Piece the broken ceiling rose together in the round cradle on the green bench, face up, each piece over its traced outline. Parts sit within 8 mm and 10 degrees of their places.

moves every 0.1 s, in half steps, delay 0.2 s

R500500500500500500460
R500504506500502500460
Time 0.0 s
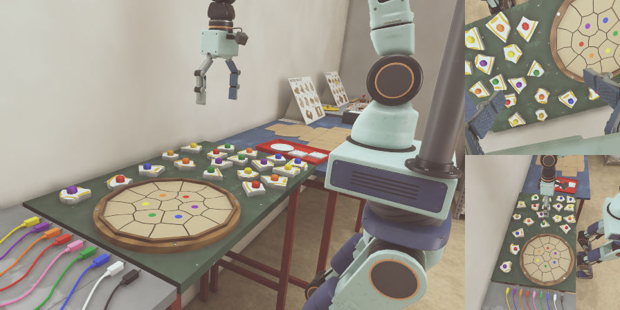C517 R487532469500600500446500416138e560423439

R501510514500504500460
R500528538500508500460
R498548569500514500460
R498566593500520500460
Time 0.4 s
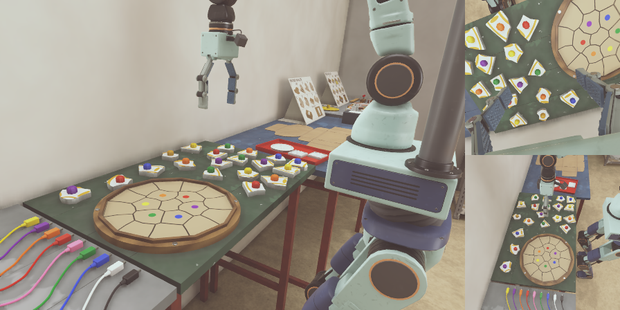C517 R487534471500600500444500417112e559423440

R497576606500524500460
R498578610500526500463
R497580612501526501500
R499578613501524501500
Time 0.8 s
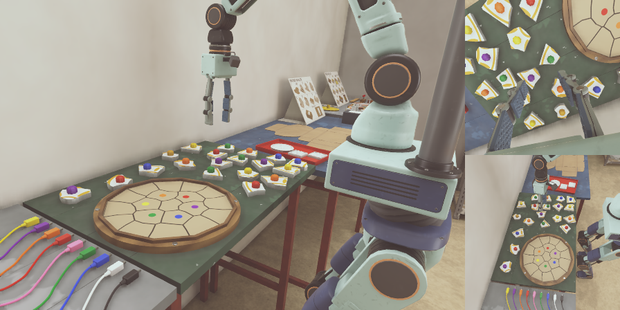C517 R486549492500600499432500427054e548429449

R498578610501524501500
R497576606503524500500
R498570599503522500500
R499552575501516501500
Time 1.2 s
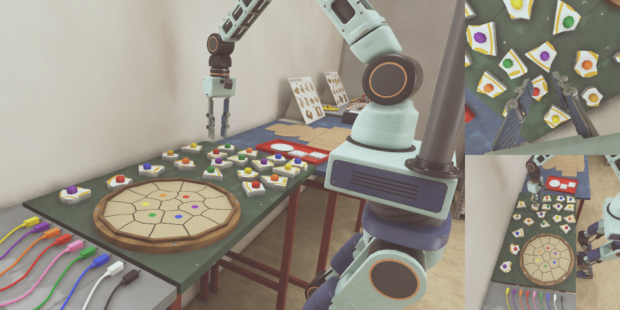C517 R486566517501600499419500441039e537442465

R499530545503510503500
R498512520
hold
R500502500
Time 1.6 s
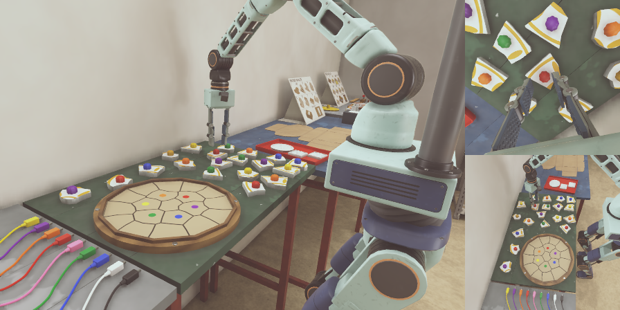C517 R485576530500600499413500450039e531454476

hold
hold
R497510497
R494526497
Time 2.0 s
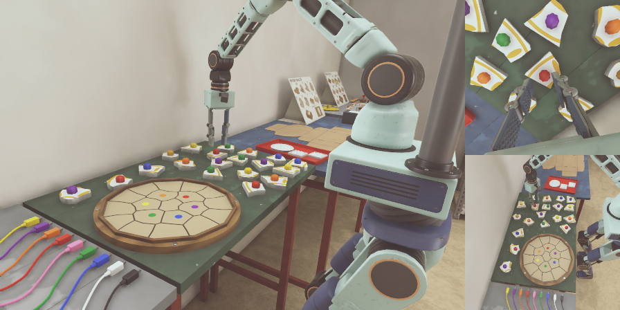C517 R485577531500600500413500450039e531454477

R494534497
R496530499
R499518499
hold
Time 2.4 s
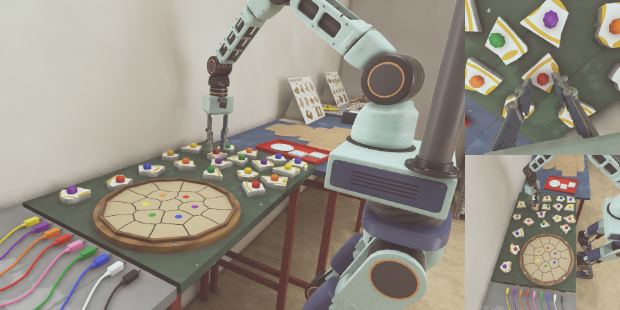C517 R485582530500600500413500450039e530457478

R500500500
R500500500500500500461
hold
hold
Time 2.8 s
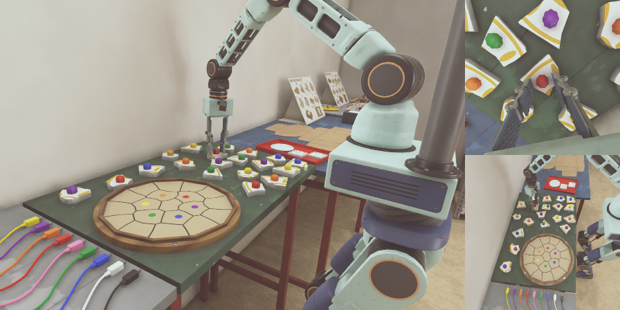C517 R484584530500600500413500450039e529458478

hold
hold
hold
hold
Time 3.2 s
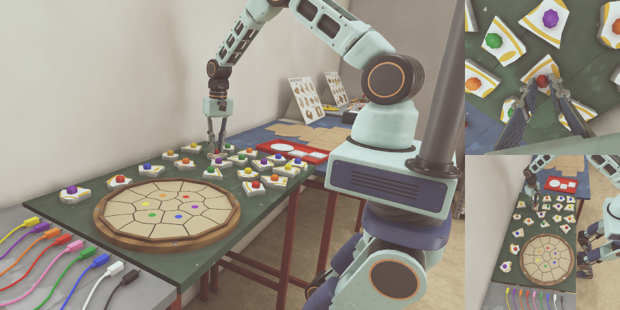C517 R484584530500600500413500450023e529458478

hold
R500476500
R500454494500498500500
R496438472500484500500
R492440447499466499500
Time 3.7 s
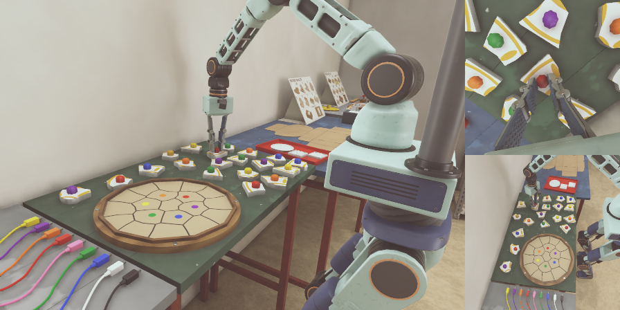C517 R484580530500600500413500450022e529457478

R484456411499442499500
R479476385499422499500
R477490369500412500500
R478496365499410499500
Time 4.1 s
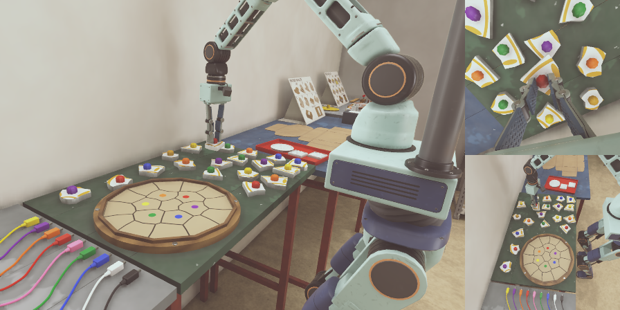C517 R482570515500600500435500424022e534447470

R478500365499412499500
R477500366497412500500
R477502366497412500500
R477502366499412499500
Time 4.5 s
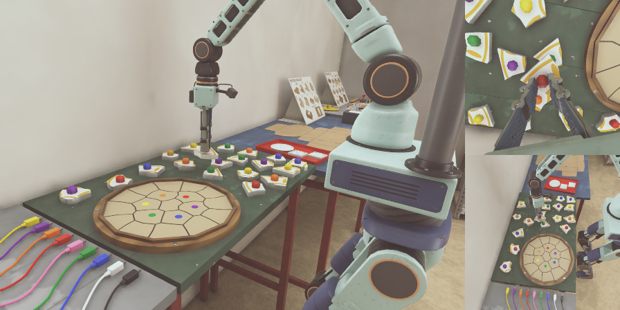C517 R477569485500600501497501400022e536440460

R478506376499418499500
R482510390499428499500
R489512427497450500500
R494510462499474501500
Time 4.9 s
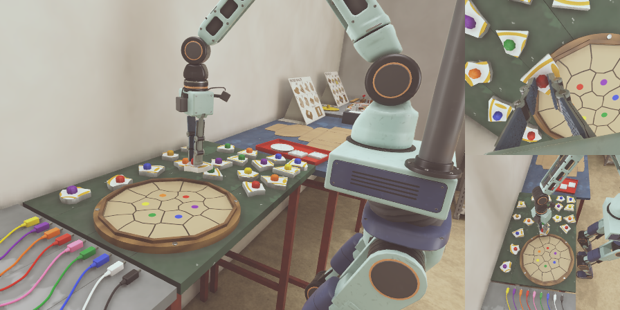C517 R472570457500600501559500419022e535437453

R497506486499490501500
hold
hold
R501498501
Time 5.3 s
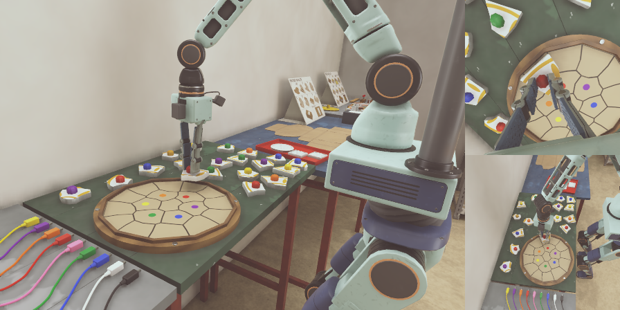C517 R471572449500600500573500431022e532438450

R500500500
R497510503
R494522503
R494524503500498500500
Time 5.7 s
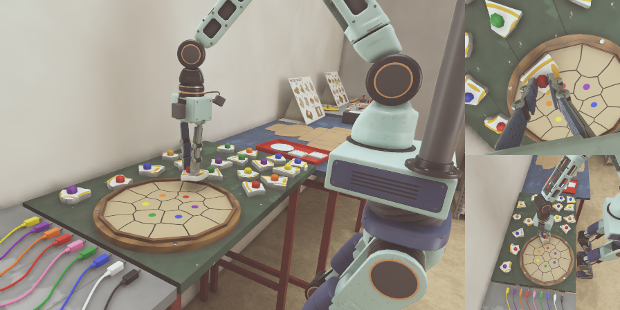C517 R471572449500600500572500431022e533438451

R499522501
R501522501500500500500
R503520503
R503512503
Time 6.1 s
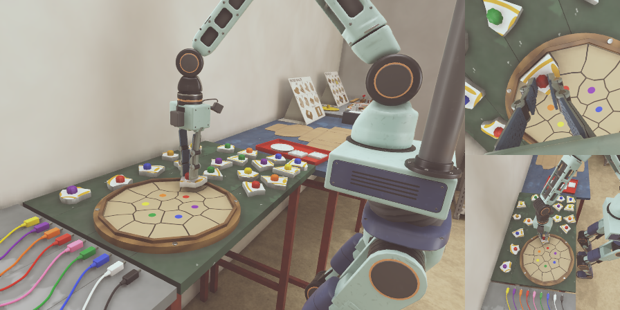C517 R470577450500600500573500432022e529441452

hold
hold
R499500501500500500510
hold
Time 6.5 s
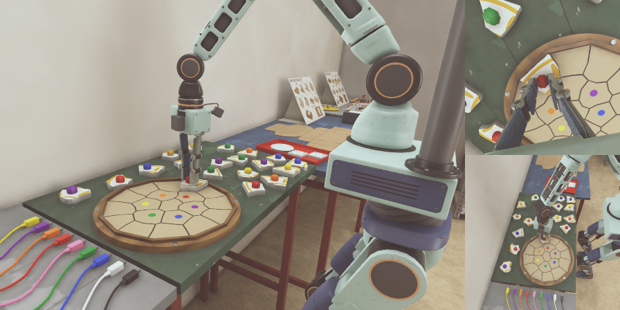C517 R471579450500600500573500432022e528443452

hold
hold
R501490499
R501472499
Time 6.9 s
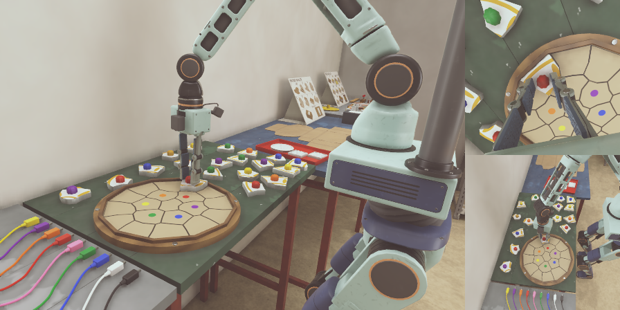C517 R470579450500600500573500431033e528443452

R506464500500500500507
R516472501
R543482504
R581490507
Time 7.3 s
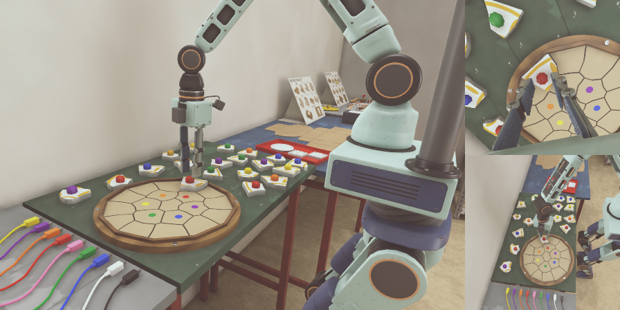C517 R471574450499600500573500431039e531440451

R615496508
R631500509
R632506511
R625512509
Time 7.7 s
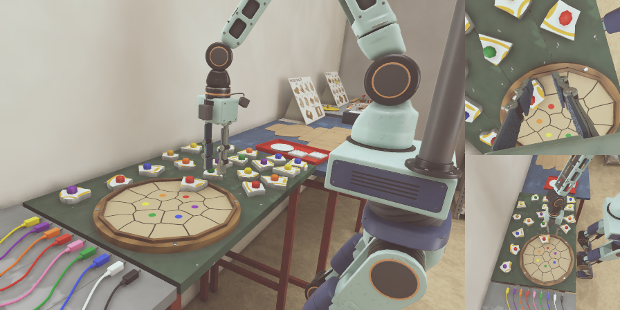C517 R491572452499600500573501432040e542432450

R595516506
R557518504
R526514502
hold
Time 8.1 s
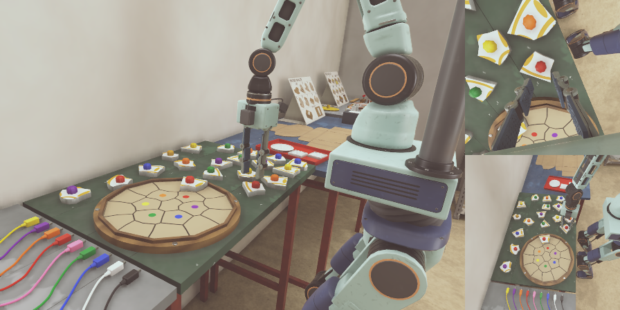C517 R515575454499600500573501432040e554426449

hold
hold
R499504510
R502510518
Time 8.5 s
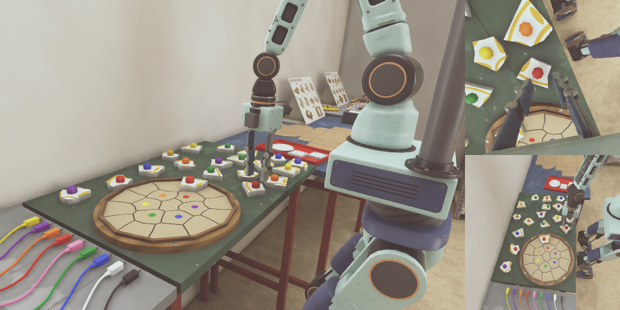C517 R516576454500600500573500432040e554426449

R502520515
R500526508
R499528501
R500524500
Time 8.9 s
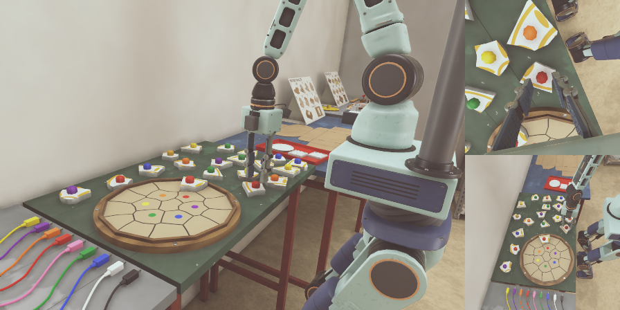C517 R517579457500600500573500432040e552428451

R500512500
R500504500
hold
R500500500500500500460
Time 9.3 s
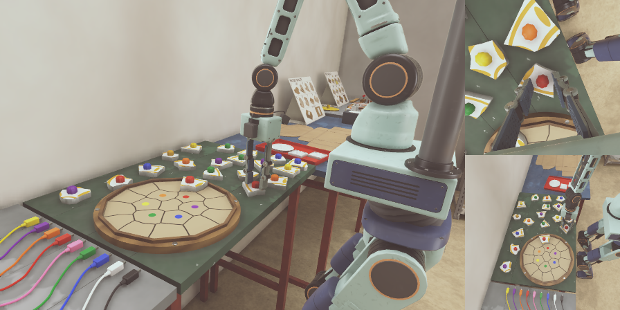C517 R517583457500600500573500432039e547431453

hold
hold
hold
hold
hold
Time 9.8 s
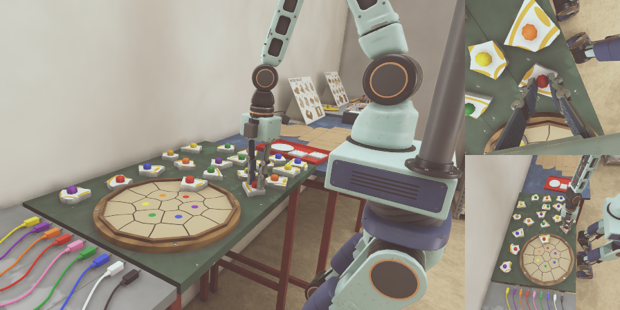C517 R517583457500600500573500432023e547431453

hold
hold
R500476500
R499454499500504500500
R493440496500518500500
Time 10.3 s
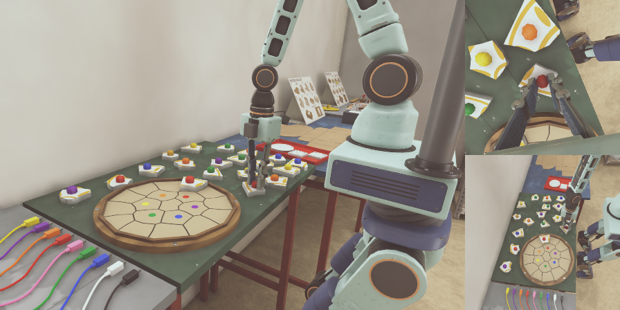C517 R517583457500600500573500432022e547431453

R484442494499536499500
R473456488499558499500
R463478484500576500500
R458492483500588500500
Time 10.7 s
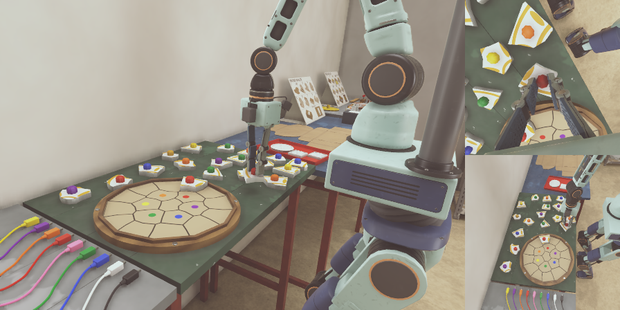C517 R515572456500600500562500422022e557425448

R460498482500592500500
R458500483501590501500
R458500483501590501500
R461500483500590500500
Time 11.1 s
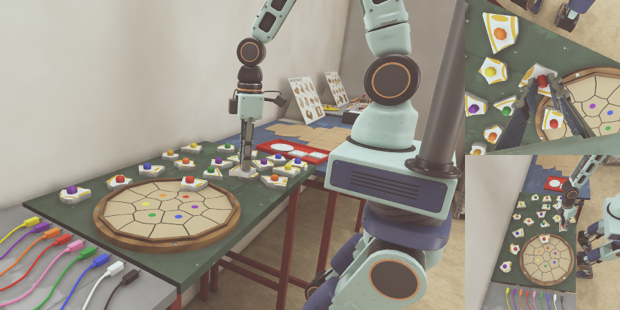C517 R507569453500600500504500400022e554425443

R461498483500592500500
R458500483501592501500
R458500483501592501500
R460500482501590501500
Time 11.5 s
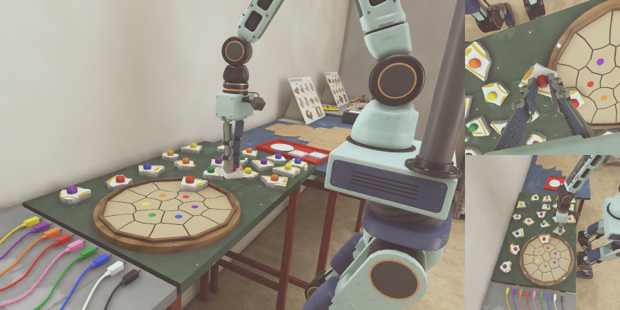C517 R498569449501600500439500420022e548427439

R460502482500590503500
R463506484499584501500
R468508487500574500500
R478510491500550500500
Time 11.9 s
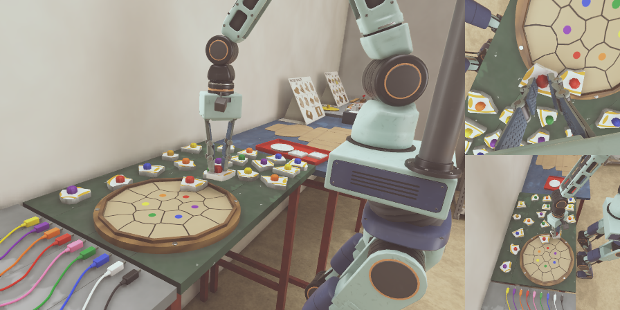C517 R489569445500600500403500478022e541430432

R488510495501526501500
R496506499501510501500
R499502499500504500500
R500500500
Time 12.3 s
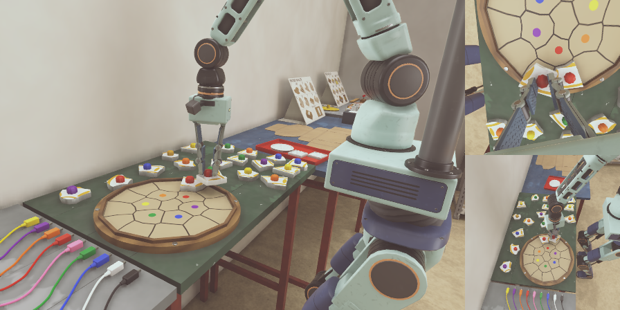C517 R484571443500600500401500517022e537432429

hold
R500500500
R503510497
R503522497
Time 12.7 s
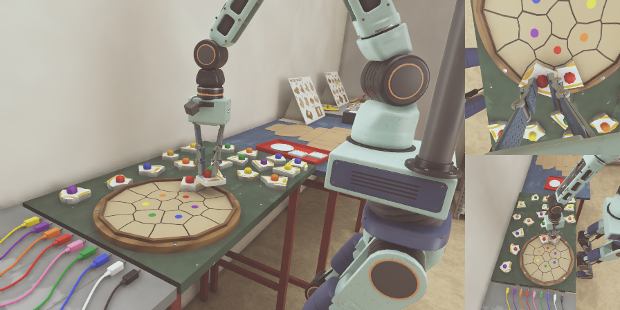C517 R484571442500600500402500519022e536432429

R503526497
R501526499
R500524503
R499520504
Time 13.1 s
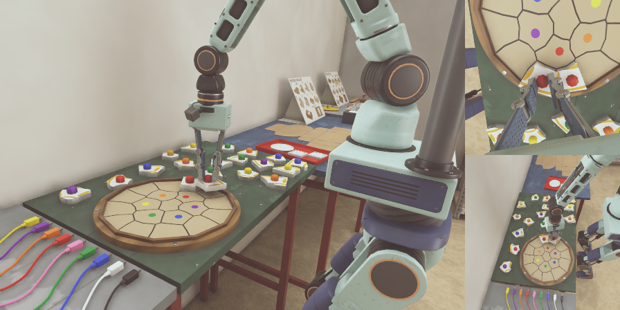C517 R484575442500600500402500519022e534434429

R499510504
hold
R500502500
hold
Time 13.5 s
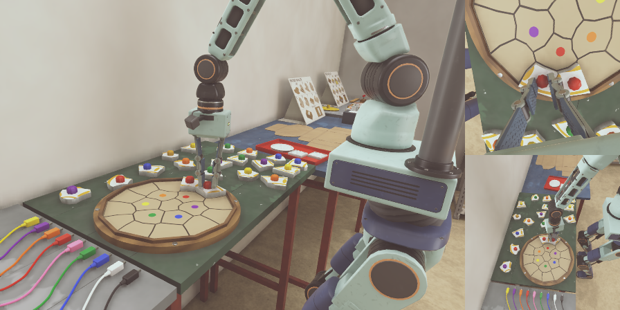C517 R484579442500600500402500519022e531436430

R500502500500500500510
hold
hold
hold
R500496500
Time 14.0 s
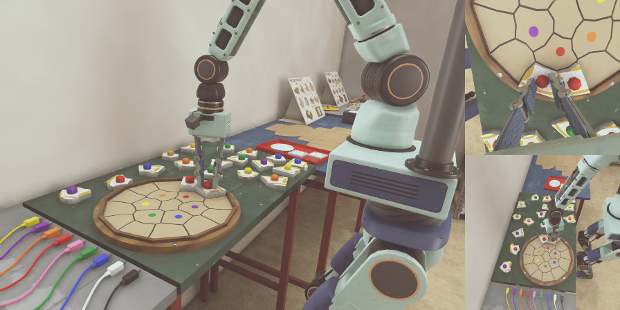C517 R484580443500600500402500519032e531436430

R500480500
R501464501500500500507
R506466508
R512476519500504500500
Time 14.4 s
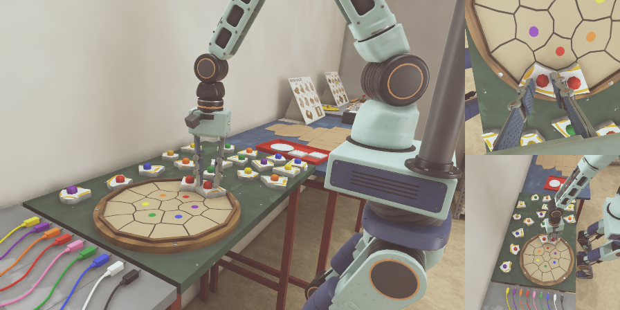C517 R484578443500600500402500519032e532435429

R529486546500510500500
R546494570500516500500
R560498588499520499500
R566500597500522497500
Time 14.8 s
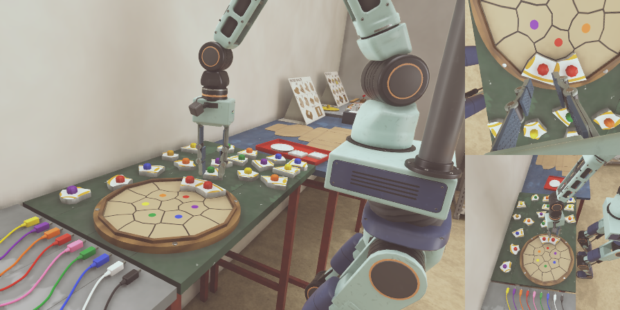C517 R487572448500600500402500522039e537432431

R567500601501522499500
R567500598500522500500
R567500601500522500500
R565500598501522499500
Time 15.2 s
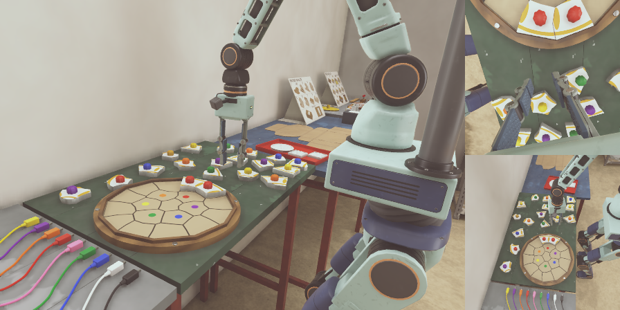C517 R501572468500600500407500537039e542430440

R565502598501522499500
R566504599501522499500
R561510593501520499500
R552514579503518500500
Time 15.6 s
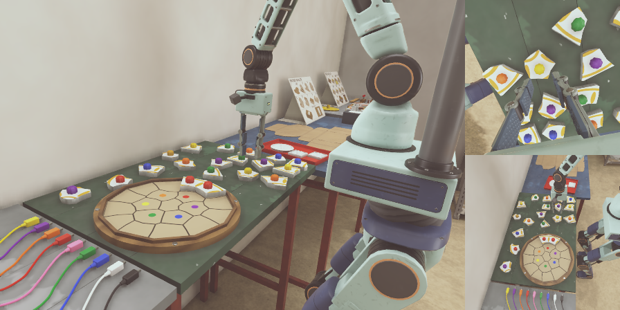C517 R515572490500600499415500552039e546430450

R536518552503512500500
R519516529501506499500
R506510511
hold
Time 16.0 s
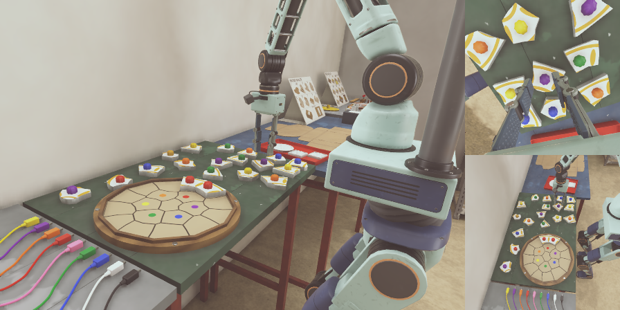C517 R526575507500600500422500563039e547433461

hold
hold
R500518500
R501534501
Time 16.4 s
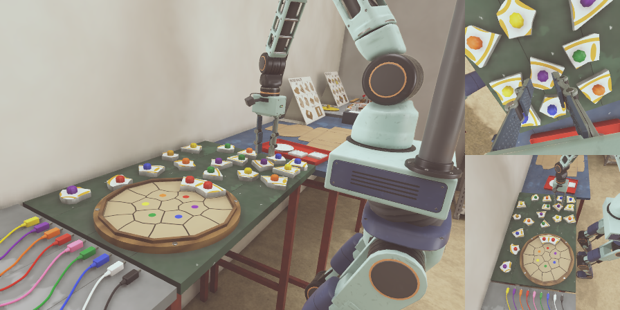C517 R527576509501600500423501564039e546434462

R500536503
R499526501
R500512500
R500504497
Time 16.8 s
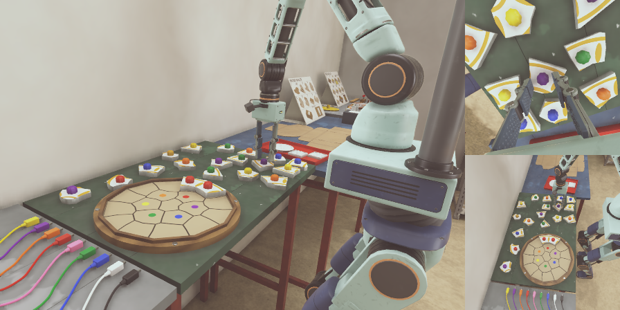C517 R527582509501600500423501564039e544437465

hold
R500500500500500500461
hold
hold
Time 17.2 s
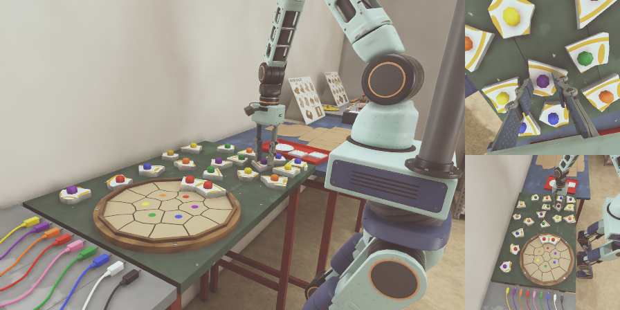C517 R527584509501600500423501564039e543438466

hold
hold
hold
hold
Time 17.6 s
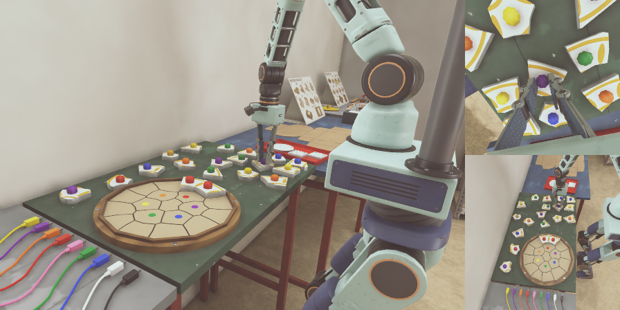C517 R527584509501600500423501564023e543438466

hold
R499476499
R497452497500496500500
R494440483500482500500
R485440467499464501500
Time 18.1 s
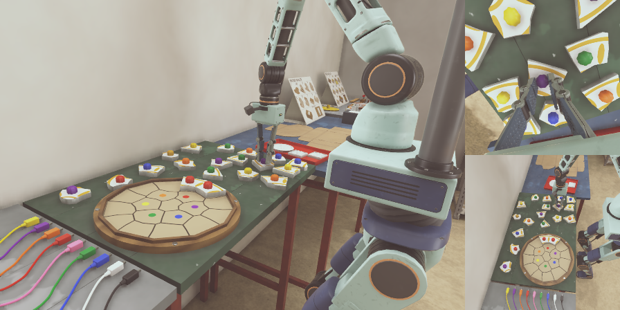C517 R527582509501600500423500564022e544437465

R474456443500440500500
R466476425500420500500
R460490417499408499500
R459498415499404499500
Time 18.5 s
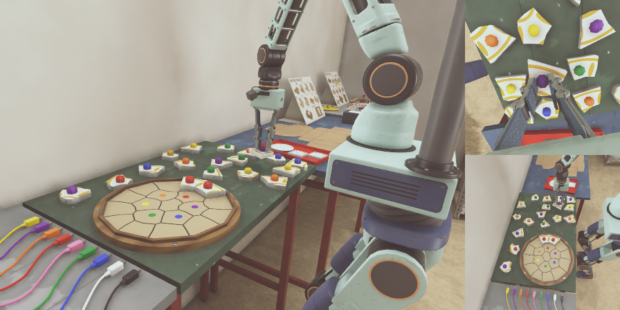C517 R524570502500600500408500540022e550430455

R461500415497406500500
R463500414497406500500
R460498414499406501500
R459500412499406501500
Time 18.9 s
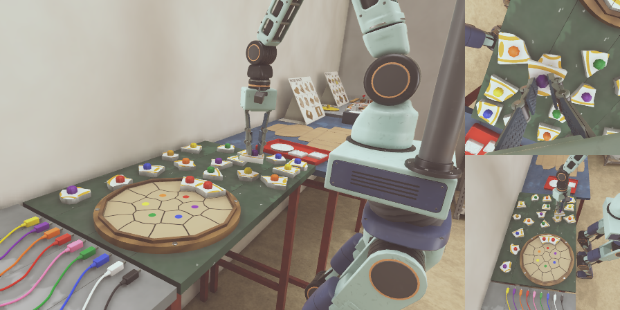C517 R515569483501600500405501470022e553427449

R459500415497406500500
R461500415497404500500
R460500414499404501500
R460500414500406500500
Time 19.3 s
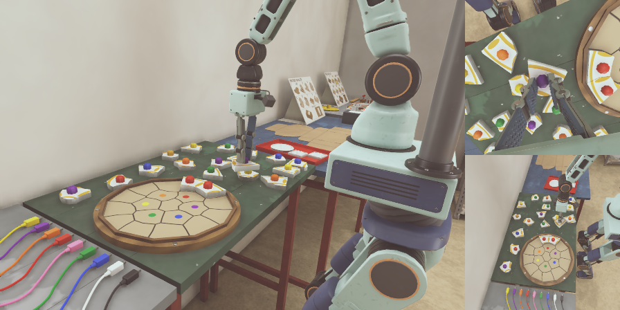C517 R507569464500600500448501414022e552426445

R460502414499406499500
R460504414497406500500
R463506419497412500500
R468508432499424501500
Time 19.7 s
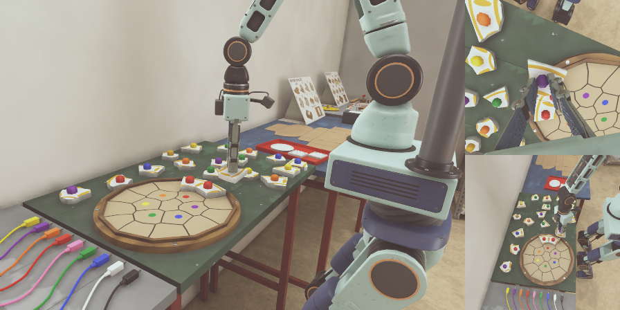C517 R498569445501600501518501402022e548427442

R477510454499448501500
R489510476499472501500
R497506492
hold
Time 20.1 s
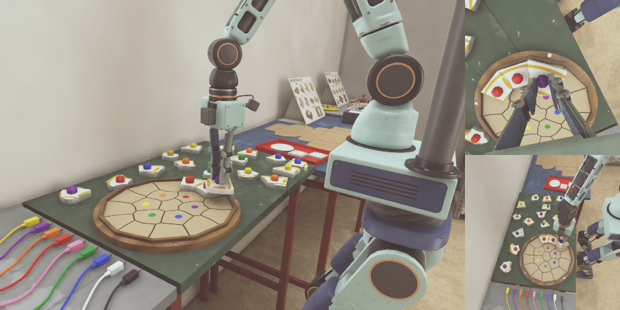C517 R491571430500600500568500427022e542430441

R500498500500500500500
hold
R500502500
R500512500
R501522499
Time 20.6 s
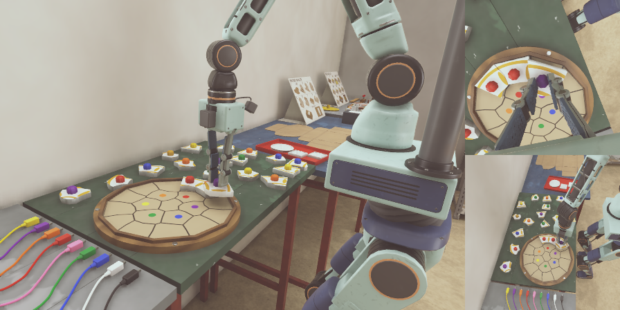C517 R491571429500600500572500430022e542430441

R501524499
R500524500
R501522501
R503520503
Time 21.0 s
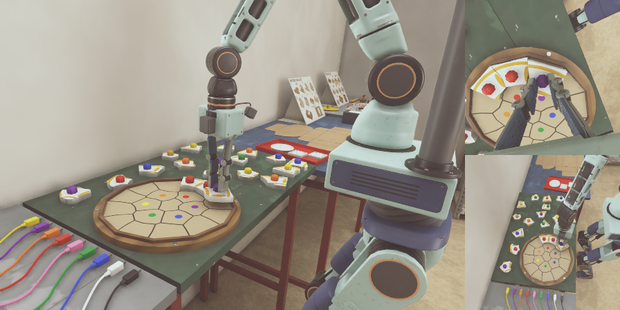C517 R491575428500600500572500430022e538432441

R503512503
hold
hold
R500502500499500499510
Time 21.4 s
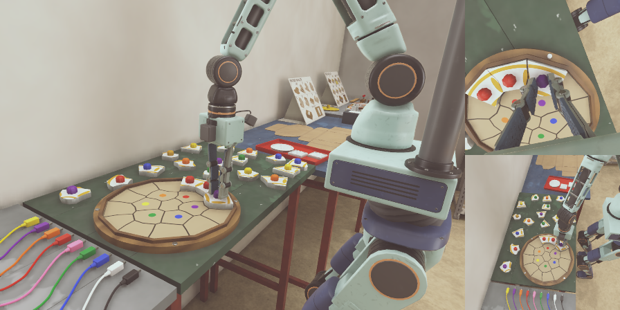C517 R491579429500600500572500430022e535434441

hold
hold
hold
R500496500
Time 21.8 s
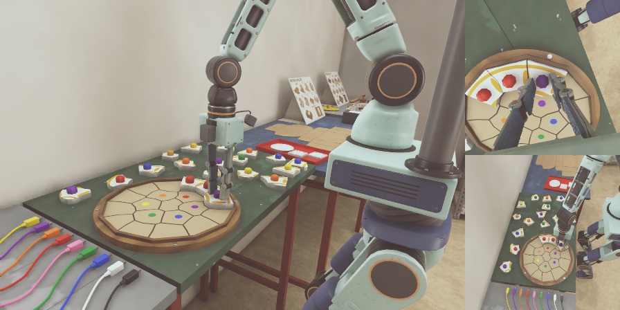C517 R491580429500600500572500430033e535434441

R500480500
R500464503500500500506
R500466511500502500500
R498478526500504500500
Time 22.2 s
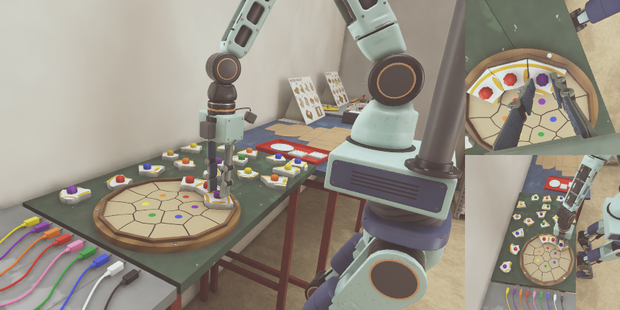C517 R491577429500600500572500430033e537433442

R495488561500506500500
R497494598500510500500
R497498620500512500500
R496500630500514500500
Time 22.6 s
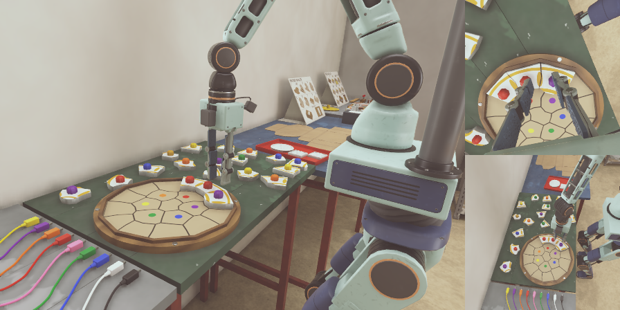C517 R491572439500600500569500428039e542431444

R494500636501514499500
R495500637501514499500
R494502636501514501500
R496506633501514501500
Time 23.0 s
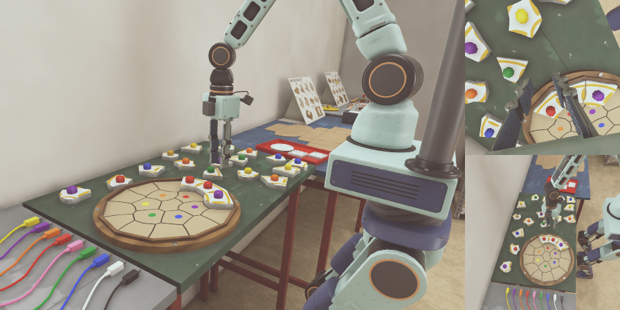C517 R489572468501600499561499421039e544433457

R496510625503514500500
R496514611503512500500
R496516575501508501500
R499516540501504501500
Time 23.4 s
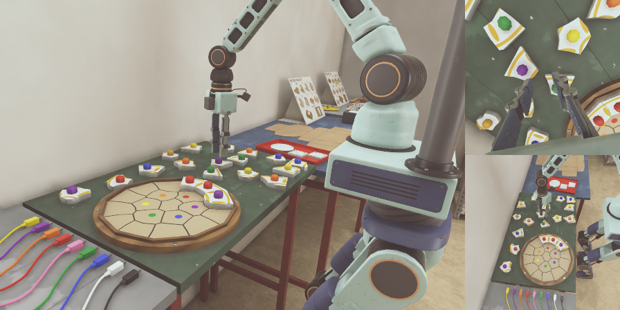C517 R488574496500600499552499415039e544440470

R499510513
hold
hold
hold
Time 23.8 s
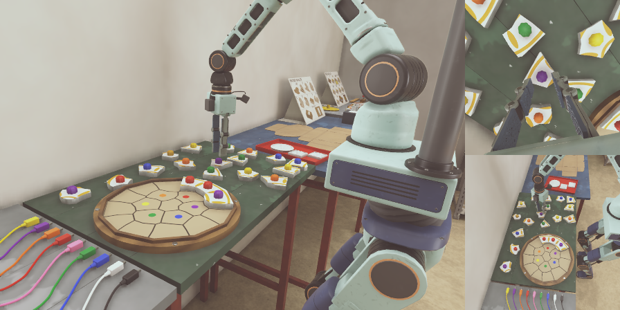C517 R488576504500600500550500413039e543444476

R499518501
R497534503
R499534501
R500524500
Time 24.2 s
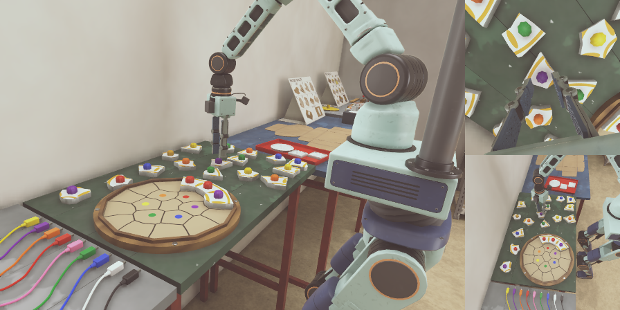C517 R488579504500600500550500413039e542445476

R501514499
hold
hold
R500500500500500500461
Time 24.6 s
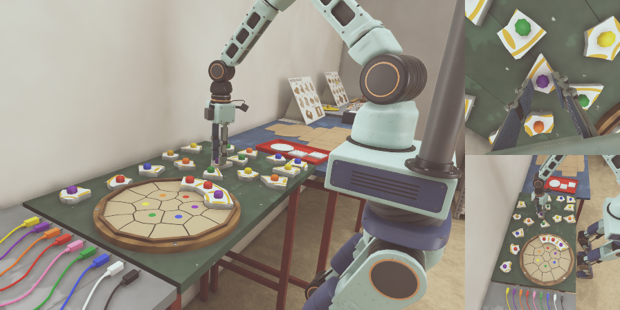C517 R488584505500600500550500413039e540448478

hold
hold
hold
hold
hold
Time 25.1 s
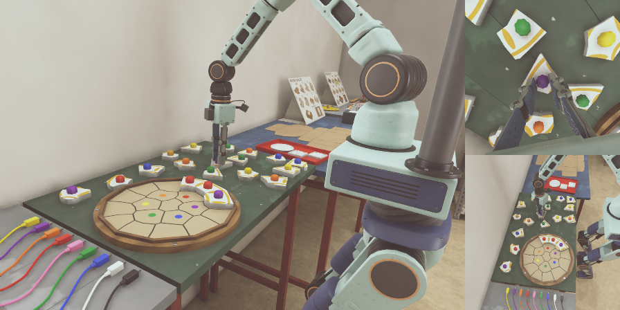C517 R488584504500600500550500413023e540448478

hold
hold
R499476499500502500500
R500452494500504500500
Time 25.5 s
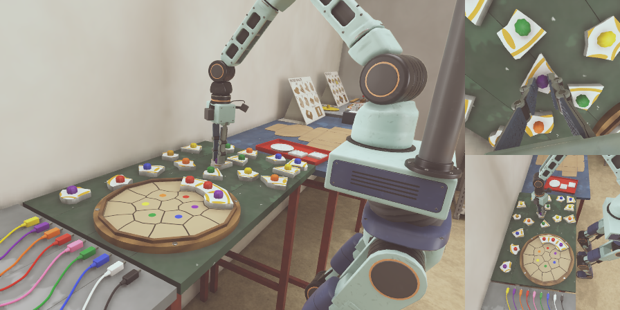C517 R488584504500600500550500413022e540448478

R501440476500512500500
R500440450500524500500
R502456415499540499500
R503476388499556499500
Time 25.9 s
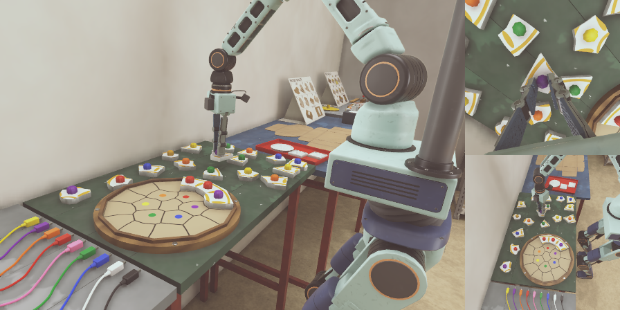C517 R488574501500600500544500410022e543443474

R502490377501562499500
R502496374500562500500
R504500370500564500500
R504500372499566499500
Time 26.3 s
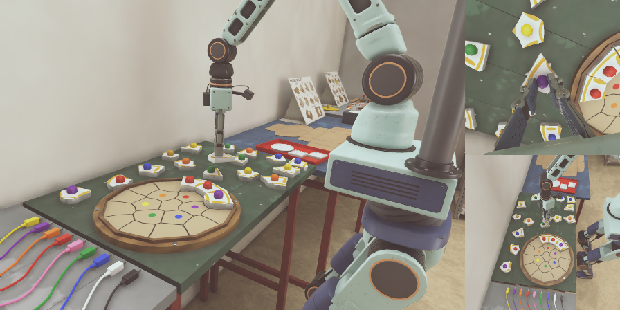C517 R488569476500600501504501400022e544434458

R502500371499566499500
R502500371500566500500
R502500371499564501500
R502502374499564501500
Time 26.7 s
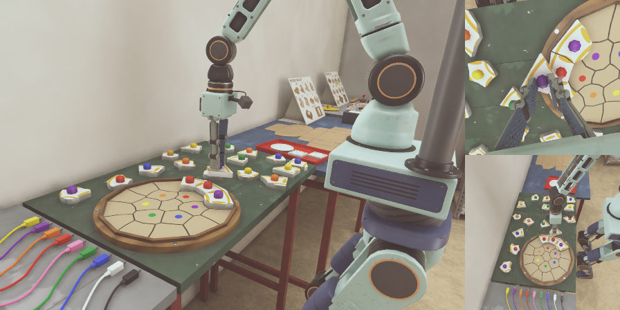C517 R489569448500600501456501410022e543430441

R503506382499560499500
R503510397499552499500
R500510429499536501500
R501510463499520501500
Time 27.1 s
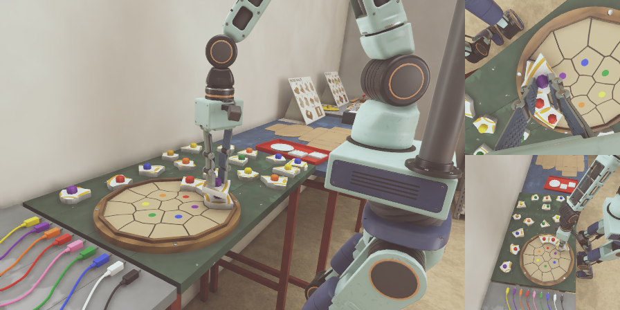C517 R490570421501600501421501439022e542429427

R501506487
R500502497
R500500500500500500500
hold
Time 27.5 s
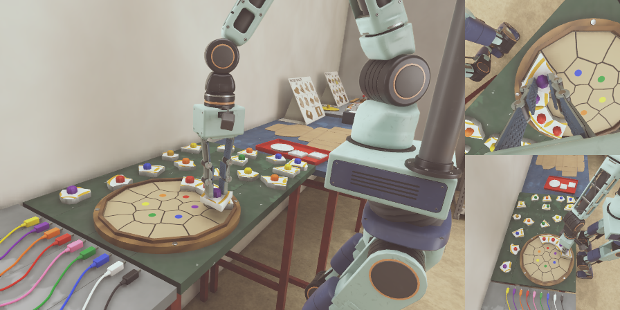C517 R490572414500600500413500450022e541430421

hold
R500510500
R501522499500502500500
R501526499
R501524501
R503524503500498500500
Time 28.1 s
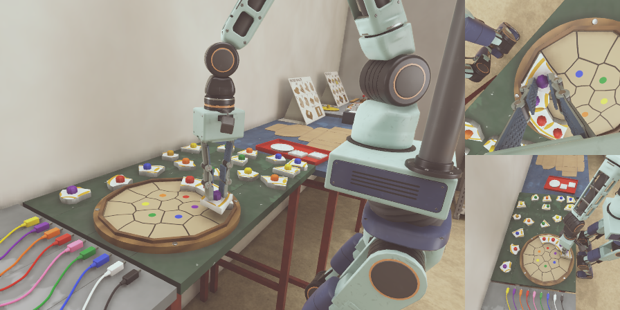C517 R491574413500600500413500451022e539431421

R504520501
R503512500
hold
hold
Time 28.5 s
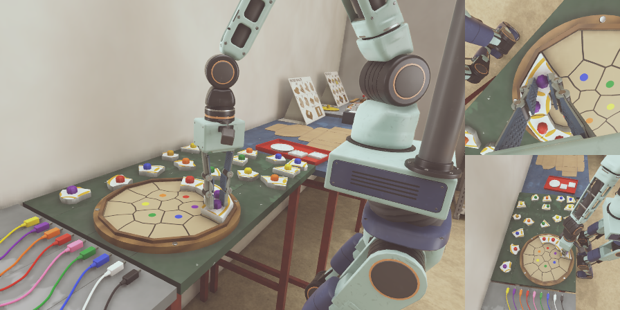C517 R491579414500600500413500450022e535434420

R500500500500500500510
hold
hold
hold
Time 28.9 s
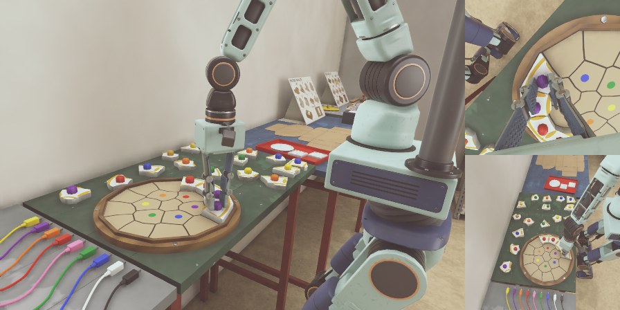C517 R491580414500600500413500450024e535434420

R500498500
R500482500
R501464501500500500507
R506464508
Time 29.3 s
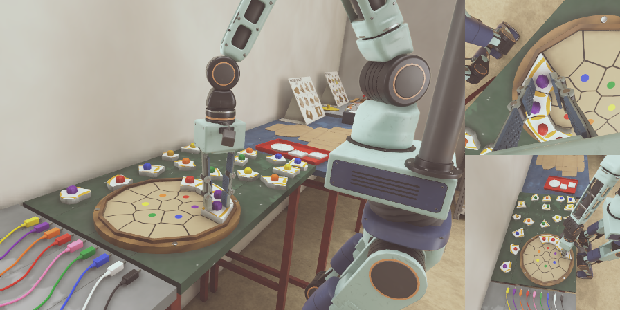C517 R491579414500600500413500450032e535434420

R512476519500502500500
R527488547500506500500
R547494576500510500500
R557496594500514500500
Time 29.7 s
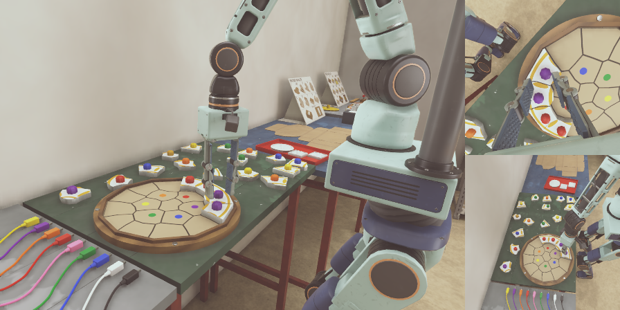C517 R493573417500600500413500451039e541430422

R563498600499514499500
R565500601501514499500
R566502602501514499500
R566500602501514499500
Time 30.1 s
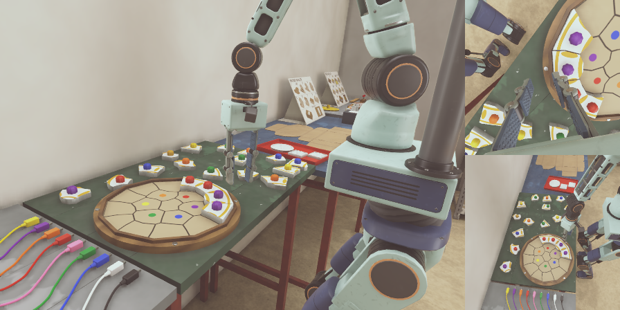C517 R506572438500600499408499460039e549426430

R568500604501514499500
R567500601501514499500
R567500601501514499500
R566500602501514499500
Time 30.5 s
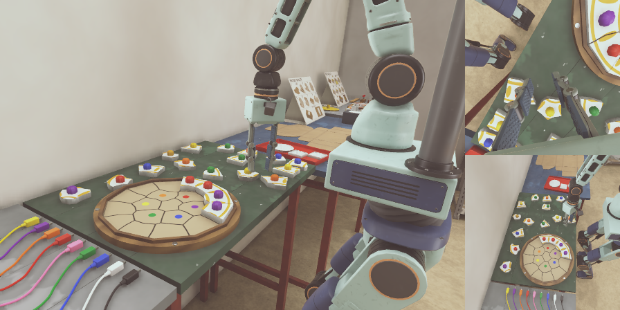C517 R521572461500600499404500470039e555424439

R566500602501514499500
R567500601503514500500
R570502601503514500500
R569502602501514499500
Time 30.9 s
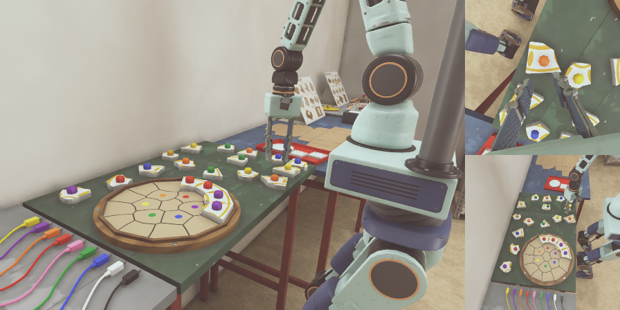C517 R535572483500600499402499481039e560424449

R567506601501514499500
R563510591501512499500
R558514581501512499500
R539516555501508499500
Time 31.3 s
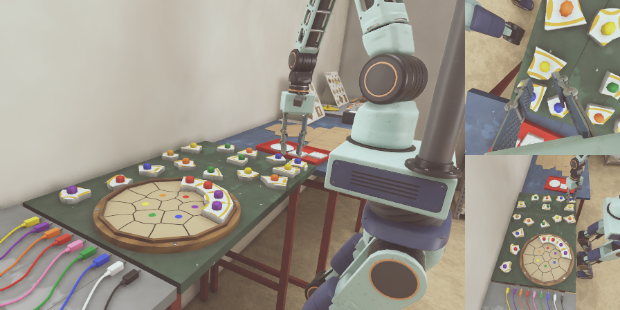C517 R550573505499600499400499491039e563427460

R519516529
R506510511
R500504503503502500500
R499500499
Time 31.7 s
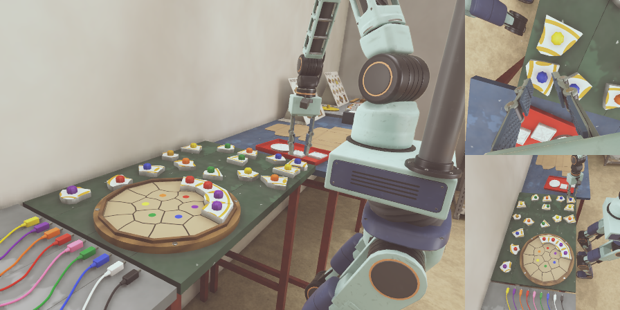C517 R558576515500600499400500496039e565431470

R499500499501500499500
R500500500
hold
R500502500
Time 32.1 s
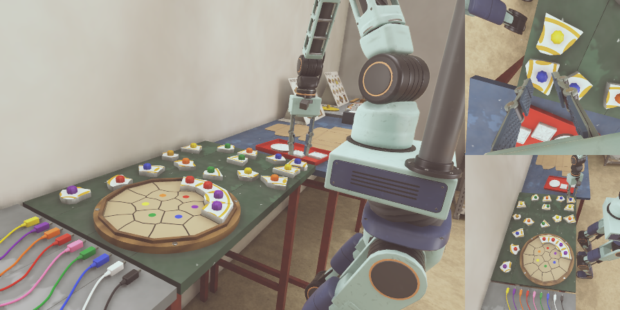C517 R558576515500600500400500497039e564431470

R501516501
R501532501
R501534501
R500526500
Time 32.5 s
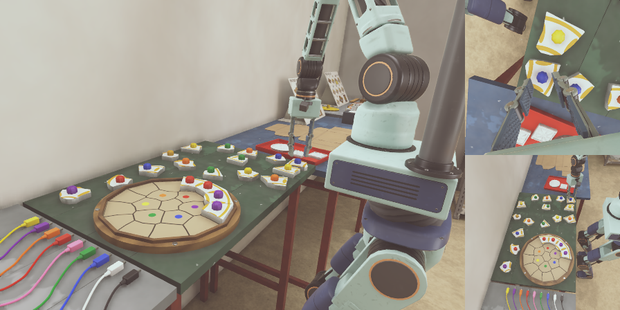C517 R558579516500600500400500497039e564432471

R500512500
hold
R500500500
R500500500500500500461
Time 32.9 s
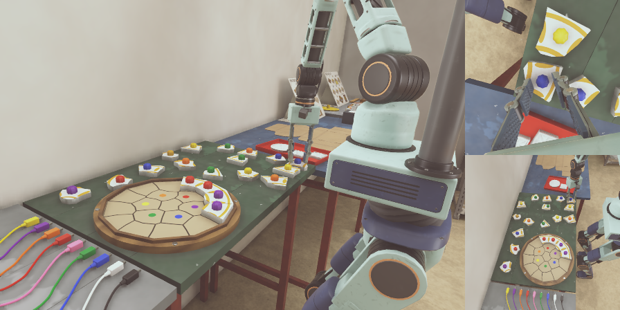C517 R558583516500600500400500497039e563435476

hold
hold
hold
hold
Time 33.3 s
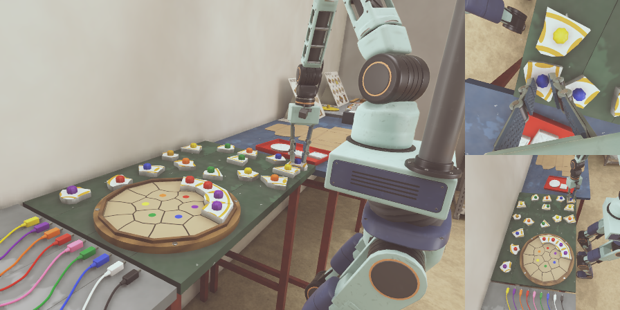C517 R558583516500600500400500496023e563435476

hold
hold
hold
R499476499
R496454496500498500500
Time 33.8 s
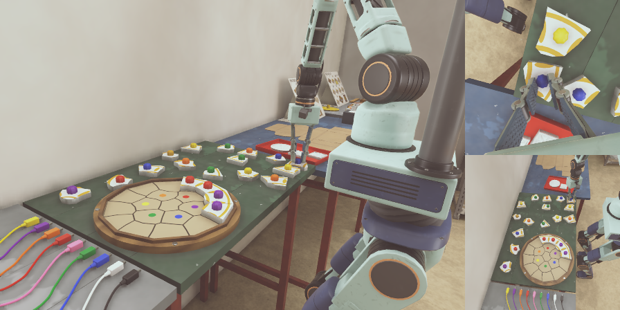C517 R558583516500600500400500497022e563435476

R482440484500486500500
R463440469500472500500
R439456449500454500500
R420476431499438499500
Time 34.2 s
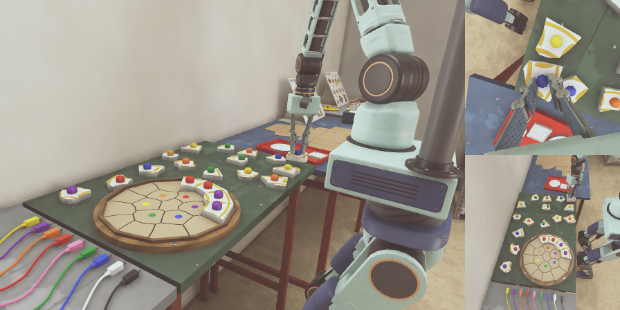C517 R555573513500600501401500489022e564430468

R412492421497432500500
R411498420499430501500
R412500416499428501500
R413500411499428501500
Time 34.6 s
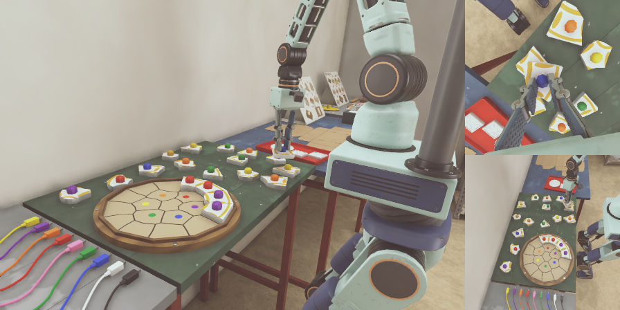C517 R538569498501600500416501446022e563426457

R417500410499428501500
R422498408499428501500
R423498404497428500500
R428500401497430500500
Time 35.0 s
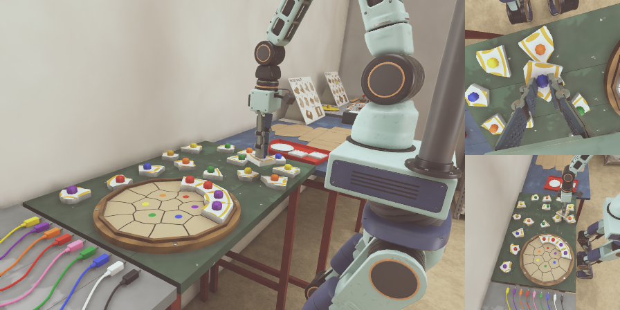C517 R519569478500600501457501410022e559425450

R435500399499430501500
R438500396499430501500
R442500395499430501500
R445500392497428500500
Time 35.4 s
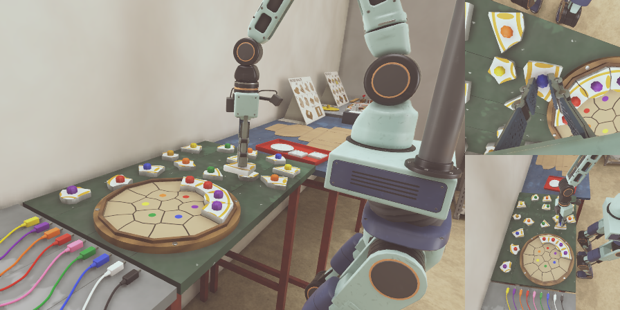C517 R504569456500600501511501401022e553426445

R451500389497428500500e467514488
R453500386499430501500e463516487
R456500386499430501500e460518482
R460502387497430500500
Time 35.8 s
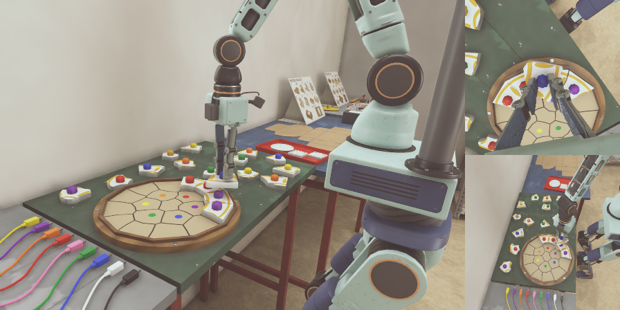C517 R493569432501600500561500421022e546428441

R466506392497434500500
R472510406499442501500
R482510437499462501500
R490510466499480501500
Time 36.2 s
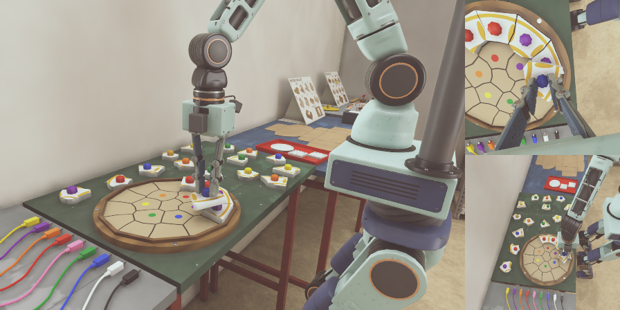C517 R485570407501600500592500461022e536433437

R497506489500492500500
R499500499500498500500
hold
hold
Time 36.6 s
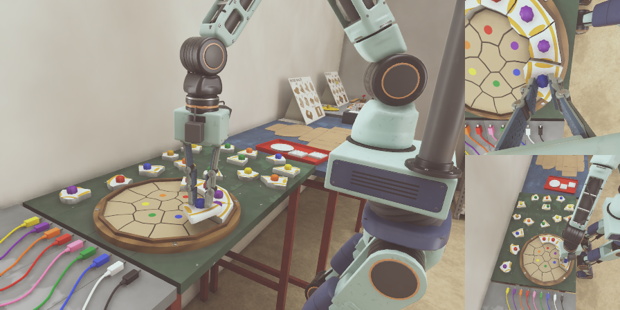C517 R483571400500600500597500475022e531436434

R500512500
R500522500
R500526500
R500524500
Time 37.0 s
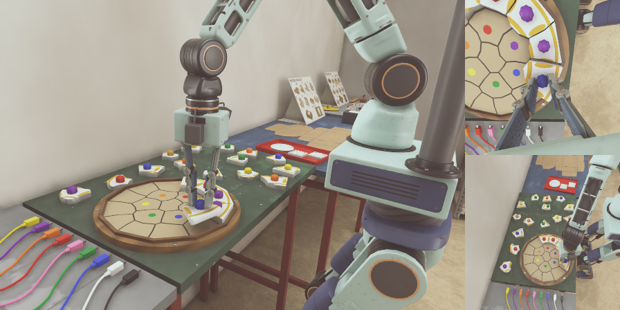C517 R483573400500600500597500475022e531436434

R503524500
R503520500
R503510500
R503502500
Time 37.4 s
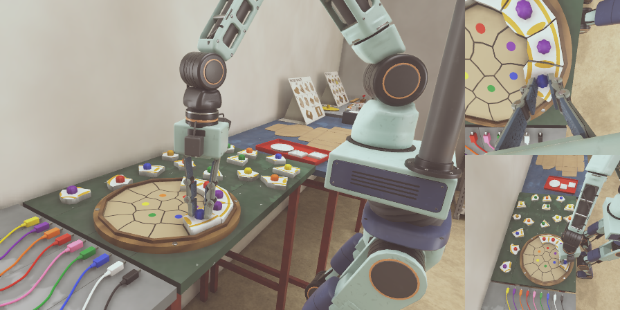C517 R483579400500600500597500475022e527439433

hold
hold
R500502500500500500510
hold
hold
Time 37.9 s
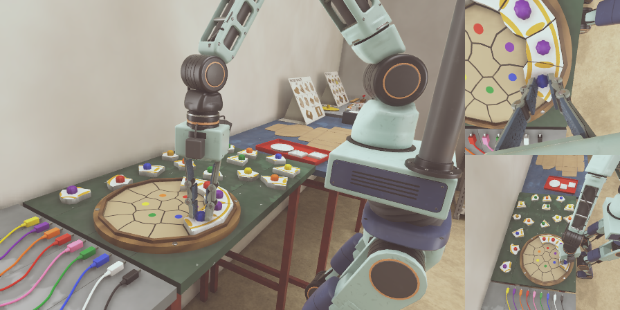C517 R483579400500600500597500475022e527440433

hold
R500490500
R500472500
R499464504500500500507
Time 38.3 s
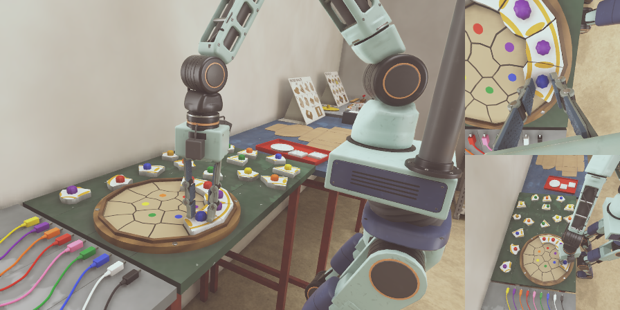C517 R483579400500600500597500475032e526440432

R493470513
R479482532
R461492562
R447498587499502499500
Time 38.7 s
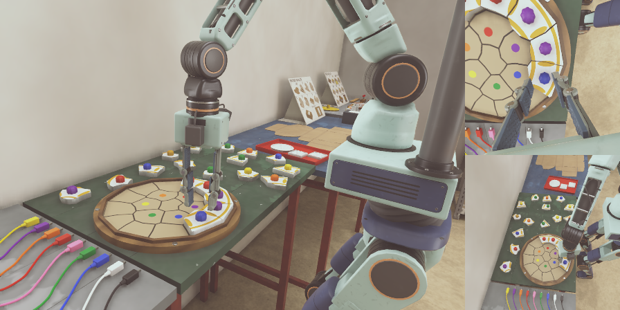C517 R482573402500600500597500475039e530437434

R440500600
R436500604
R436500604
R436500607
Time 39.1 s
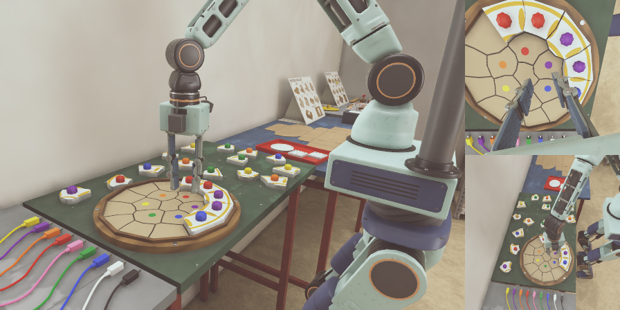C517 R470572421501600499597499474039e529440444

R435502606
R435500606
R436500604
R436502604
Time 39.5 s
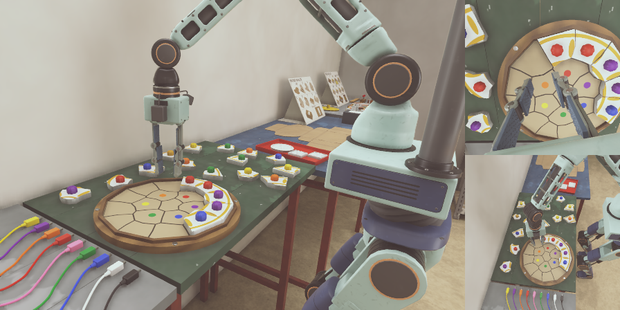C517 R456572445501600499597499474039e525447456

R436504604
R439508599
R443514591
R455516572
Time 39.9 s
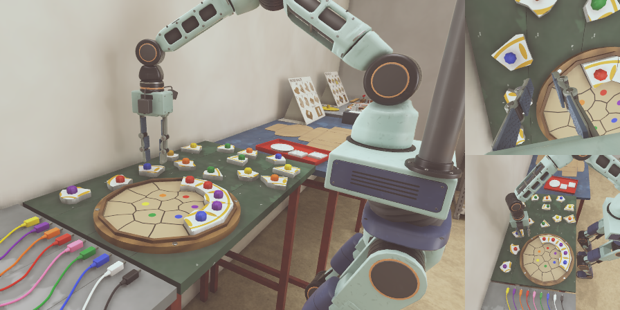C517 R442572468501600499597499474039e519459465

R472516542
R486512517
hold
hold
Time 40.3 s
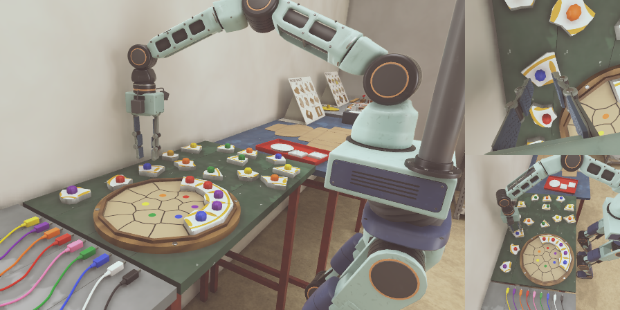C517 R433576482501600499596499474039e514472470

hold
R500516500
R499532501
R499534501
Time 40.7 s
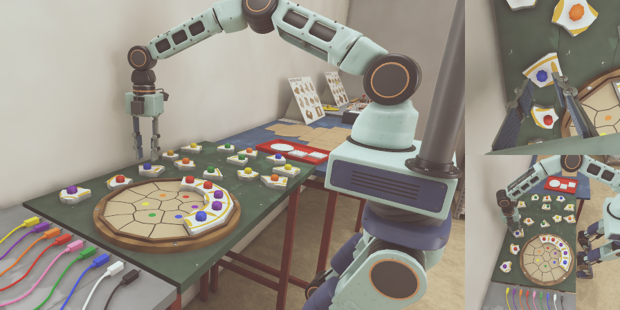C517 R433577482500600500596500474039e513473470

R500526500
R501514501
hold
R500500500
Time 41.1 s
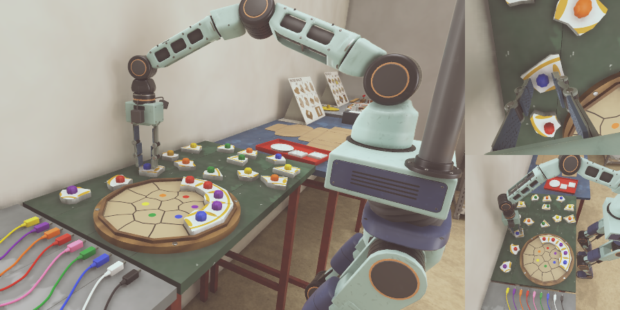C517 R433583482500600500596500474039e512476471

R500500500500502500461
hold
R500500500
hold
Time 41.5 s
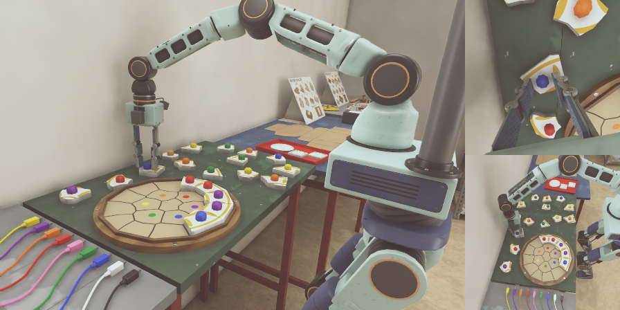C517 R433583482500600500596500473036e512476471

hold
hold
hold
hold
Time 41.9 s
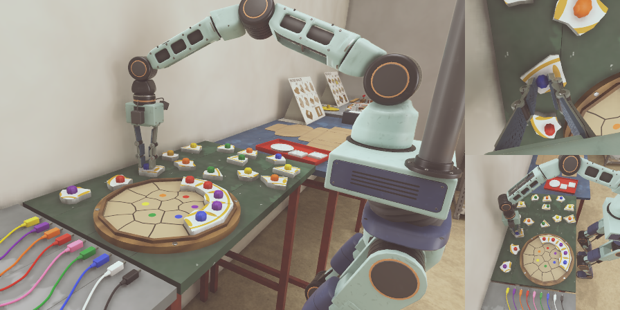C517 R433583482500600500596500473022e512476471

R500478500
R501454496500502500500
R508438483501518501500
R516438463500536500500
R526454437500560500500
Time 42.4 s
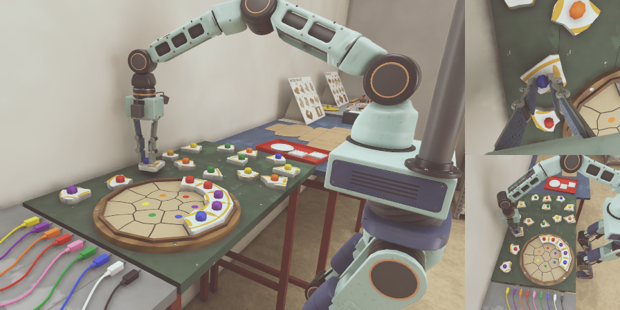C517 R433577481500600500596500470022e513473470

R534476417500580500500
R536490408500588500500
R538496407499592499500
R539498405499594499500
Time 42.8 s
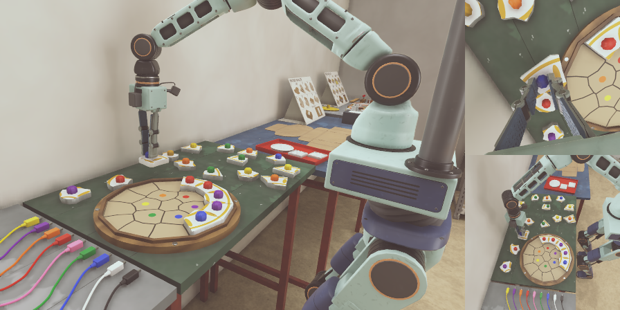C517 R439569466499600500570501428022e517459462

R540498404500594497500
R539498405501594499500
R539500405500594500500
R539498405500592500500
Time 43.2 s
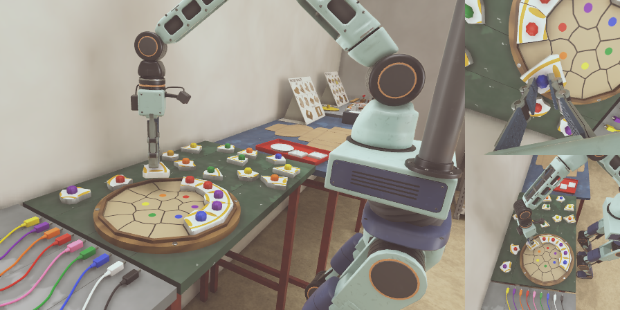C517 R448569445500600500506500400022e520449447

R539498405499594499500
R537500404500594500500
R537500404500594500500
R539500402500594500500
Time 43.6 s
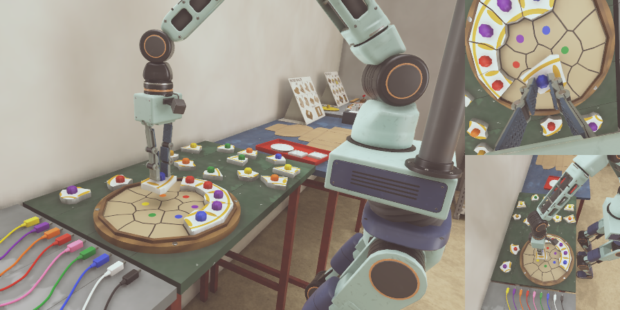C517 R457569424500600500440500420022e523442431

R538500407499592499500
R536506411499588499500
R531508422500576500500
R521510448500552500500
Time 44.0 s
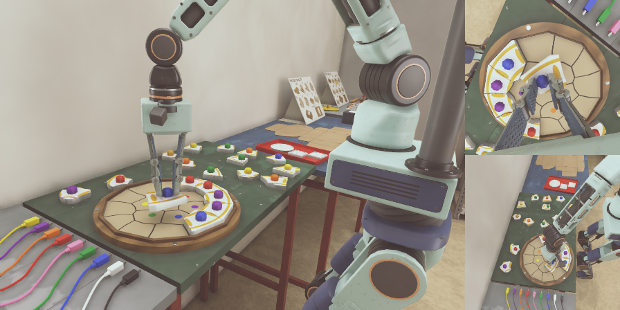C517 R465569403500600500402500478022e528439415

R510510474500528500500
R504506493
hold
R500498500499500501500
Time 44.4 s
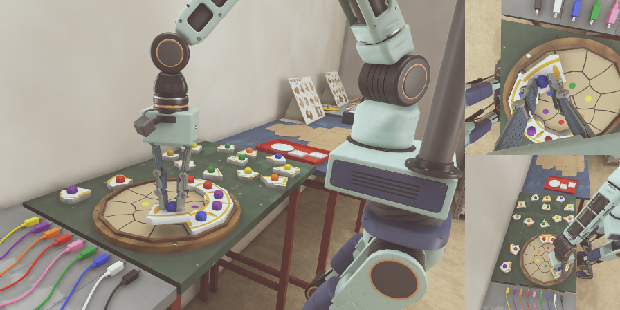C517 R470571393500600500401500512022e531440405

hold
hold
R501512499
R503524497
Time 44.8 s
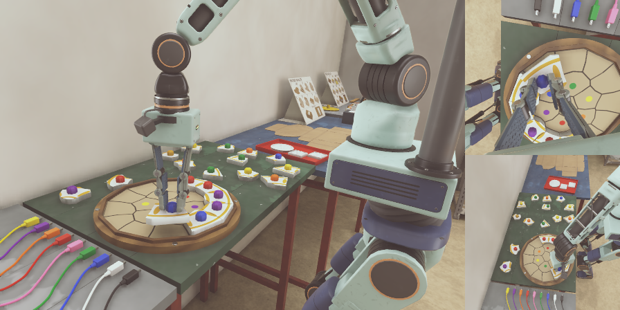C517 R470571393500600500401500512022e531440406

R504528498
R501524499
R501522499
R501520499
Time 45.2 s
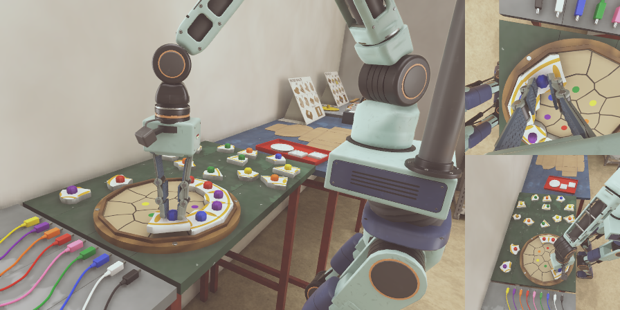C517 R470576393500600500401500512022e529441405

R501512499
hold
hold
R500500500501502499510
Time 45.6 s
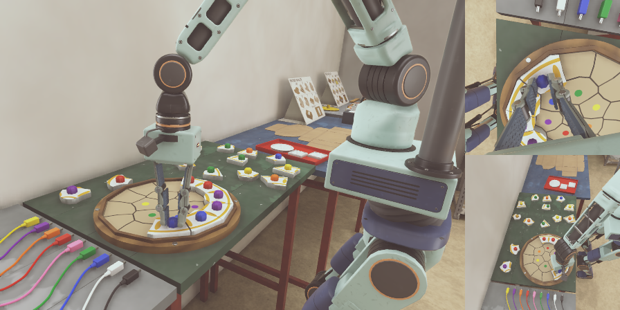C517 R470580393499600500401499512022e527443404

hold
hold
R501500501
R501498501
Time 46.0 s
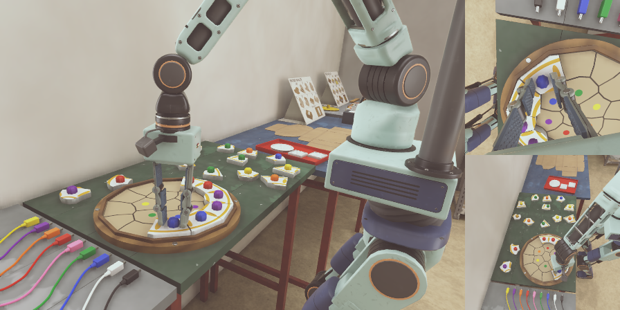C517 R470580392500600500401500513033e527443403

R500482500
R501464501500500500506
R503464508
R508476524
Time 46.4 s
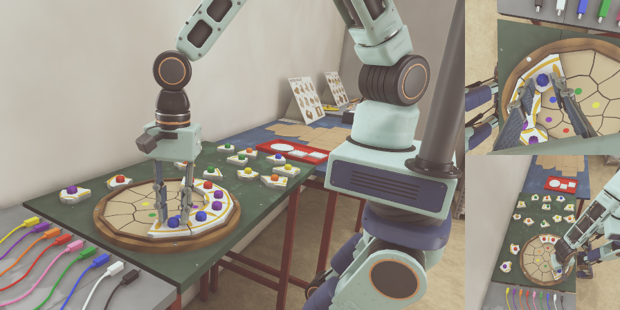C517 R470577393500600500401500513033e528443404

R515488557
R527494591
R535496612
R538498620
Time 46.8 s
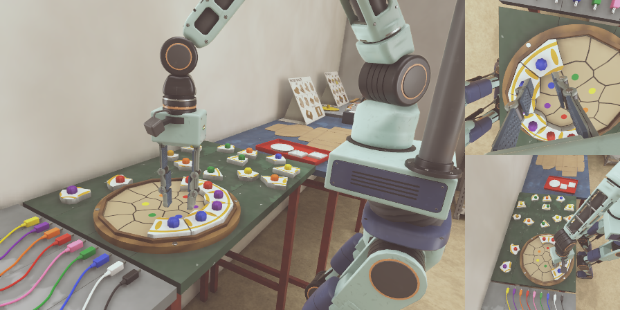C517 R473572402500600500401500512039e532438408

R540500624
R540500627500502500500
R537500625
R539500626
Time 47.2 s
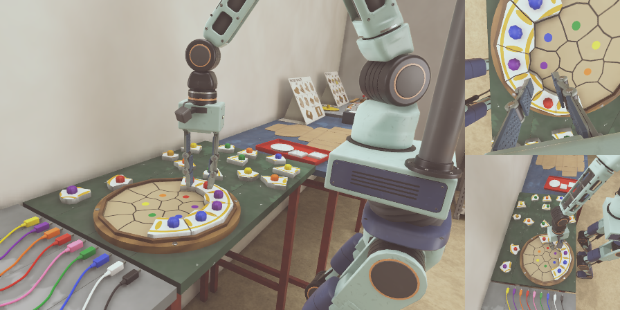C517 R481572428499600500401499513039e535433420

R539500626
R540500624501502499500
R539500626
R537500625e508506565
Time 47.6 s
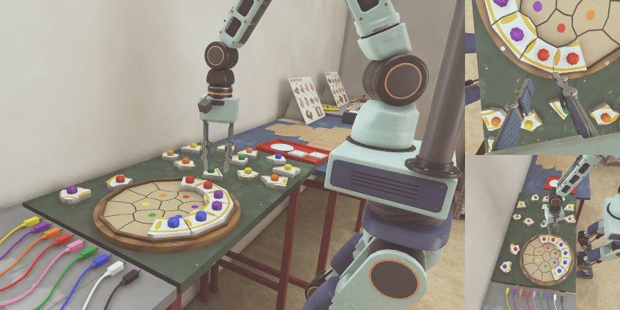C517 R490572456499600500401499513039e538431434

R539502626
R539502626
R539502623
R539504623501502499500
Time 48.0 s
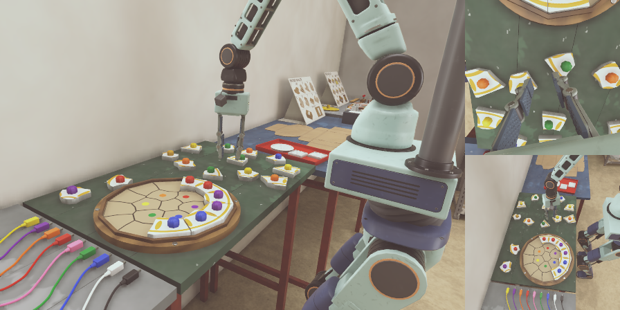C517 R498572484500600499401500514039e540433448

R536508618
R531514602
R522516570
R511516535
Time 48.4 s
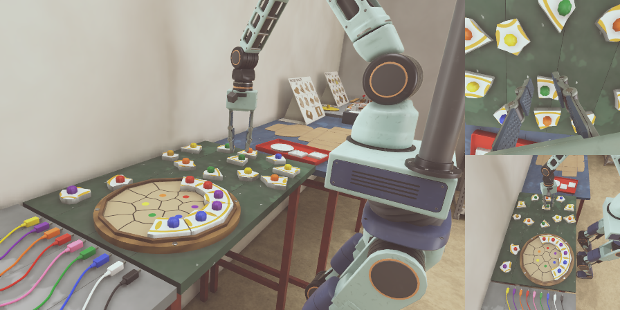C517 R506573511500600499401500515039e541437462

R502510513
hold
hold
hold
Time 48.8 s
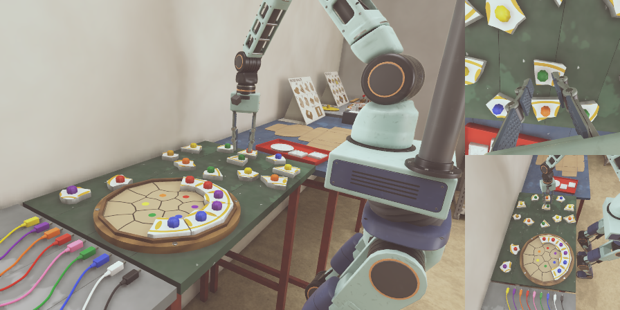C517 R508576518500600500401500515039e541441469

R500518500
R501534499
R501536499
R500526500
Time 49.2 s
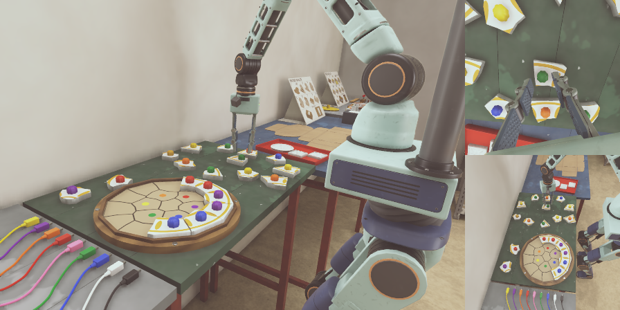C517 R508579518500600500401500515039e540442469

R500514500
hold
hold
R500498500500500500461
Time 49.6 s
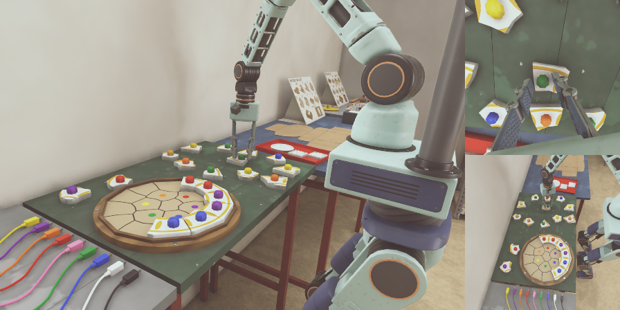C517 R508584518500600500401500515039e538445472

hold
hold
hold
hold
hold
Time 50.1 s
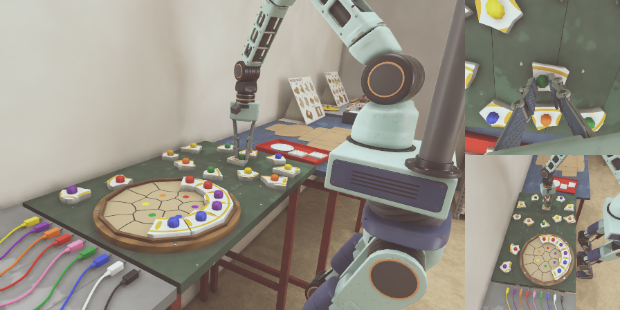C517 R508583518500600500401500515023e538445472

hold
hold
R499478499
R497454494
R489438476
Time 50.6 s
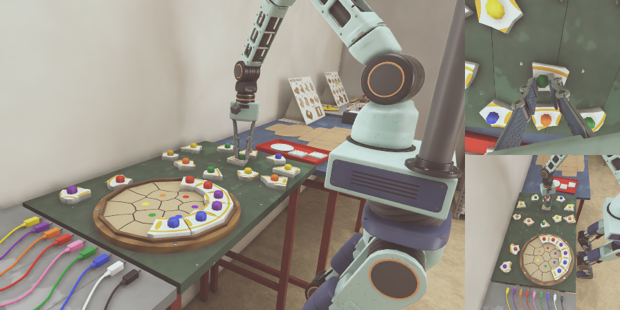C517 R508583518500600500401500515022e538445472

R480440454500498500500
R465456423500494500500
R455476396500492500500
R448490383500492500500
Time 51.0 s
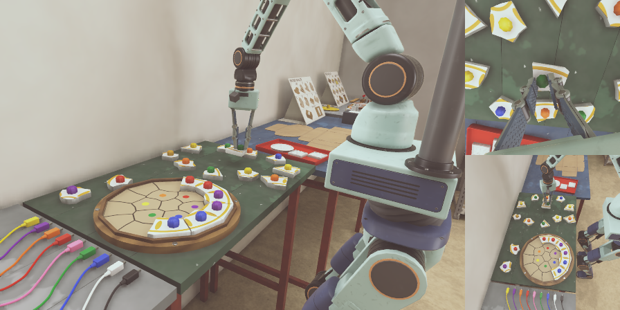C517 R506572513500600500401500514022e541438464

R447496380500492500500
R448500383497492500500
R448500383497492500500
R447500380500492500500
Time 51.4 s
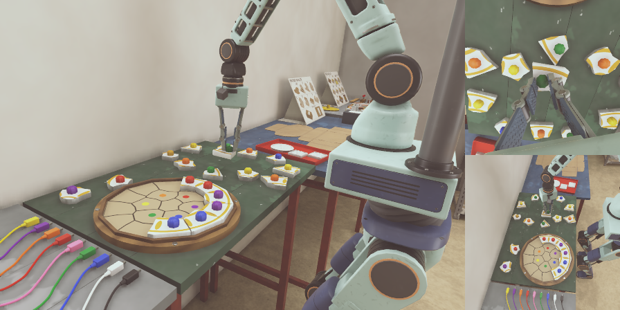C517 R495568488500600501400500508022e540433450

R446500379500490500500
R448500383499490501500
R448500383497492500500
R448500383499492501500
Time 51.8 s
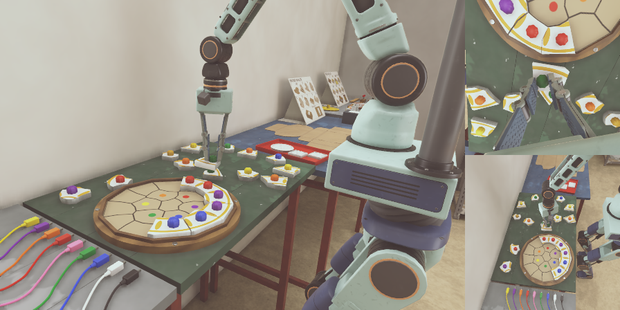C517 R484569462500600501400500502022e537433438

R445500380499492501500
R446500382500492500500
R446500382500492500500
R447502380499490501500
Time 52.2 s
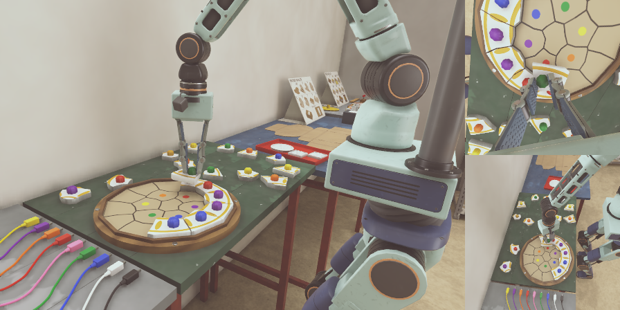C517 R472569436500600501400500495022e532435427

R449502382499490501500
R451506391499492501500
R457510405499494501500
R472510436499496501500
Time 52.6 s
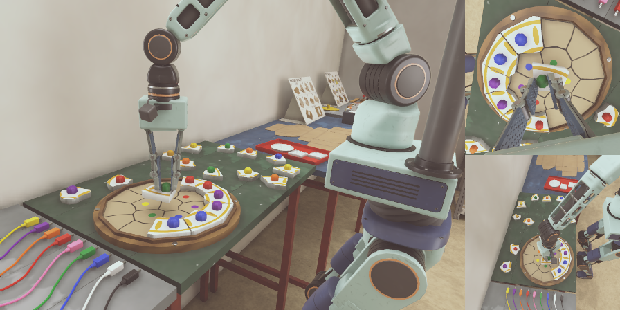C517 R461569409501600501401501489022e526441415

R484508464
R494506489
hold
hold
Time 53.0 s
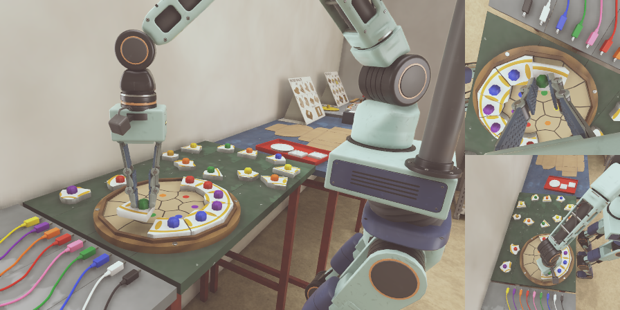C517 R454571394500600501401500485022e522447408

hold
R501510499
R503522500
R503528500
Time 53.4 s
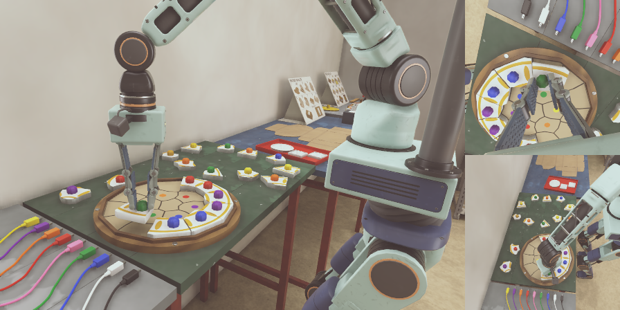C517 R454572394500600500401500486022e522447408

R500526500
R500522497
R500520494
R501512496
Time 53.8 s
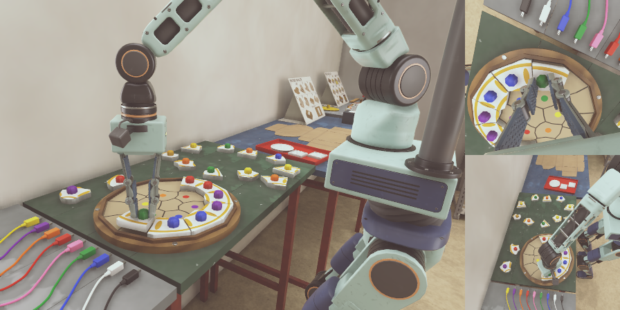C517 R455577394500600500401500486022e520449407

hold
hold
R500502500500498500510
hold
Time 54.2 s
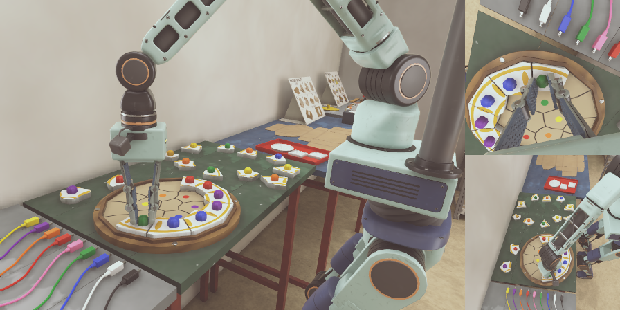C517 R455579393500600500401500486022e519451407

R500500500
hold
R500488500
R500472500
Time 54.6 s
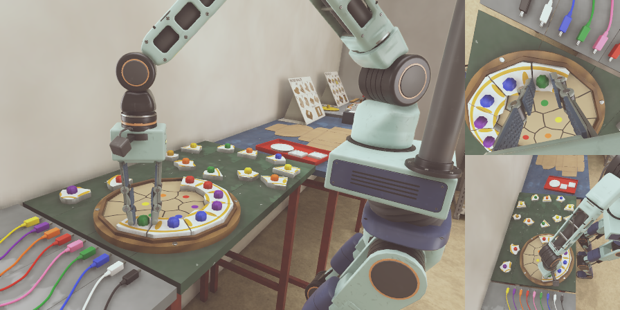C517 R455580393500600500401500485032e519451407

R502464504500498500507
R505472513500490500500
R513482536500472500500
R522492570500450500500
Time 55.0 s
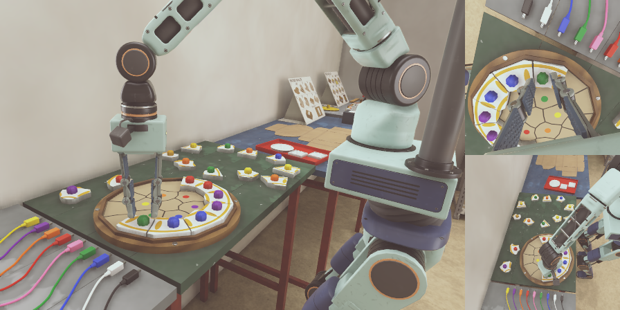C517 R455575393500600500401500484032e521448407

R529496595499432499500
R535498609500420497500
R538500612501414499500
R538500612500412500500
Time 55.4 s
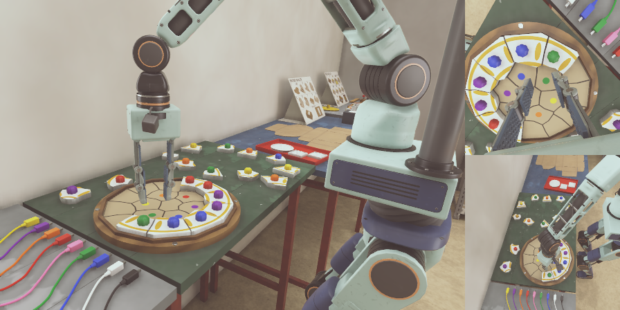C517 R459572407500600500413500451039e524443418

R537500616499412499500
R538500617500412497500
R538500615501414499500
R537500613500414500500e533498585
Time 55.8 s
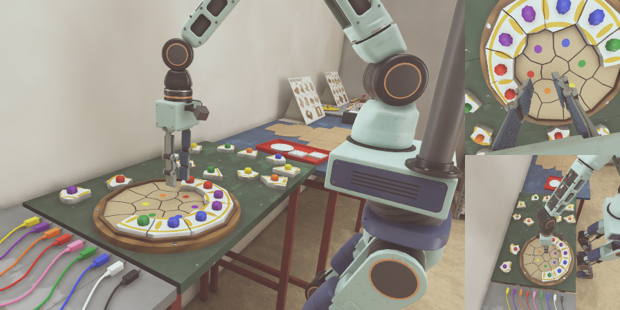C517 R467572432499600500461500408039e528438436

R537502616499412499500
R537504616500412497500
R537508608501416499500
R533512599500424500500
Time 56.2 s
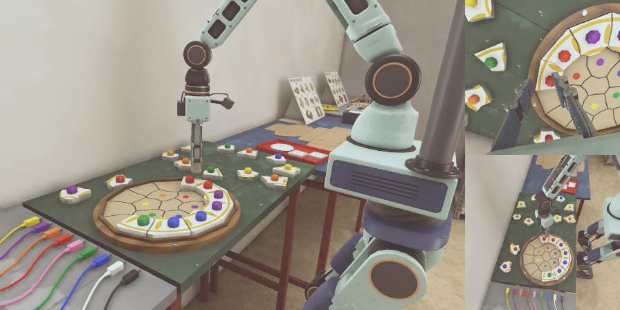C517 R475572458500600499526500403039e535438455

R527516580500440500500
R515518549500462500500
R505514521501482501500
hold
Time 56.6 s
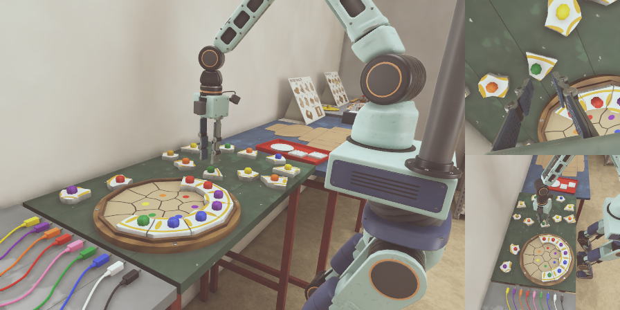C517 R482575479500600499573500432039e542441469

hold
hold
R499516501
R499532501
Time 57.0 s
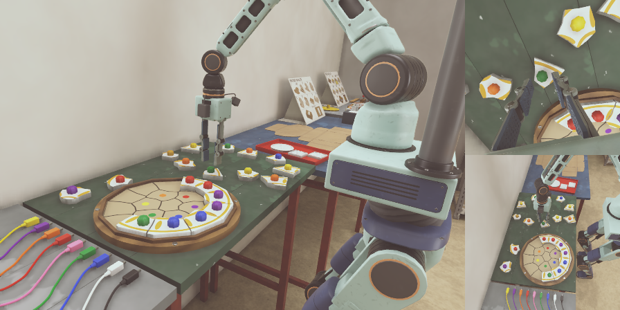C517 R483576482499600500579500438039e542442472

R499534501
R500526500
R500514500
hold
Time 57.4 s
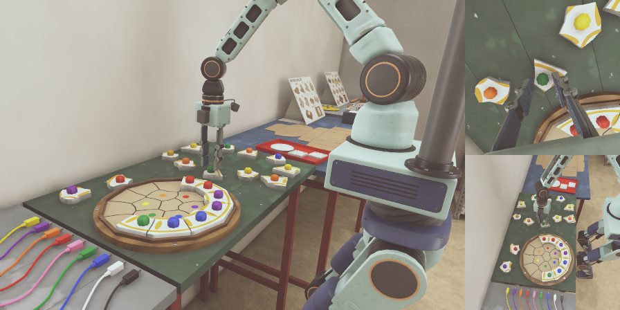C517 R483582482500600500578500438039e539445473

R500500500
R501500499501500499461
hold
hold
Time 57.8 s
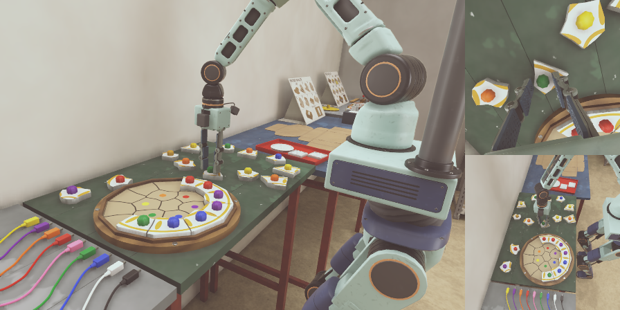C517 R483583482499600500578500438039e538446473

hold
hold
hold
hold
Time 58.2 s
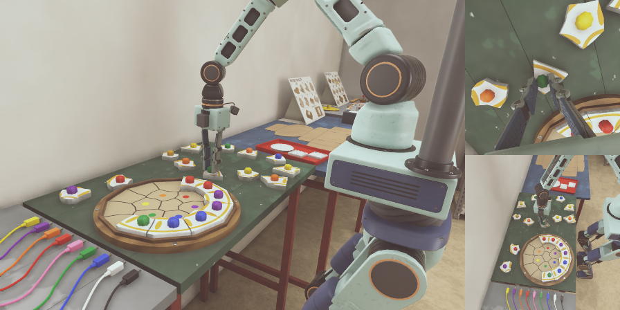C517 R483583482500600501578500438023e538446473

hold
R500476500
R497452497499504501500
R489440482500518500500
R479440461500536500500
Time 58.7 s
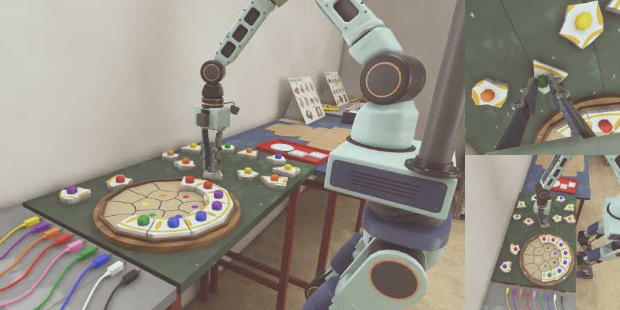C517 R483582482500600501578500438022e539445472

R465456435500560500500
R456476415500580500500
R448490403500590500500
R448498403500592500500
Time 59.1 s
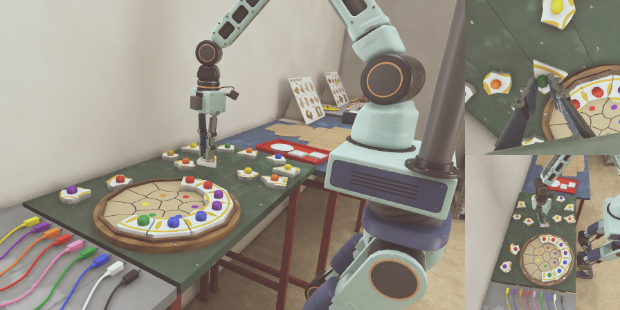C517 R478570474500600500559500419022e541438464

R448500403500594500500
R448500403500592500500
R448500400499594501500
R450500401500594503500
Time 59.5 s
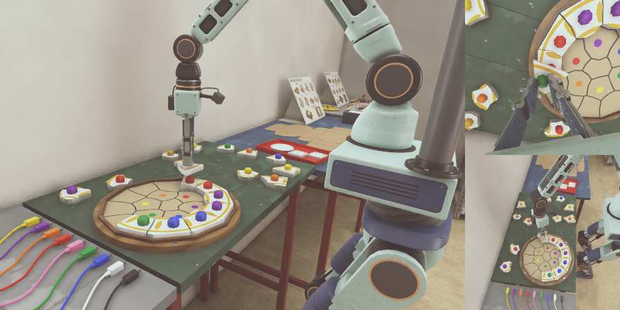C517 R467569453500600500493500400022e531439449

R448498403501594501500
R447498402501594501500
R448502403499594501500
R448502403500594503500
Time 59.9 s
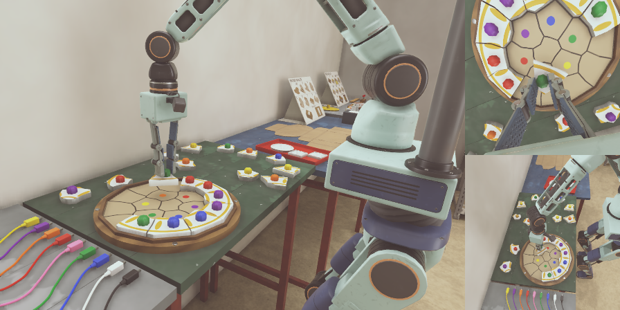C517 R456569431500600500429500429022e523442432

R451504411500586503500
R459508421500576503500
R473510447499552501500
R485510472499528501500
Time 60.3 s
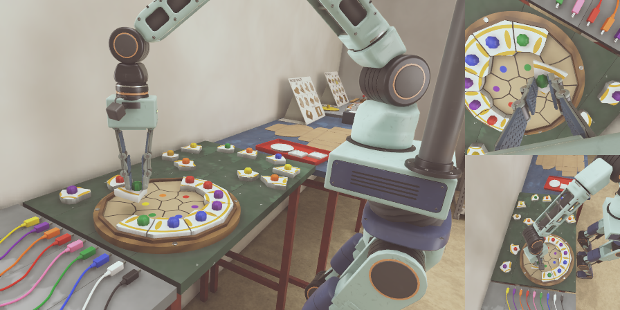C517 R445569410500600500401500490022e517450416

R495506490
hold
R501500501500500500500
hold
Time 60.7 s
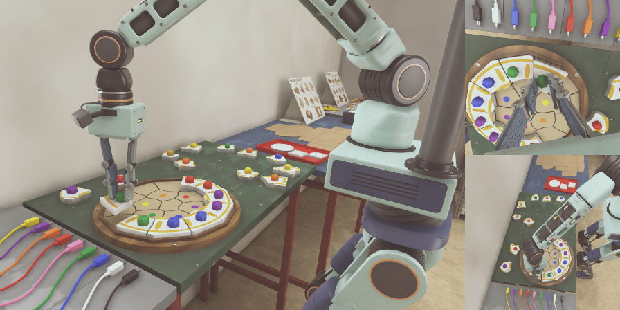C517 R441572402500600500401500516022e515454410

hold
R501510501
R501522501
R501528501
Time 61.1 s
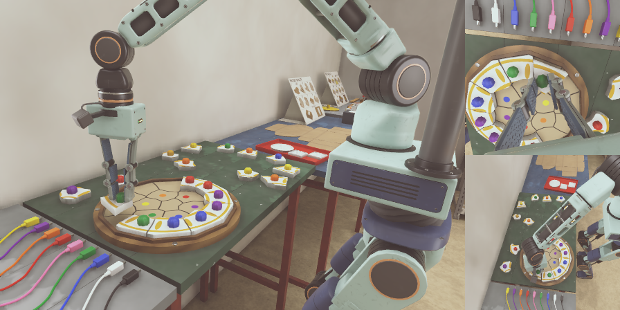C517 R441572402500600500401500517022e515454410

R500526500
R500522497
R500520494
R501512496
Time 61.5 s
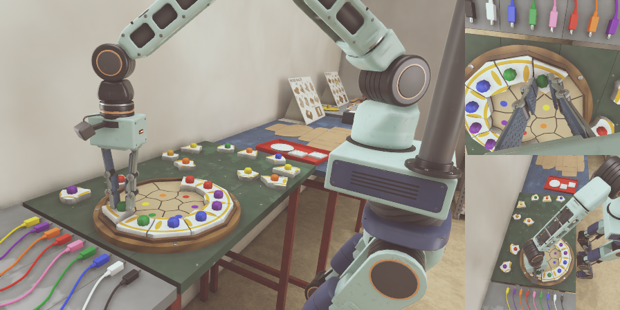C517 R441578402500600500401500516022e513457410

hold
hold
hold
R500500500501500499510
hold
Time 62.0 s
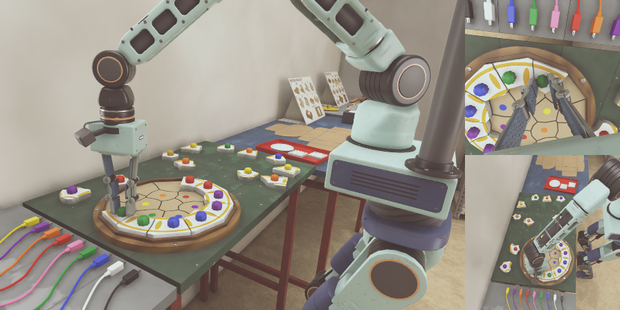C517 R442580401500600500401500516022e512458409

hold
R500500500
R500490500
R500472500
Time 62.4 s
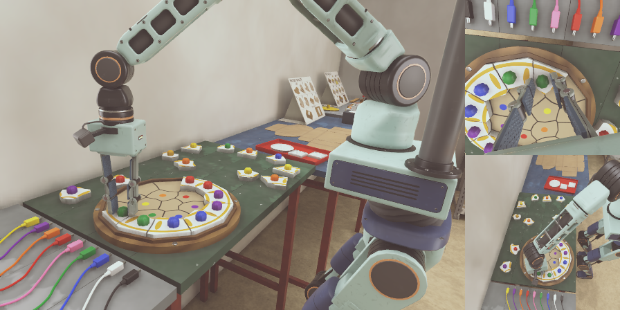C517 R442580401501600500401500516032e512458409

R504462504499500501507
R512470511500496500500
R529482527500488500500
R554492550500476500500
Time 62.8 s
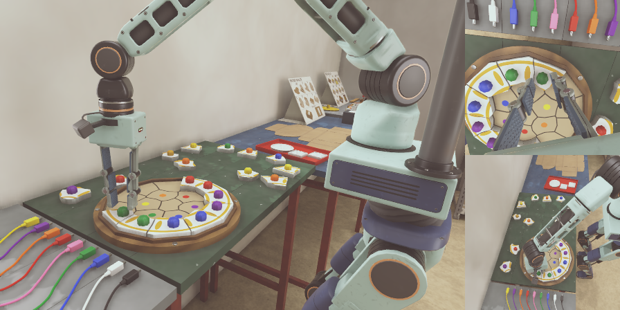C517 R442575401500600500401500516033e514455410

R578494572500466500500e539446552
R589496583499462499500
R597498587500460497500
R595500586501460499500
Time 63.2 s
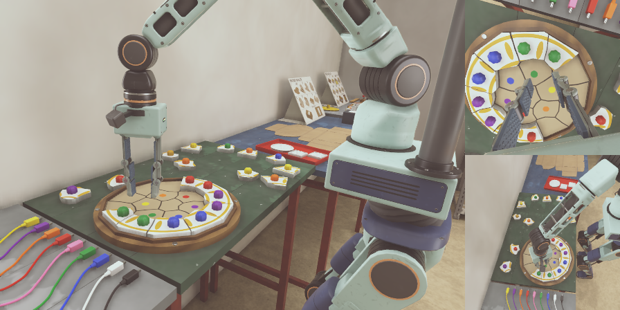C517 R453572412499600500400499500039e521446417

R595500586501460499500
R597500587500460497500
R597500590500460497500
R594500587500460497500
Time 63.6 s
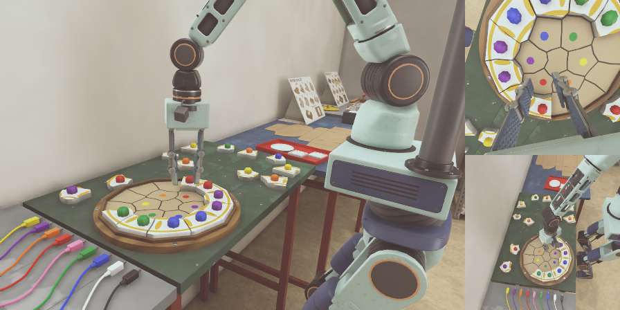C517 R474572431499600500405499469039e532435429

R595500586500460497500
R597500587500458497500
R597500587500458500500
R594500584500460500500
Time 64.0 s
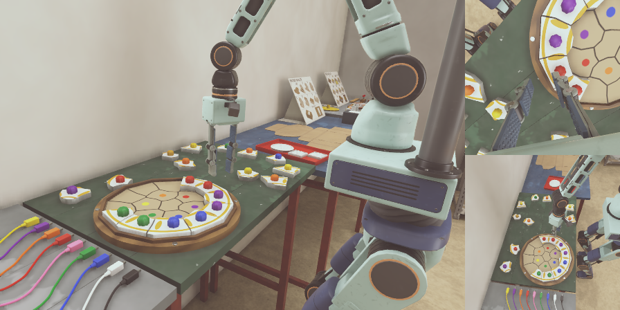C517 R494572450500600500418500442039e543429440

R595500586501460499500
R594500587501460499500
R595502588500458497500
R595502588501458499500
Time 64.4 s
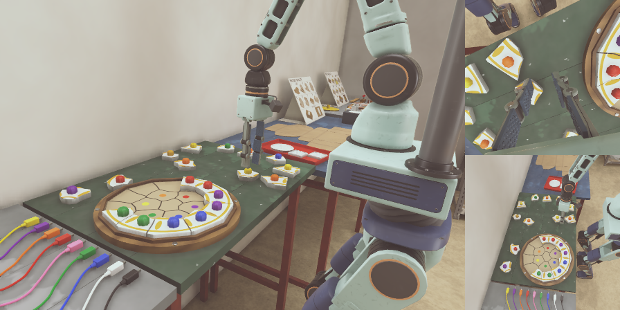C517 R515572470499600500440499420039e555426449

R592506586501460499500
R585512579501464499500
R567516563501472499500
R540518537503482497500
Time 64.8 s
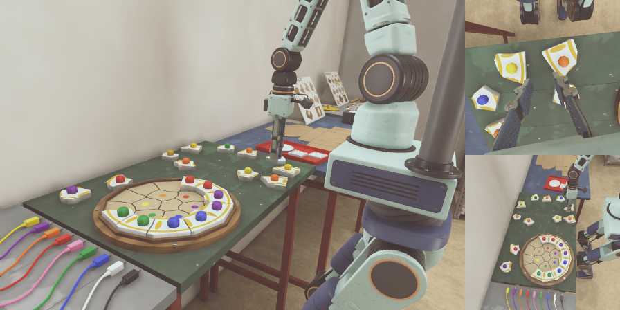C517 R536572489499600499467499406039e566426458

R516514518503492497500
hold
hold
hold
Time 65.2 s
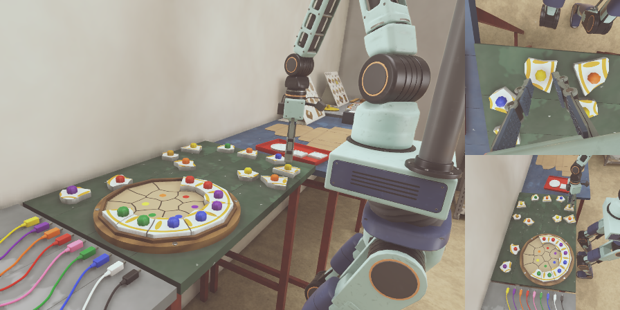C517 R546576498500600500481500402039e569428465

R501516499500498500500
R503534500
R501536501
R501524501
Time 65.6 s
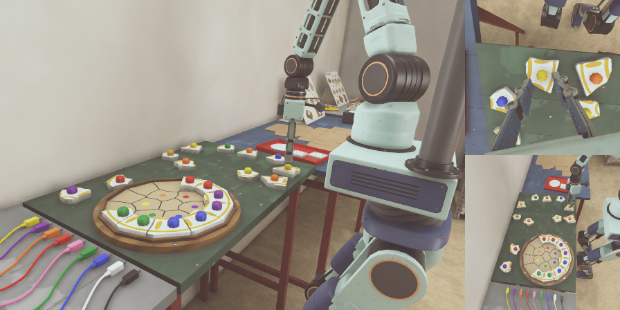C517 R546577498500600500482500402039e569429466

R500512500
R500504500
hold
R500500500500500500461
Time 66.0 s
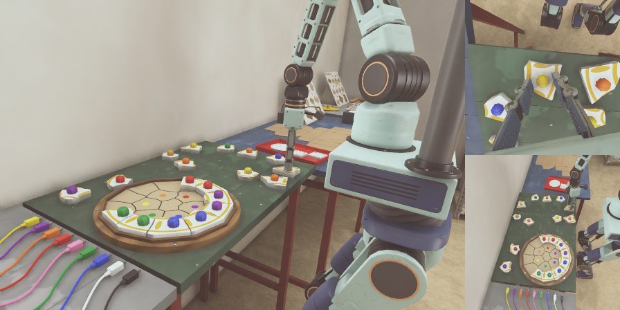C517 R546583498500600500482500402039e566432471

R500500500
hold
hold
hold
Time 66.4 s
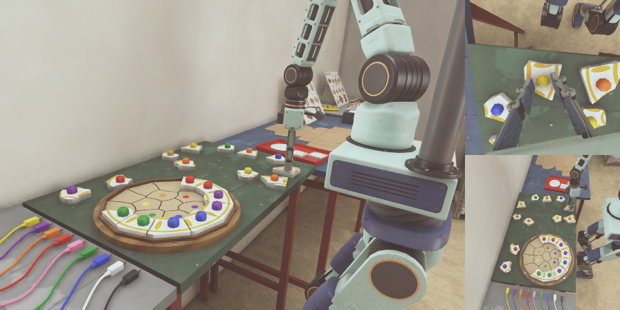C517 R546583498500600500482500402029e566432471

hold
hold
hold
R499476499
R496454496500502500500
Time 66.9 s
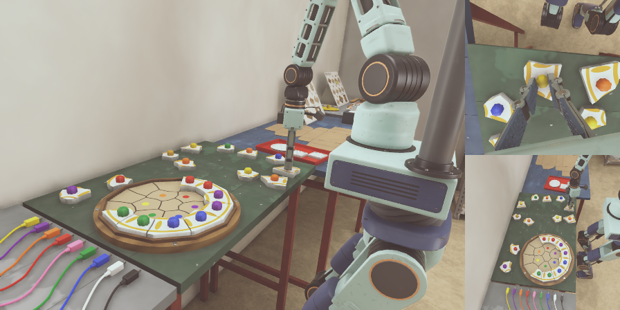C517 R546583498500600500482500402022e566432471

R480440484500504500500
R458440469500508500500
R427456449500512500500
R405476431500516500500
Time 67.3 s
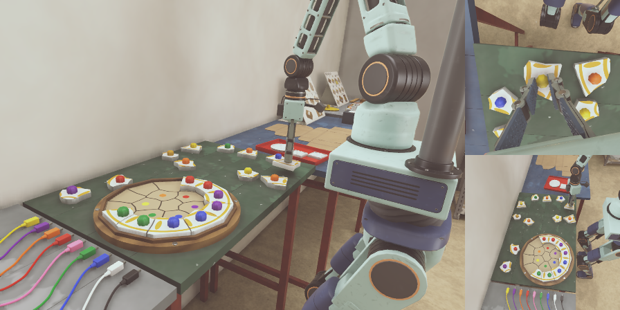C517 R544575497500600500481500402022e569427464

R395492425500518500500
R392498422499520501500
R391502421499520501500
R392502422499520501500
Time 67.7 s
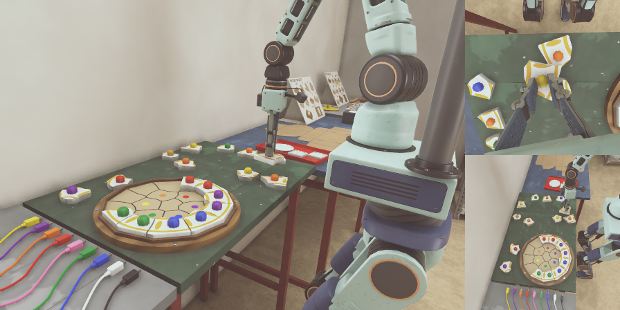C517 R526568483501600501470501405022e563425453

R391502421499520501500
R391500421499518501500
R392500422499518501500
R391500421500520503500e441526481
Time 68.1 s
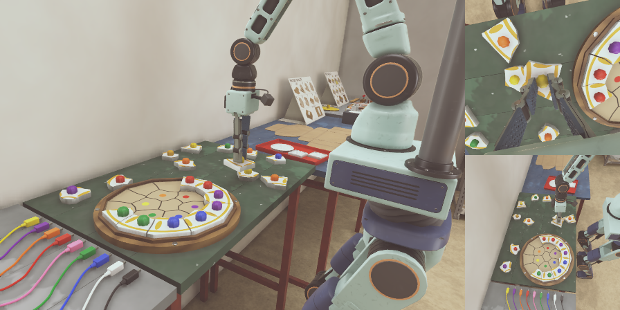C517 R502569465501600501456501410022e550428448

R390500422500520503500e440530477
R391500423500520503500
R392500422499520501500
R394500420499518501500
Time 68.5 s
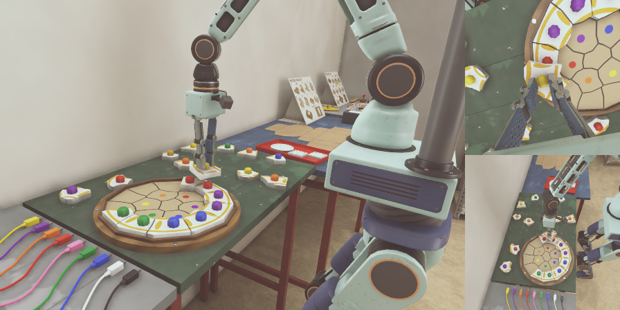C517 R478568447501600501443501418022e537434443

R391502421500518503500
R392504422500518503500
R400506426500518503500
R411508437500516503500
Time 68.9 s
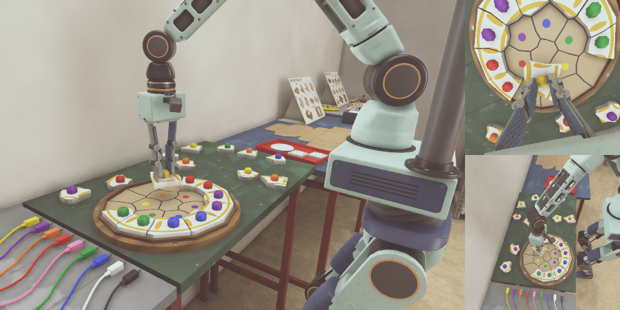C517 R454569430501600500432501427022e522444434

R440510458500510503500
R468510479
R488506492500502503500
hold
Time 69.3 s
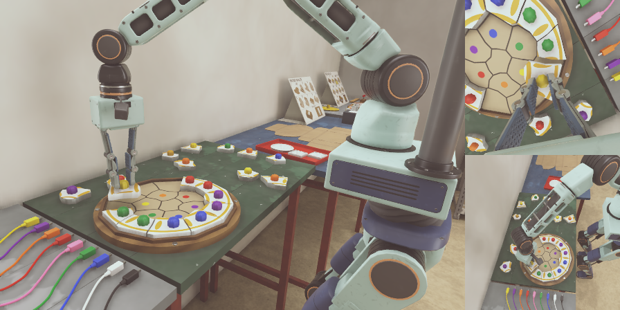C517 R436571416501600501424501435022e511457426

R499498501499500501500
hold
hold
R501510501
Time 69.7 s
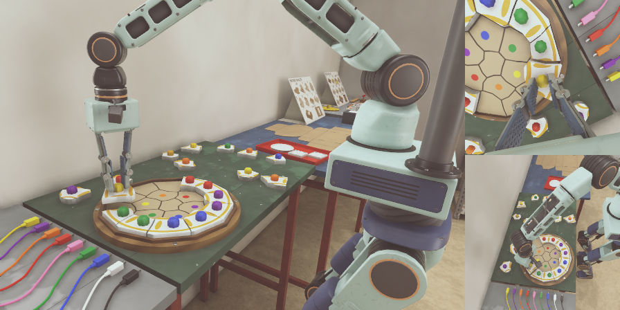C517 R434571415500600500423500436022e510458425

R503522500
R501526501
R500524500
R499524499
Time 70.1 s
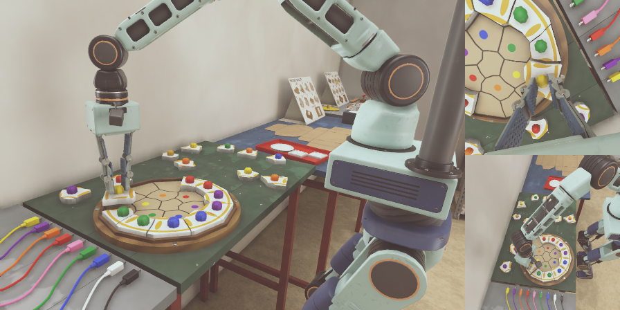C517 R434574415500600500423500436022e509459426

R497520497500498500500
R499512499
hold
hold
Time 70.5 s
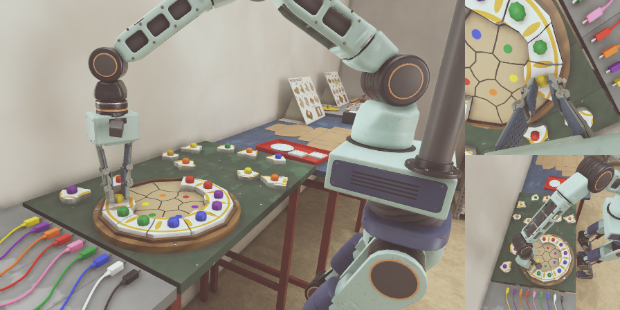C517 R434579415500600500424500436022e508462425

R500502500501500499510
hold
hold
R500500500
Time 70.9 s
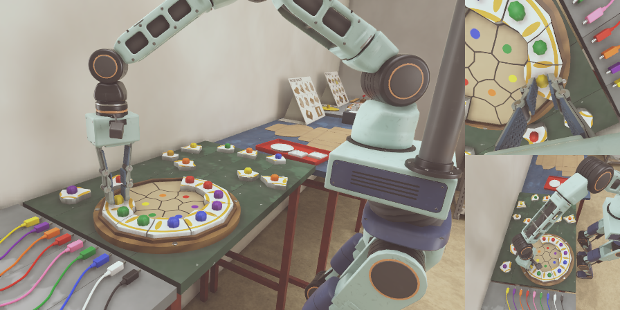C517 R434579414500600500424500435022e508462425

R500488500
R500470500
R502464504499500501507
R503472514500496500500
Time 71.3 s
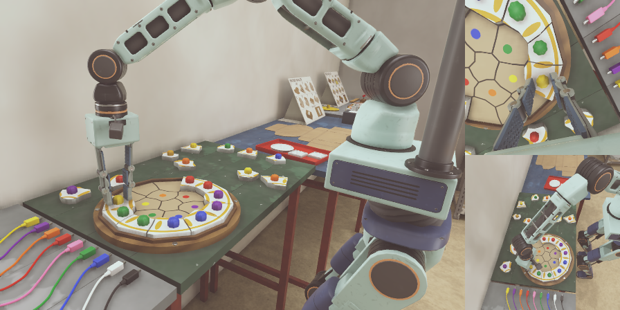C517 R434579414500600500424501435032e508462425

R508482538500490500500
R515492569499484499500
R521496598499478499500
R524500612500474500500
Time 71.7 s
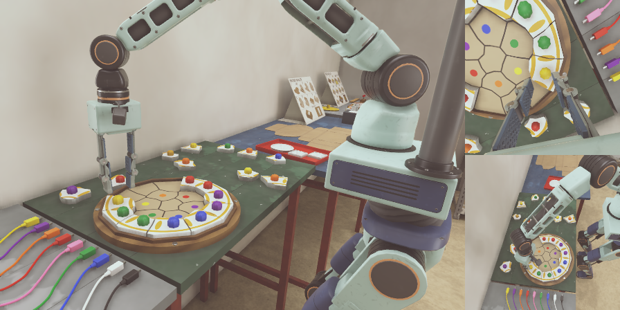C517 R435573418500600500426500433039e510458427

R524500618500472500500
R524498618500470500500
R526500619501470499500
R526500619501472499500
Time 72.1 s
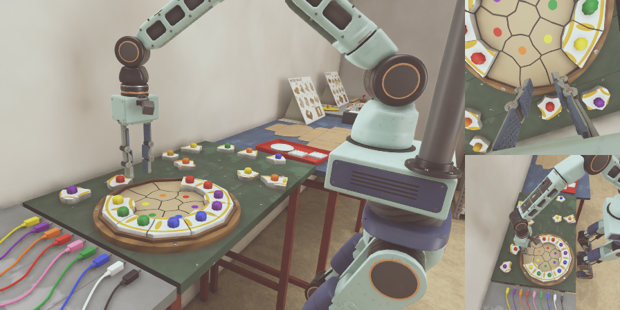C517 R440572442500600500440500420039e514454441

R526500619499472499500
R524500618500472500500
R524502618500472500500
R527502618500472500500
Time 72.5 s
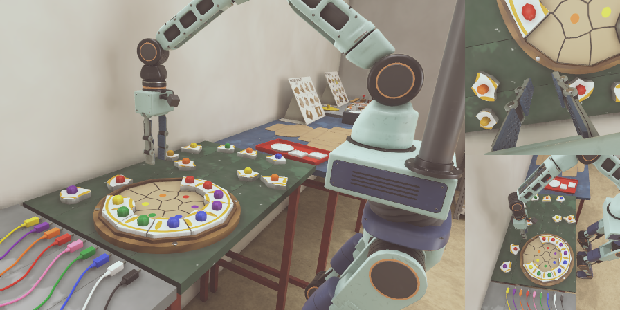C517 R445572468500600500459500409039e518454455

R526500619500472500500e522522567
R526500619501470499500e522528567
R523500619500470500500e519532562
R524500618500472500500e519536556
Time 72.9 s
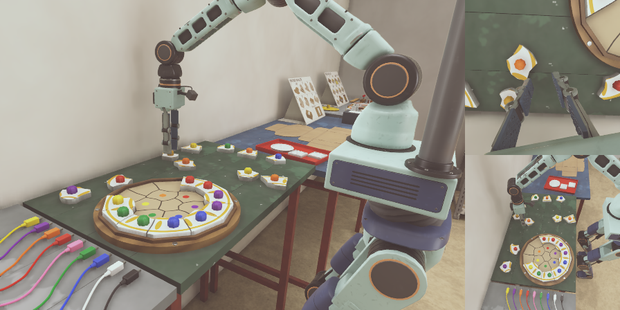C517 R451572494500600499480500402039e523458470

R526502619501472501500
R523504617501472501500
R524506615500472500500
R524512604501474499500
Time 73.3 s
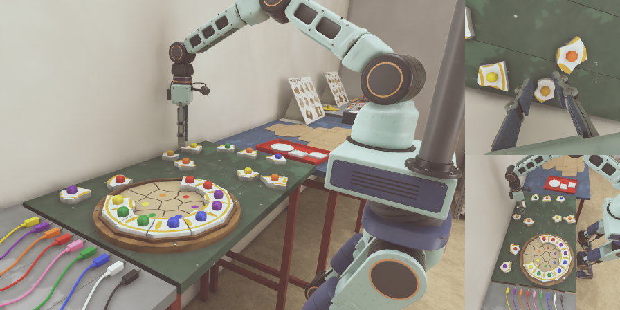C517 R456572521500600499501499400039e527466483

R517516579503480500500
R507518545501488501500
R501514523
hold
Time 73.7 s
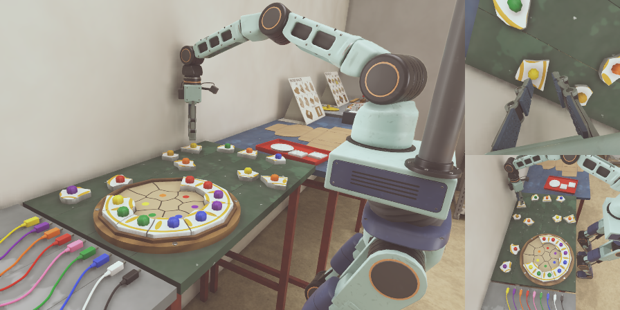C517 R461574543500600500520499402039e528480492

hold
hold
R500500500
R501510501
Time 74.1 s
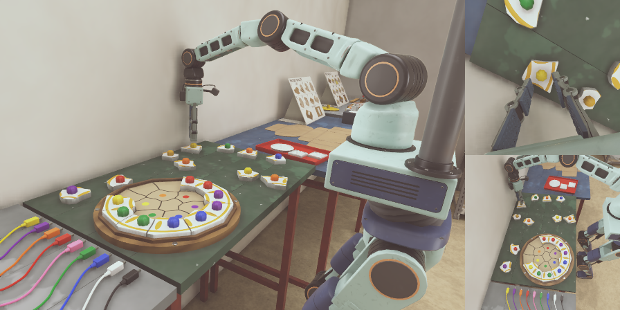C517 R461576546500600500522500402039e528483494

R503526503500498500500
R503534503
R500530503
R500520500
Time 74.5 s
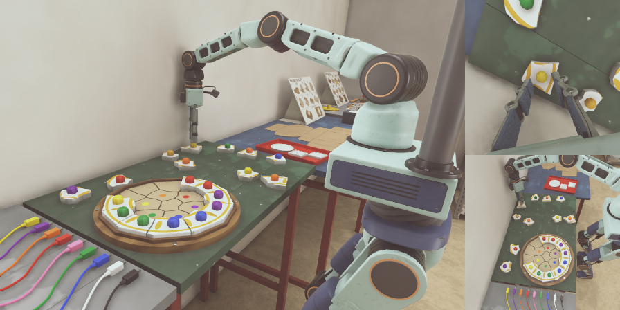C517 R461579546500600500523500403039e528485494

R500508500
hold
R500500500500500500461
hold
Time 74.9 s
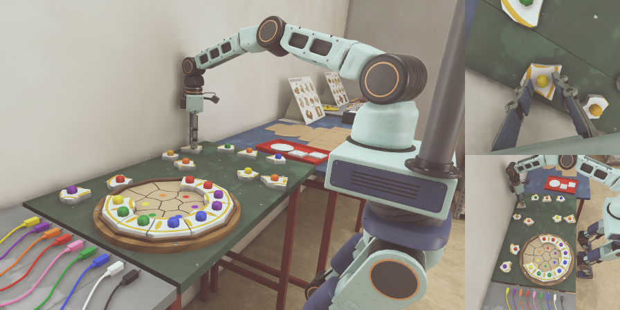C517 R461583547500600500523500403039e527487494

hold
hold
hold
hold
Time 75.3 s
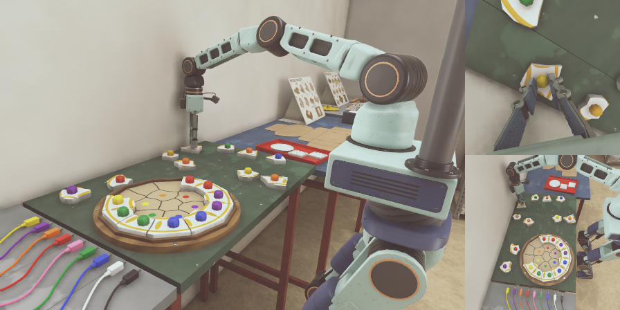C517 R461583547500600500523500403023e527487494

hold
hold
R503478497
R505454491500502500500
R496436477500510500500
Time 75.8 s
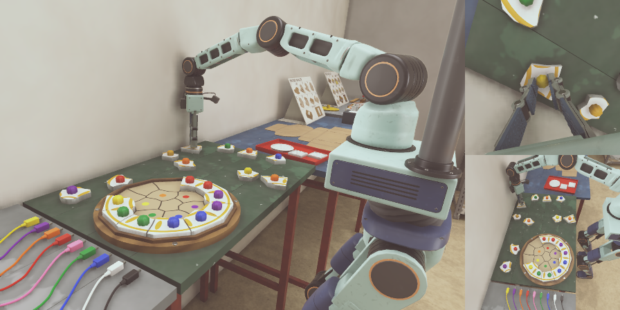C517 R461583547500600500523500403022e527487495

R486438454500520500500
R476456420501532499500
R472474392501542499500
R471488378500548500500
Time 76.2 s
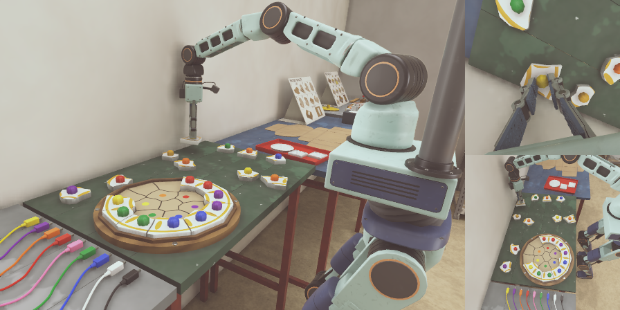C517 R460572541500600500515500401022e529476491

R471496375499550501500
R471500375499550499500
R471500375499550499500
R470500374500550500500
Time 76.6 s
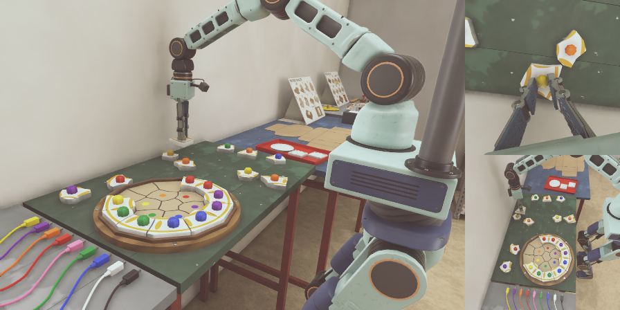C517 R454569516500600501481501402022e526462478

R471498375500550500500
R470498374499550501500
R470500374499550501500
R470498374500550500500e479492434
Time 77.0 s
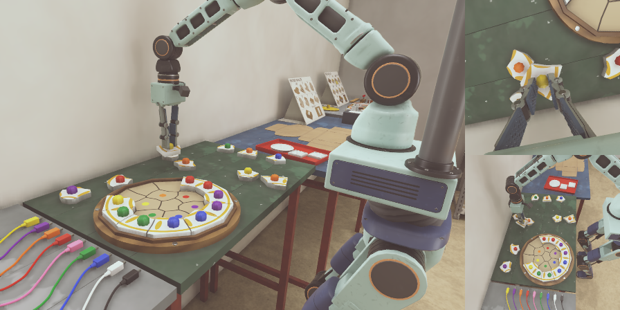C517 R448569488500600501446501416022e520456463

R470498374500550500500
R470500377500550500500
R470502377499548501500
R473506385500544500500
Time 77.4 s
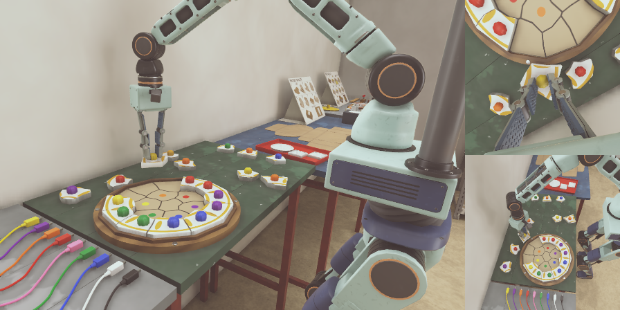C517 R442569460500600501419500442022e516453448

R476510399500540500500
R483512430499528501500
R490510466499514501500
R497504489499506501500
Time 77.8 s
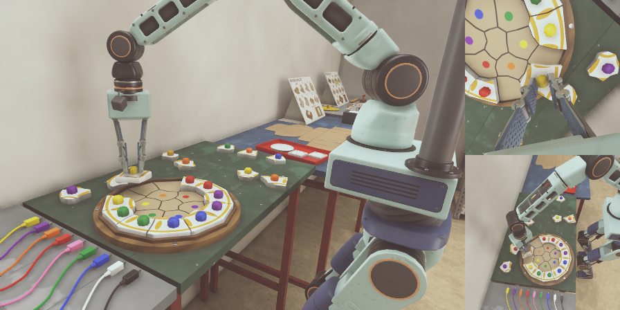C517 R436570434501600500404501472022e511456432

hold
hold
hold
R500512500
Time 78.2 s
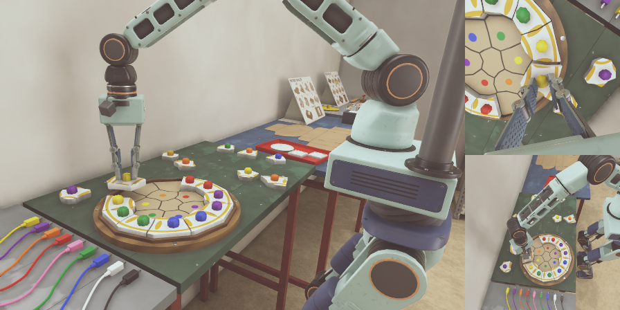C517 R435571430500600500402500479022e511457430

R500522500
R500526500
R500524500
R499522499
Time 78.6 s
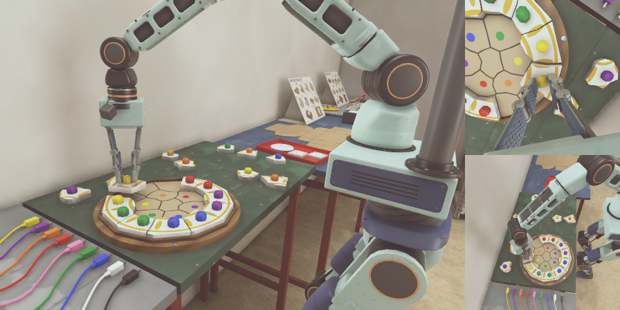C517 R435574430500600500402500479022e510458430

R499520499
R499512499
hold
hold
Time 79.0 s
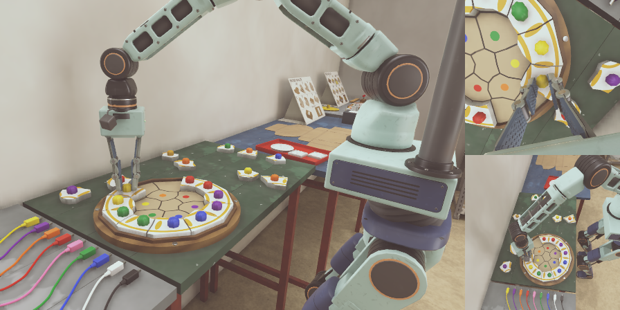C517 R434579430500600500402500479022e508461430

R500502500501500499510
hold
hold
hold
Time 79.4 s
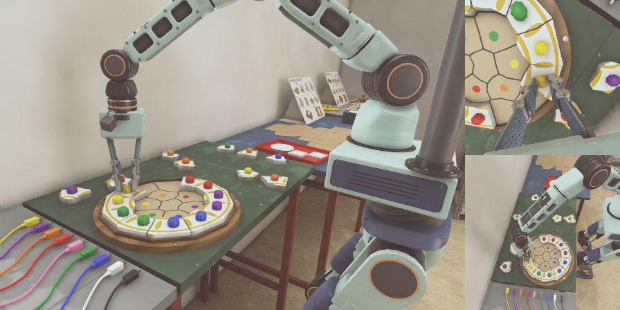C517 R434579430500600500402500479023e508461430

R500490500
R500470500
R502462504500498500506
R509470511500496500500
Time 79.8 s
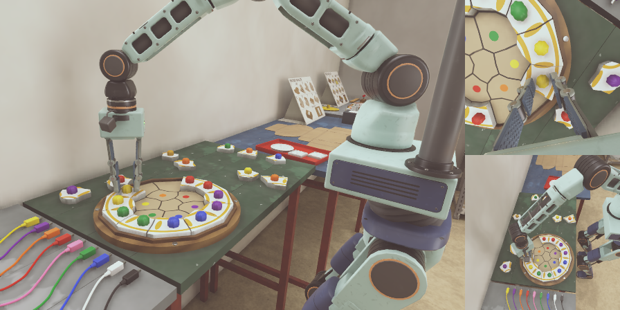C517 R434579430500600500402500479033e508461429

R524484530500486500500
R543490559500472500500
R561496584499462499500
R570498595499458499500
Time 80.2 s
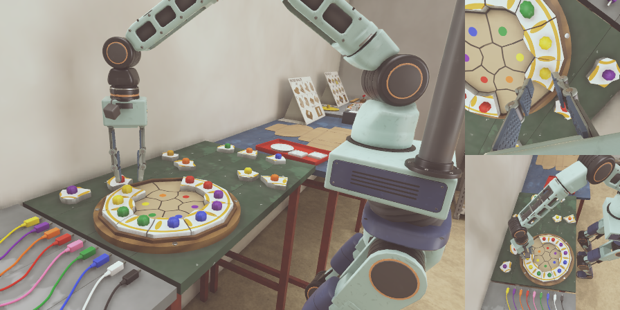C517 R437573433500600501403500474039e511456431

R573500598499454499500
R576500598499454499500
R574500596500454500500
R573500598501454499500
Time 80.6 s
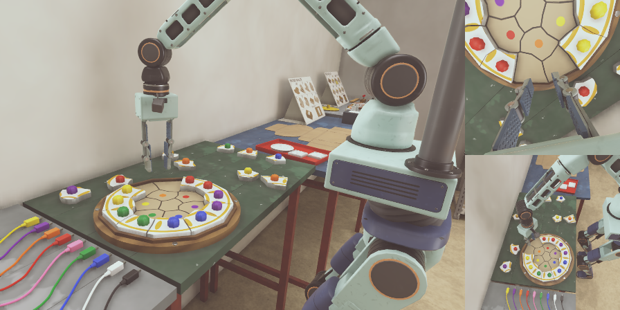C517 R451572453500600500417500445039e520448444

R576500600501452499500e549484565
R574500599499452499500
R574498599499454499500
R574500599500454497500
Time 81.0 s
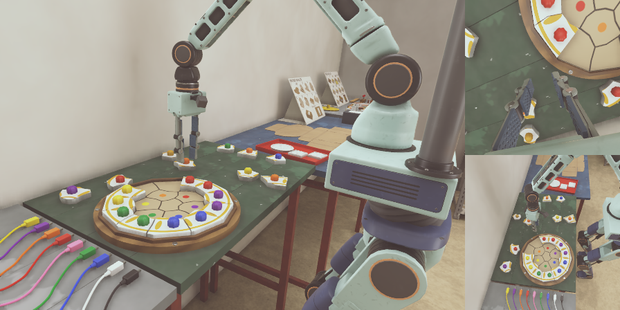C517 R467572474500600500441500419039e530443457

R573500598501454499500
R573500598500454500500
R576500598500452500500
R576500598500452500500
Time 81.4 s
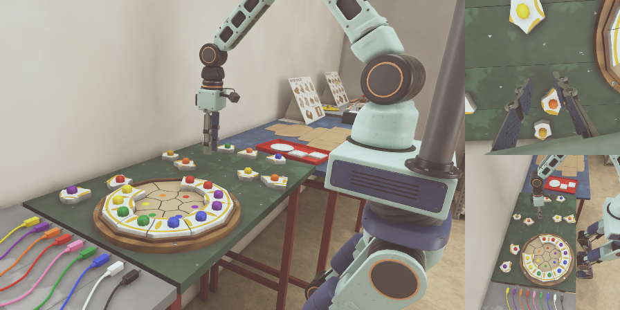C517 R483572496500600500472500404039e542441470

R573502598500454497500
R573504598500454497500
R572506596500454500500
R566512588501458501500
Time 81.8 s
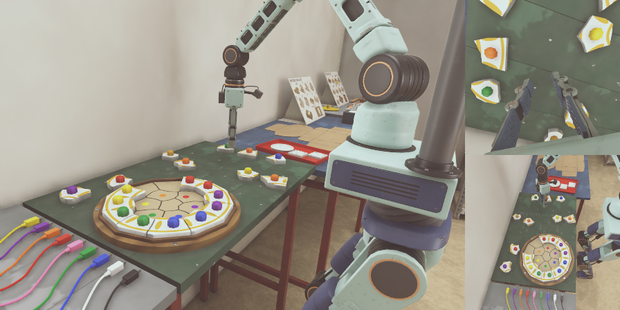C517 R500572518500600500508500400039e553443481

R549516568500468500500
R531518540500480500500
R513514518501492499500
hold
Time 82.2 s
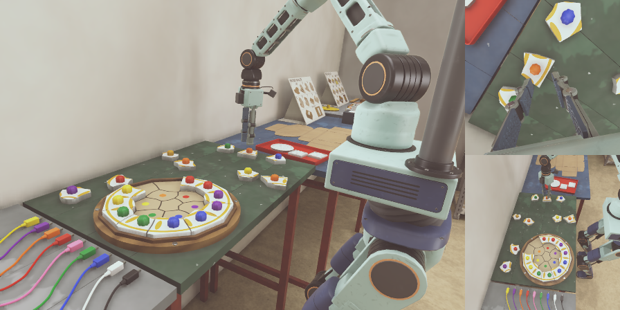C517 R514574537500600499537499407039e563448492

hold
R500500500501500501500
hold
hold
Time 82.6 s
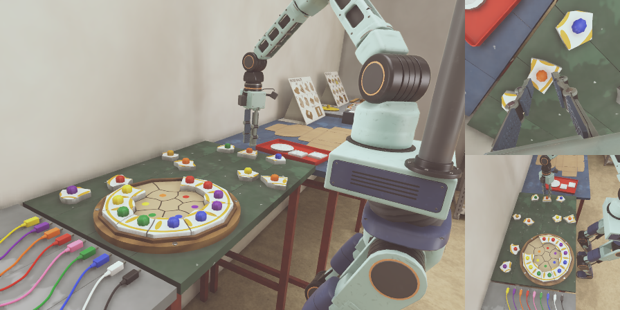C517 R515576539501600500541500409039e564449493

R500516500
R500534503
R500536503
R500526500
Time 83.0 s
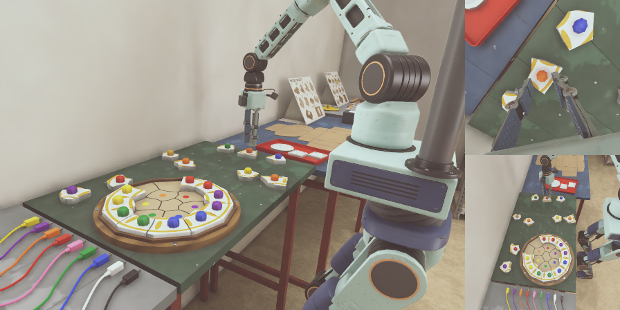C517 R516577540500600500541500409039e564450493

R501514499
hold
hold
R500498500500500500461
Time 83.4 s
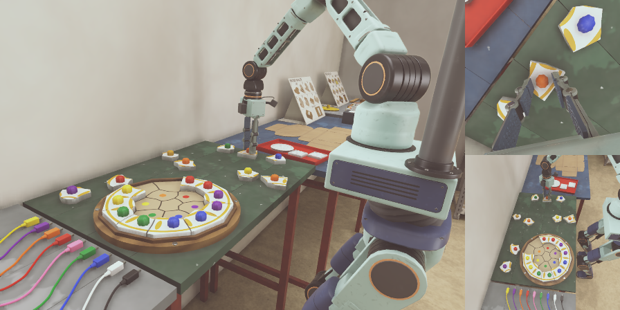C517 R515583540500600500541500409039e562453496

hold
hold
hold
hold
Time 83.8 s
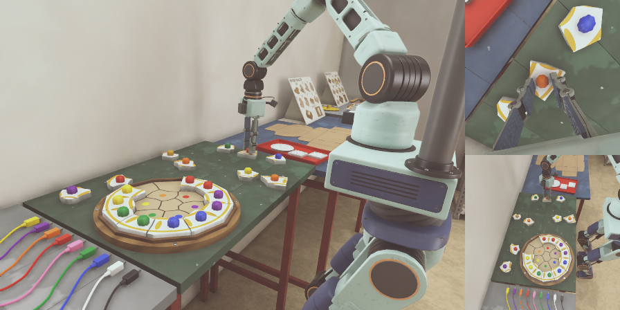C517 R515583540500600500541500409026e562453496

hold
hold
hold
R500476500
R497452497500502500500
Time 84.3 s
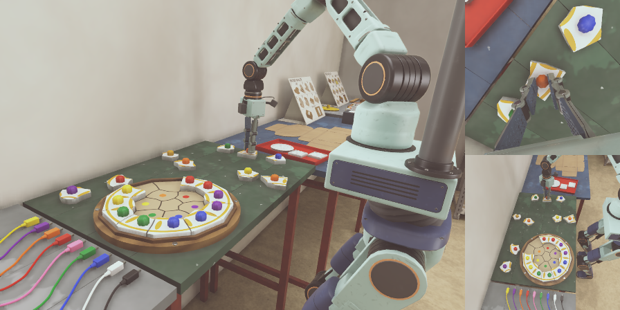C517 R515583540500600500541500409022e562453496

R484438479500512500500
R467440459500524500500
R446454431499540499500
R432474409499552499500e459472451
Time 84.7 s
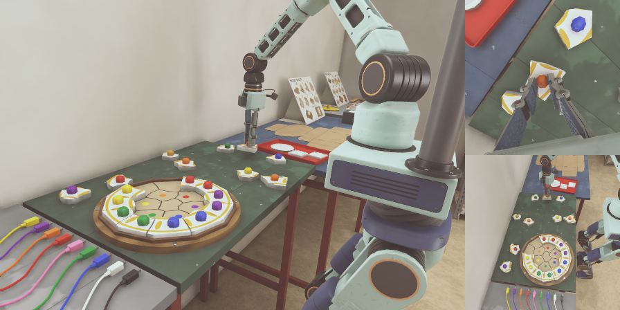C517 R514575538500600500537500407022e563448492

R424492400501558499500e450480451
R421498397500560500500e444486448
R420500395499562501500
R421500400500562500500
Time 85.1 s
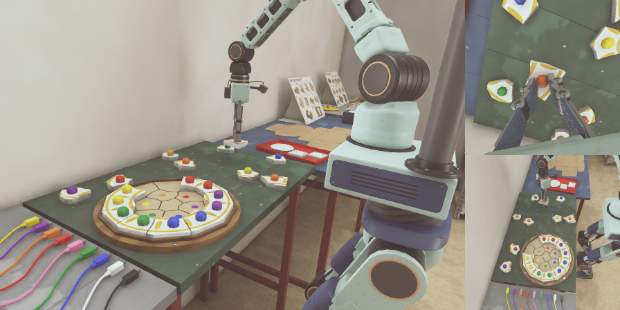C517 R501568520501600501502501400022e555441480

R421498397500562500500
R421498397500560500500
R421500397500562503500
R421500397500562503500
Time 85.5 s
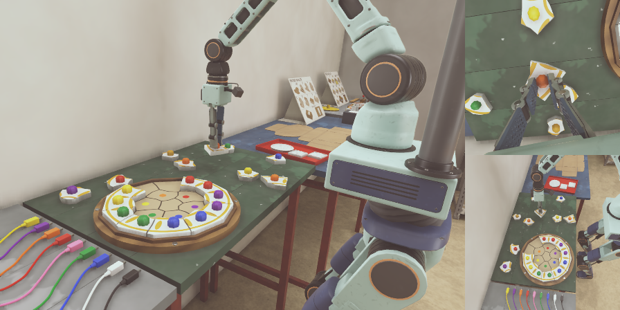C517 R483568497501600500456500410022e542440468

R420500398500560500500
R418500397500562500500
R420502395501562501500
R421502397500562503500
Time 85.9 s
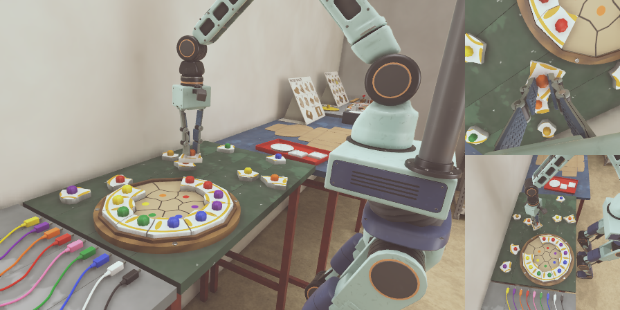C517 R466568474500600500421500439022e530442455

R428504404500556503500
R437508417500550503500
R457510444499534501500
R476510473499518501500
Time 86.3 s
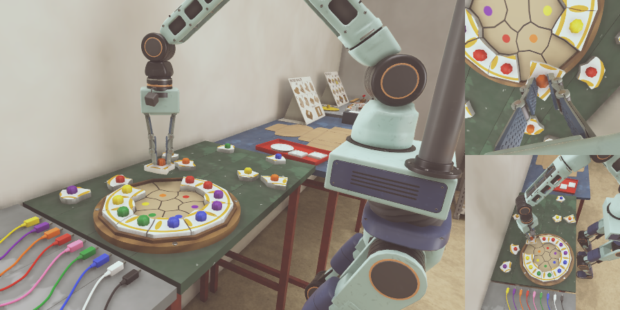C517 R449569451500600500402500480022e519448440

R493506490
R499500499500502500500
hold
hold
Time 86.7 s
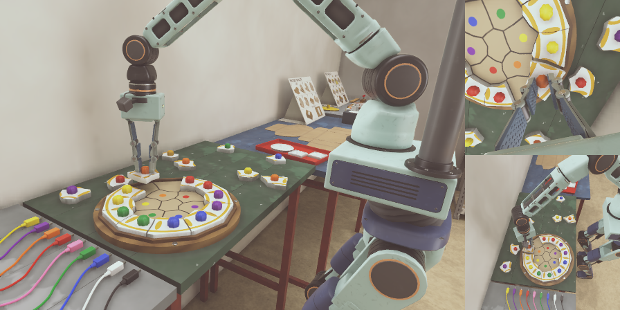C517 R443571443500600500400500498022e515452435

R500512500
R501524499
R500528500
R500524500
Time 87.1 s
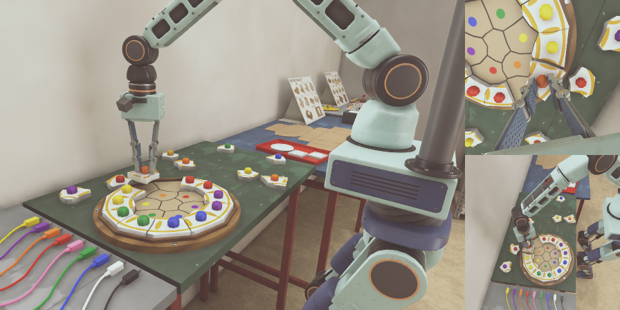C517 R443572443500600500400500498022e515452435

R497522500
R496520499
R496512499
hold
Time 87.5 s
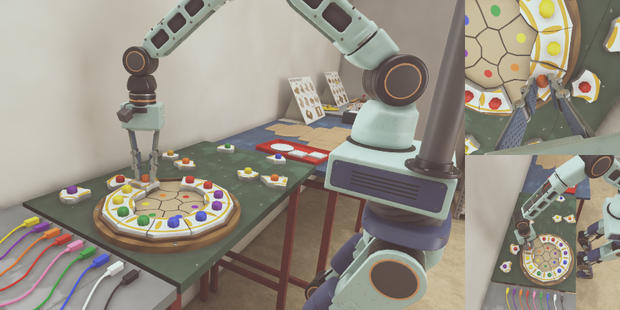C517 R442578443500600500400500498022e512455435

hold
R500500500500502500510
hold
hold
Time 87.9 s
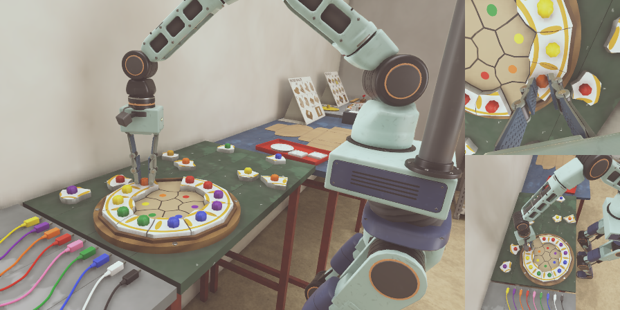C517 R442579443500600500400500498022e512456435

hold
R500490500
R500472500
R500458500
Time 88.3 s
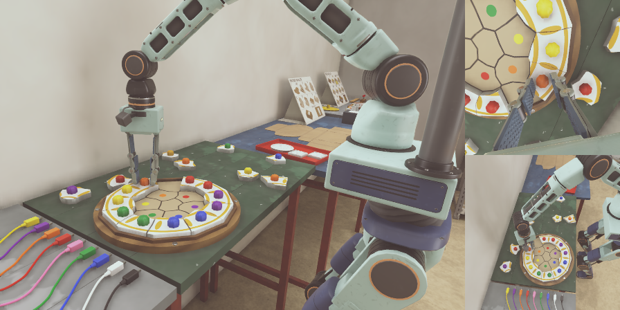C517 R442579443500600500400500499032e512456435

R500454500
R500464500e513484504
R500482500e506492505
Re500500503
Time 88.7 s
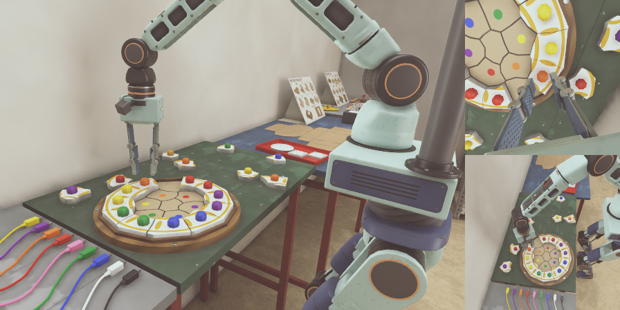C517 R442572443500600500400500498032e514452435

hold
hold
B500502500
B501506500
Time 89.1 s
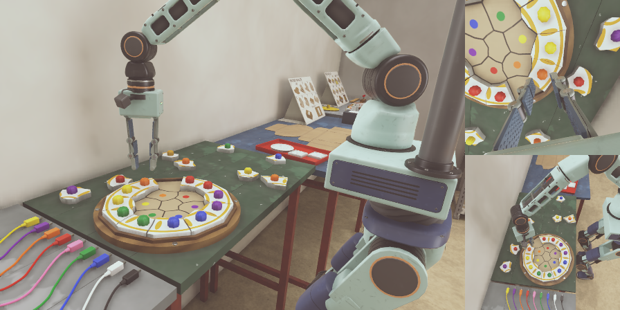C517 R442569443500600500400500499032e515451435

B502513500
B502520500
B503526500
B503530500
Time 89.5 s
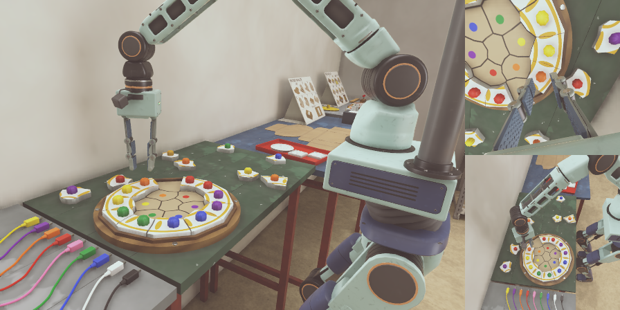C517 R440569441500600500400500499032e513451433

B504532500
B504533500
B504532500
B503530500
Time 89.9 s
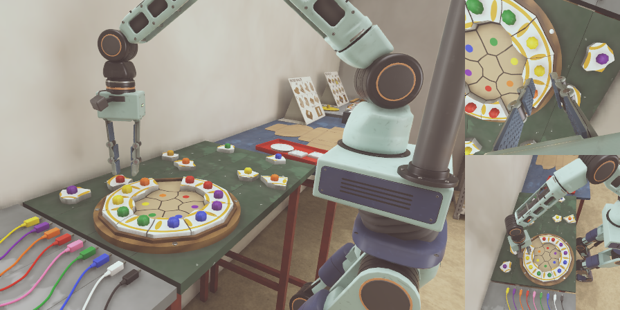C517 R432569431500600500400500498032e505451423

B503527500
B503522500
B502516500
B501509500
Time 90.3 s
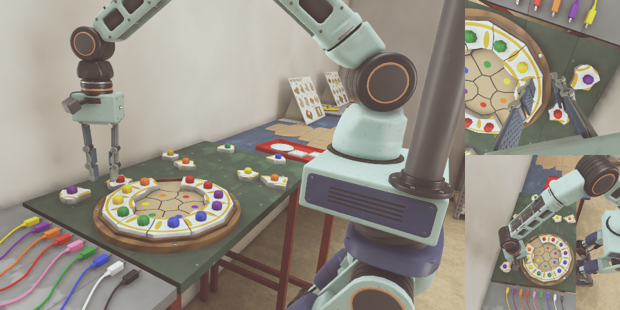C517 R423569420500600500400500498032e497451413

hold
hold
R509500505500498500507 B500500500
R523500510500494500500
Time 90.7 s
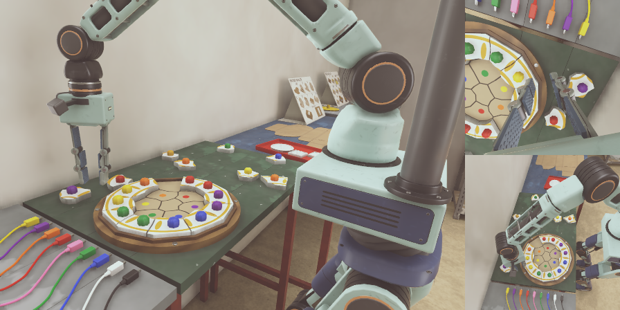C517 R420569417500600500400500498032e494452409

R550500525500486500500
R581502539500478500500
R601502550500474500500
R611502554499472499500
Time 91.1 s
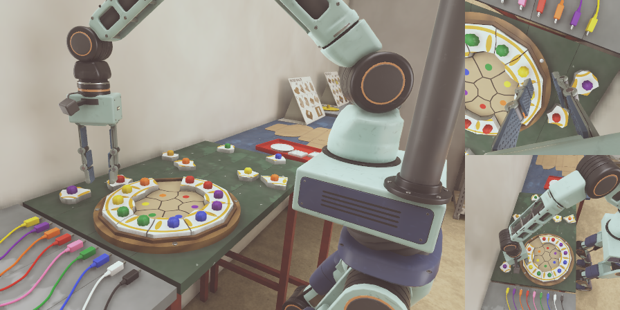C517 R426570420500600500400500493039e497448411

R612502555499470499500
R614502557499470499500
R612502555499470499500
R612502555501470499500
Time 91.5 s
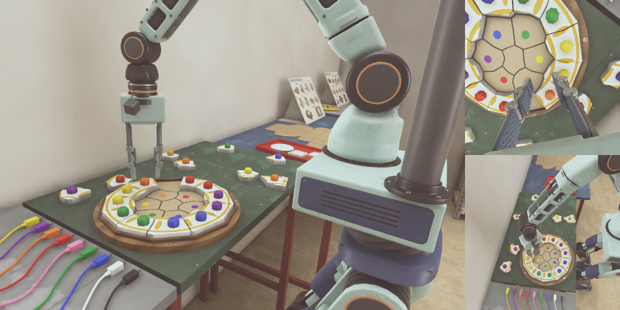C517 R449570431499600500404499472039e510437418

R612502555501470499500
R614502554500470497500
R611504554500470497500
R610504555500470497500
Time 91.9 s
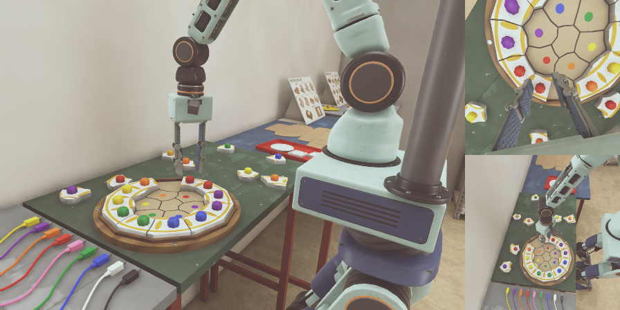C517 R474571444499600500413499451039e524430424

R612502555499470499500
R612502555500470500500
R612504555501468499500
R611508554501468499500
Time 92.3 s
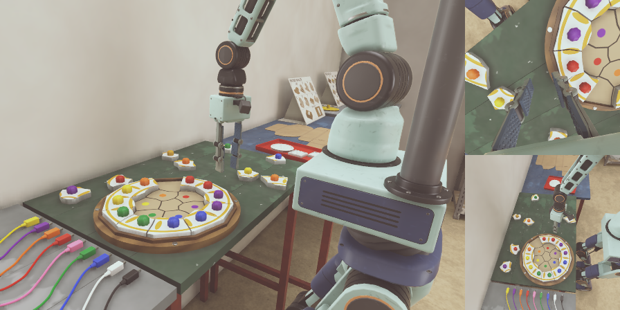C517 R499571456499600499427499432039e537427430

R602512551501472499500
R591516546500476497500
R563518532500484497500
R533516517501490499500
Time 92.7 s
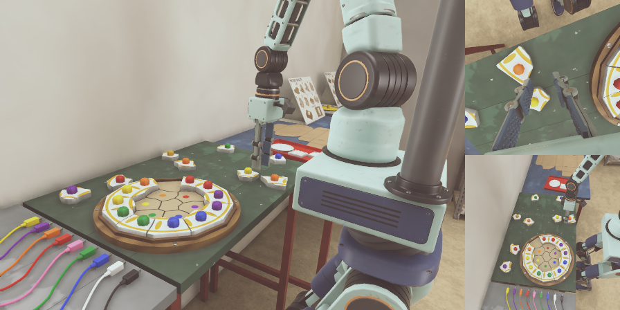C517 R523573468499600500444499417039e548426435

R512510505
hold
R499500501
hold
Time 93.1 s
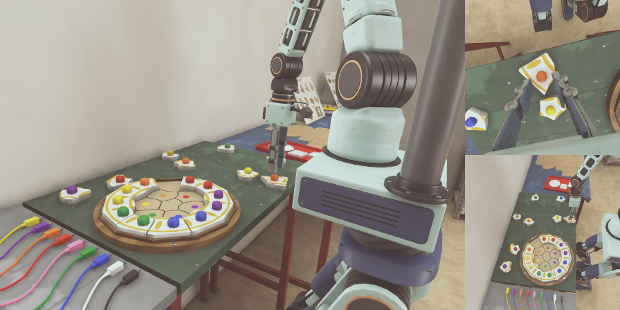C517 R532576473499600499451499413039e552427440

hold
hold
R501518501
R500534503
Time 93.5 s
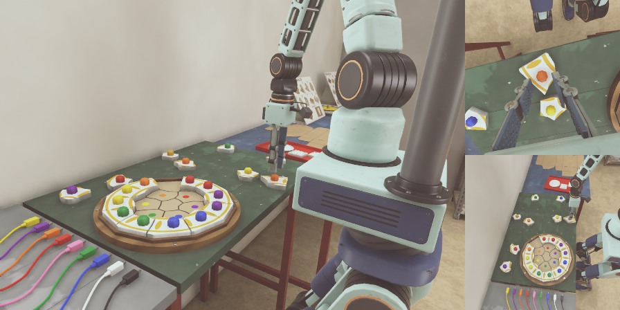C517 R532576473500600500451500413039e551427440

R500534503
R500526500
R501514499
R500504500
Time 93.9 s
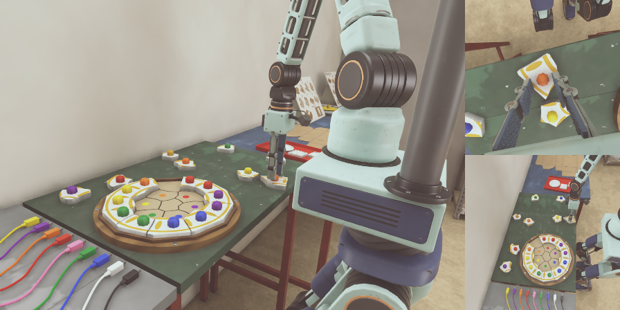C517 R532582473500600500451500413039e549430445

hold
R500500500500500500461
R500500500
hold
hold
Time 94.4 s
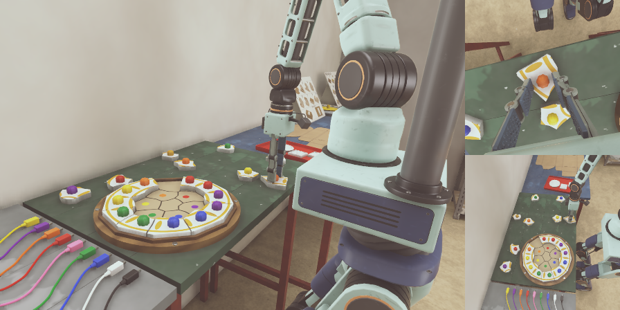C517 R532584473500600500451500413037e548431447

hold
hold
hold
hold
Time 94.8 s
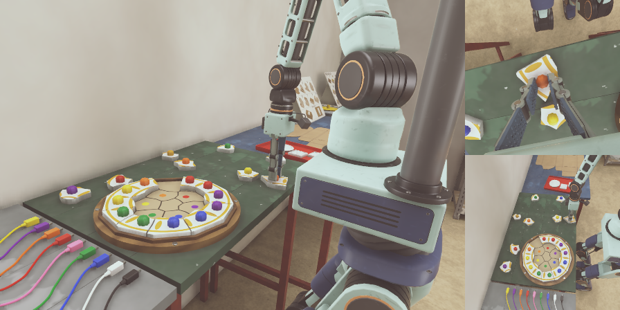C517 R532584473500600500451500413022e548431447

R499476499
R494454497
R474442492500498500500
R450442486500494500500
R416456476500492500500
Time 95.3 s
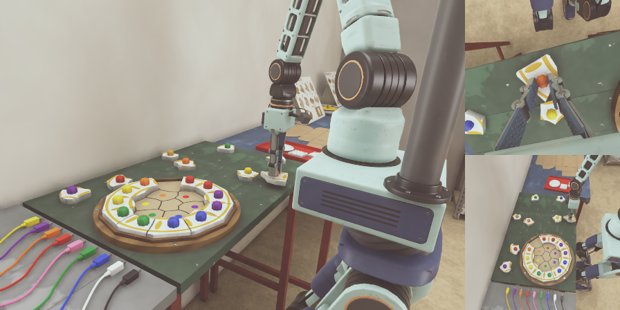C517 R531578473500600500451500413022e550428442

R388476467500490500500
R373492467500486500500e455510502
R373498464499486501500
R373500464499488501500
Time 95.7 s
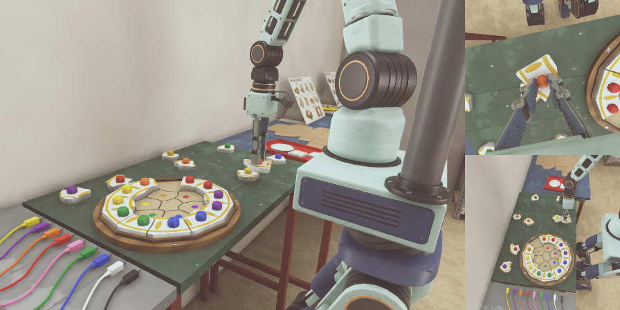C517 R514569468500600500456501410022e546425432

R373500464499488501500
R371502462500486503500
R373504464500486503500
R381506466501488501500
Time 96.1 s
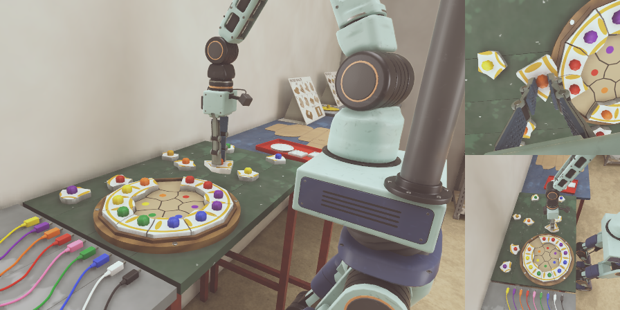C517 R486569460501600500465500406022e533430435

R396510471501490501500
R431510480500494503500
R466510490499496501500
R486506498
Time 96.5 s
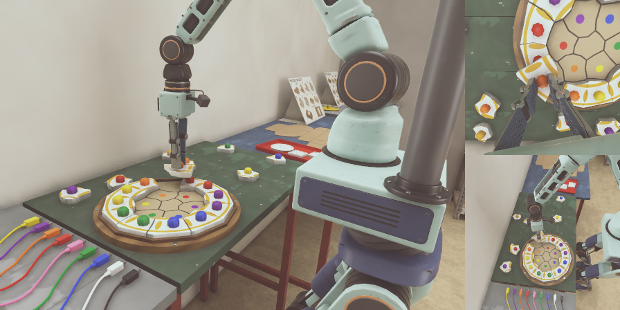C517 R460570452501600500474501403022e519437435

hold
hold
hold
R501510501
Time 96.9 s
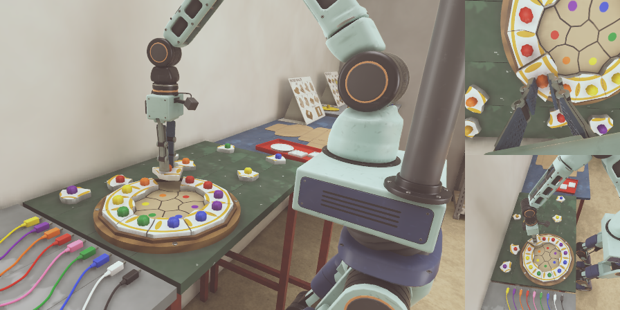C517 R455572450501600500476500403022e515440436

R501520501
R501526499
R500524500501500501500
R499522501
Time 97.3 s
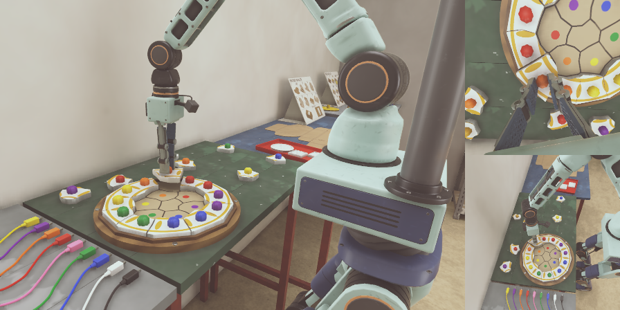C517 R455574450500600500476500403022e514441436

R501520501
R501512501
hold
R500500500
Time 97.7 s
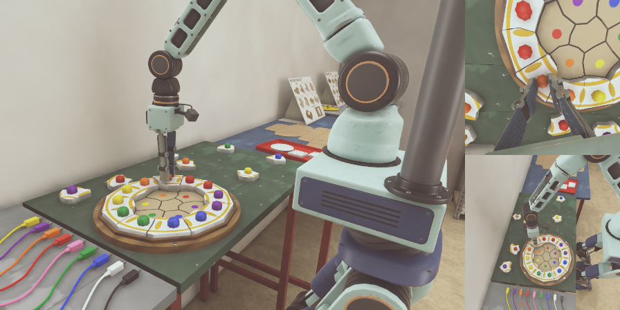C517 R455579450500600500476500403022e512443437

hold
R500500500500500500510
hold
hold
hold
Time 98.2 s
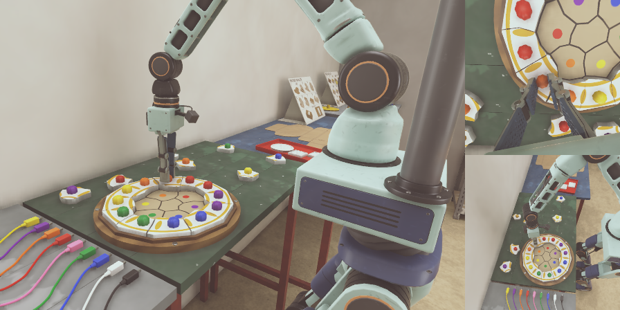C517 R455579451500600500476500403023e512443437

R500498500
R500482500
R497464500500500500507
R492464500500496500500
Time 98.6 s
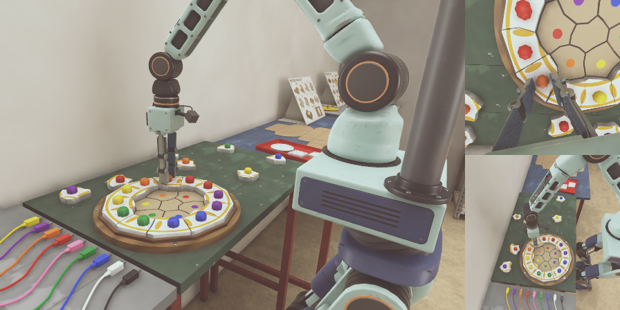C517 R455579451500600500476500403032e512443437

R482478502500486500500
R454488506500468500500
R427496508499452499500
R408502510499440499500
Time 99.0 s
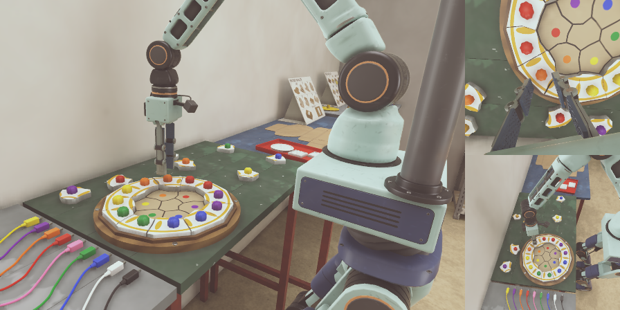C517 R453573451500600500481500402039e514441436

R403506511500434500500
R407510509501436501500
R417516507501444501500
R444518505500462500500
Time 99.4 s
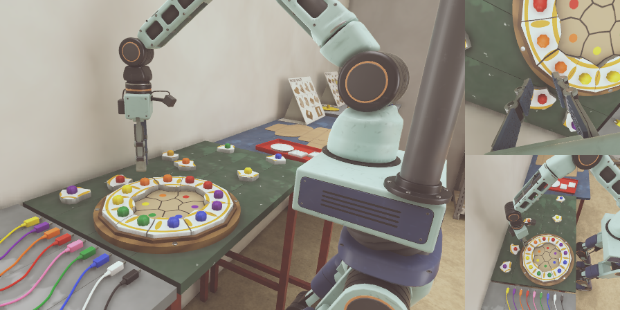C517 R435572453501600500523499403039e505452442

R469516504500480503500
R490510502500492503500
R497502500
hold
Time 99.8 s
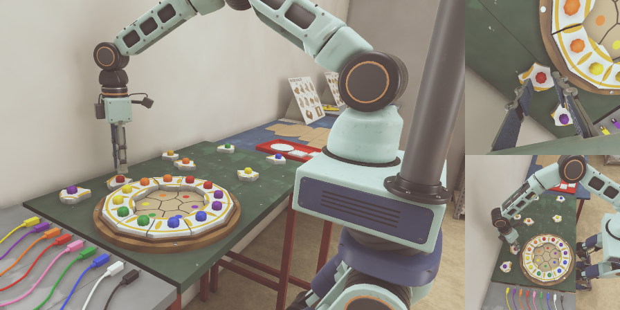C517 R422576454501600500551499414039e497463444

hold
R499518501
R497534503
R499536501
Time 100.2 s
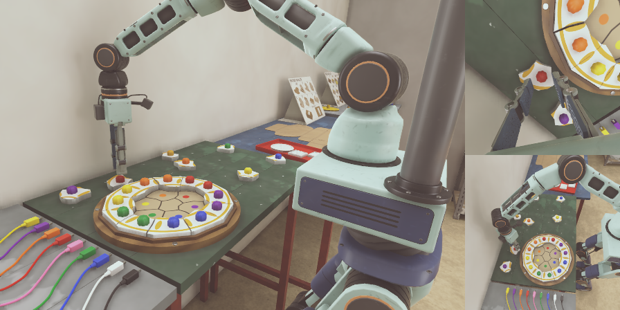C517 R421576454500600500552500415039e497463444

R499526501
R500514500
hold
hold
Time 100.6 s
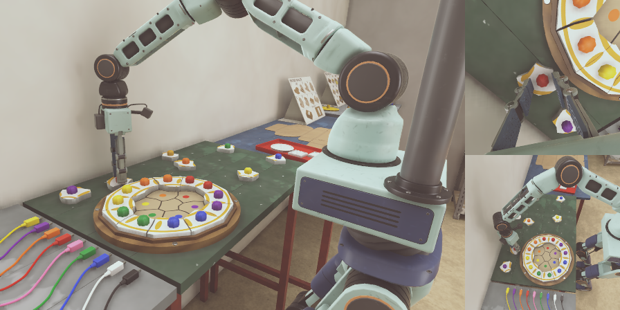C517 R421583454500600500552500414039e495467445

R500500500500500500461
hold
hold
hold
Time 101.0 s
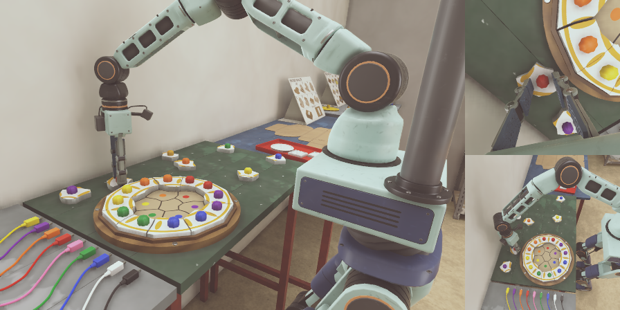C517 R421584454500600500552500414037e495467445

hold
hold
hold
hold
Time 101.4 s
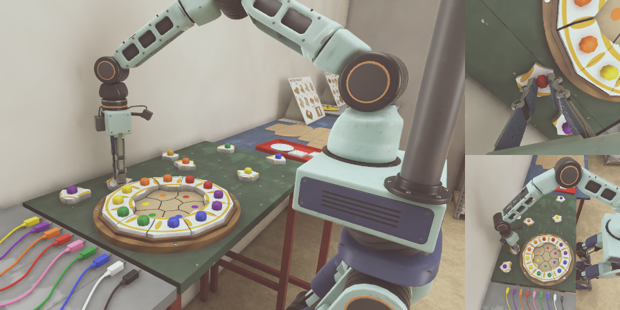C517 R421584454500600500552500414022e495467445

R500476500
R503452497500504500500
R514438494501518501500
R526440489500536500500e532448489
R545456484500558500500
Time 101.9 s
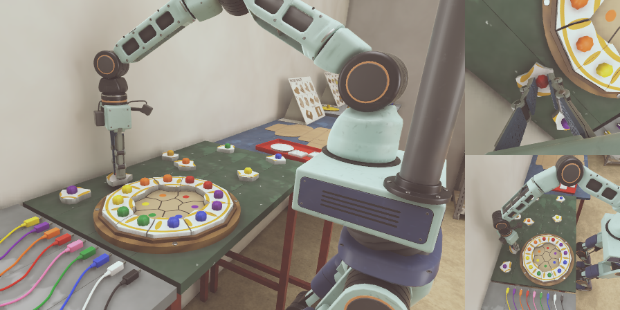C517 R421579454500600500551500414022e497464444

R560474477500578500500
R567488472500588500500
R567496472499590499500
R571500473499592499500
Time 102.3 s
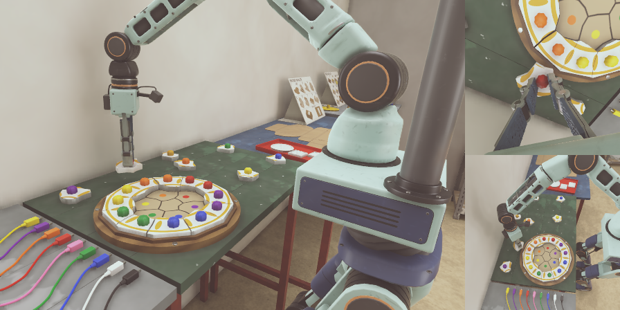C517 R430569451499600500511500401022e504451440

R571500473499592499500
R570498472501592499500
R570498472501592499500
R570500472499590499500
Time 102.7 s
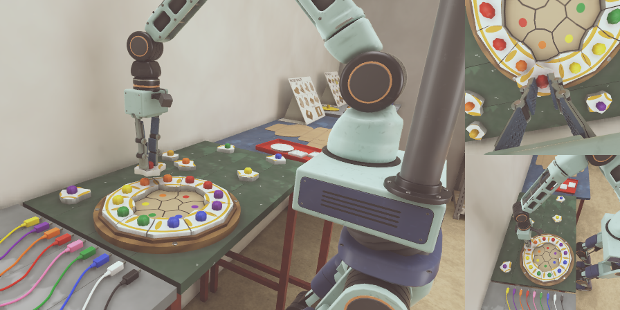C517 R446569445499600500445499416022e511441431

R568502473499588499500
R563506474500584497500
R554508477501574499500
R538510486500550500500
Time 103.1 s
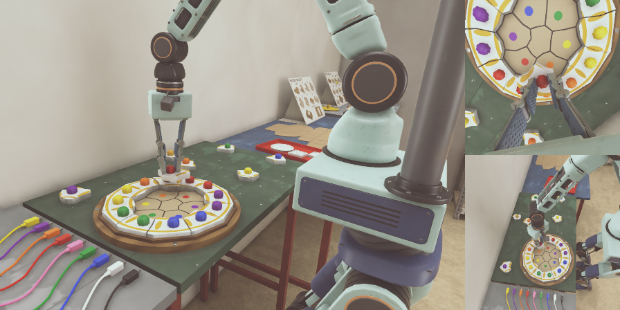C517 R461569439499600500405499470022e517433421

R520510494500526500500
R507506498
R501500499499502499500
hold
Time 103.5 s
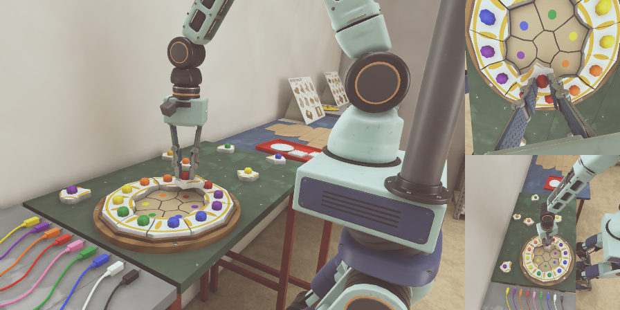C517 R470571435499600500401499510022e519431416

R500500500500500500500
hold
hold
R499510499
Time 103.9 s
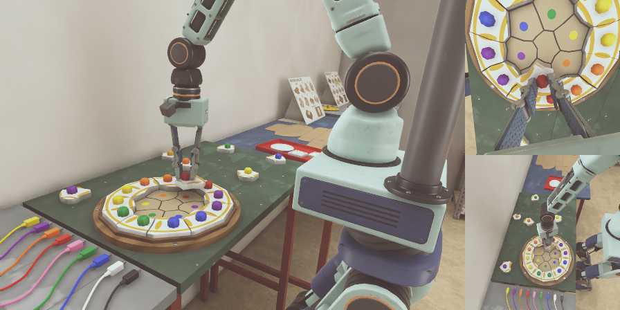C517 R470572435500600500401500511022e519431417

R498522496
R500528497
R500526500
R501522501
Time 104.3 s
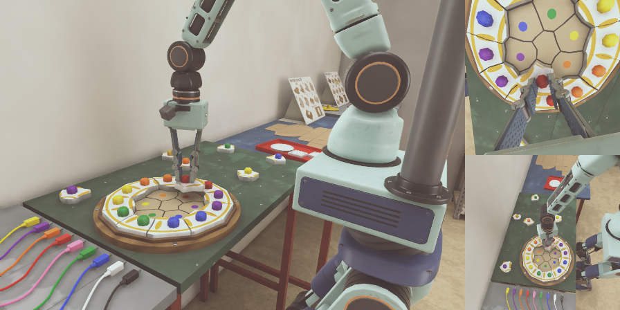C517 R470574435500600500401500511022e517432417

R503520503
hold
R501502501
R500500500
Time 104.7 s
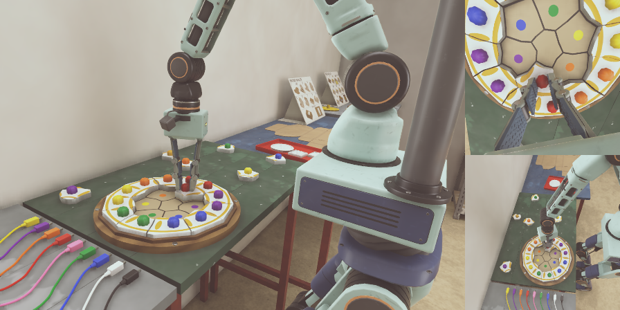C517 R470579435500600500401500511022e514435418

hold
R500500500500498500510
hold
hold
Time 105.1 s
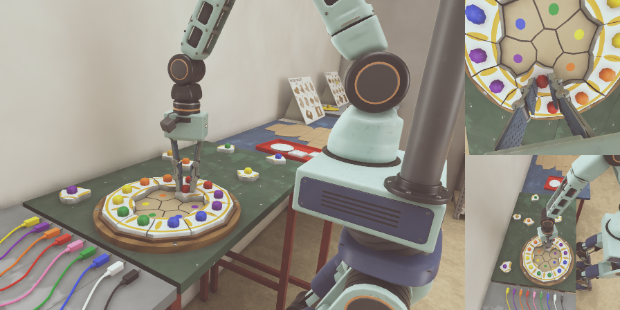C517 R470580435500600500401500511022e513435419

hold
R500498500
R500482500
R499464499500500500507
R490464499500494500500
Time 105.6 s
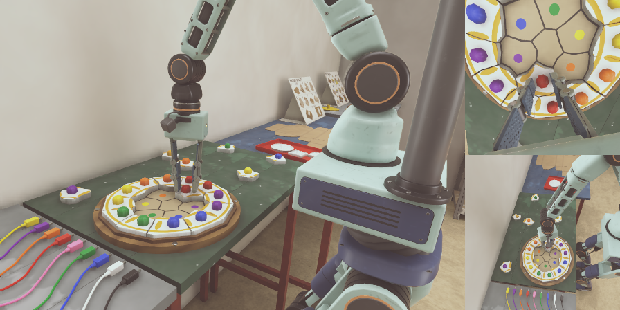C517 R470580435500600500401500510032e514435419

R475476501500484500500
R439486501500462500500
R407494498500440500500
R382500497501424499500
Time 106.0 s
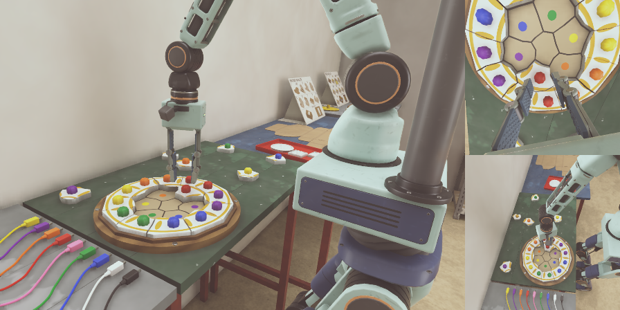C517 R467573435500600500400500504040e517432417

R371500498500416500500
R368500498500414500500e438564538
R368502498499414501500e436572536
R368504498499414501500e436582528
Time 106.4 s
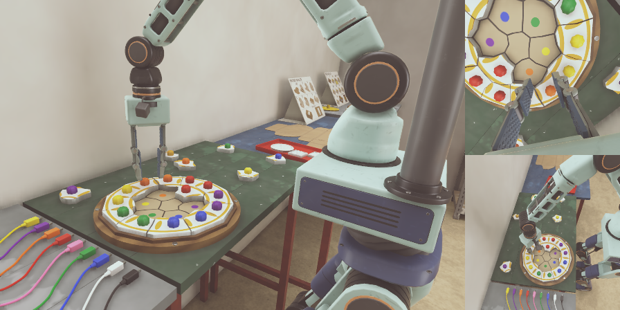C517 R444572434501600500412501453040e506441422

R367504496500414503500
R377510498500422503500
R389514496500430503500
R426518497500452503500
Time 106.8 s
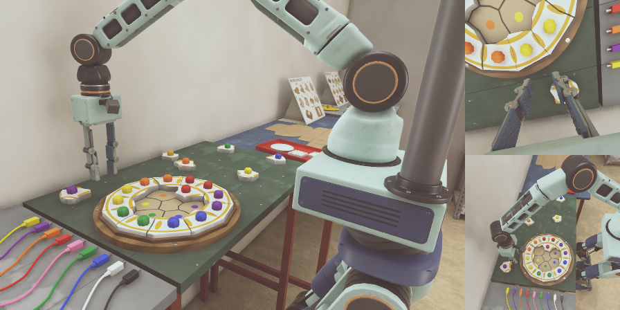C517 R415572434501600500459500409040e491460428

R460516499500476503500
R484508499500490503500
hold
hold
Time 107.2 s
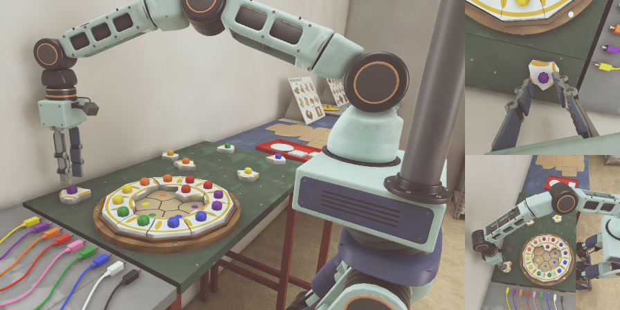C517 R398576433501600500495500400040e481479427

R499500501
hold
R500504500
R500516500
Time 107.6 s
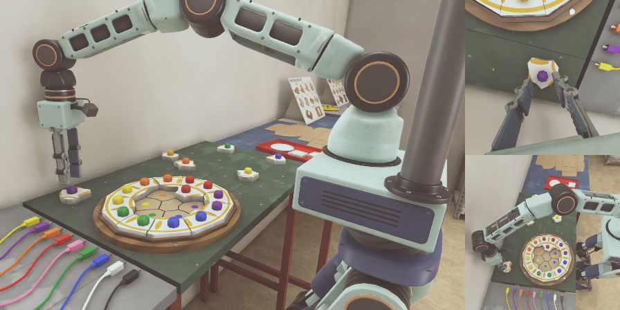C517 R398576433500600500496500400040e481479427

R500532500
R500536500
R500526500
R500514500
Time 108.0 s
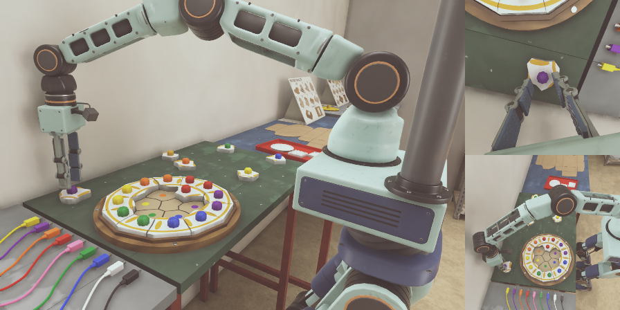C517 R398580433500600500496500400040e481481427

hold
hold
R500498500500500500460
hold
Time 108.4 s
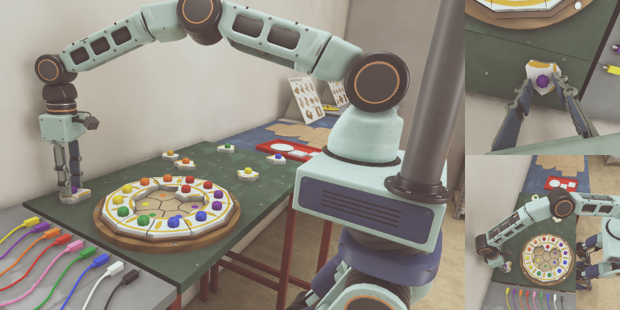C517 R398584433500600500496500400040e480483427

hold
hold
hold
hold
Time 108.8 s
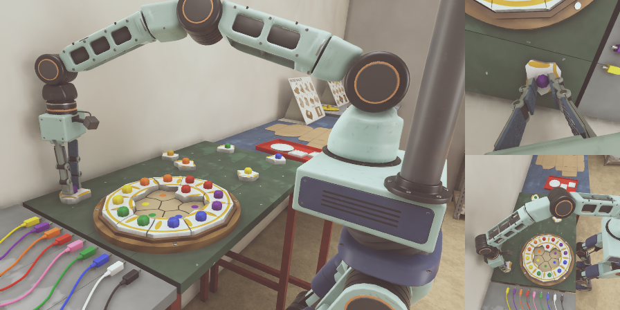C517 R398584433500600500496500400023e480483427

hold
hold
R500476500
R504452498500504500500
R525438496500516500500
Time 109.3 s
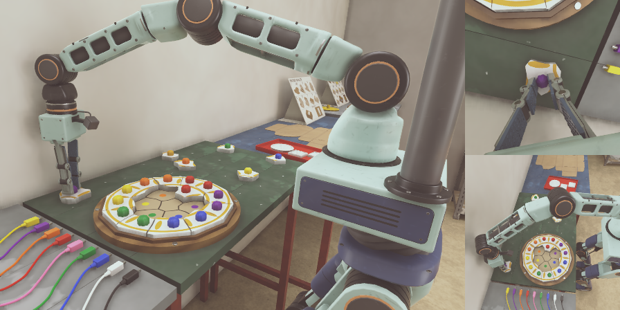C517 R398584433500600500496500400022e480483427

R553440492500532500500
R587454488500552500500
R618474484500570500500
R634490482499580499500
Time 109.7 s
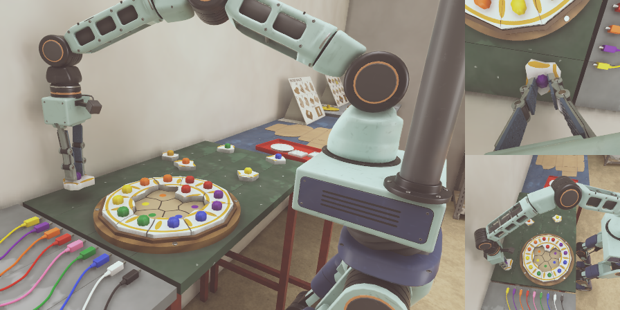C517 R403572432500600500484500401022e486470427

R638496481500584497500
R637500479498584496500
R637502479498582496500
R635504481500582497500
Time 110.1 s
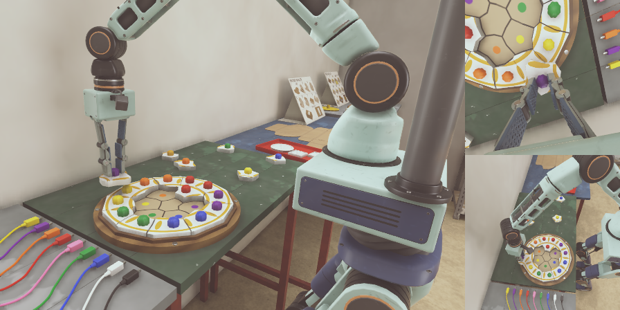C517 R431568429498600500433499426022e502445422

R634504479500582497500
R624506481499576499500
R608510483499566499500
R575512487500544497500
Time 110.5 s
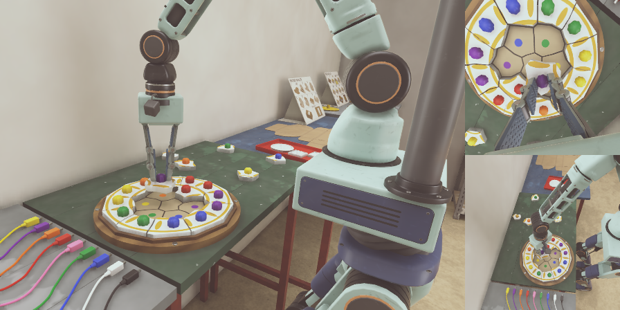C517 R460569425499600500402499480022e517432414

R539510493500524497500
R515506498500510497500
hold
hold
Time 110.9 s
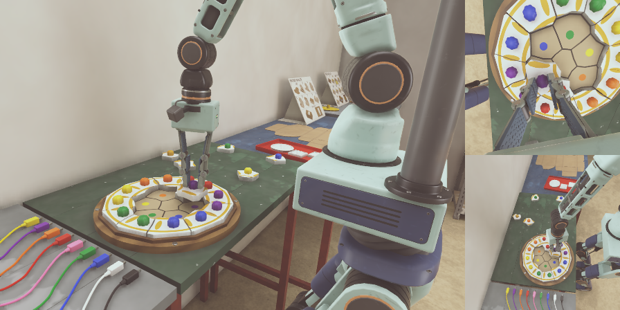C517 R477571422499600500401499516022e524427410

hold
hold
R499512499
R499524499
R499528499
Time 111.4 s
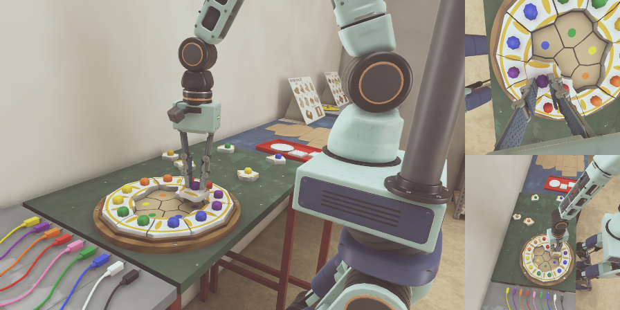C517 R478571422500600500401500517022e524427410

R500524500
R500522500
R503520500
R503512500
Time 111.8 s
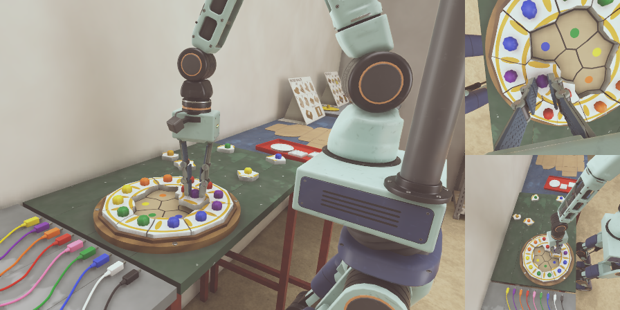C517 R477577422500600500401500517022e519430411

hold
hold
R500500500500500500510
hold
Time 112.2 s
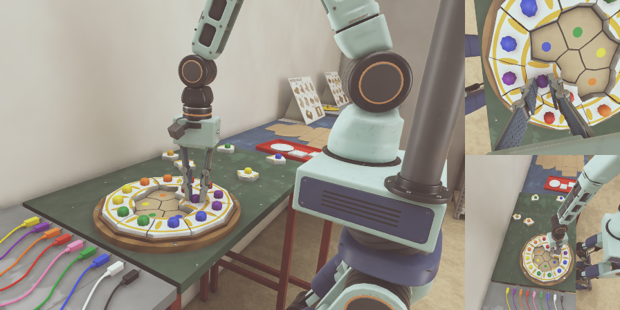C517 R478580422500600500401500517022e517431412

hold
hold
hold
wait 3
R500498500
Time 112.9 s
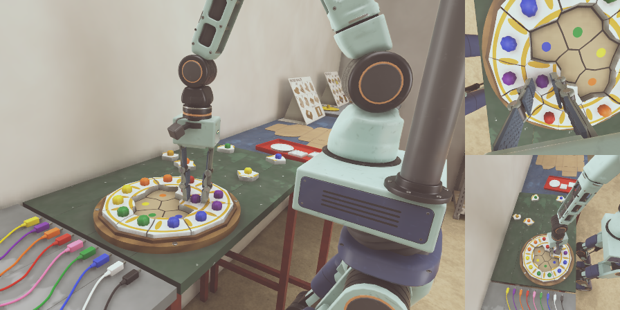C517 R478580422500600500401500517032e517431412

R500482500
R501466501500500500507
R505464507
R512476519
R529488548
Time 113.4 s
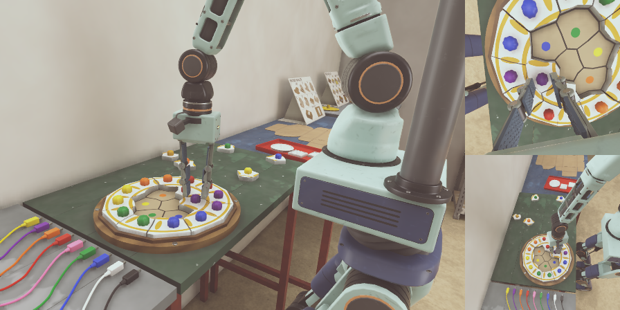C517 R478576422500600500401500517033e520429411

R547494576
R559498593
R562498601
R566500605499502499500
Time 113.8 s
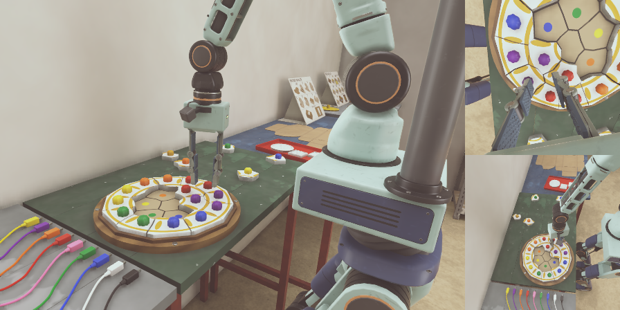C517 R484572432500600500401500517039e526427415

R566500605e527504553
R565500607e527506553
R565500607
R563500605
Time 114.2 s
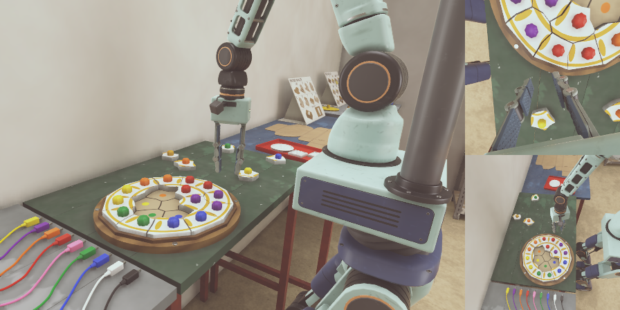C517 R498572455500600499402500517039e533427426

R565502607
R565500604
R565500604503502500500
R565500607
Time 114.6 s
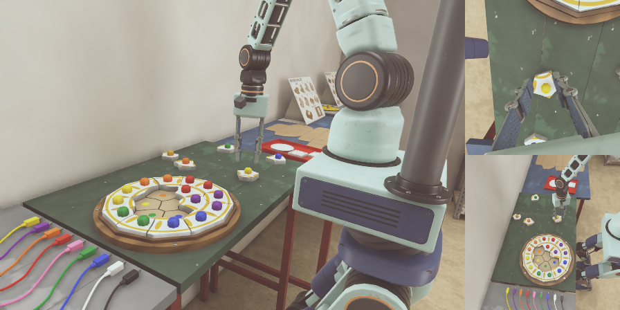C517 R512572479500600499402500517039e538429437

R563502605
R565502604
R565504604
R560510597
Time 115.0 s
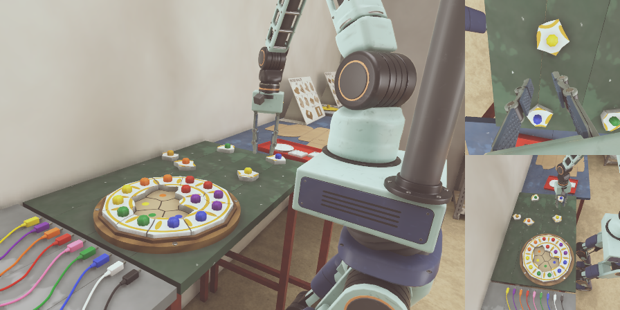C517 R526572502499600499402499518039e543434449

R551516586
R535516560
R518516530
R506508511
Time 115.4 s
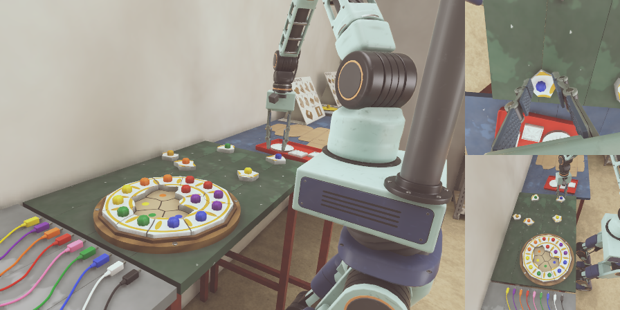C517 R539574523499600499402500518039e548442462

hold
hold
R499500499
hold
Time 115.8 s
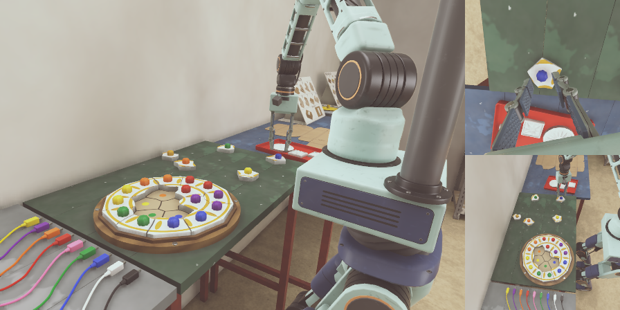C517 R542576527499600500402499518039e549445465

hold
R501518499
R501534499
R501536499
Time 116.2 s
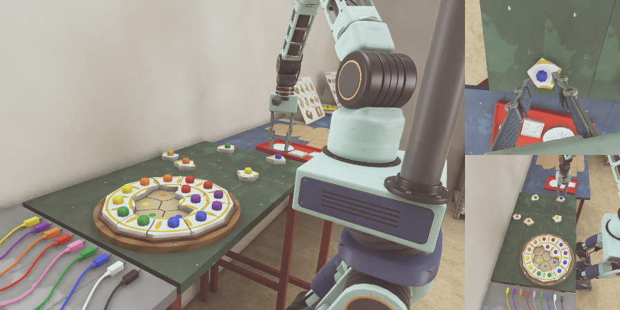C517 R542576527500600500402500518039e549445465

R500526500
R500514500
R500504500
hold
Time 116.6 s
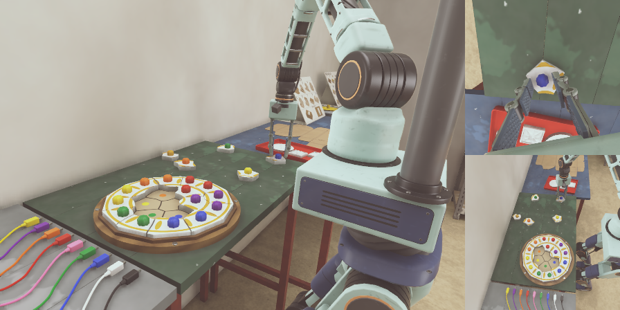C517 R542583527500600500402500518039e549448468

R500498500500500500461
R500500500
hold
hold
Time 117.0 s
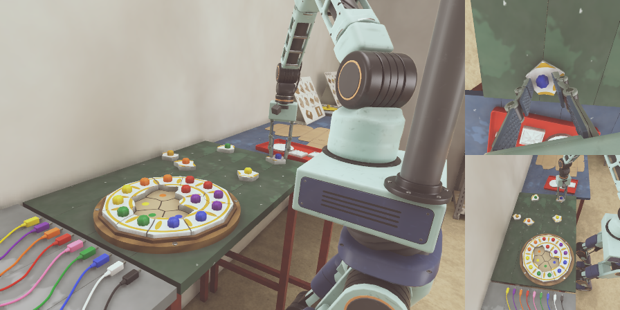C517 R542584527499600500402499518038e549448468

hold
hold
hold
hold
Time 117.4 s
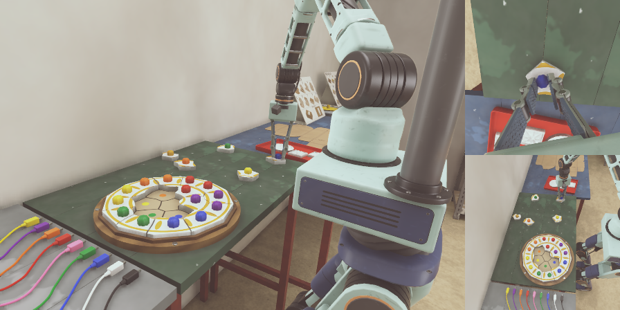C517 R542584527500600500402500518022e549449468

R499478499e507488490
R497454494e508474477
R488440478500496500500e501460460
R473440456500490500500e495454449
R452454425499484499500e489452438
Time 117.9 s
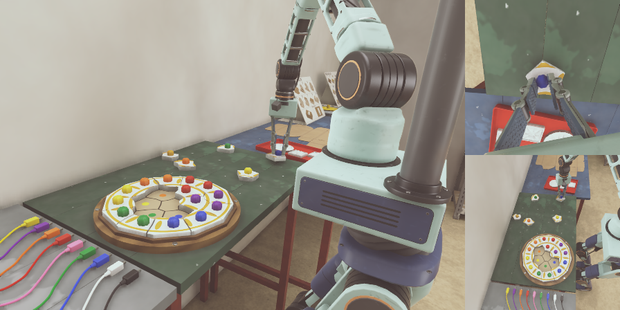C517 R542579527500600500402500518022e549446466

R438474402499480499500
R431490389499476499500
R429498388499476501500
R428500387499476501500
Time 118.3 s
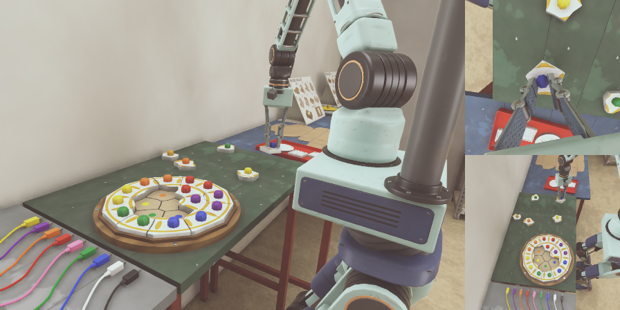C517 R532569511500600501400500507022e547435452

R431500389497476500500
R431500389497476500500
R431500387499476501500
R429498385500476500500
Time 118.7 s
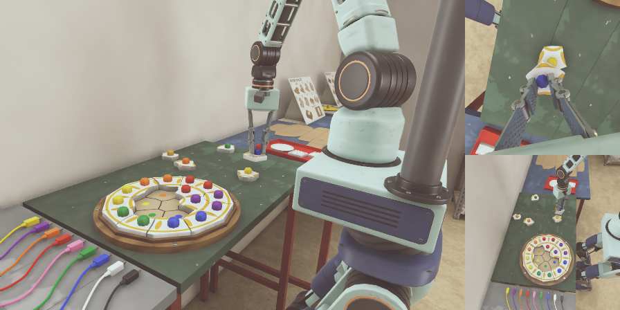C517 R517569486500600501401500489022e543429439

R429498388499476499500
R428500387497474500500
R428500387499476501500
R429500388499476501500
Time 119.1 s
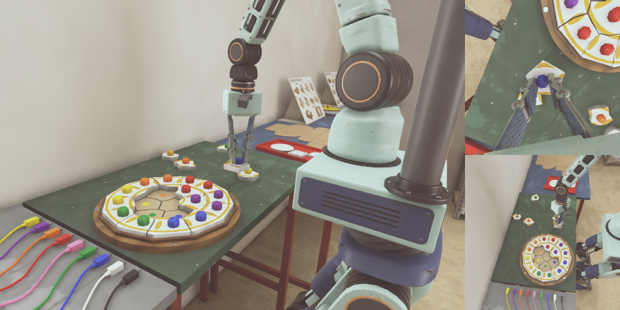C517 R502569461501600501404501470022e538426428

R429500388497476500500
R429502388497476500500
R431502389499476501500
R435506396499478501500
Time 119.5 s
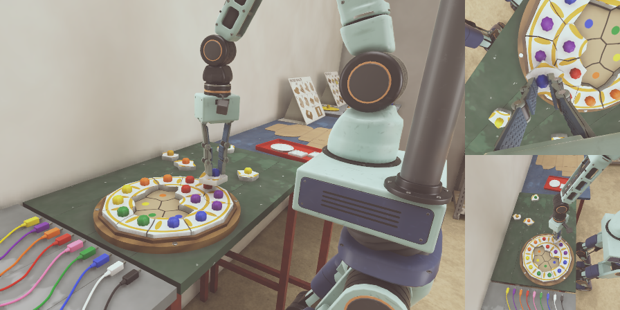C517 R486569436501600501412501453022e532426420

R440508409499480501500
R460510441499486501500
R480510468499492501500
R494506489
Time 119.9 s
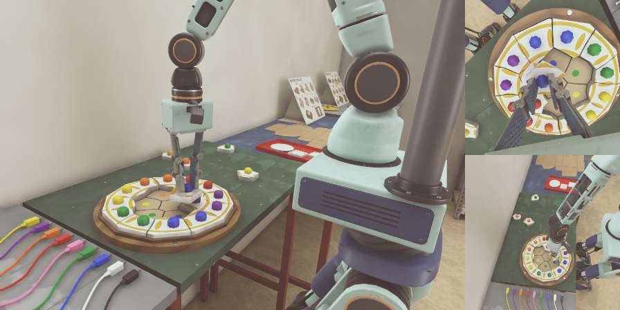C517 R472570413501600501421501439022e523429413

hold
R499500501
hold
R500500500
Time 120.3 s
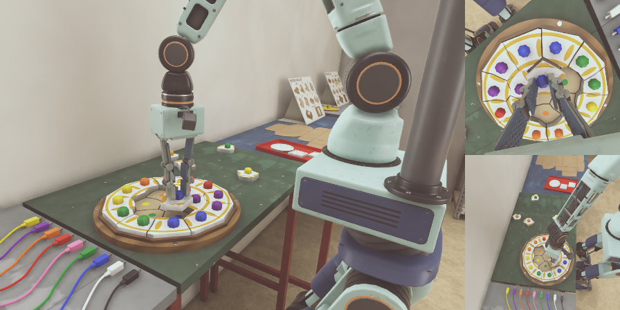C517 R469572409500600500423500436022e520430412

hold
R500506500
R500516500
R501524499
R501526499
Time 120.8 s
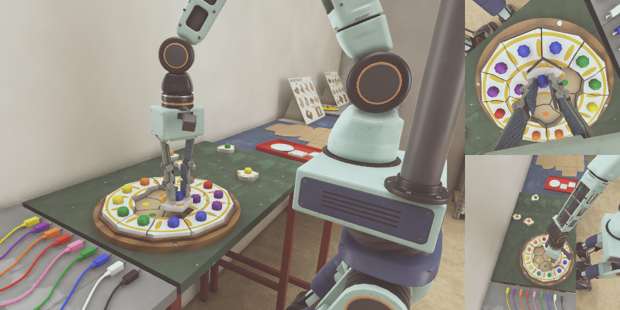C517 R469573409500600500423500436022e520430412

R501522499
R503522500
R503516500
hold
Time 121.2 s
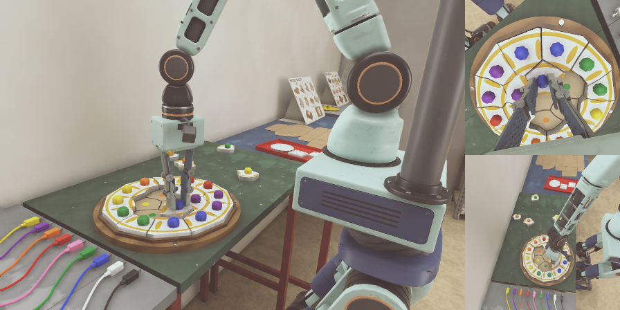C517 R470578409500600500423500436022e515433412

R501502499
hold
hold
R500500500
hold
hold
hold
R500500500500500500510
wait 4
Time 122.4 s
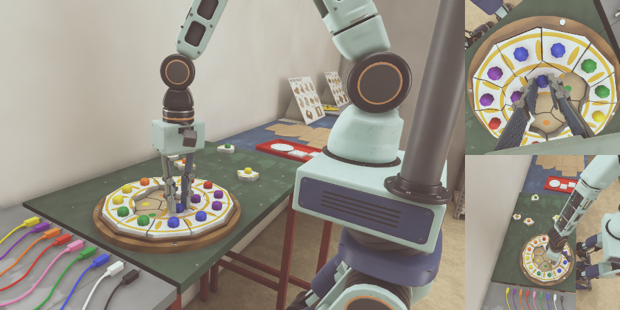C517 R470580408500600500423500436022e514434412

hold
hold
hold
R500494500
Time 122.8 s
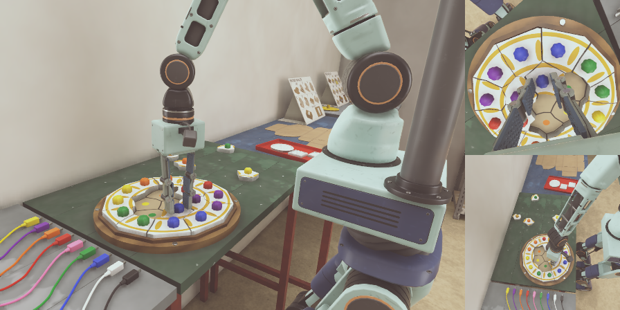C517 R470580408500600500423500436032e514434412

R500476500
R503466503500500500507
R503470511500502500500
R507480534500506500500
R511488570500512500500
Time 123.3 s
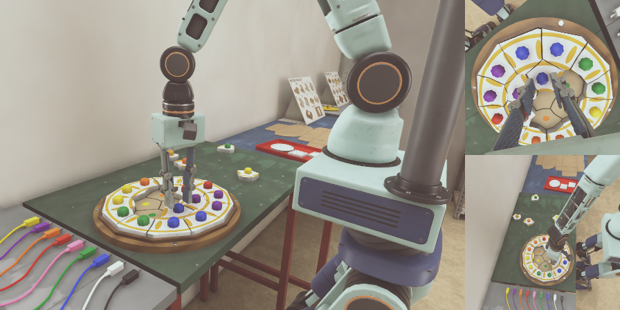C517 R470575409500600500423500436034e518431412

R518494601499516499500
R521498618499518499500
R523500628500520500500
R523500628501520501500
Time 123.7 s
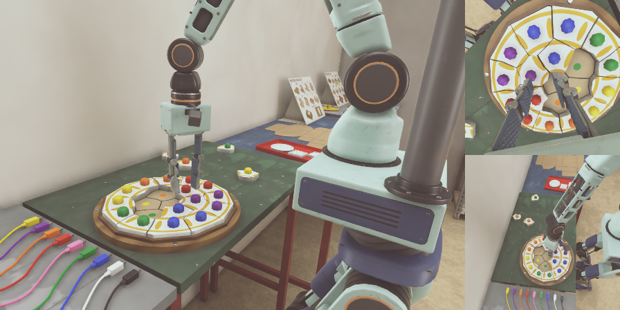C517 R472572423500600500418500442039e522430417

R523502628503520500500
R522502629501520499500
R522500629500520500500
R525500632500520500500
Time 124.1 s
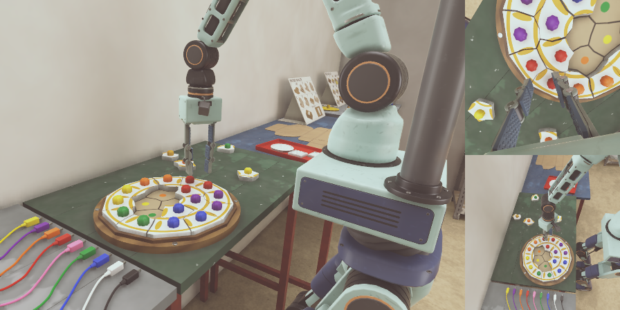C517 R477572451500600500410500455039e525431429

R525500629503520500500
R522500629503520500500
R522500629503520500500
R523500631501520501500e508538565
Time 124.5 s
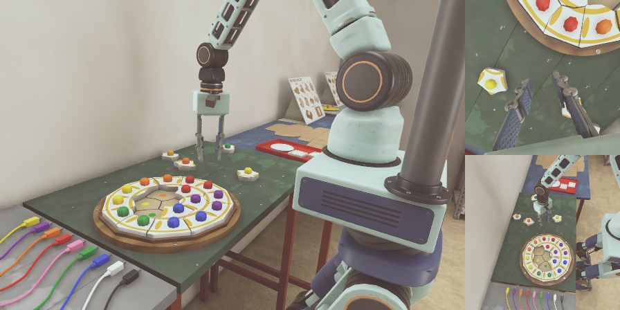C517 R482572480500600499405500470039e526436442

R523500631500520500500e510544566
R523500631501520499500e505550562
R522502629503520500500
R522504629503520500500
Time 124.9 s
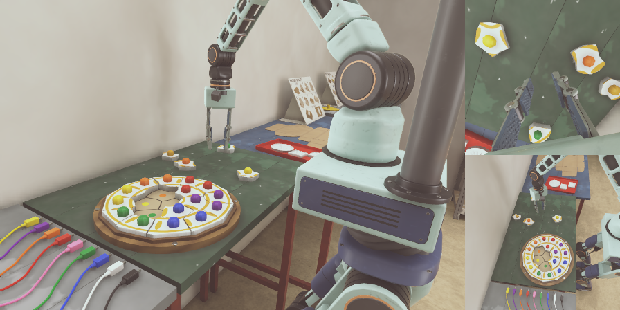C517 R487572509500600499401500485039e527445456

R522506624501518501500
R520512617501518501500
R516516597503514500500
R507516561503508500500
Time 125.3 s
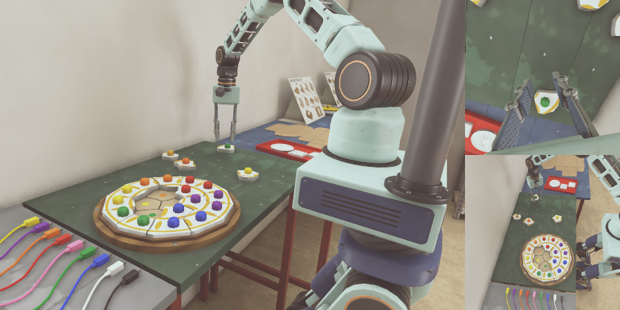C517 R492573537500600499400500500039e528460470

R500512530504504501500
R500506511
hold
hold
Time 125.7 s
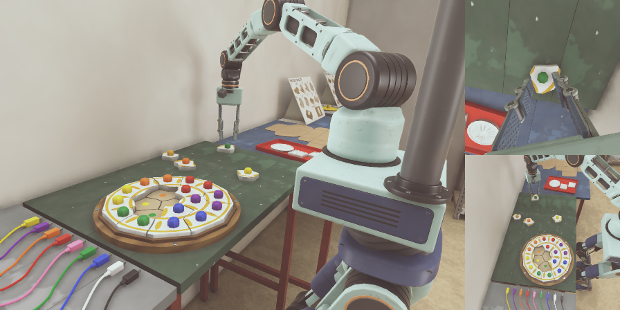C517 R494576551500600499400500507039e528473478

hold
R500516500
R500534500
R500538500
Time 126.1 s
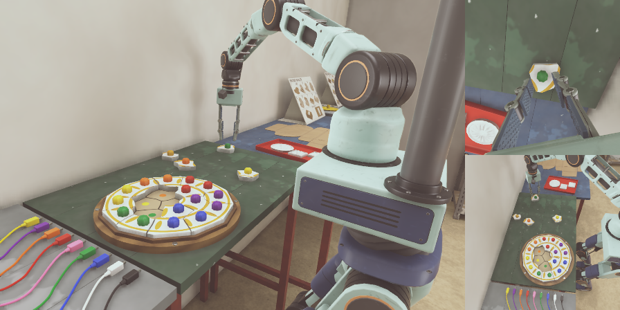C517 R495576552500600500400500507039e528473478

R500526500
R500512500
hold
hold
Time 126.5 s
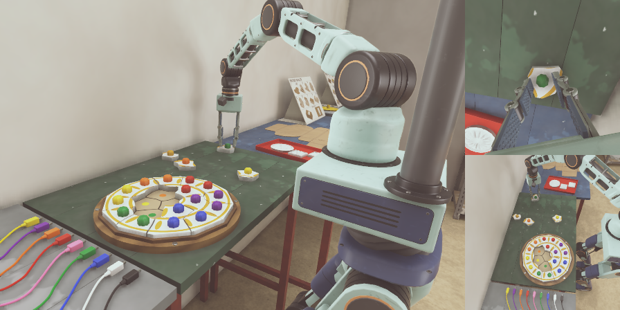C517 R495583552500600500400500507039e528476479

R500500500500500500461
hold
hold
hold
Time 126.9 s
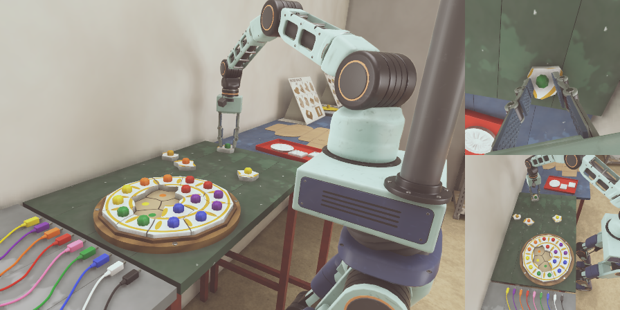C517 R495584552500600500400500507038e528476479

hold
hold
hold
hold
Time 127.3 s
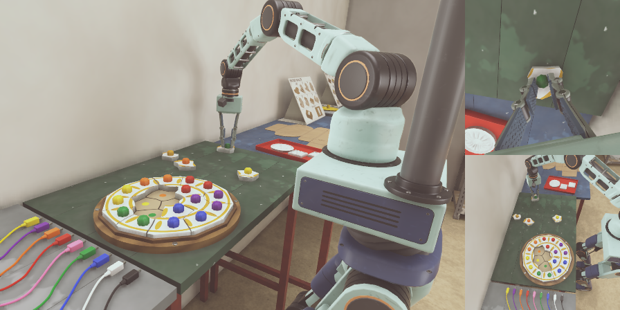C517 R495584552500600500400500507022e528476479

R500478500
R500454494
R493438475500492500500
R485440451499480499500
R476456420499468499500
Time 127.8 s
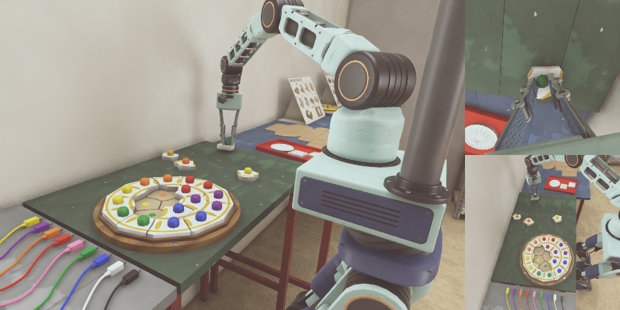C517 R495579551500600500400500507022e528473478

R468476394499458499500
R466490378500454500500
R466496378497452500500
R467500377497452500500
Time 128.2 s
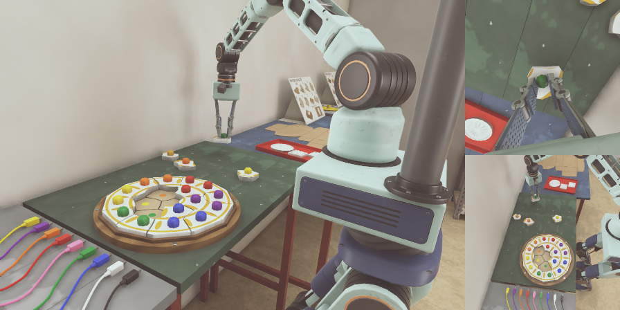C517 R490569535500600501401500484022e528457467

R466500375497452500500
R464500374499452499500
R464500377499452499500e500468456
R463500378497452500500
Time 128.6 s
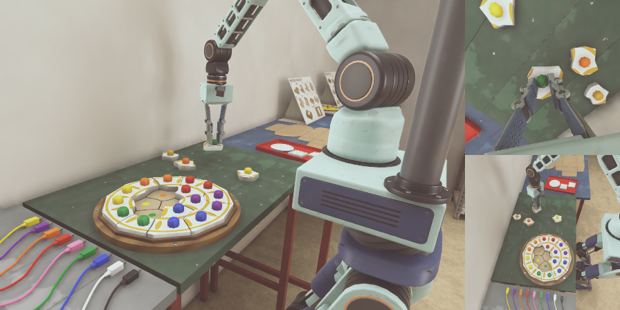C517 R482569507499600501413500450022e528444455

R466498378497452500500
R464498377499452499500
R463500375499452499500
R464500377497452500500
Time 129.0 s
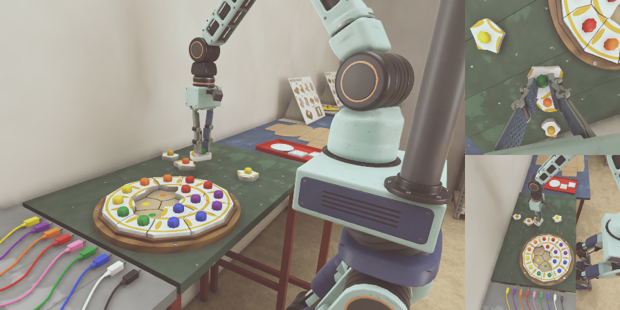C517 R474569480500600500438500422022e527438445

R464500380499452501500
R464500377500452500500
R464500377499452499500
R464500377497450500500
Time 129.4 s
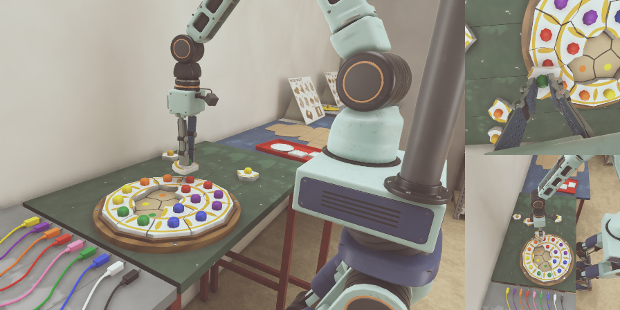C517 R466569453500600500471500404022e524434435

R466502381497452500500
R468506388500456500500
R471510402500462500500
R479512431499474501500
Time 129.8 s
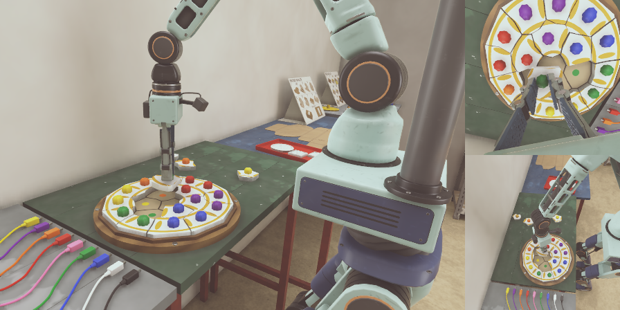C517 R459569425500600500508500400022e518434427

R489510465499486501500
R497506486
hold
hold
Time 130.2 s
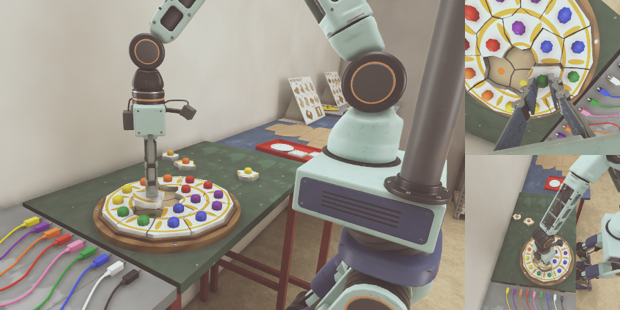C517 R454571410500600501528501404022e513436422

hold
hold
R500510503
R501522501
R500526500
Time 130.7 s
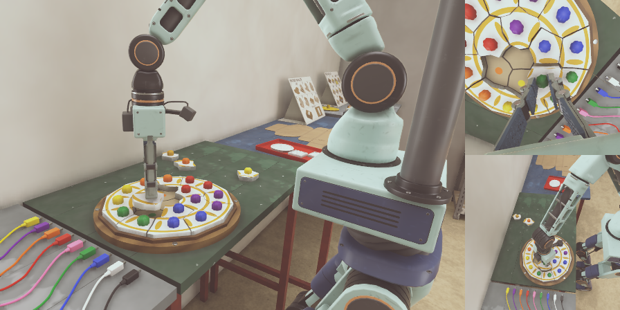C517 R454572409500600500529500404022e512437422

R499524499
R500522497
R501520496
R503512497
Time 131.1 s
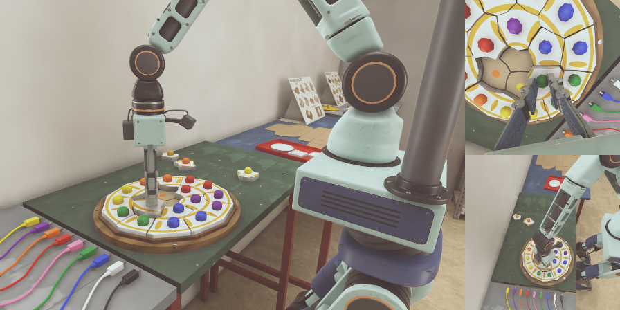C517 R454577409500600500529500404022e509439422

hold
hold
R499502499500500500510
hold
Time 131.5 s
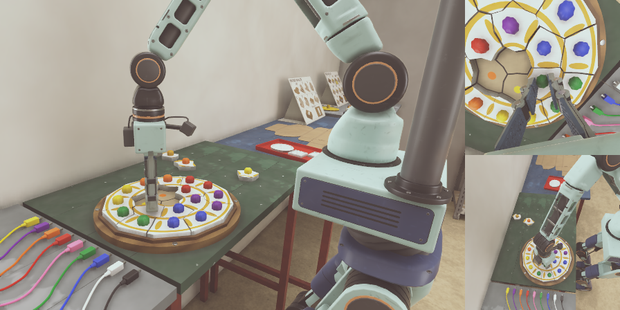C517 R455579409500600500529500404022e508440422

hold
hold
R500496500
R500480500
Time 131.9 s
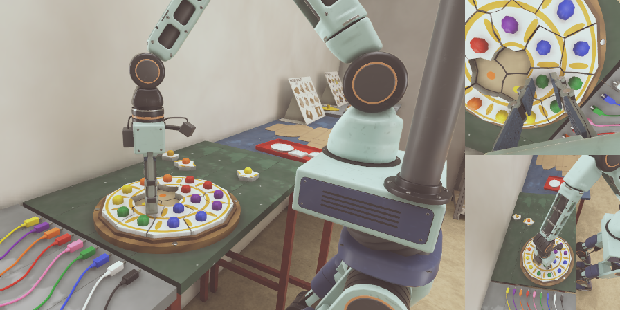C517 R454580408500600500529500404032e507441422

R501464501500500500507
R506466508500502500500e526484510
R514476521500508500500
R534488545499520499500
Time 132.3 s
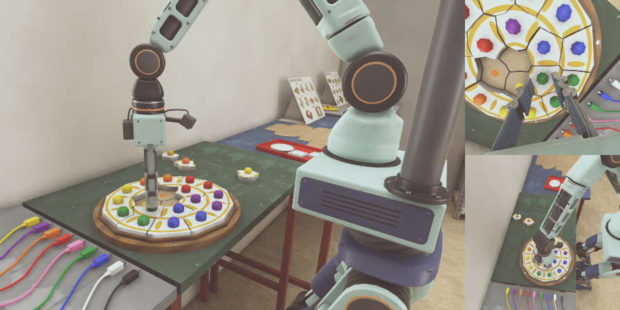C517 R455575409500600500529500404040e510438422

R554494569499532499500
R567498587500540500500
R573498595500544500500
R574500596500546500500
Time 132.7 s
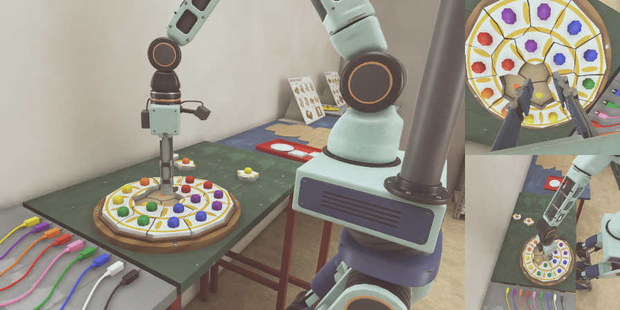C517 R463572421500600500510500401039e517434425

R576500598501546499500
R576500598501546499500
R574500596500544500500
R573500598500544500500
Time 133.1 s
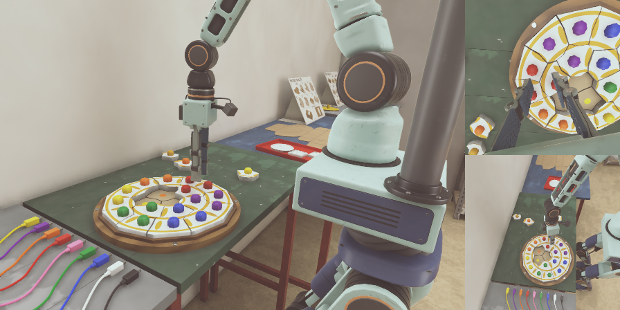C517 R480572442500600500476500403039e528430430

R577500599501546499500
R576502598501546499500
R574504596501544499500
R567510589501540499500
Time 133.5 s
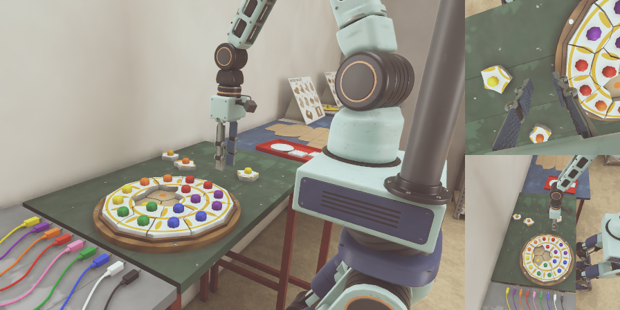C517 R496572464499600499444499417039e536429435

R561514581501536499500
R543518554501526499500
R521516528501514499500
R507510510
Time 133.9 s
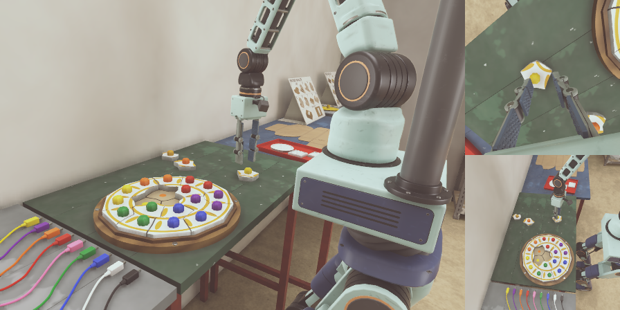C517 R511575483500600499422499437039e541432444

hold
hold
hold
hold
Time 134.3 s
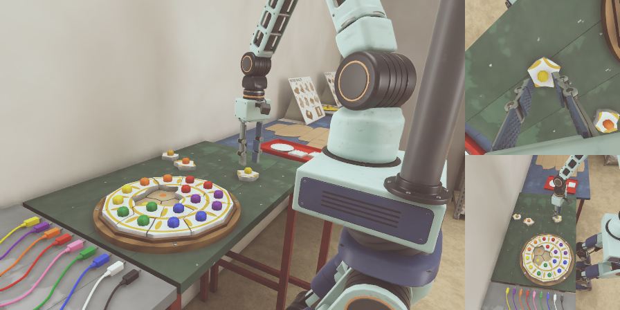C517 R512576485500600500420500440039e541433446

hold
R497516500
R497532500
R499534501
R500526500
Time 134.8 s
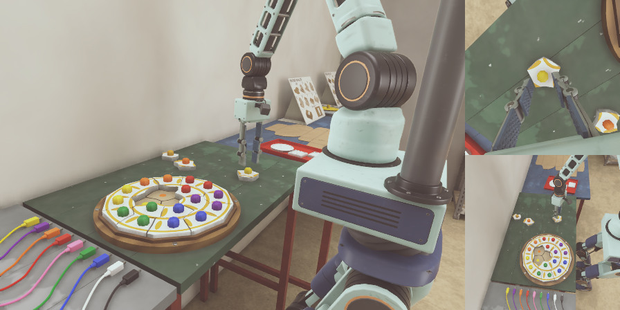C517 R512578485500600500420500440039e540434447

R501514499
hold
hold
R500500500500500500461
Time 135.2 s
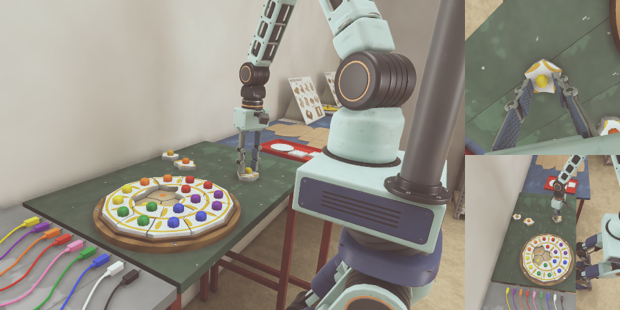C517 R512584485500600500420500440039e538437451

hold
hold
hold
hold
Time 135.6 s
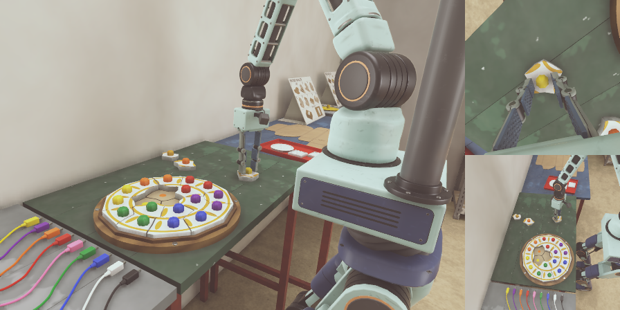C517 R512584485500600500420500440031e538437451

hold
hold
hold
R499476501
R496452499500498500500
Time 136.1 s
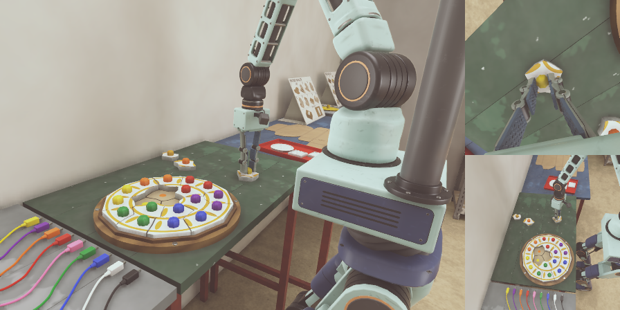C517 R512584485500600500420500440022e538437451

R484440482500486500500
R465440465500472500500
R438456443500454500500
R418476424500438500500
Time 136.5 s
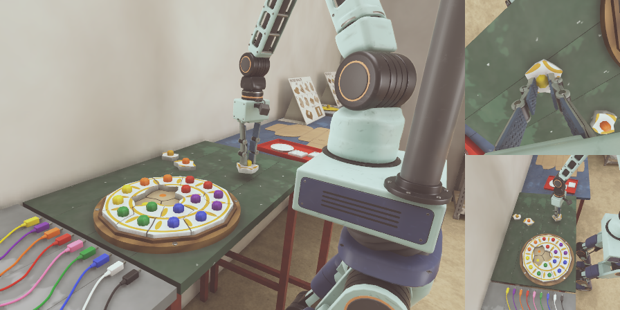C517 R510575483500600500423500436022e541432445

R410492414500430500500e478498482
R409498413497430500500
R409500413497428500500
R408500411499428501500
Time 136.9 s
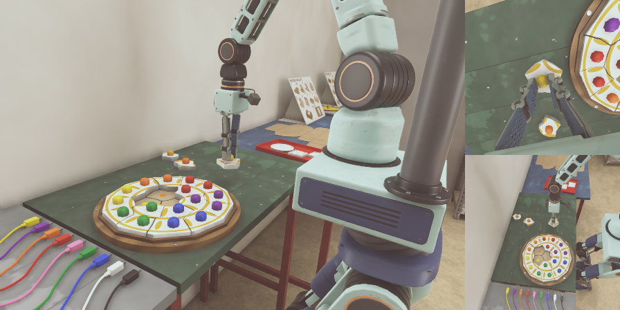C517 R494569468500600501457501410022e538429437

R409500413499430501500
R409500413499430501500
R406502413499428501500
R408504414499428501500
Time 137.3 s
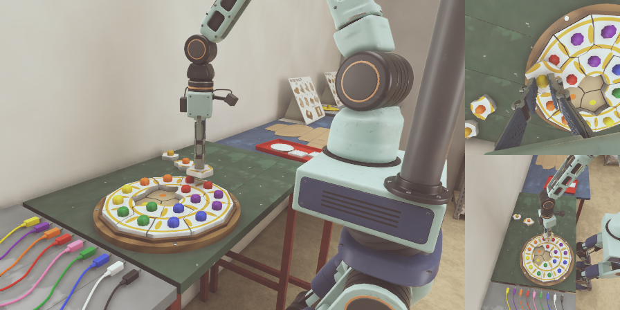C517 R474569448501600500510500400022e529432435

R416506420500434500500
R425508428499442501500
R449510452499462501500
R475510477499480501500
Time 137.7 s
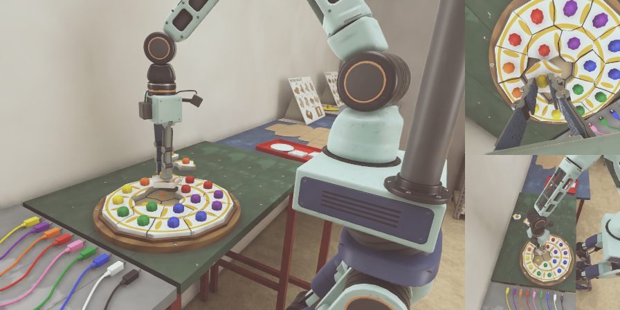C517 R455570429501600500559500419022e517438434

R491506492
hold
hold
hold
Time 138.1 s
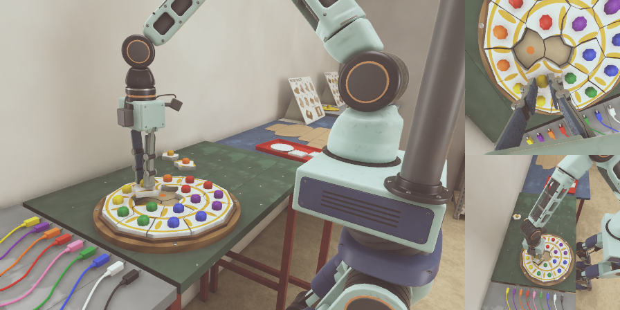C517 R447572422500600500574500433022e511442434

hold
R500510500
R501522499
R500526500
R500526500
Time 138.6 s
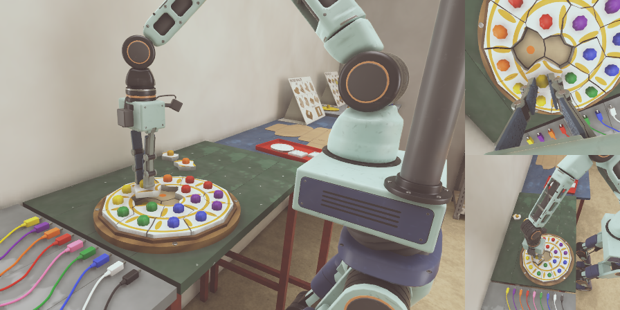C517 R447572422500600500574500433022e511443434

R497524500
R494520497501500501500
R496510499
hold
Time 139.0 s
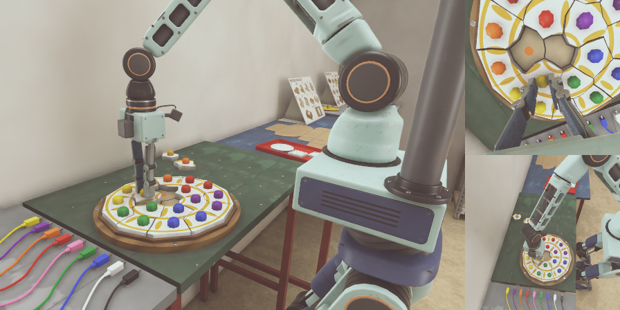C517 R447578422500600500574500433022e507445435

hold
R500502500500500500510
hold
hold
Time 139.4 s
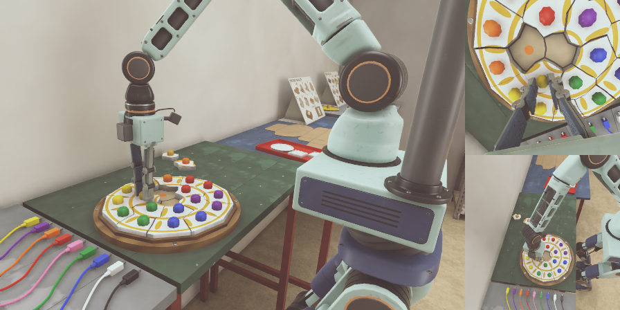C517 R447579422500600500574500433022e506446435

hold
R500490500
R500470500
R500462506500500500507
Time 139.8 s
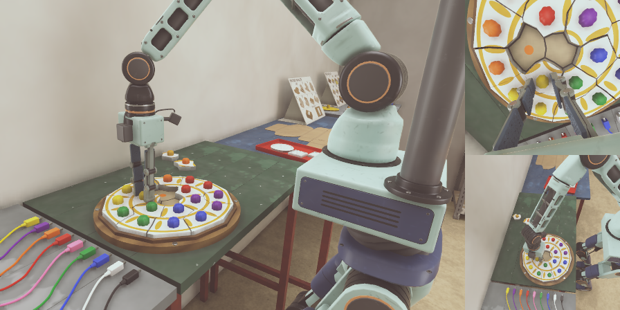C517 R447580422500600500574500433033e506446435

R502470513
R507482537
R512492569
R518496596e529506548
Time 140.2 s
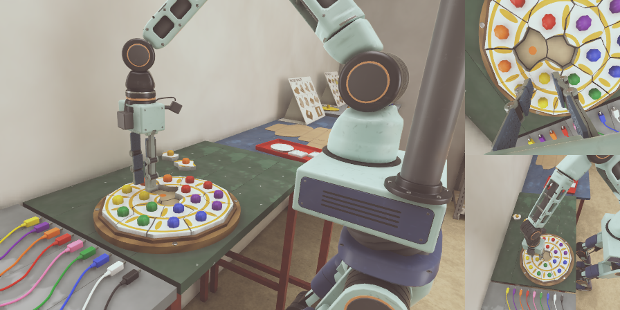C517 R447573424500600500574500433039e510443434

R520500611
R523500617
R523500617
R521500618
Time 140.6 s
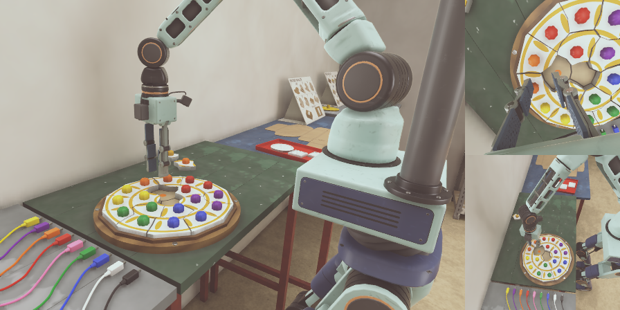C517 R451572446500600500574500433040e516444443

R521502615
R521502615500500500500
R521502618
R520506614
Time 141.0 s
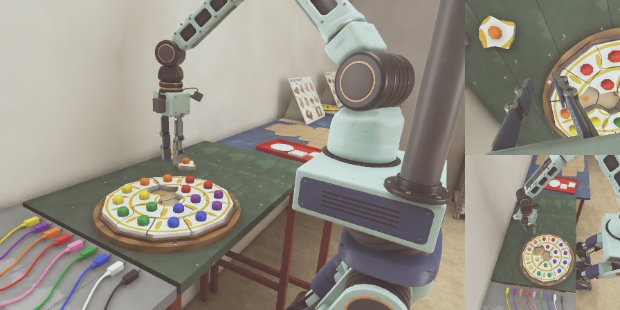C517 R455572471500600500574500433040e522447454

R519514603
R514518579
R509518546
R504512520
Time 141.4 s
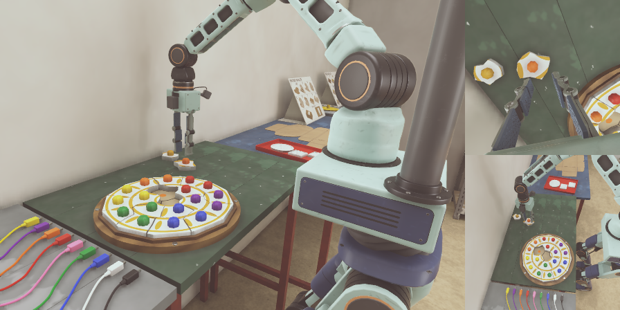C517 R460574495500600499574499433040e526454464

R500504506
hold
hold
R499518501
R499534501
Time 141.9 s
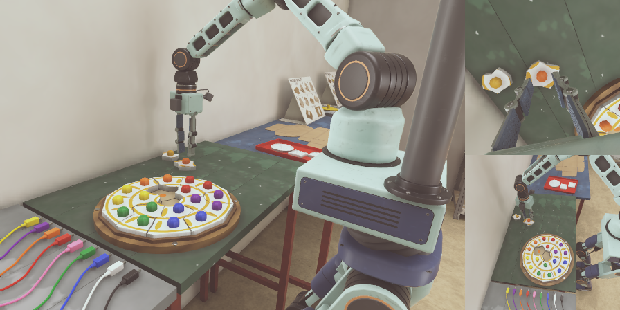C517 R460576500500600500574500433040e526458467

R499536501
R499524501
R500512500
R500504500
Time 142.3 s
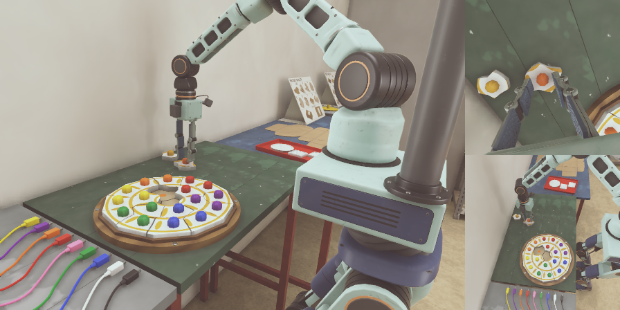C517 R460582500500600500574500433040e525461468

hold
R500500500500498500460
hold
hold
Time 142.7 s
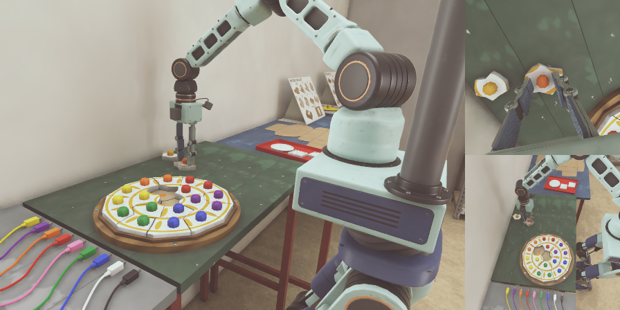C517 R460583500500600500574500433039e524462469

hold
hold
hold
hold
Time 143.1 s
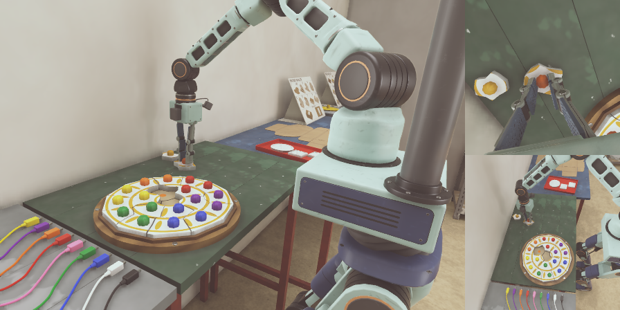C517 R460583500500600500574500433022e524462469

hold
R500478500
R498454496500504500500
R498438482500518500500
R497440465500536500500
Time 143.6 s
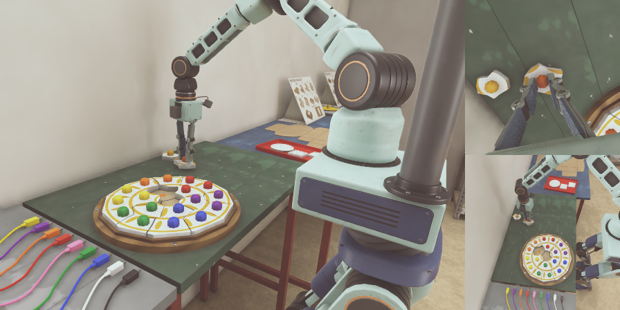C517 R460580500500600500574500433022e525461468

R495456441500558500500e497452456
R493476420500578500500e487454447
R492492411501588499500e478460441
R492496408499590499500e475466439
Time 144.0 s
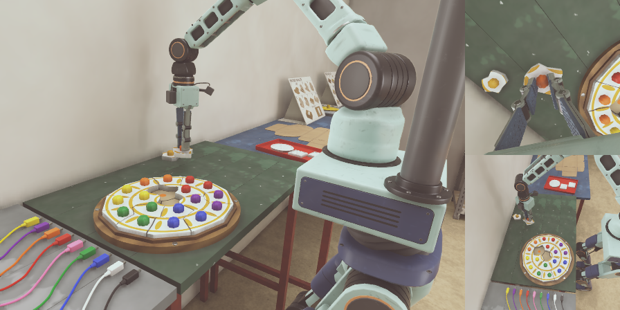C517 R459569490499600500547501412022e526451461

R492498408499592499500e475470436
R491500410500592500500e476472437
R491500410500592500500
R492498408500592500500
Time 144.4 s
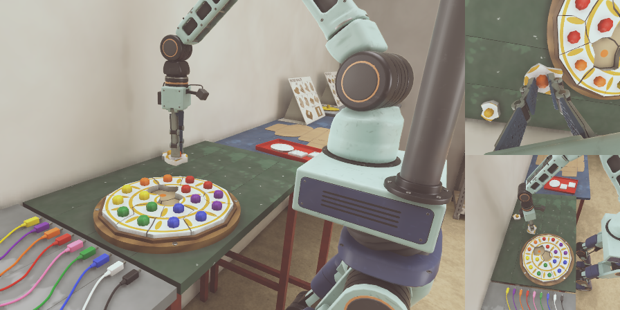C517 R458569470500600500480500402022e521443447

R492500408500592500500
R491502410500590500500
R491506418500584500500
R493508425500576500500
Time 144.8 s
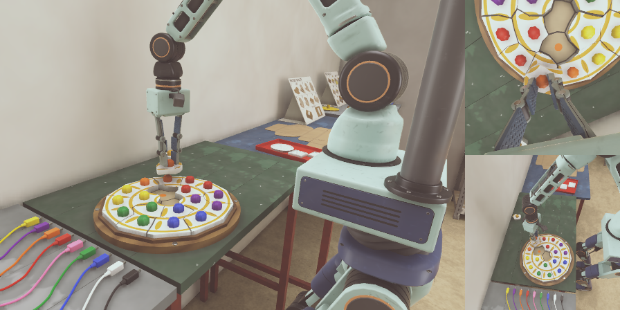C517 R456569449500600500422500437022e516437432

R495510449500550500500
R498510476499526501500
R500508492497512500500
hold
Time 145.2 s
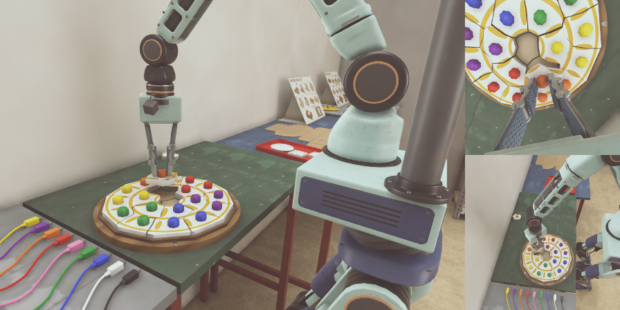C517 R455571436500600501402500479022e513436421

hold
hold
R501510499
R501522499
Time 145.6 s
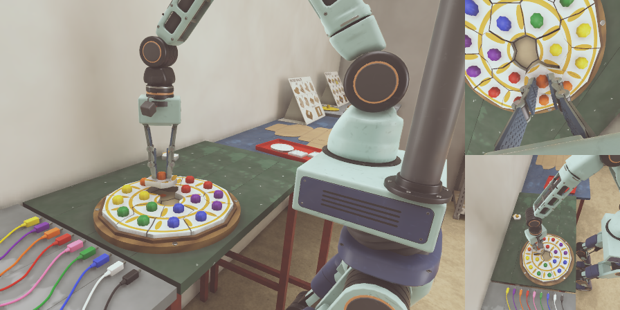C517 R455572435500600500402500483022e512436421

R501526499
R500524500501500501500
R500524503
R500520503
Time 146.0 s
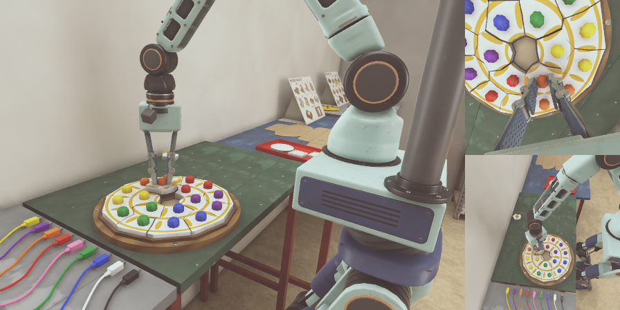C517 R455576435500600500402500482022e510438421

R499512501
hold
hold
R500500500501500499510
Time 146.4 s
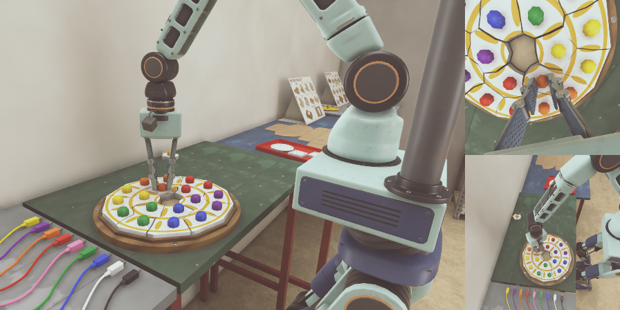C517 R455580435499600500402499482022e507440422

hold
hold
hold
R500498500
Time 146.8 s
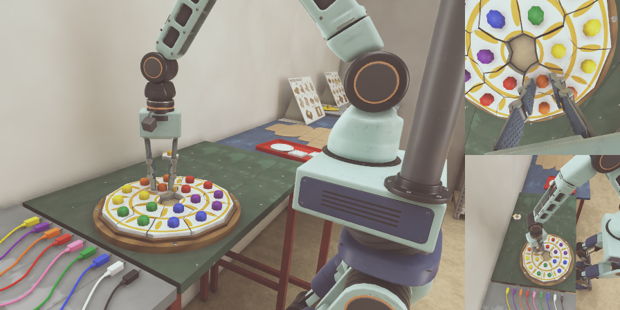C517 R455580435500600501402500482032e507440422

R500482500
R499464501500498500507
R499464510
R497476524499496499500
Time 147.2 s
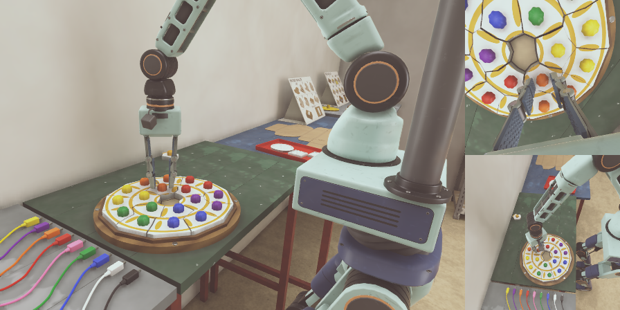C517 R455577435500600501402500482033e508439421

R494488557499486499500
R489494591500478500500
R487498614500474500500
R485500622500472500500
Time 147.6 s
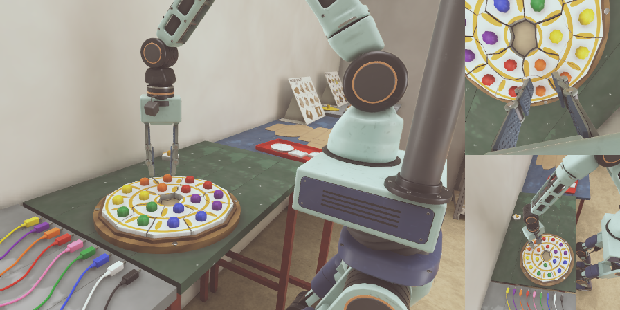C517 R454572444500600500403500475039e511438424

R483500627500472500500
R485500628500472500500
R483502627500472500500
R483502627501470501500e501556572
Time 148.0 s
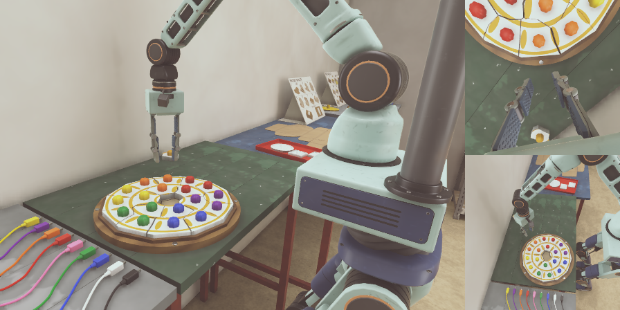C517 R450572471501600500411500455039e510445438

R483502627501470501500
R483504627501472501500
R483510618501474501500
R487514602501476501500
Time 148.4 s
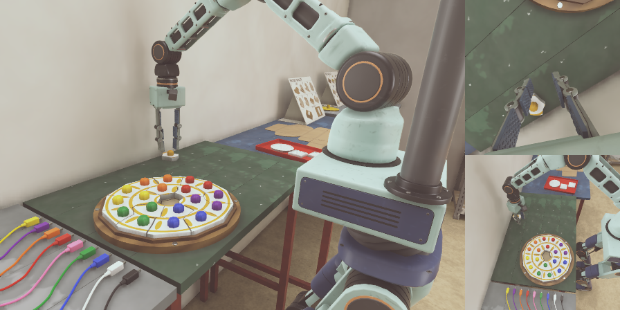C517 R446572499501600500423500437039e510458454

R490516570501484501500
R493516537501492501500
R495510512
R497502503
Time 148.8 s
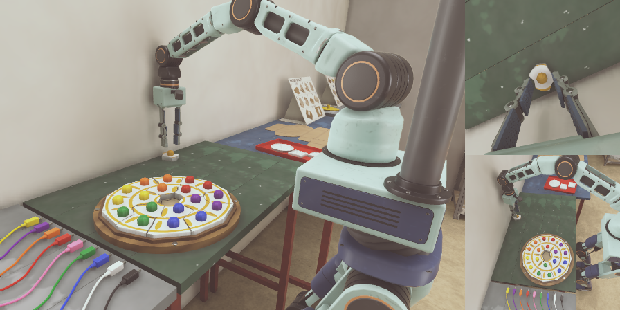C517 R444575518501600499433500426039e508475465

hold
hold
R500518500
R500534500
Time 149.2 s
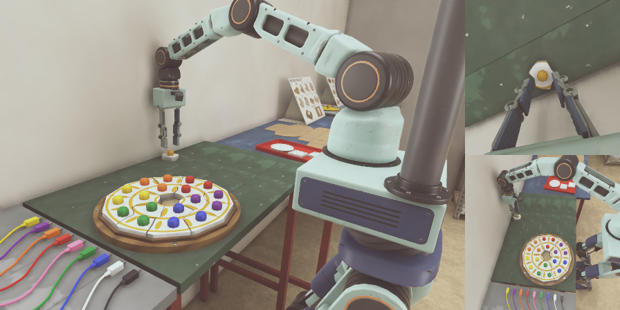C517 R444576519500600500433500426039e507477466

R500536500
R500526500
R500514500
hold
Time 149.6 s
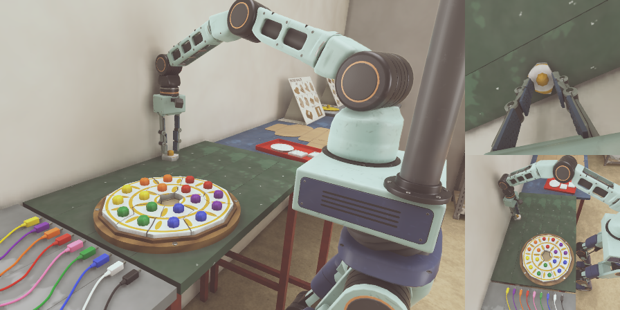C517 R444582519500600500433500426039e506480466

hold
R500500500500500500461
R500500500
hold
hold
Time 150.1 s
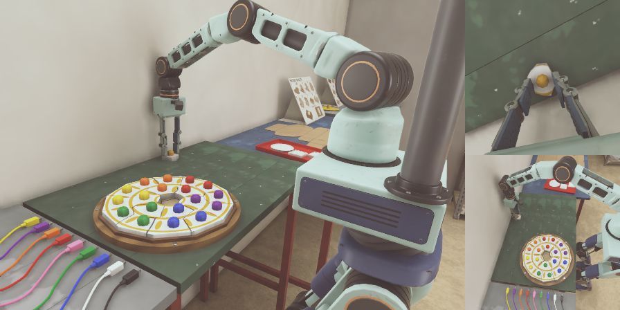C517 R444583519500600500433500426037e506481467

hold
hold
hold
hold
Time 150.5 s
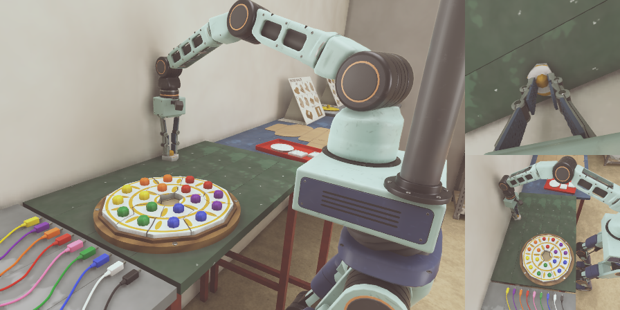C517 R444584519500600500433500426022e506481467

R503476497
R507452490
R506438476500508500500
R504440457500516500500
R509456426500526500500
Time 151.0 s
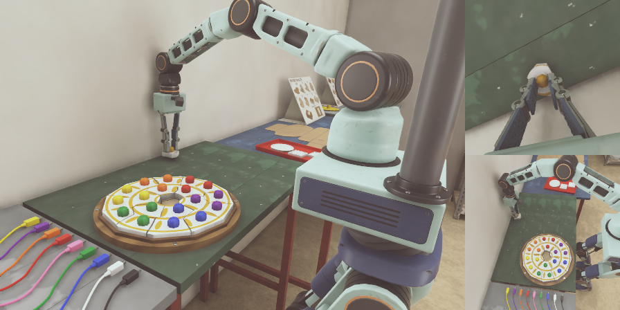C517 R444578518500600500433500426022e507476466

R517476399500534500500
R524490383499538499500
R522496382499540499500
R524500380499540499500
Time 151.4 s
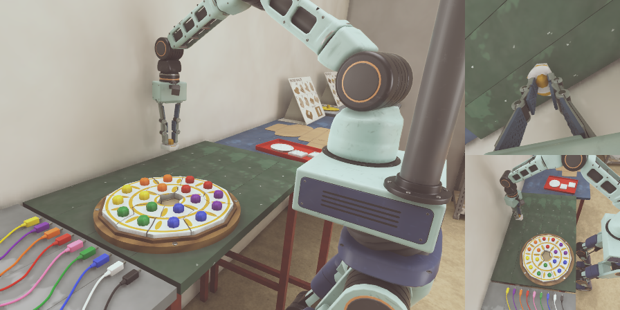C517 R447569503499600501420500439022e510459456

R524500380499540499500
R522500382499540499500
R521500380499540499500
R521500380499540499500
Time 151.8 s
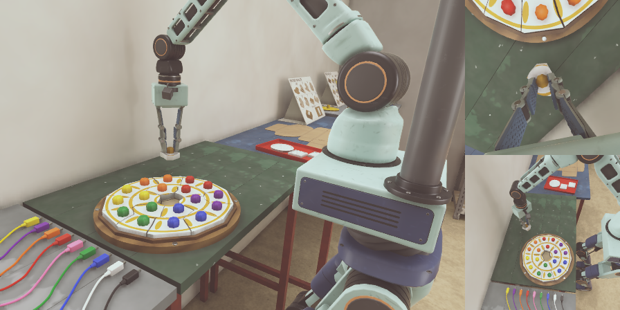C517 R452569477499600501406500466022e512445441

R522500382499540499500
R522500382499540499500
R522502382499540499500
R519506392500536500500e509482449
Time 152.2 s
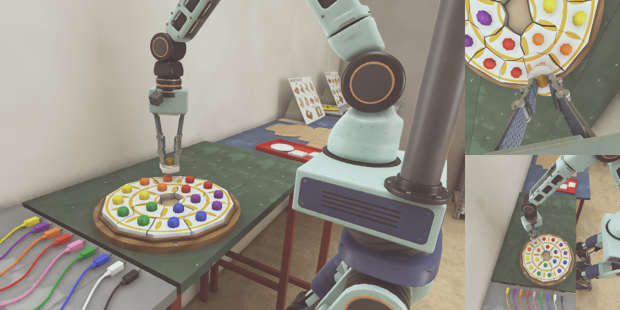C517 R457569451500600501400500495022e514437426

R516510403500532500500
R512512434499522499500
R507510466497512500500
R502506489
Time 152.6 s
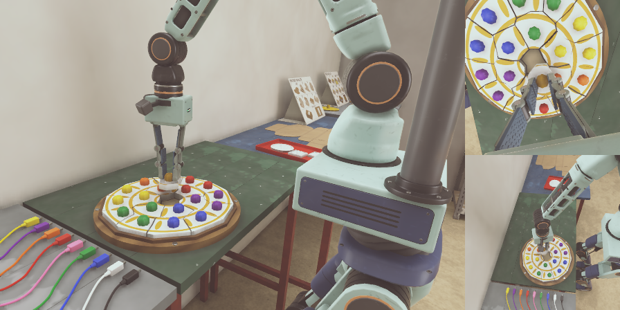C517 R461570427500600501403500523022e516432413

hold
R500500500500500500500
hold
R500502500
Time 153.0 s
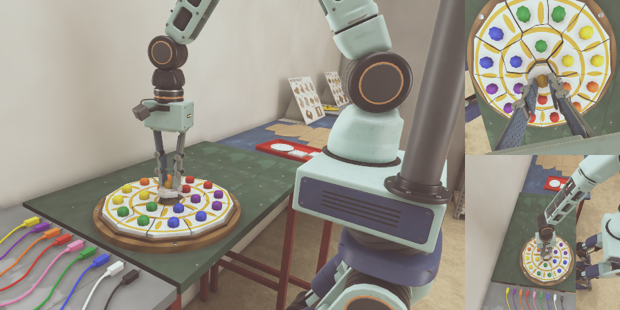C517 R462572422500600500404500528022e516432411

R500510500
R500522500
R500526500
R500524500
R501522499
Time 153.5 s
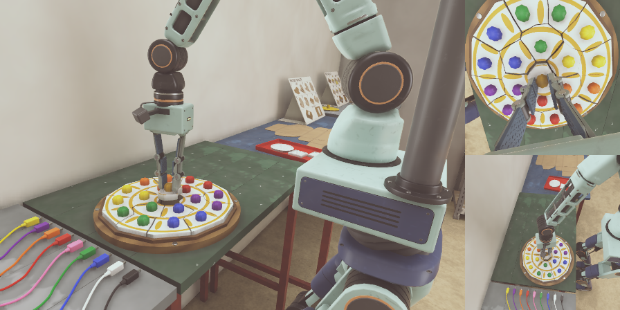C517 R462574422500600500404500528022e514434412

R501522499500502500500
R501512499
hold
R500500500
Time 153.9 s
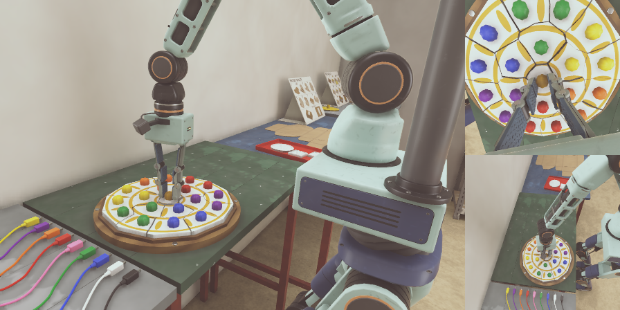C517 R462579422500600500404500529022e510436412

hold
R500500500
hold
R500500500500500500510
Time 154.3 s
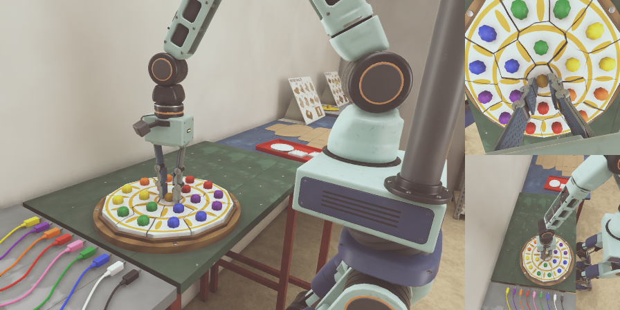C517 R462580422500600500404500529022e510436412

hold
hold
hold
R500490500
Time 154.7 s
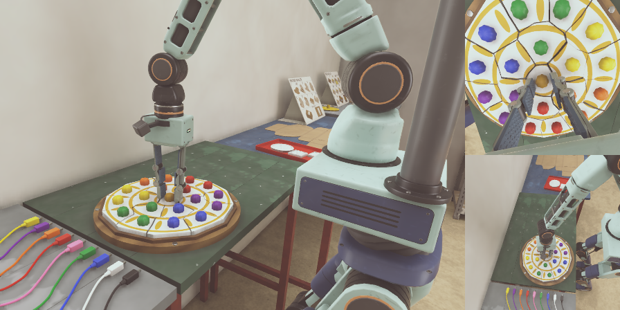C517 R462580422500600500404500529032e510436412

R500472500
R501444499500500500540
R501418499500500500540
R500402500500500500540
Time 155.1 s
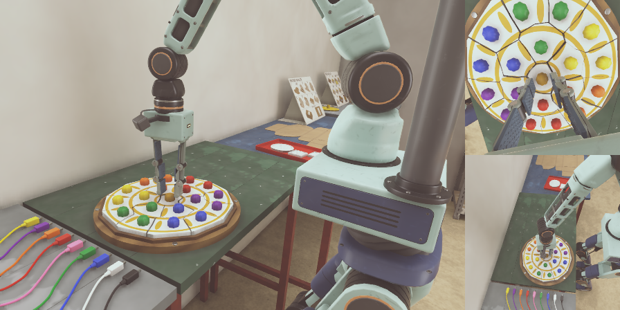C517 R462575422500600500404500529032e512435412

R500398500500500500540
R500412500501500499540
R499434501501500499540
R499462501499500499540
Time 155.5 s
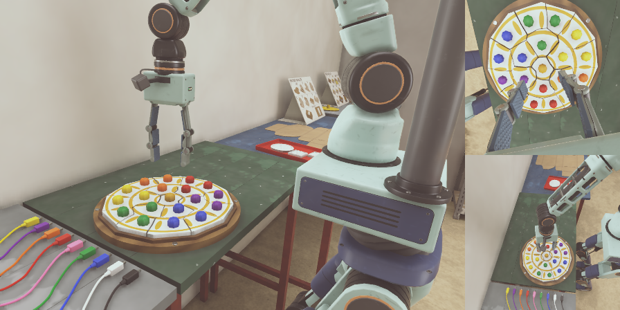C517 R463554422499600500404499529070e526427409

R499486501499500499540
R500498500500500500532
hold
hold
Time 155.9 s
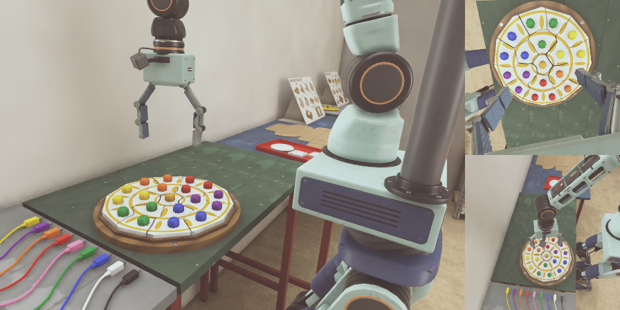C517 R463547422500600500404500529127e532424408

hold
hold
hold
hold
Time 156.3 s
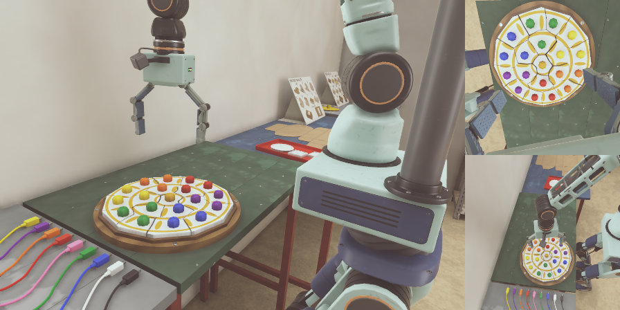C517 R462547422500600500404500529138e532424408

hold
hold
hold
hold
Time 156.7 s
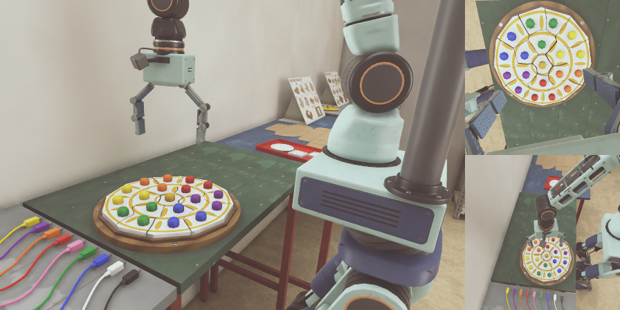C517 R462547422500600500404500529138e532424408

done
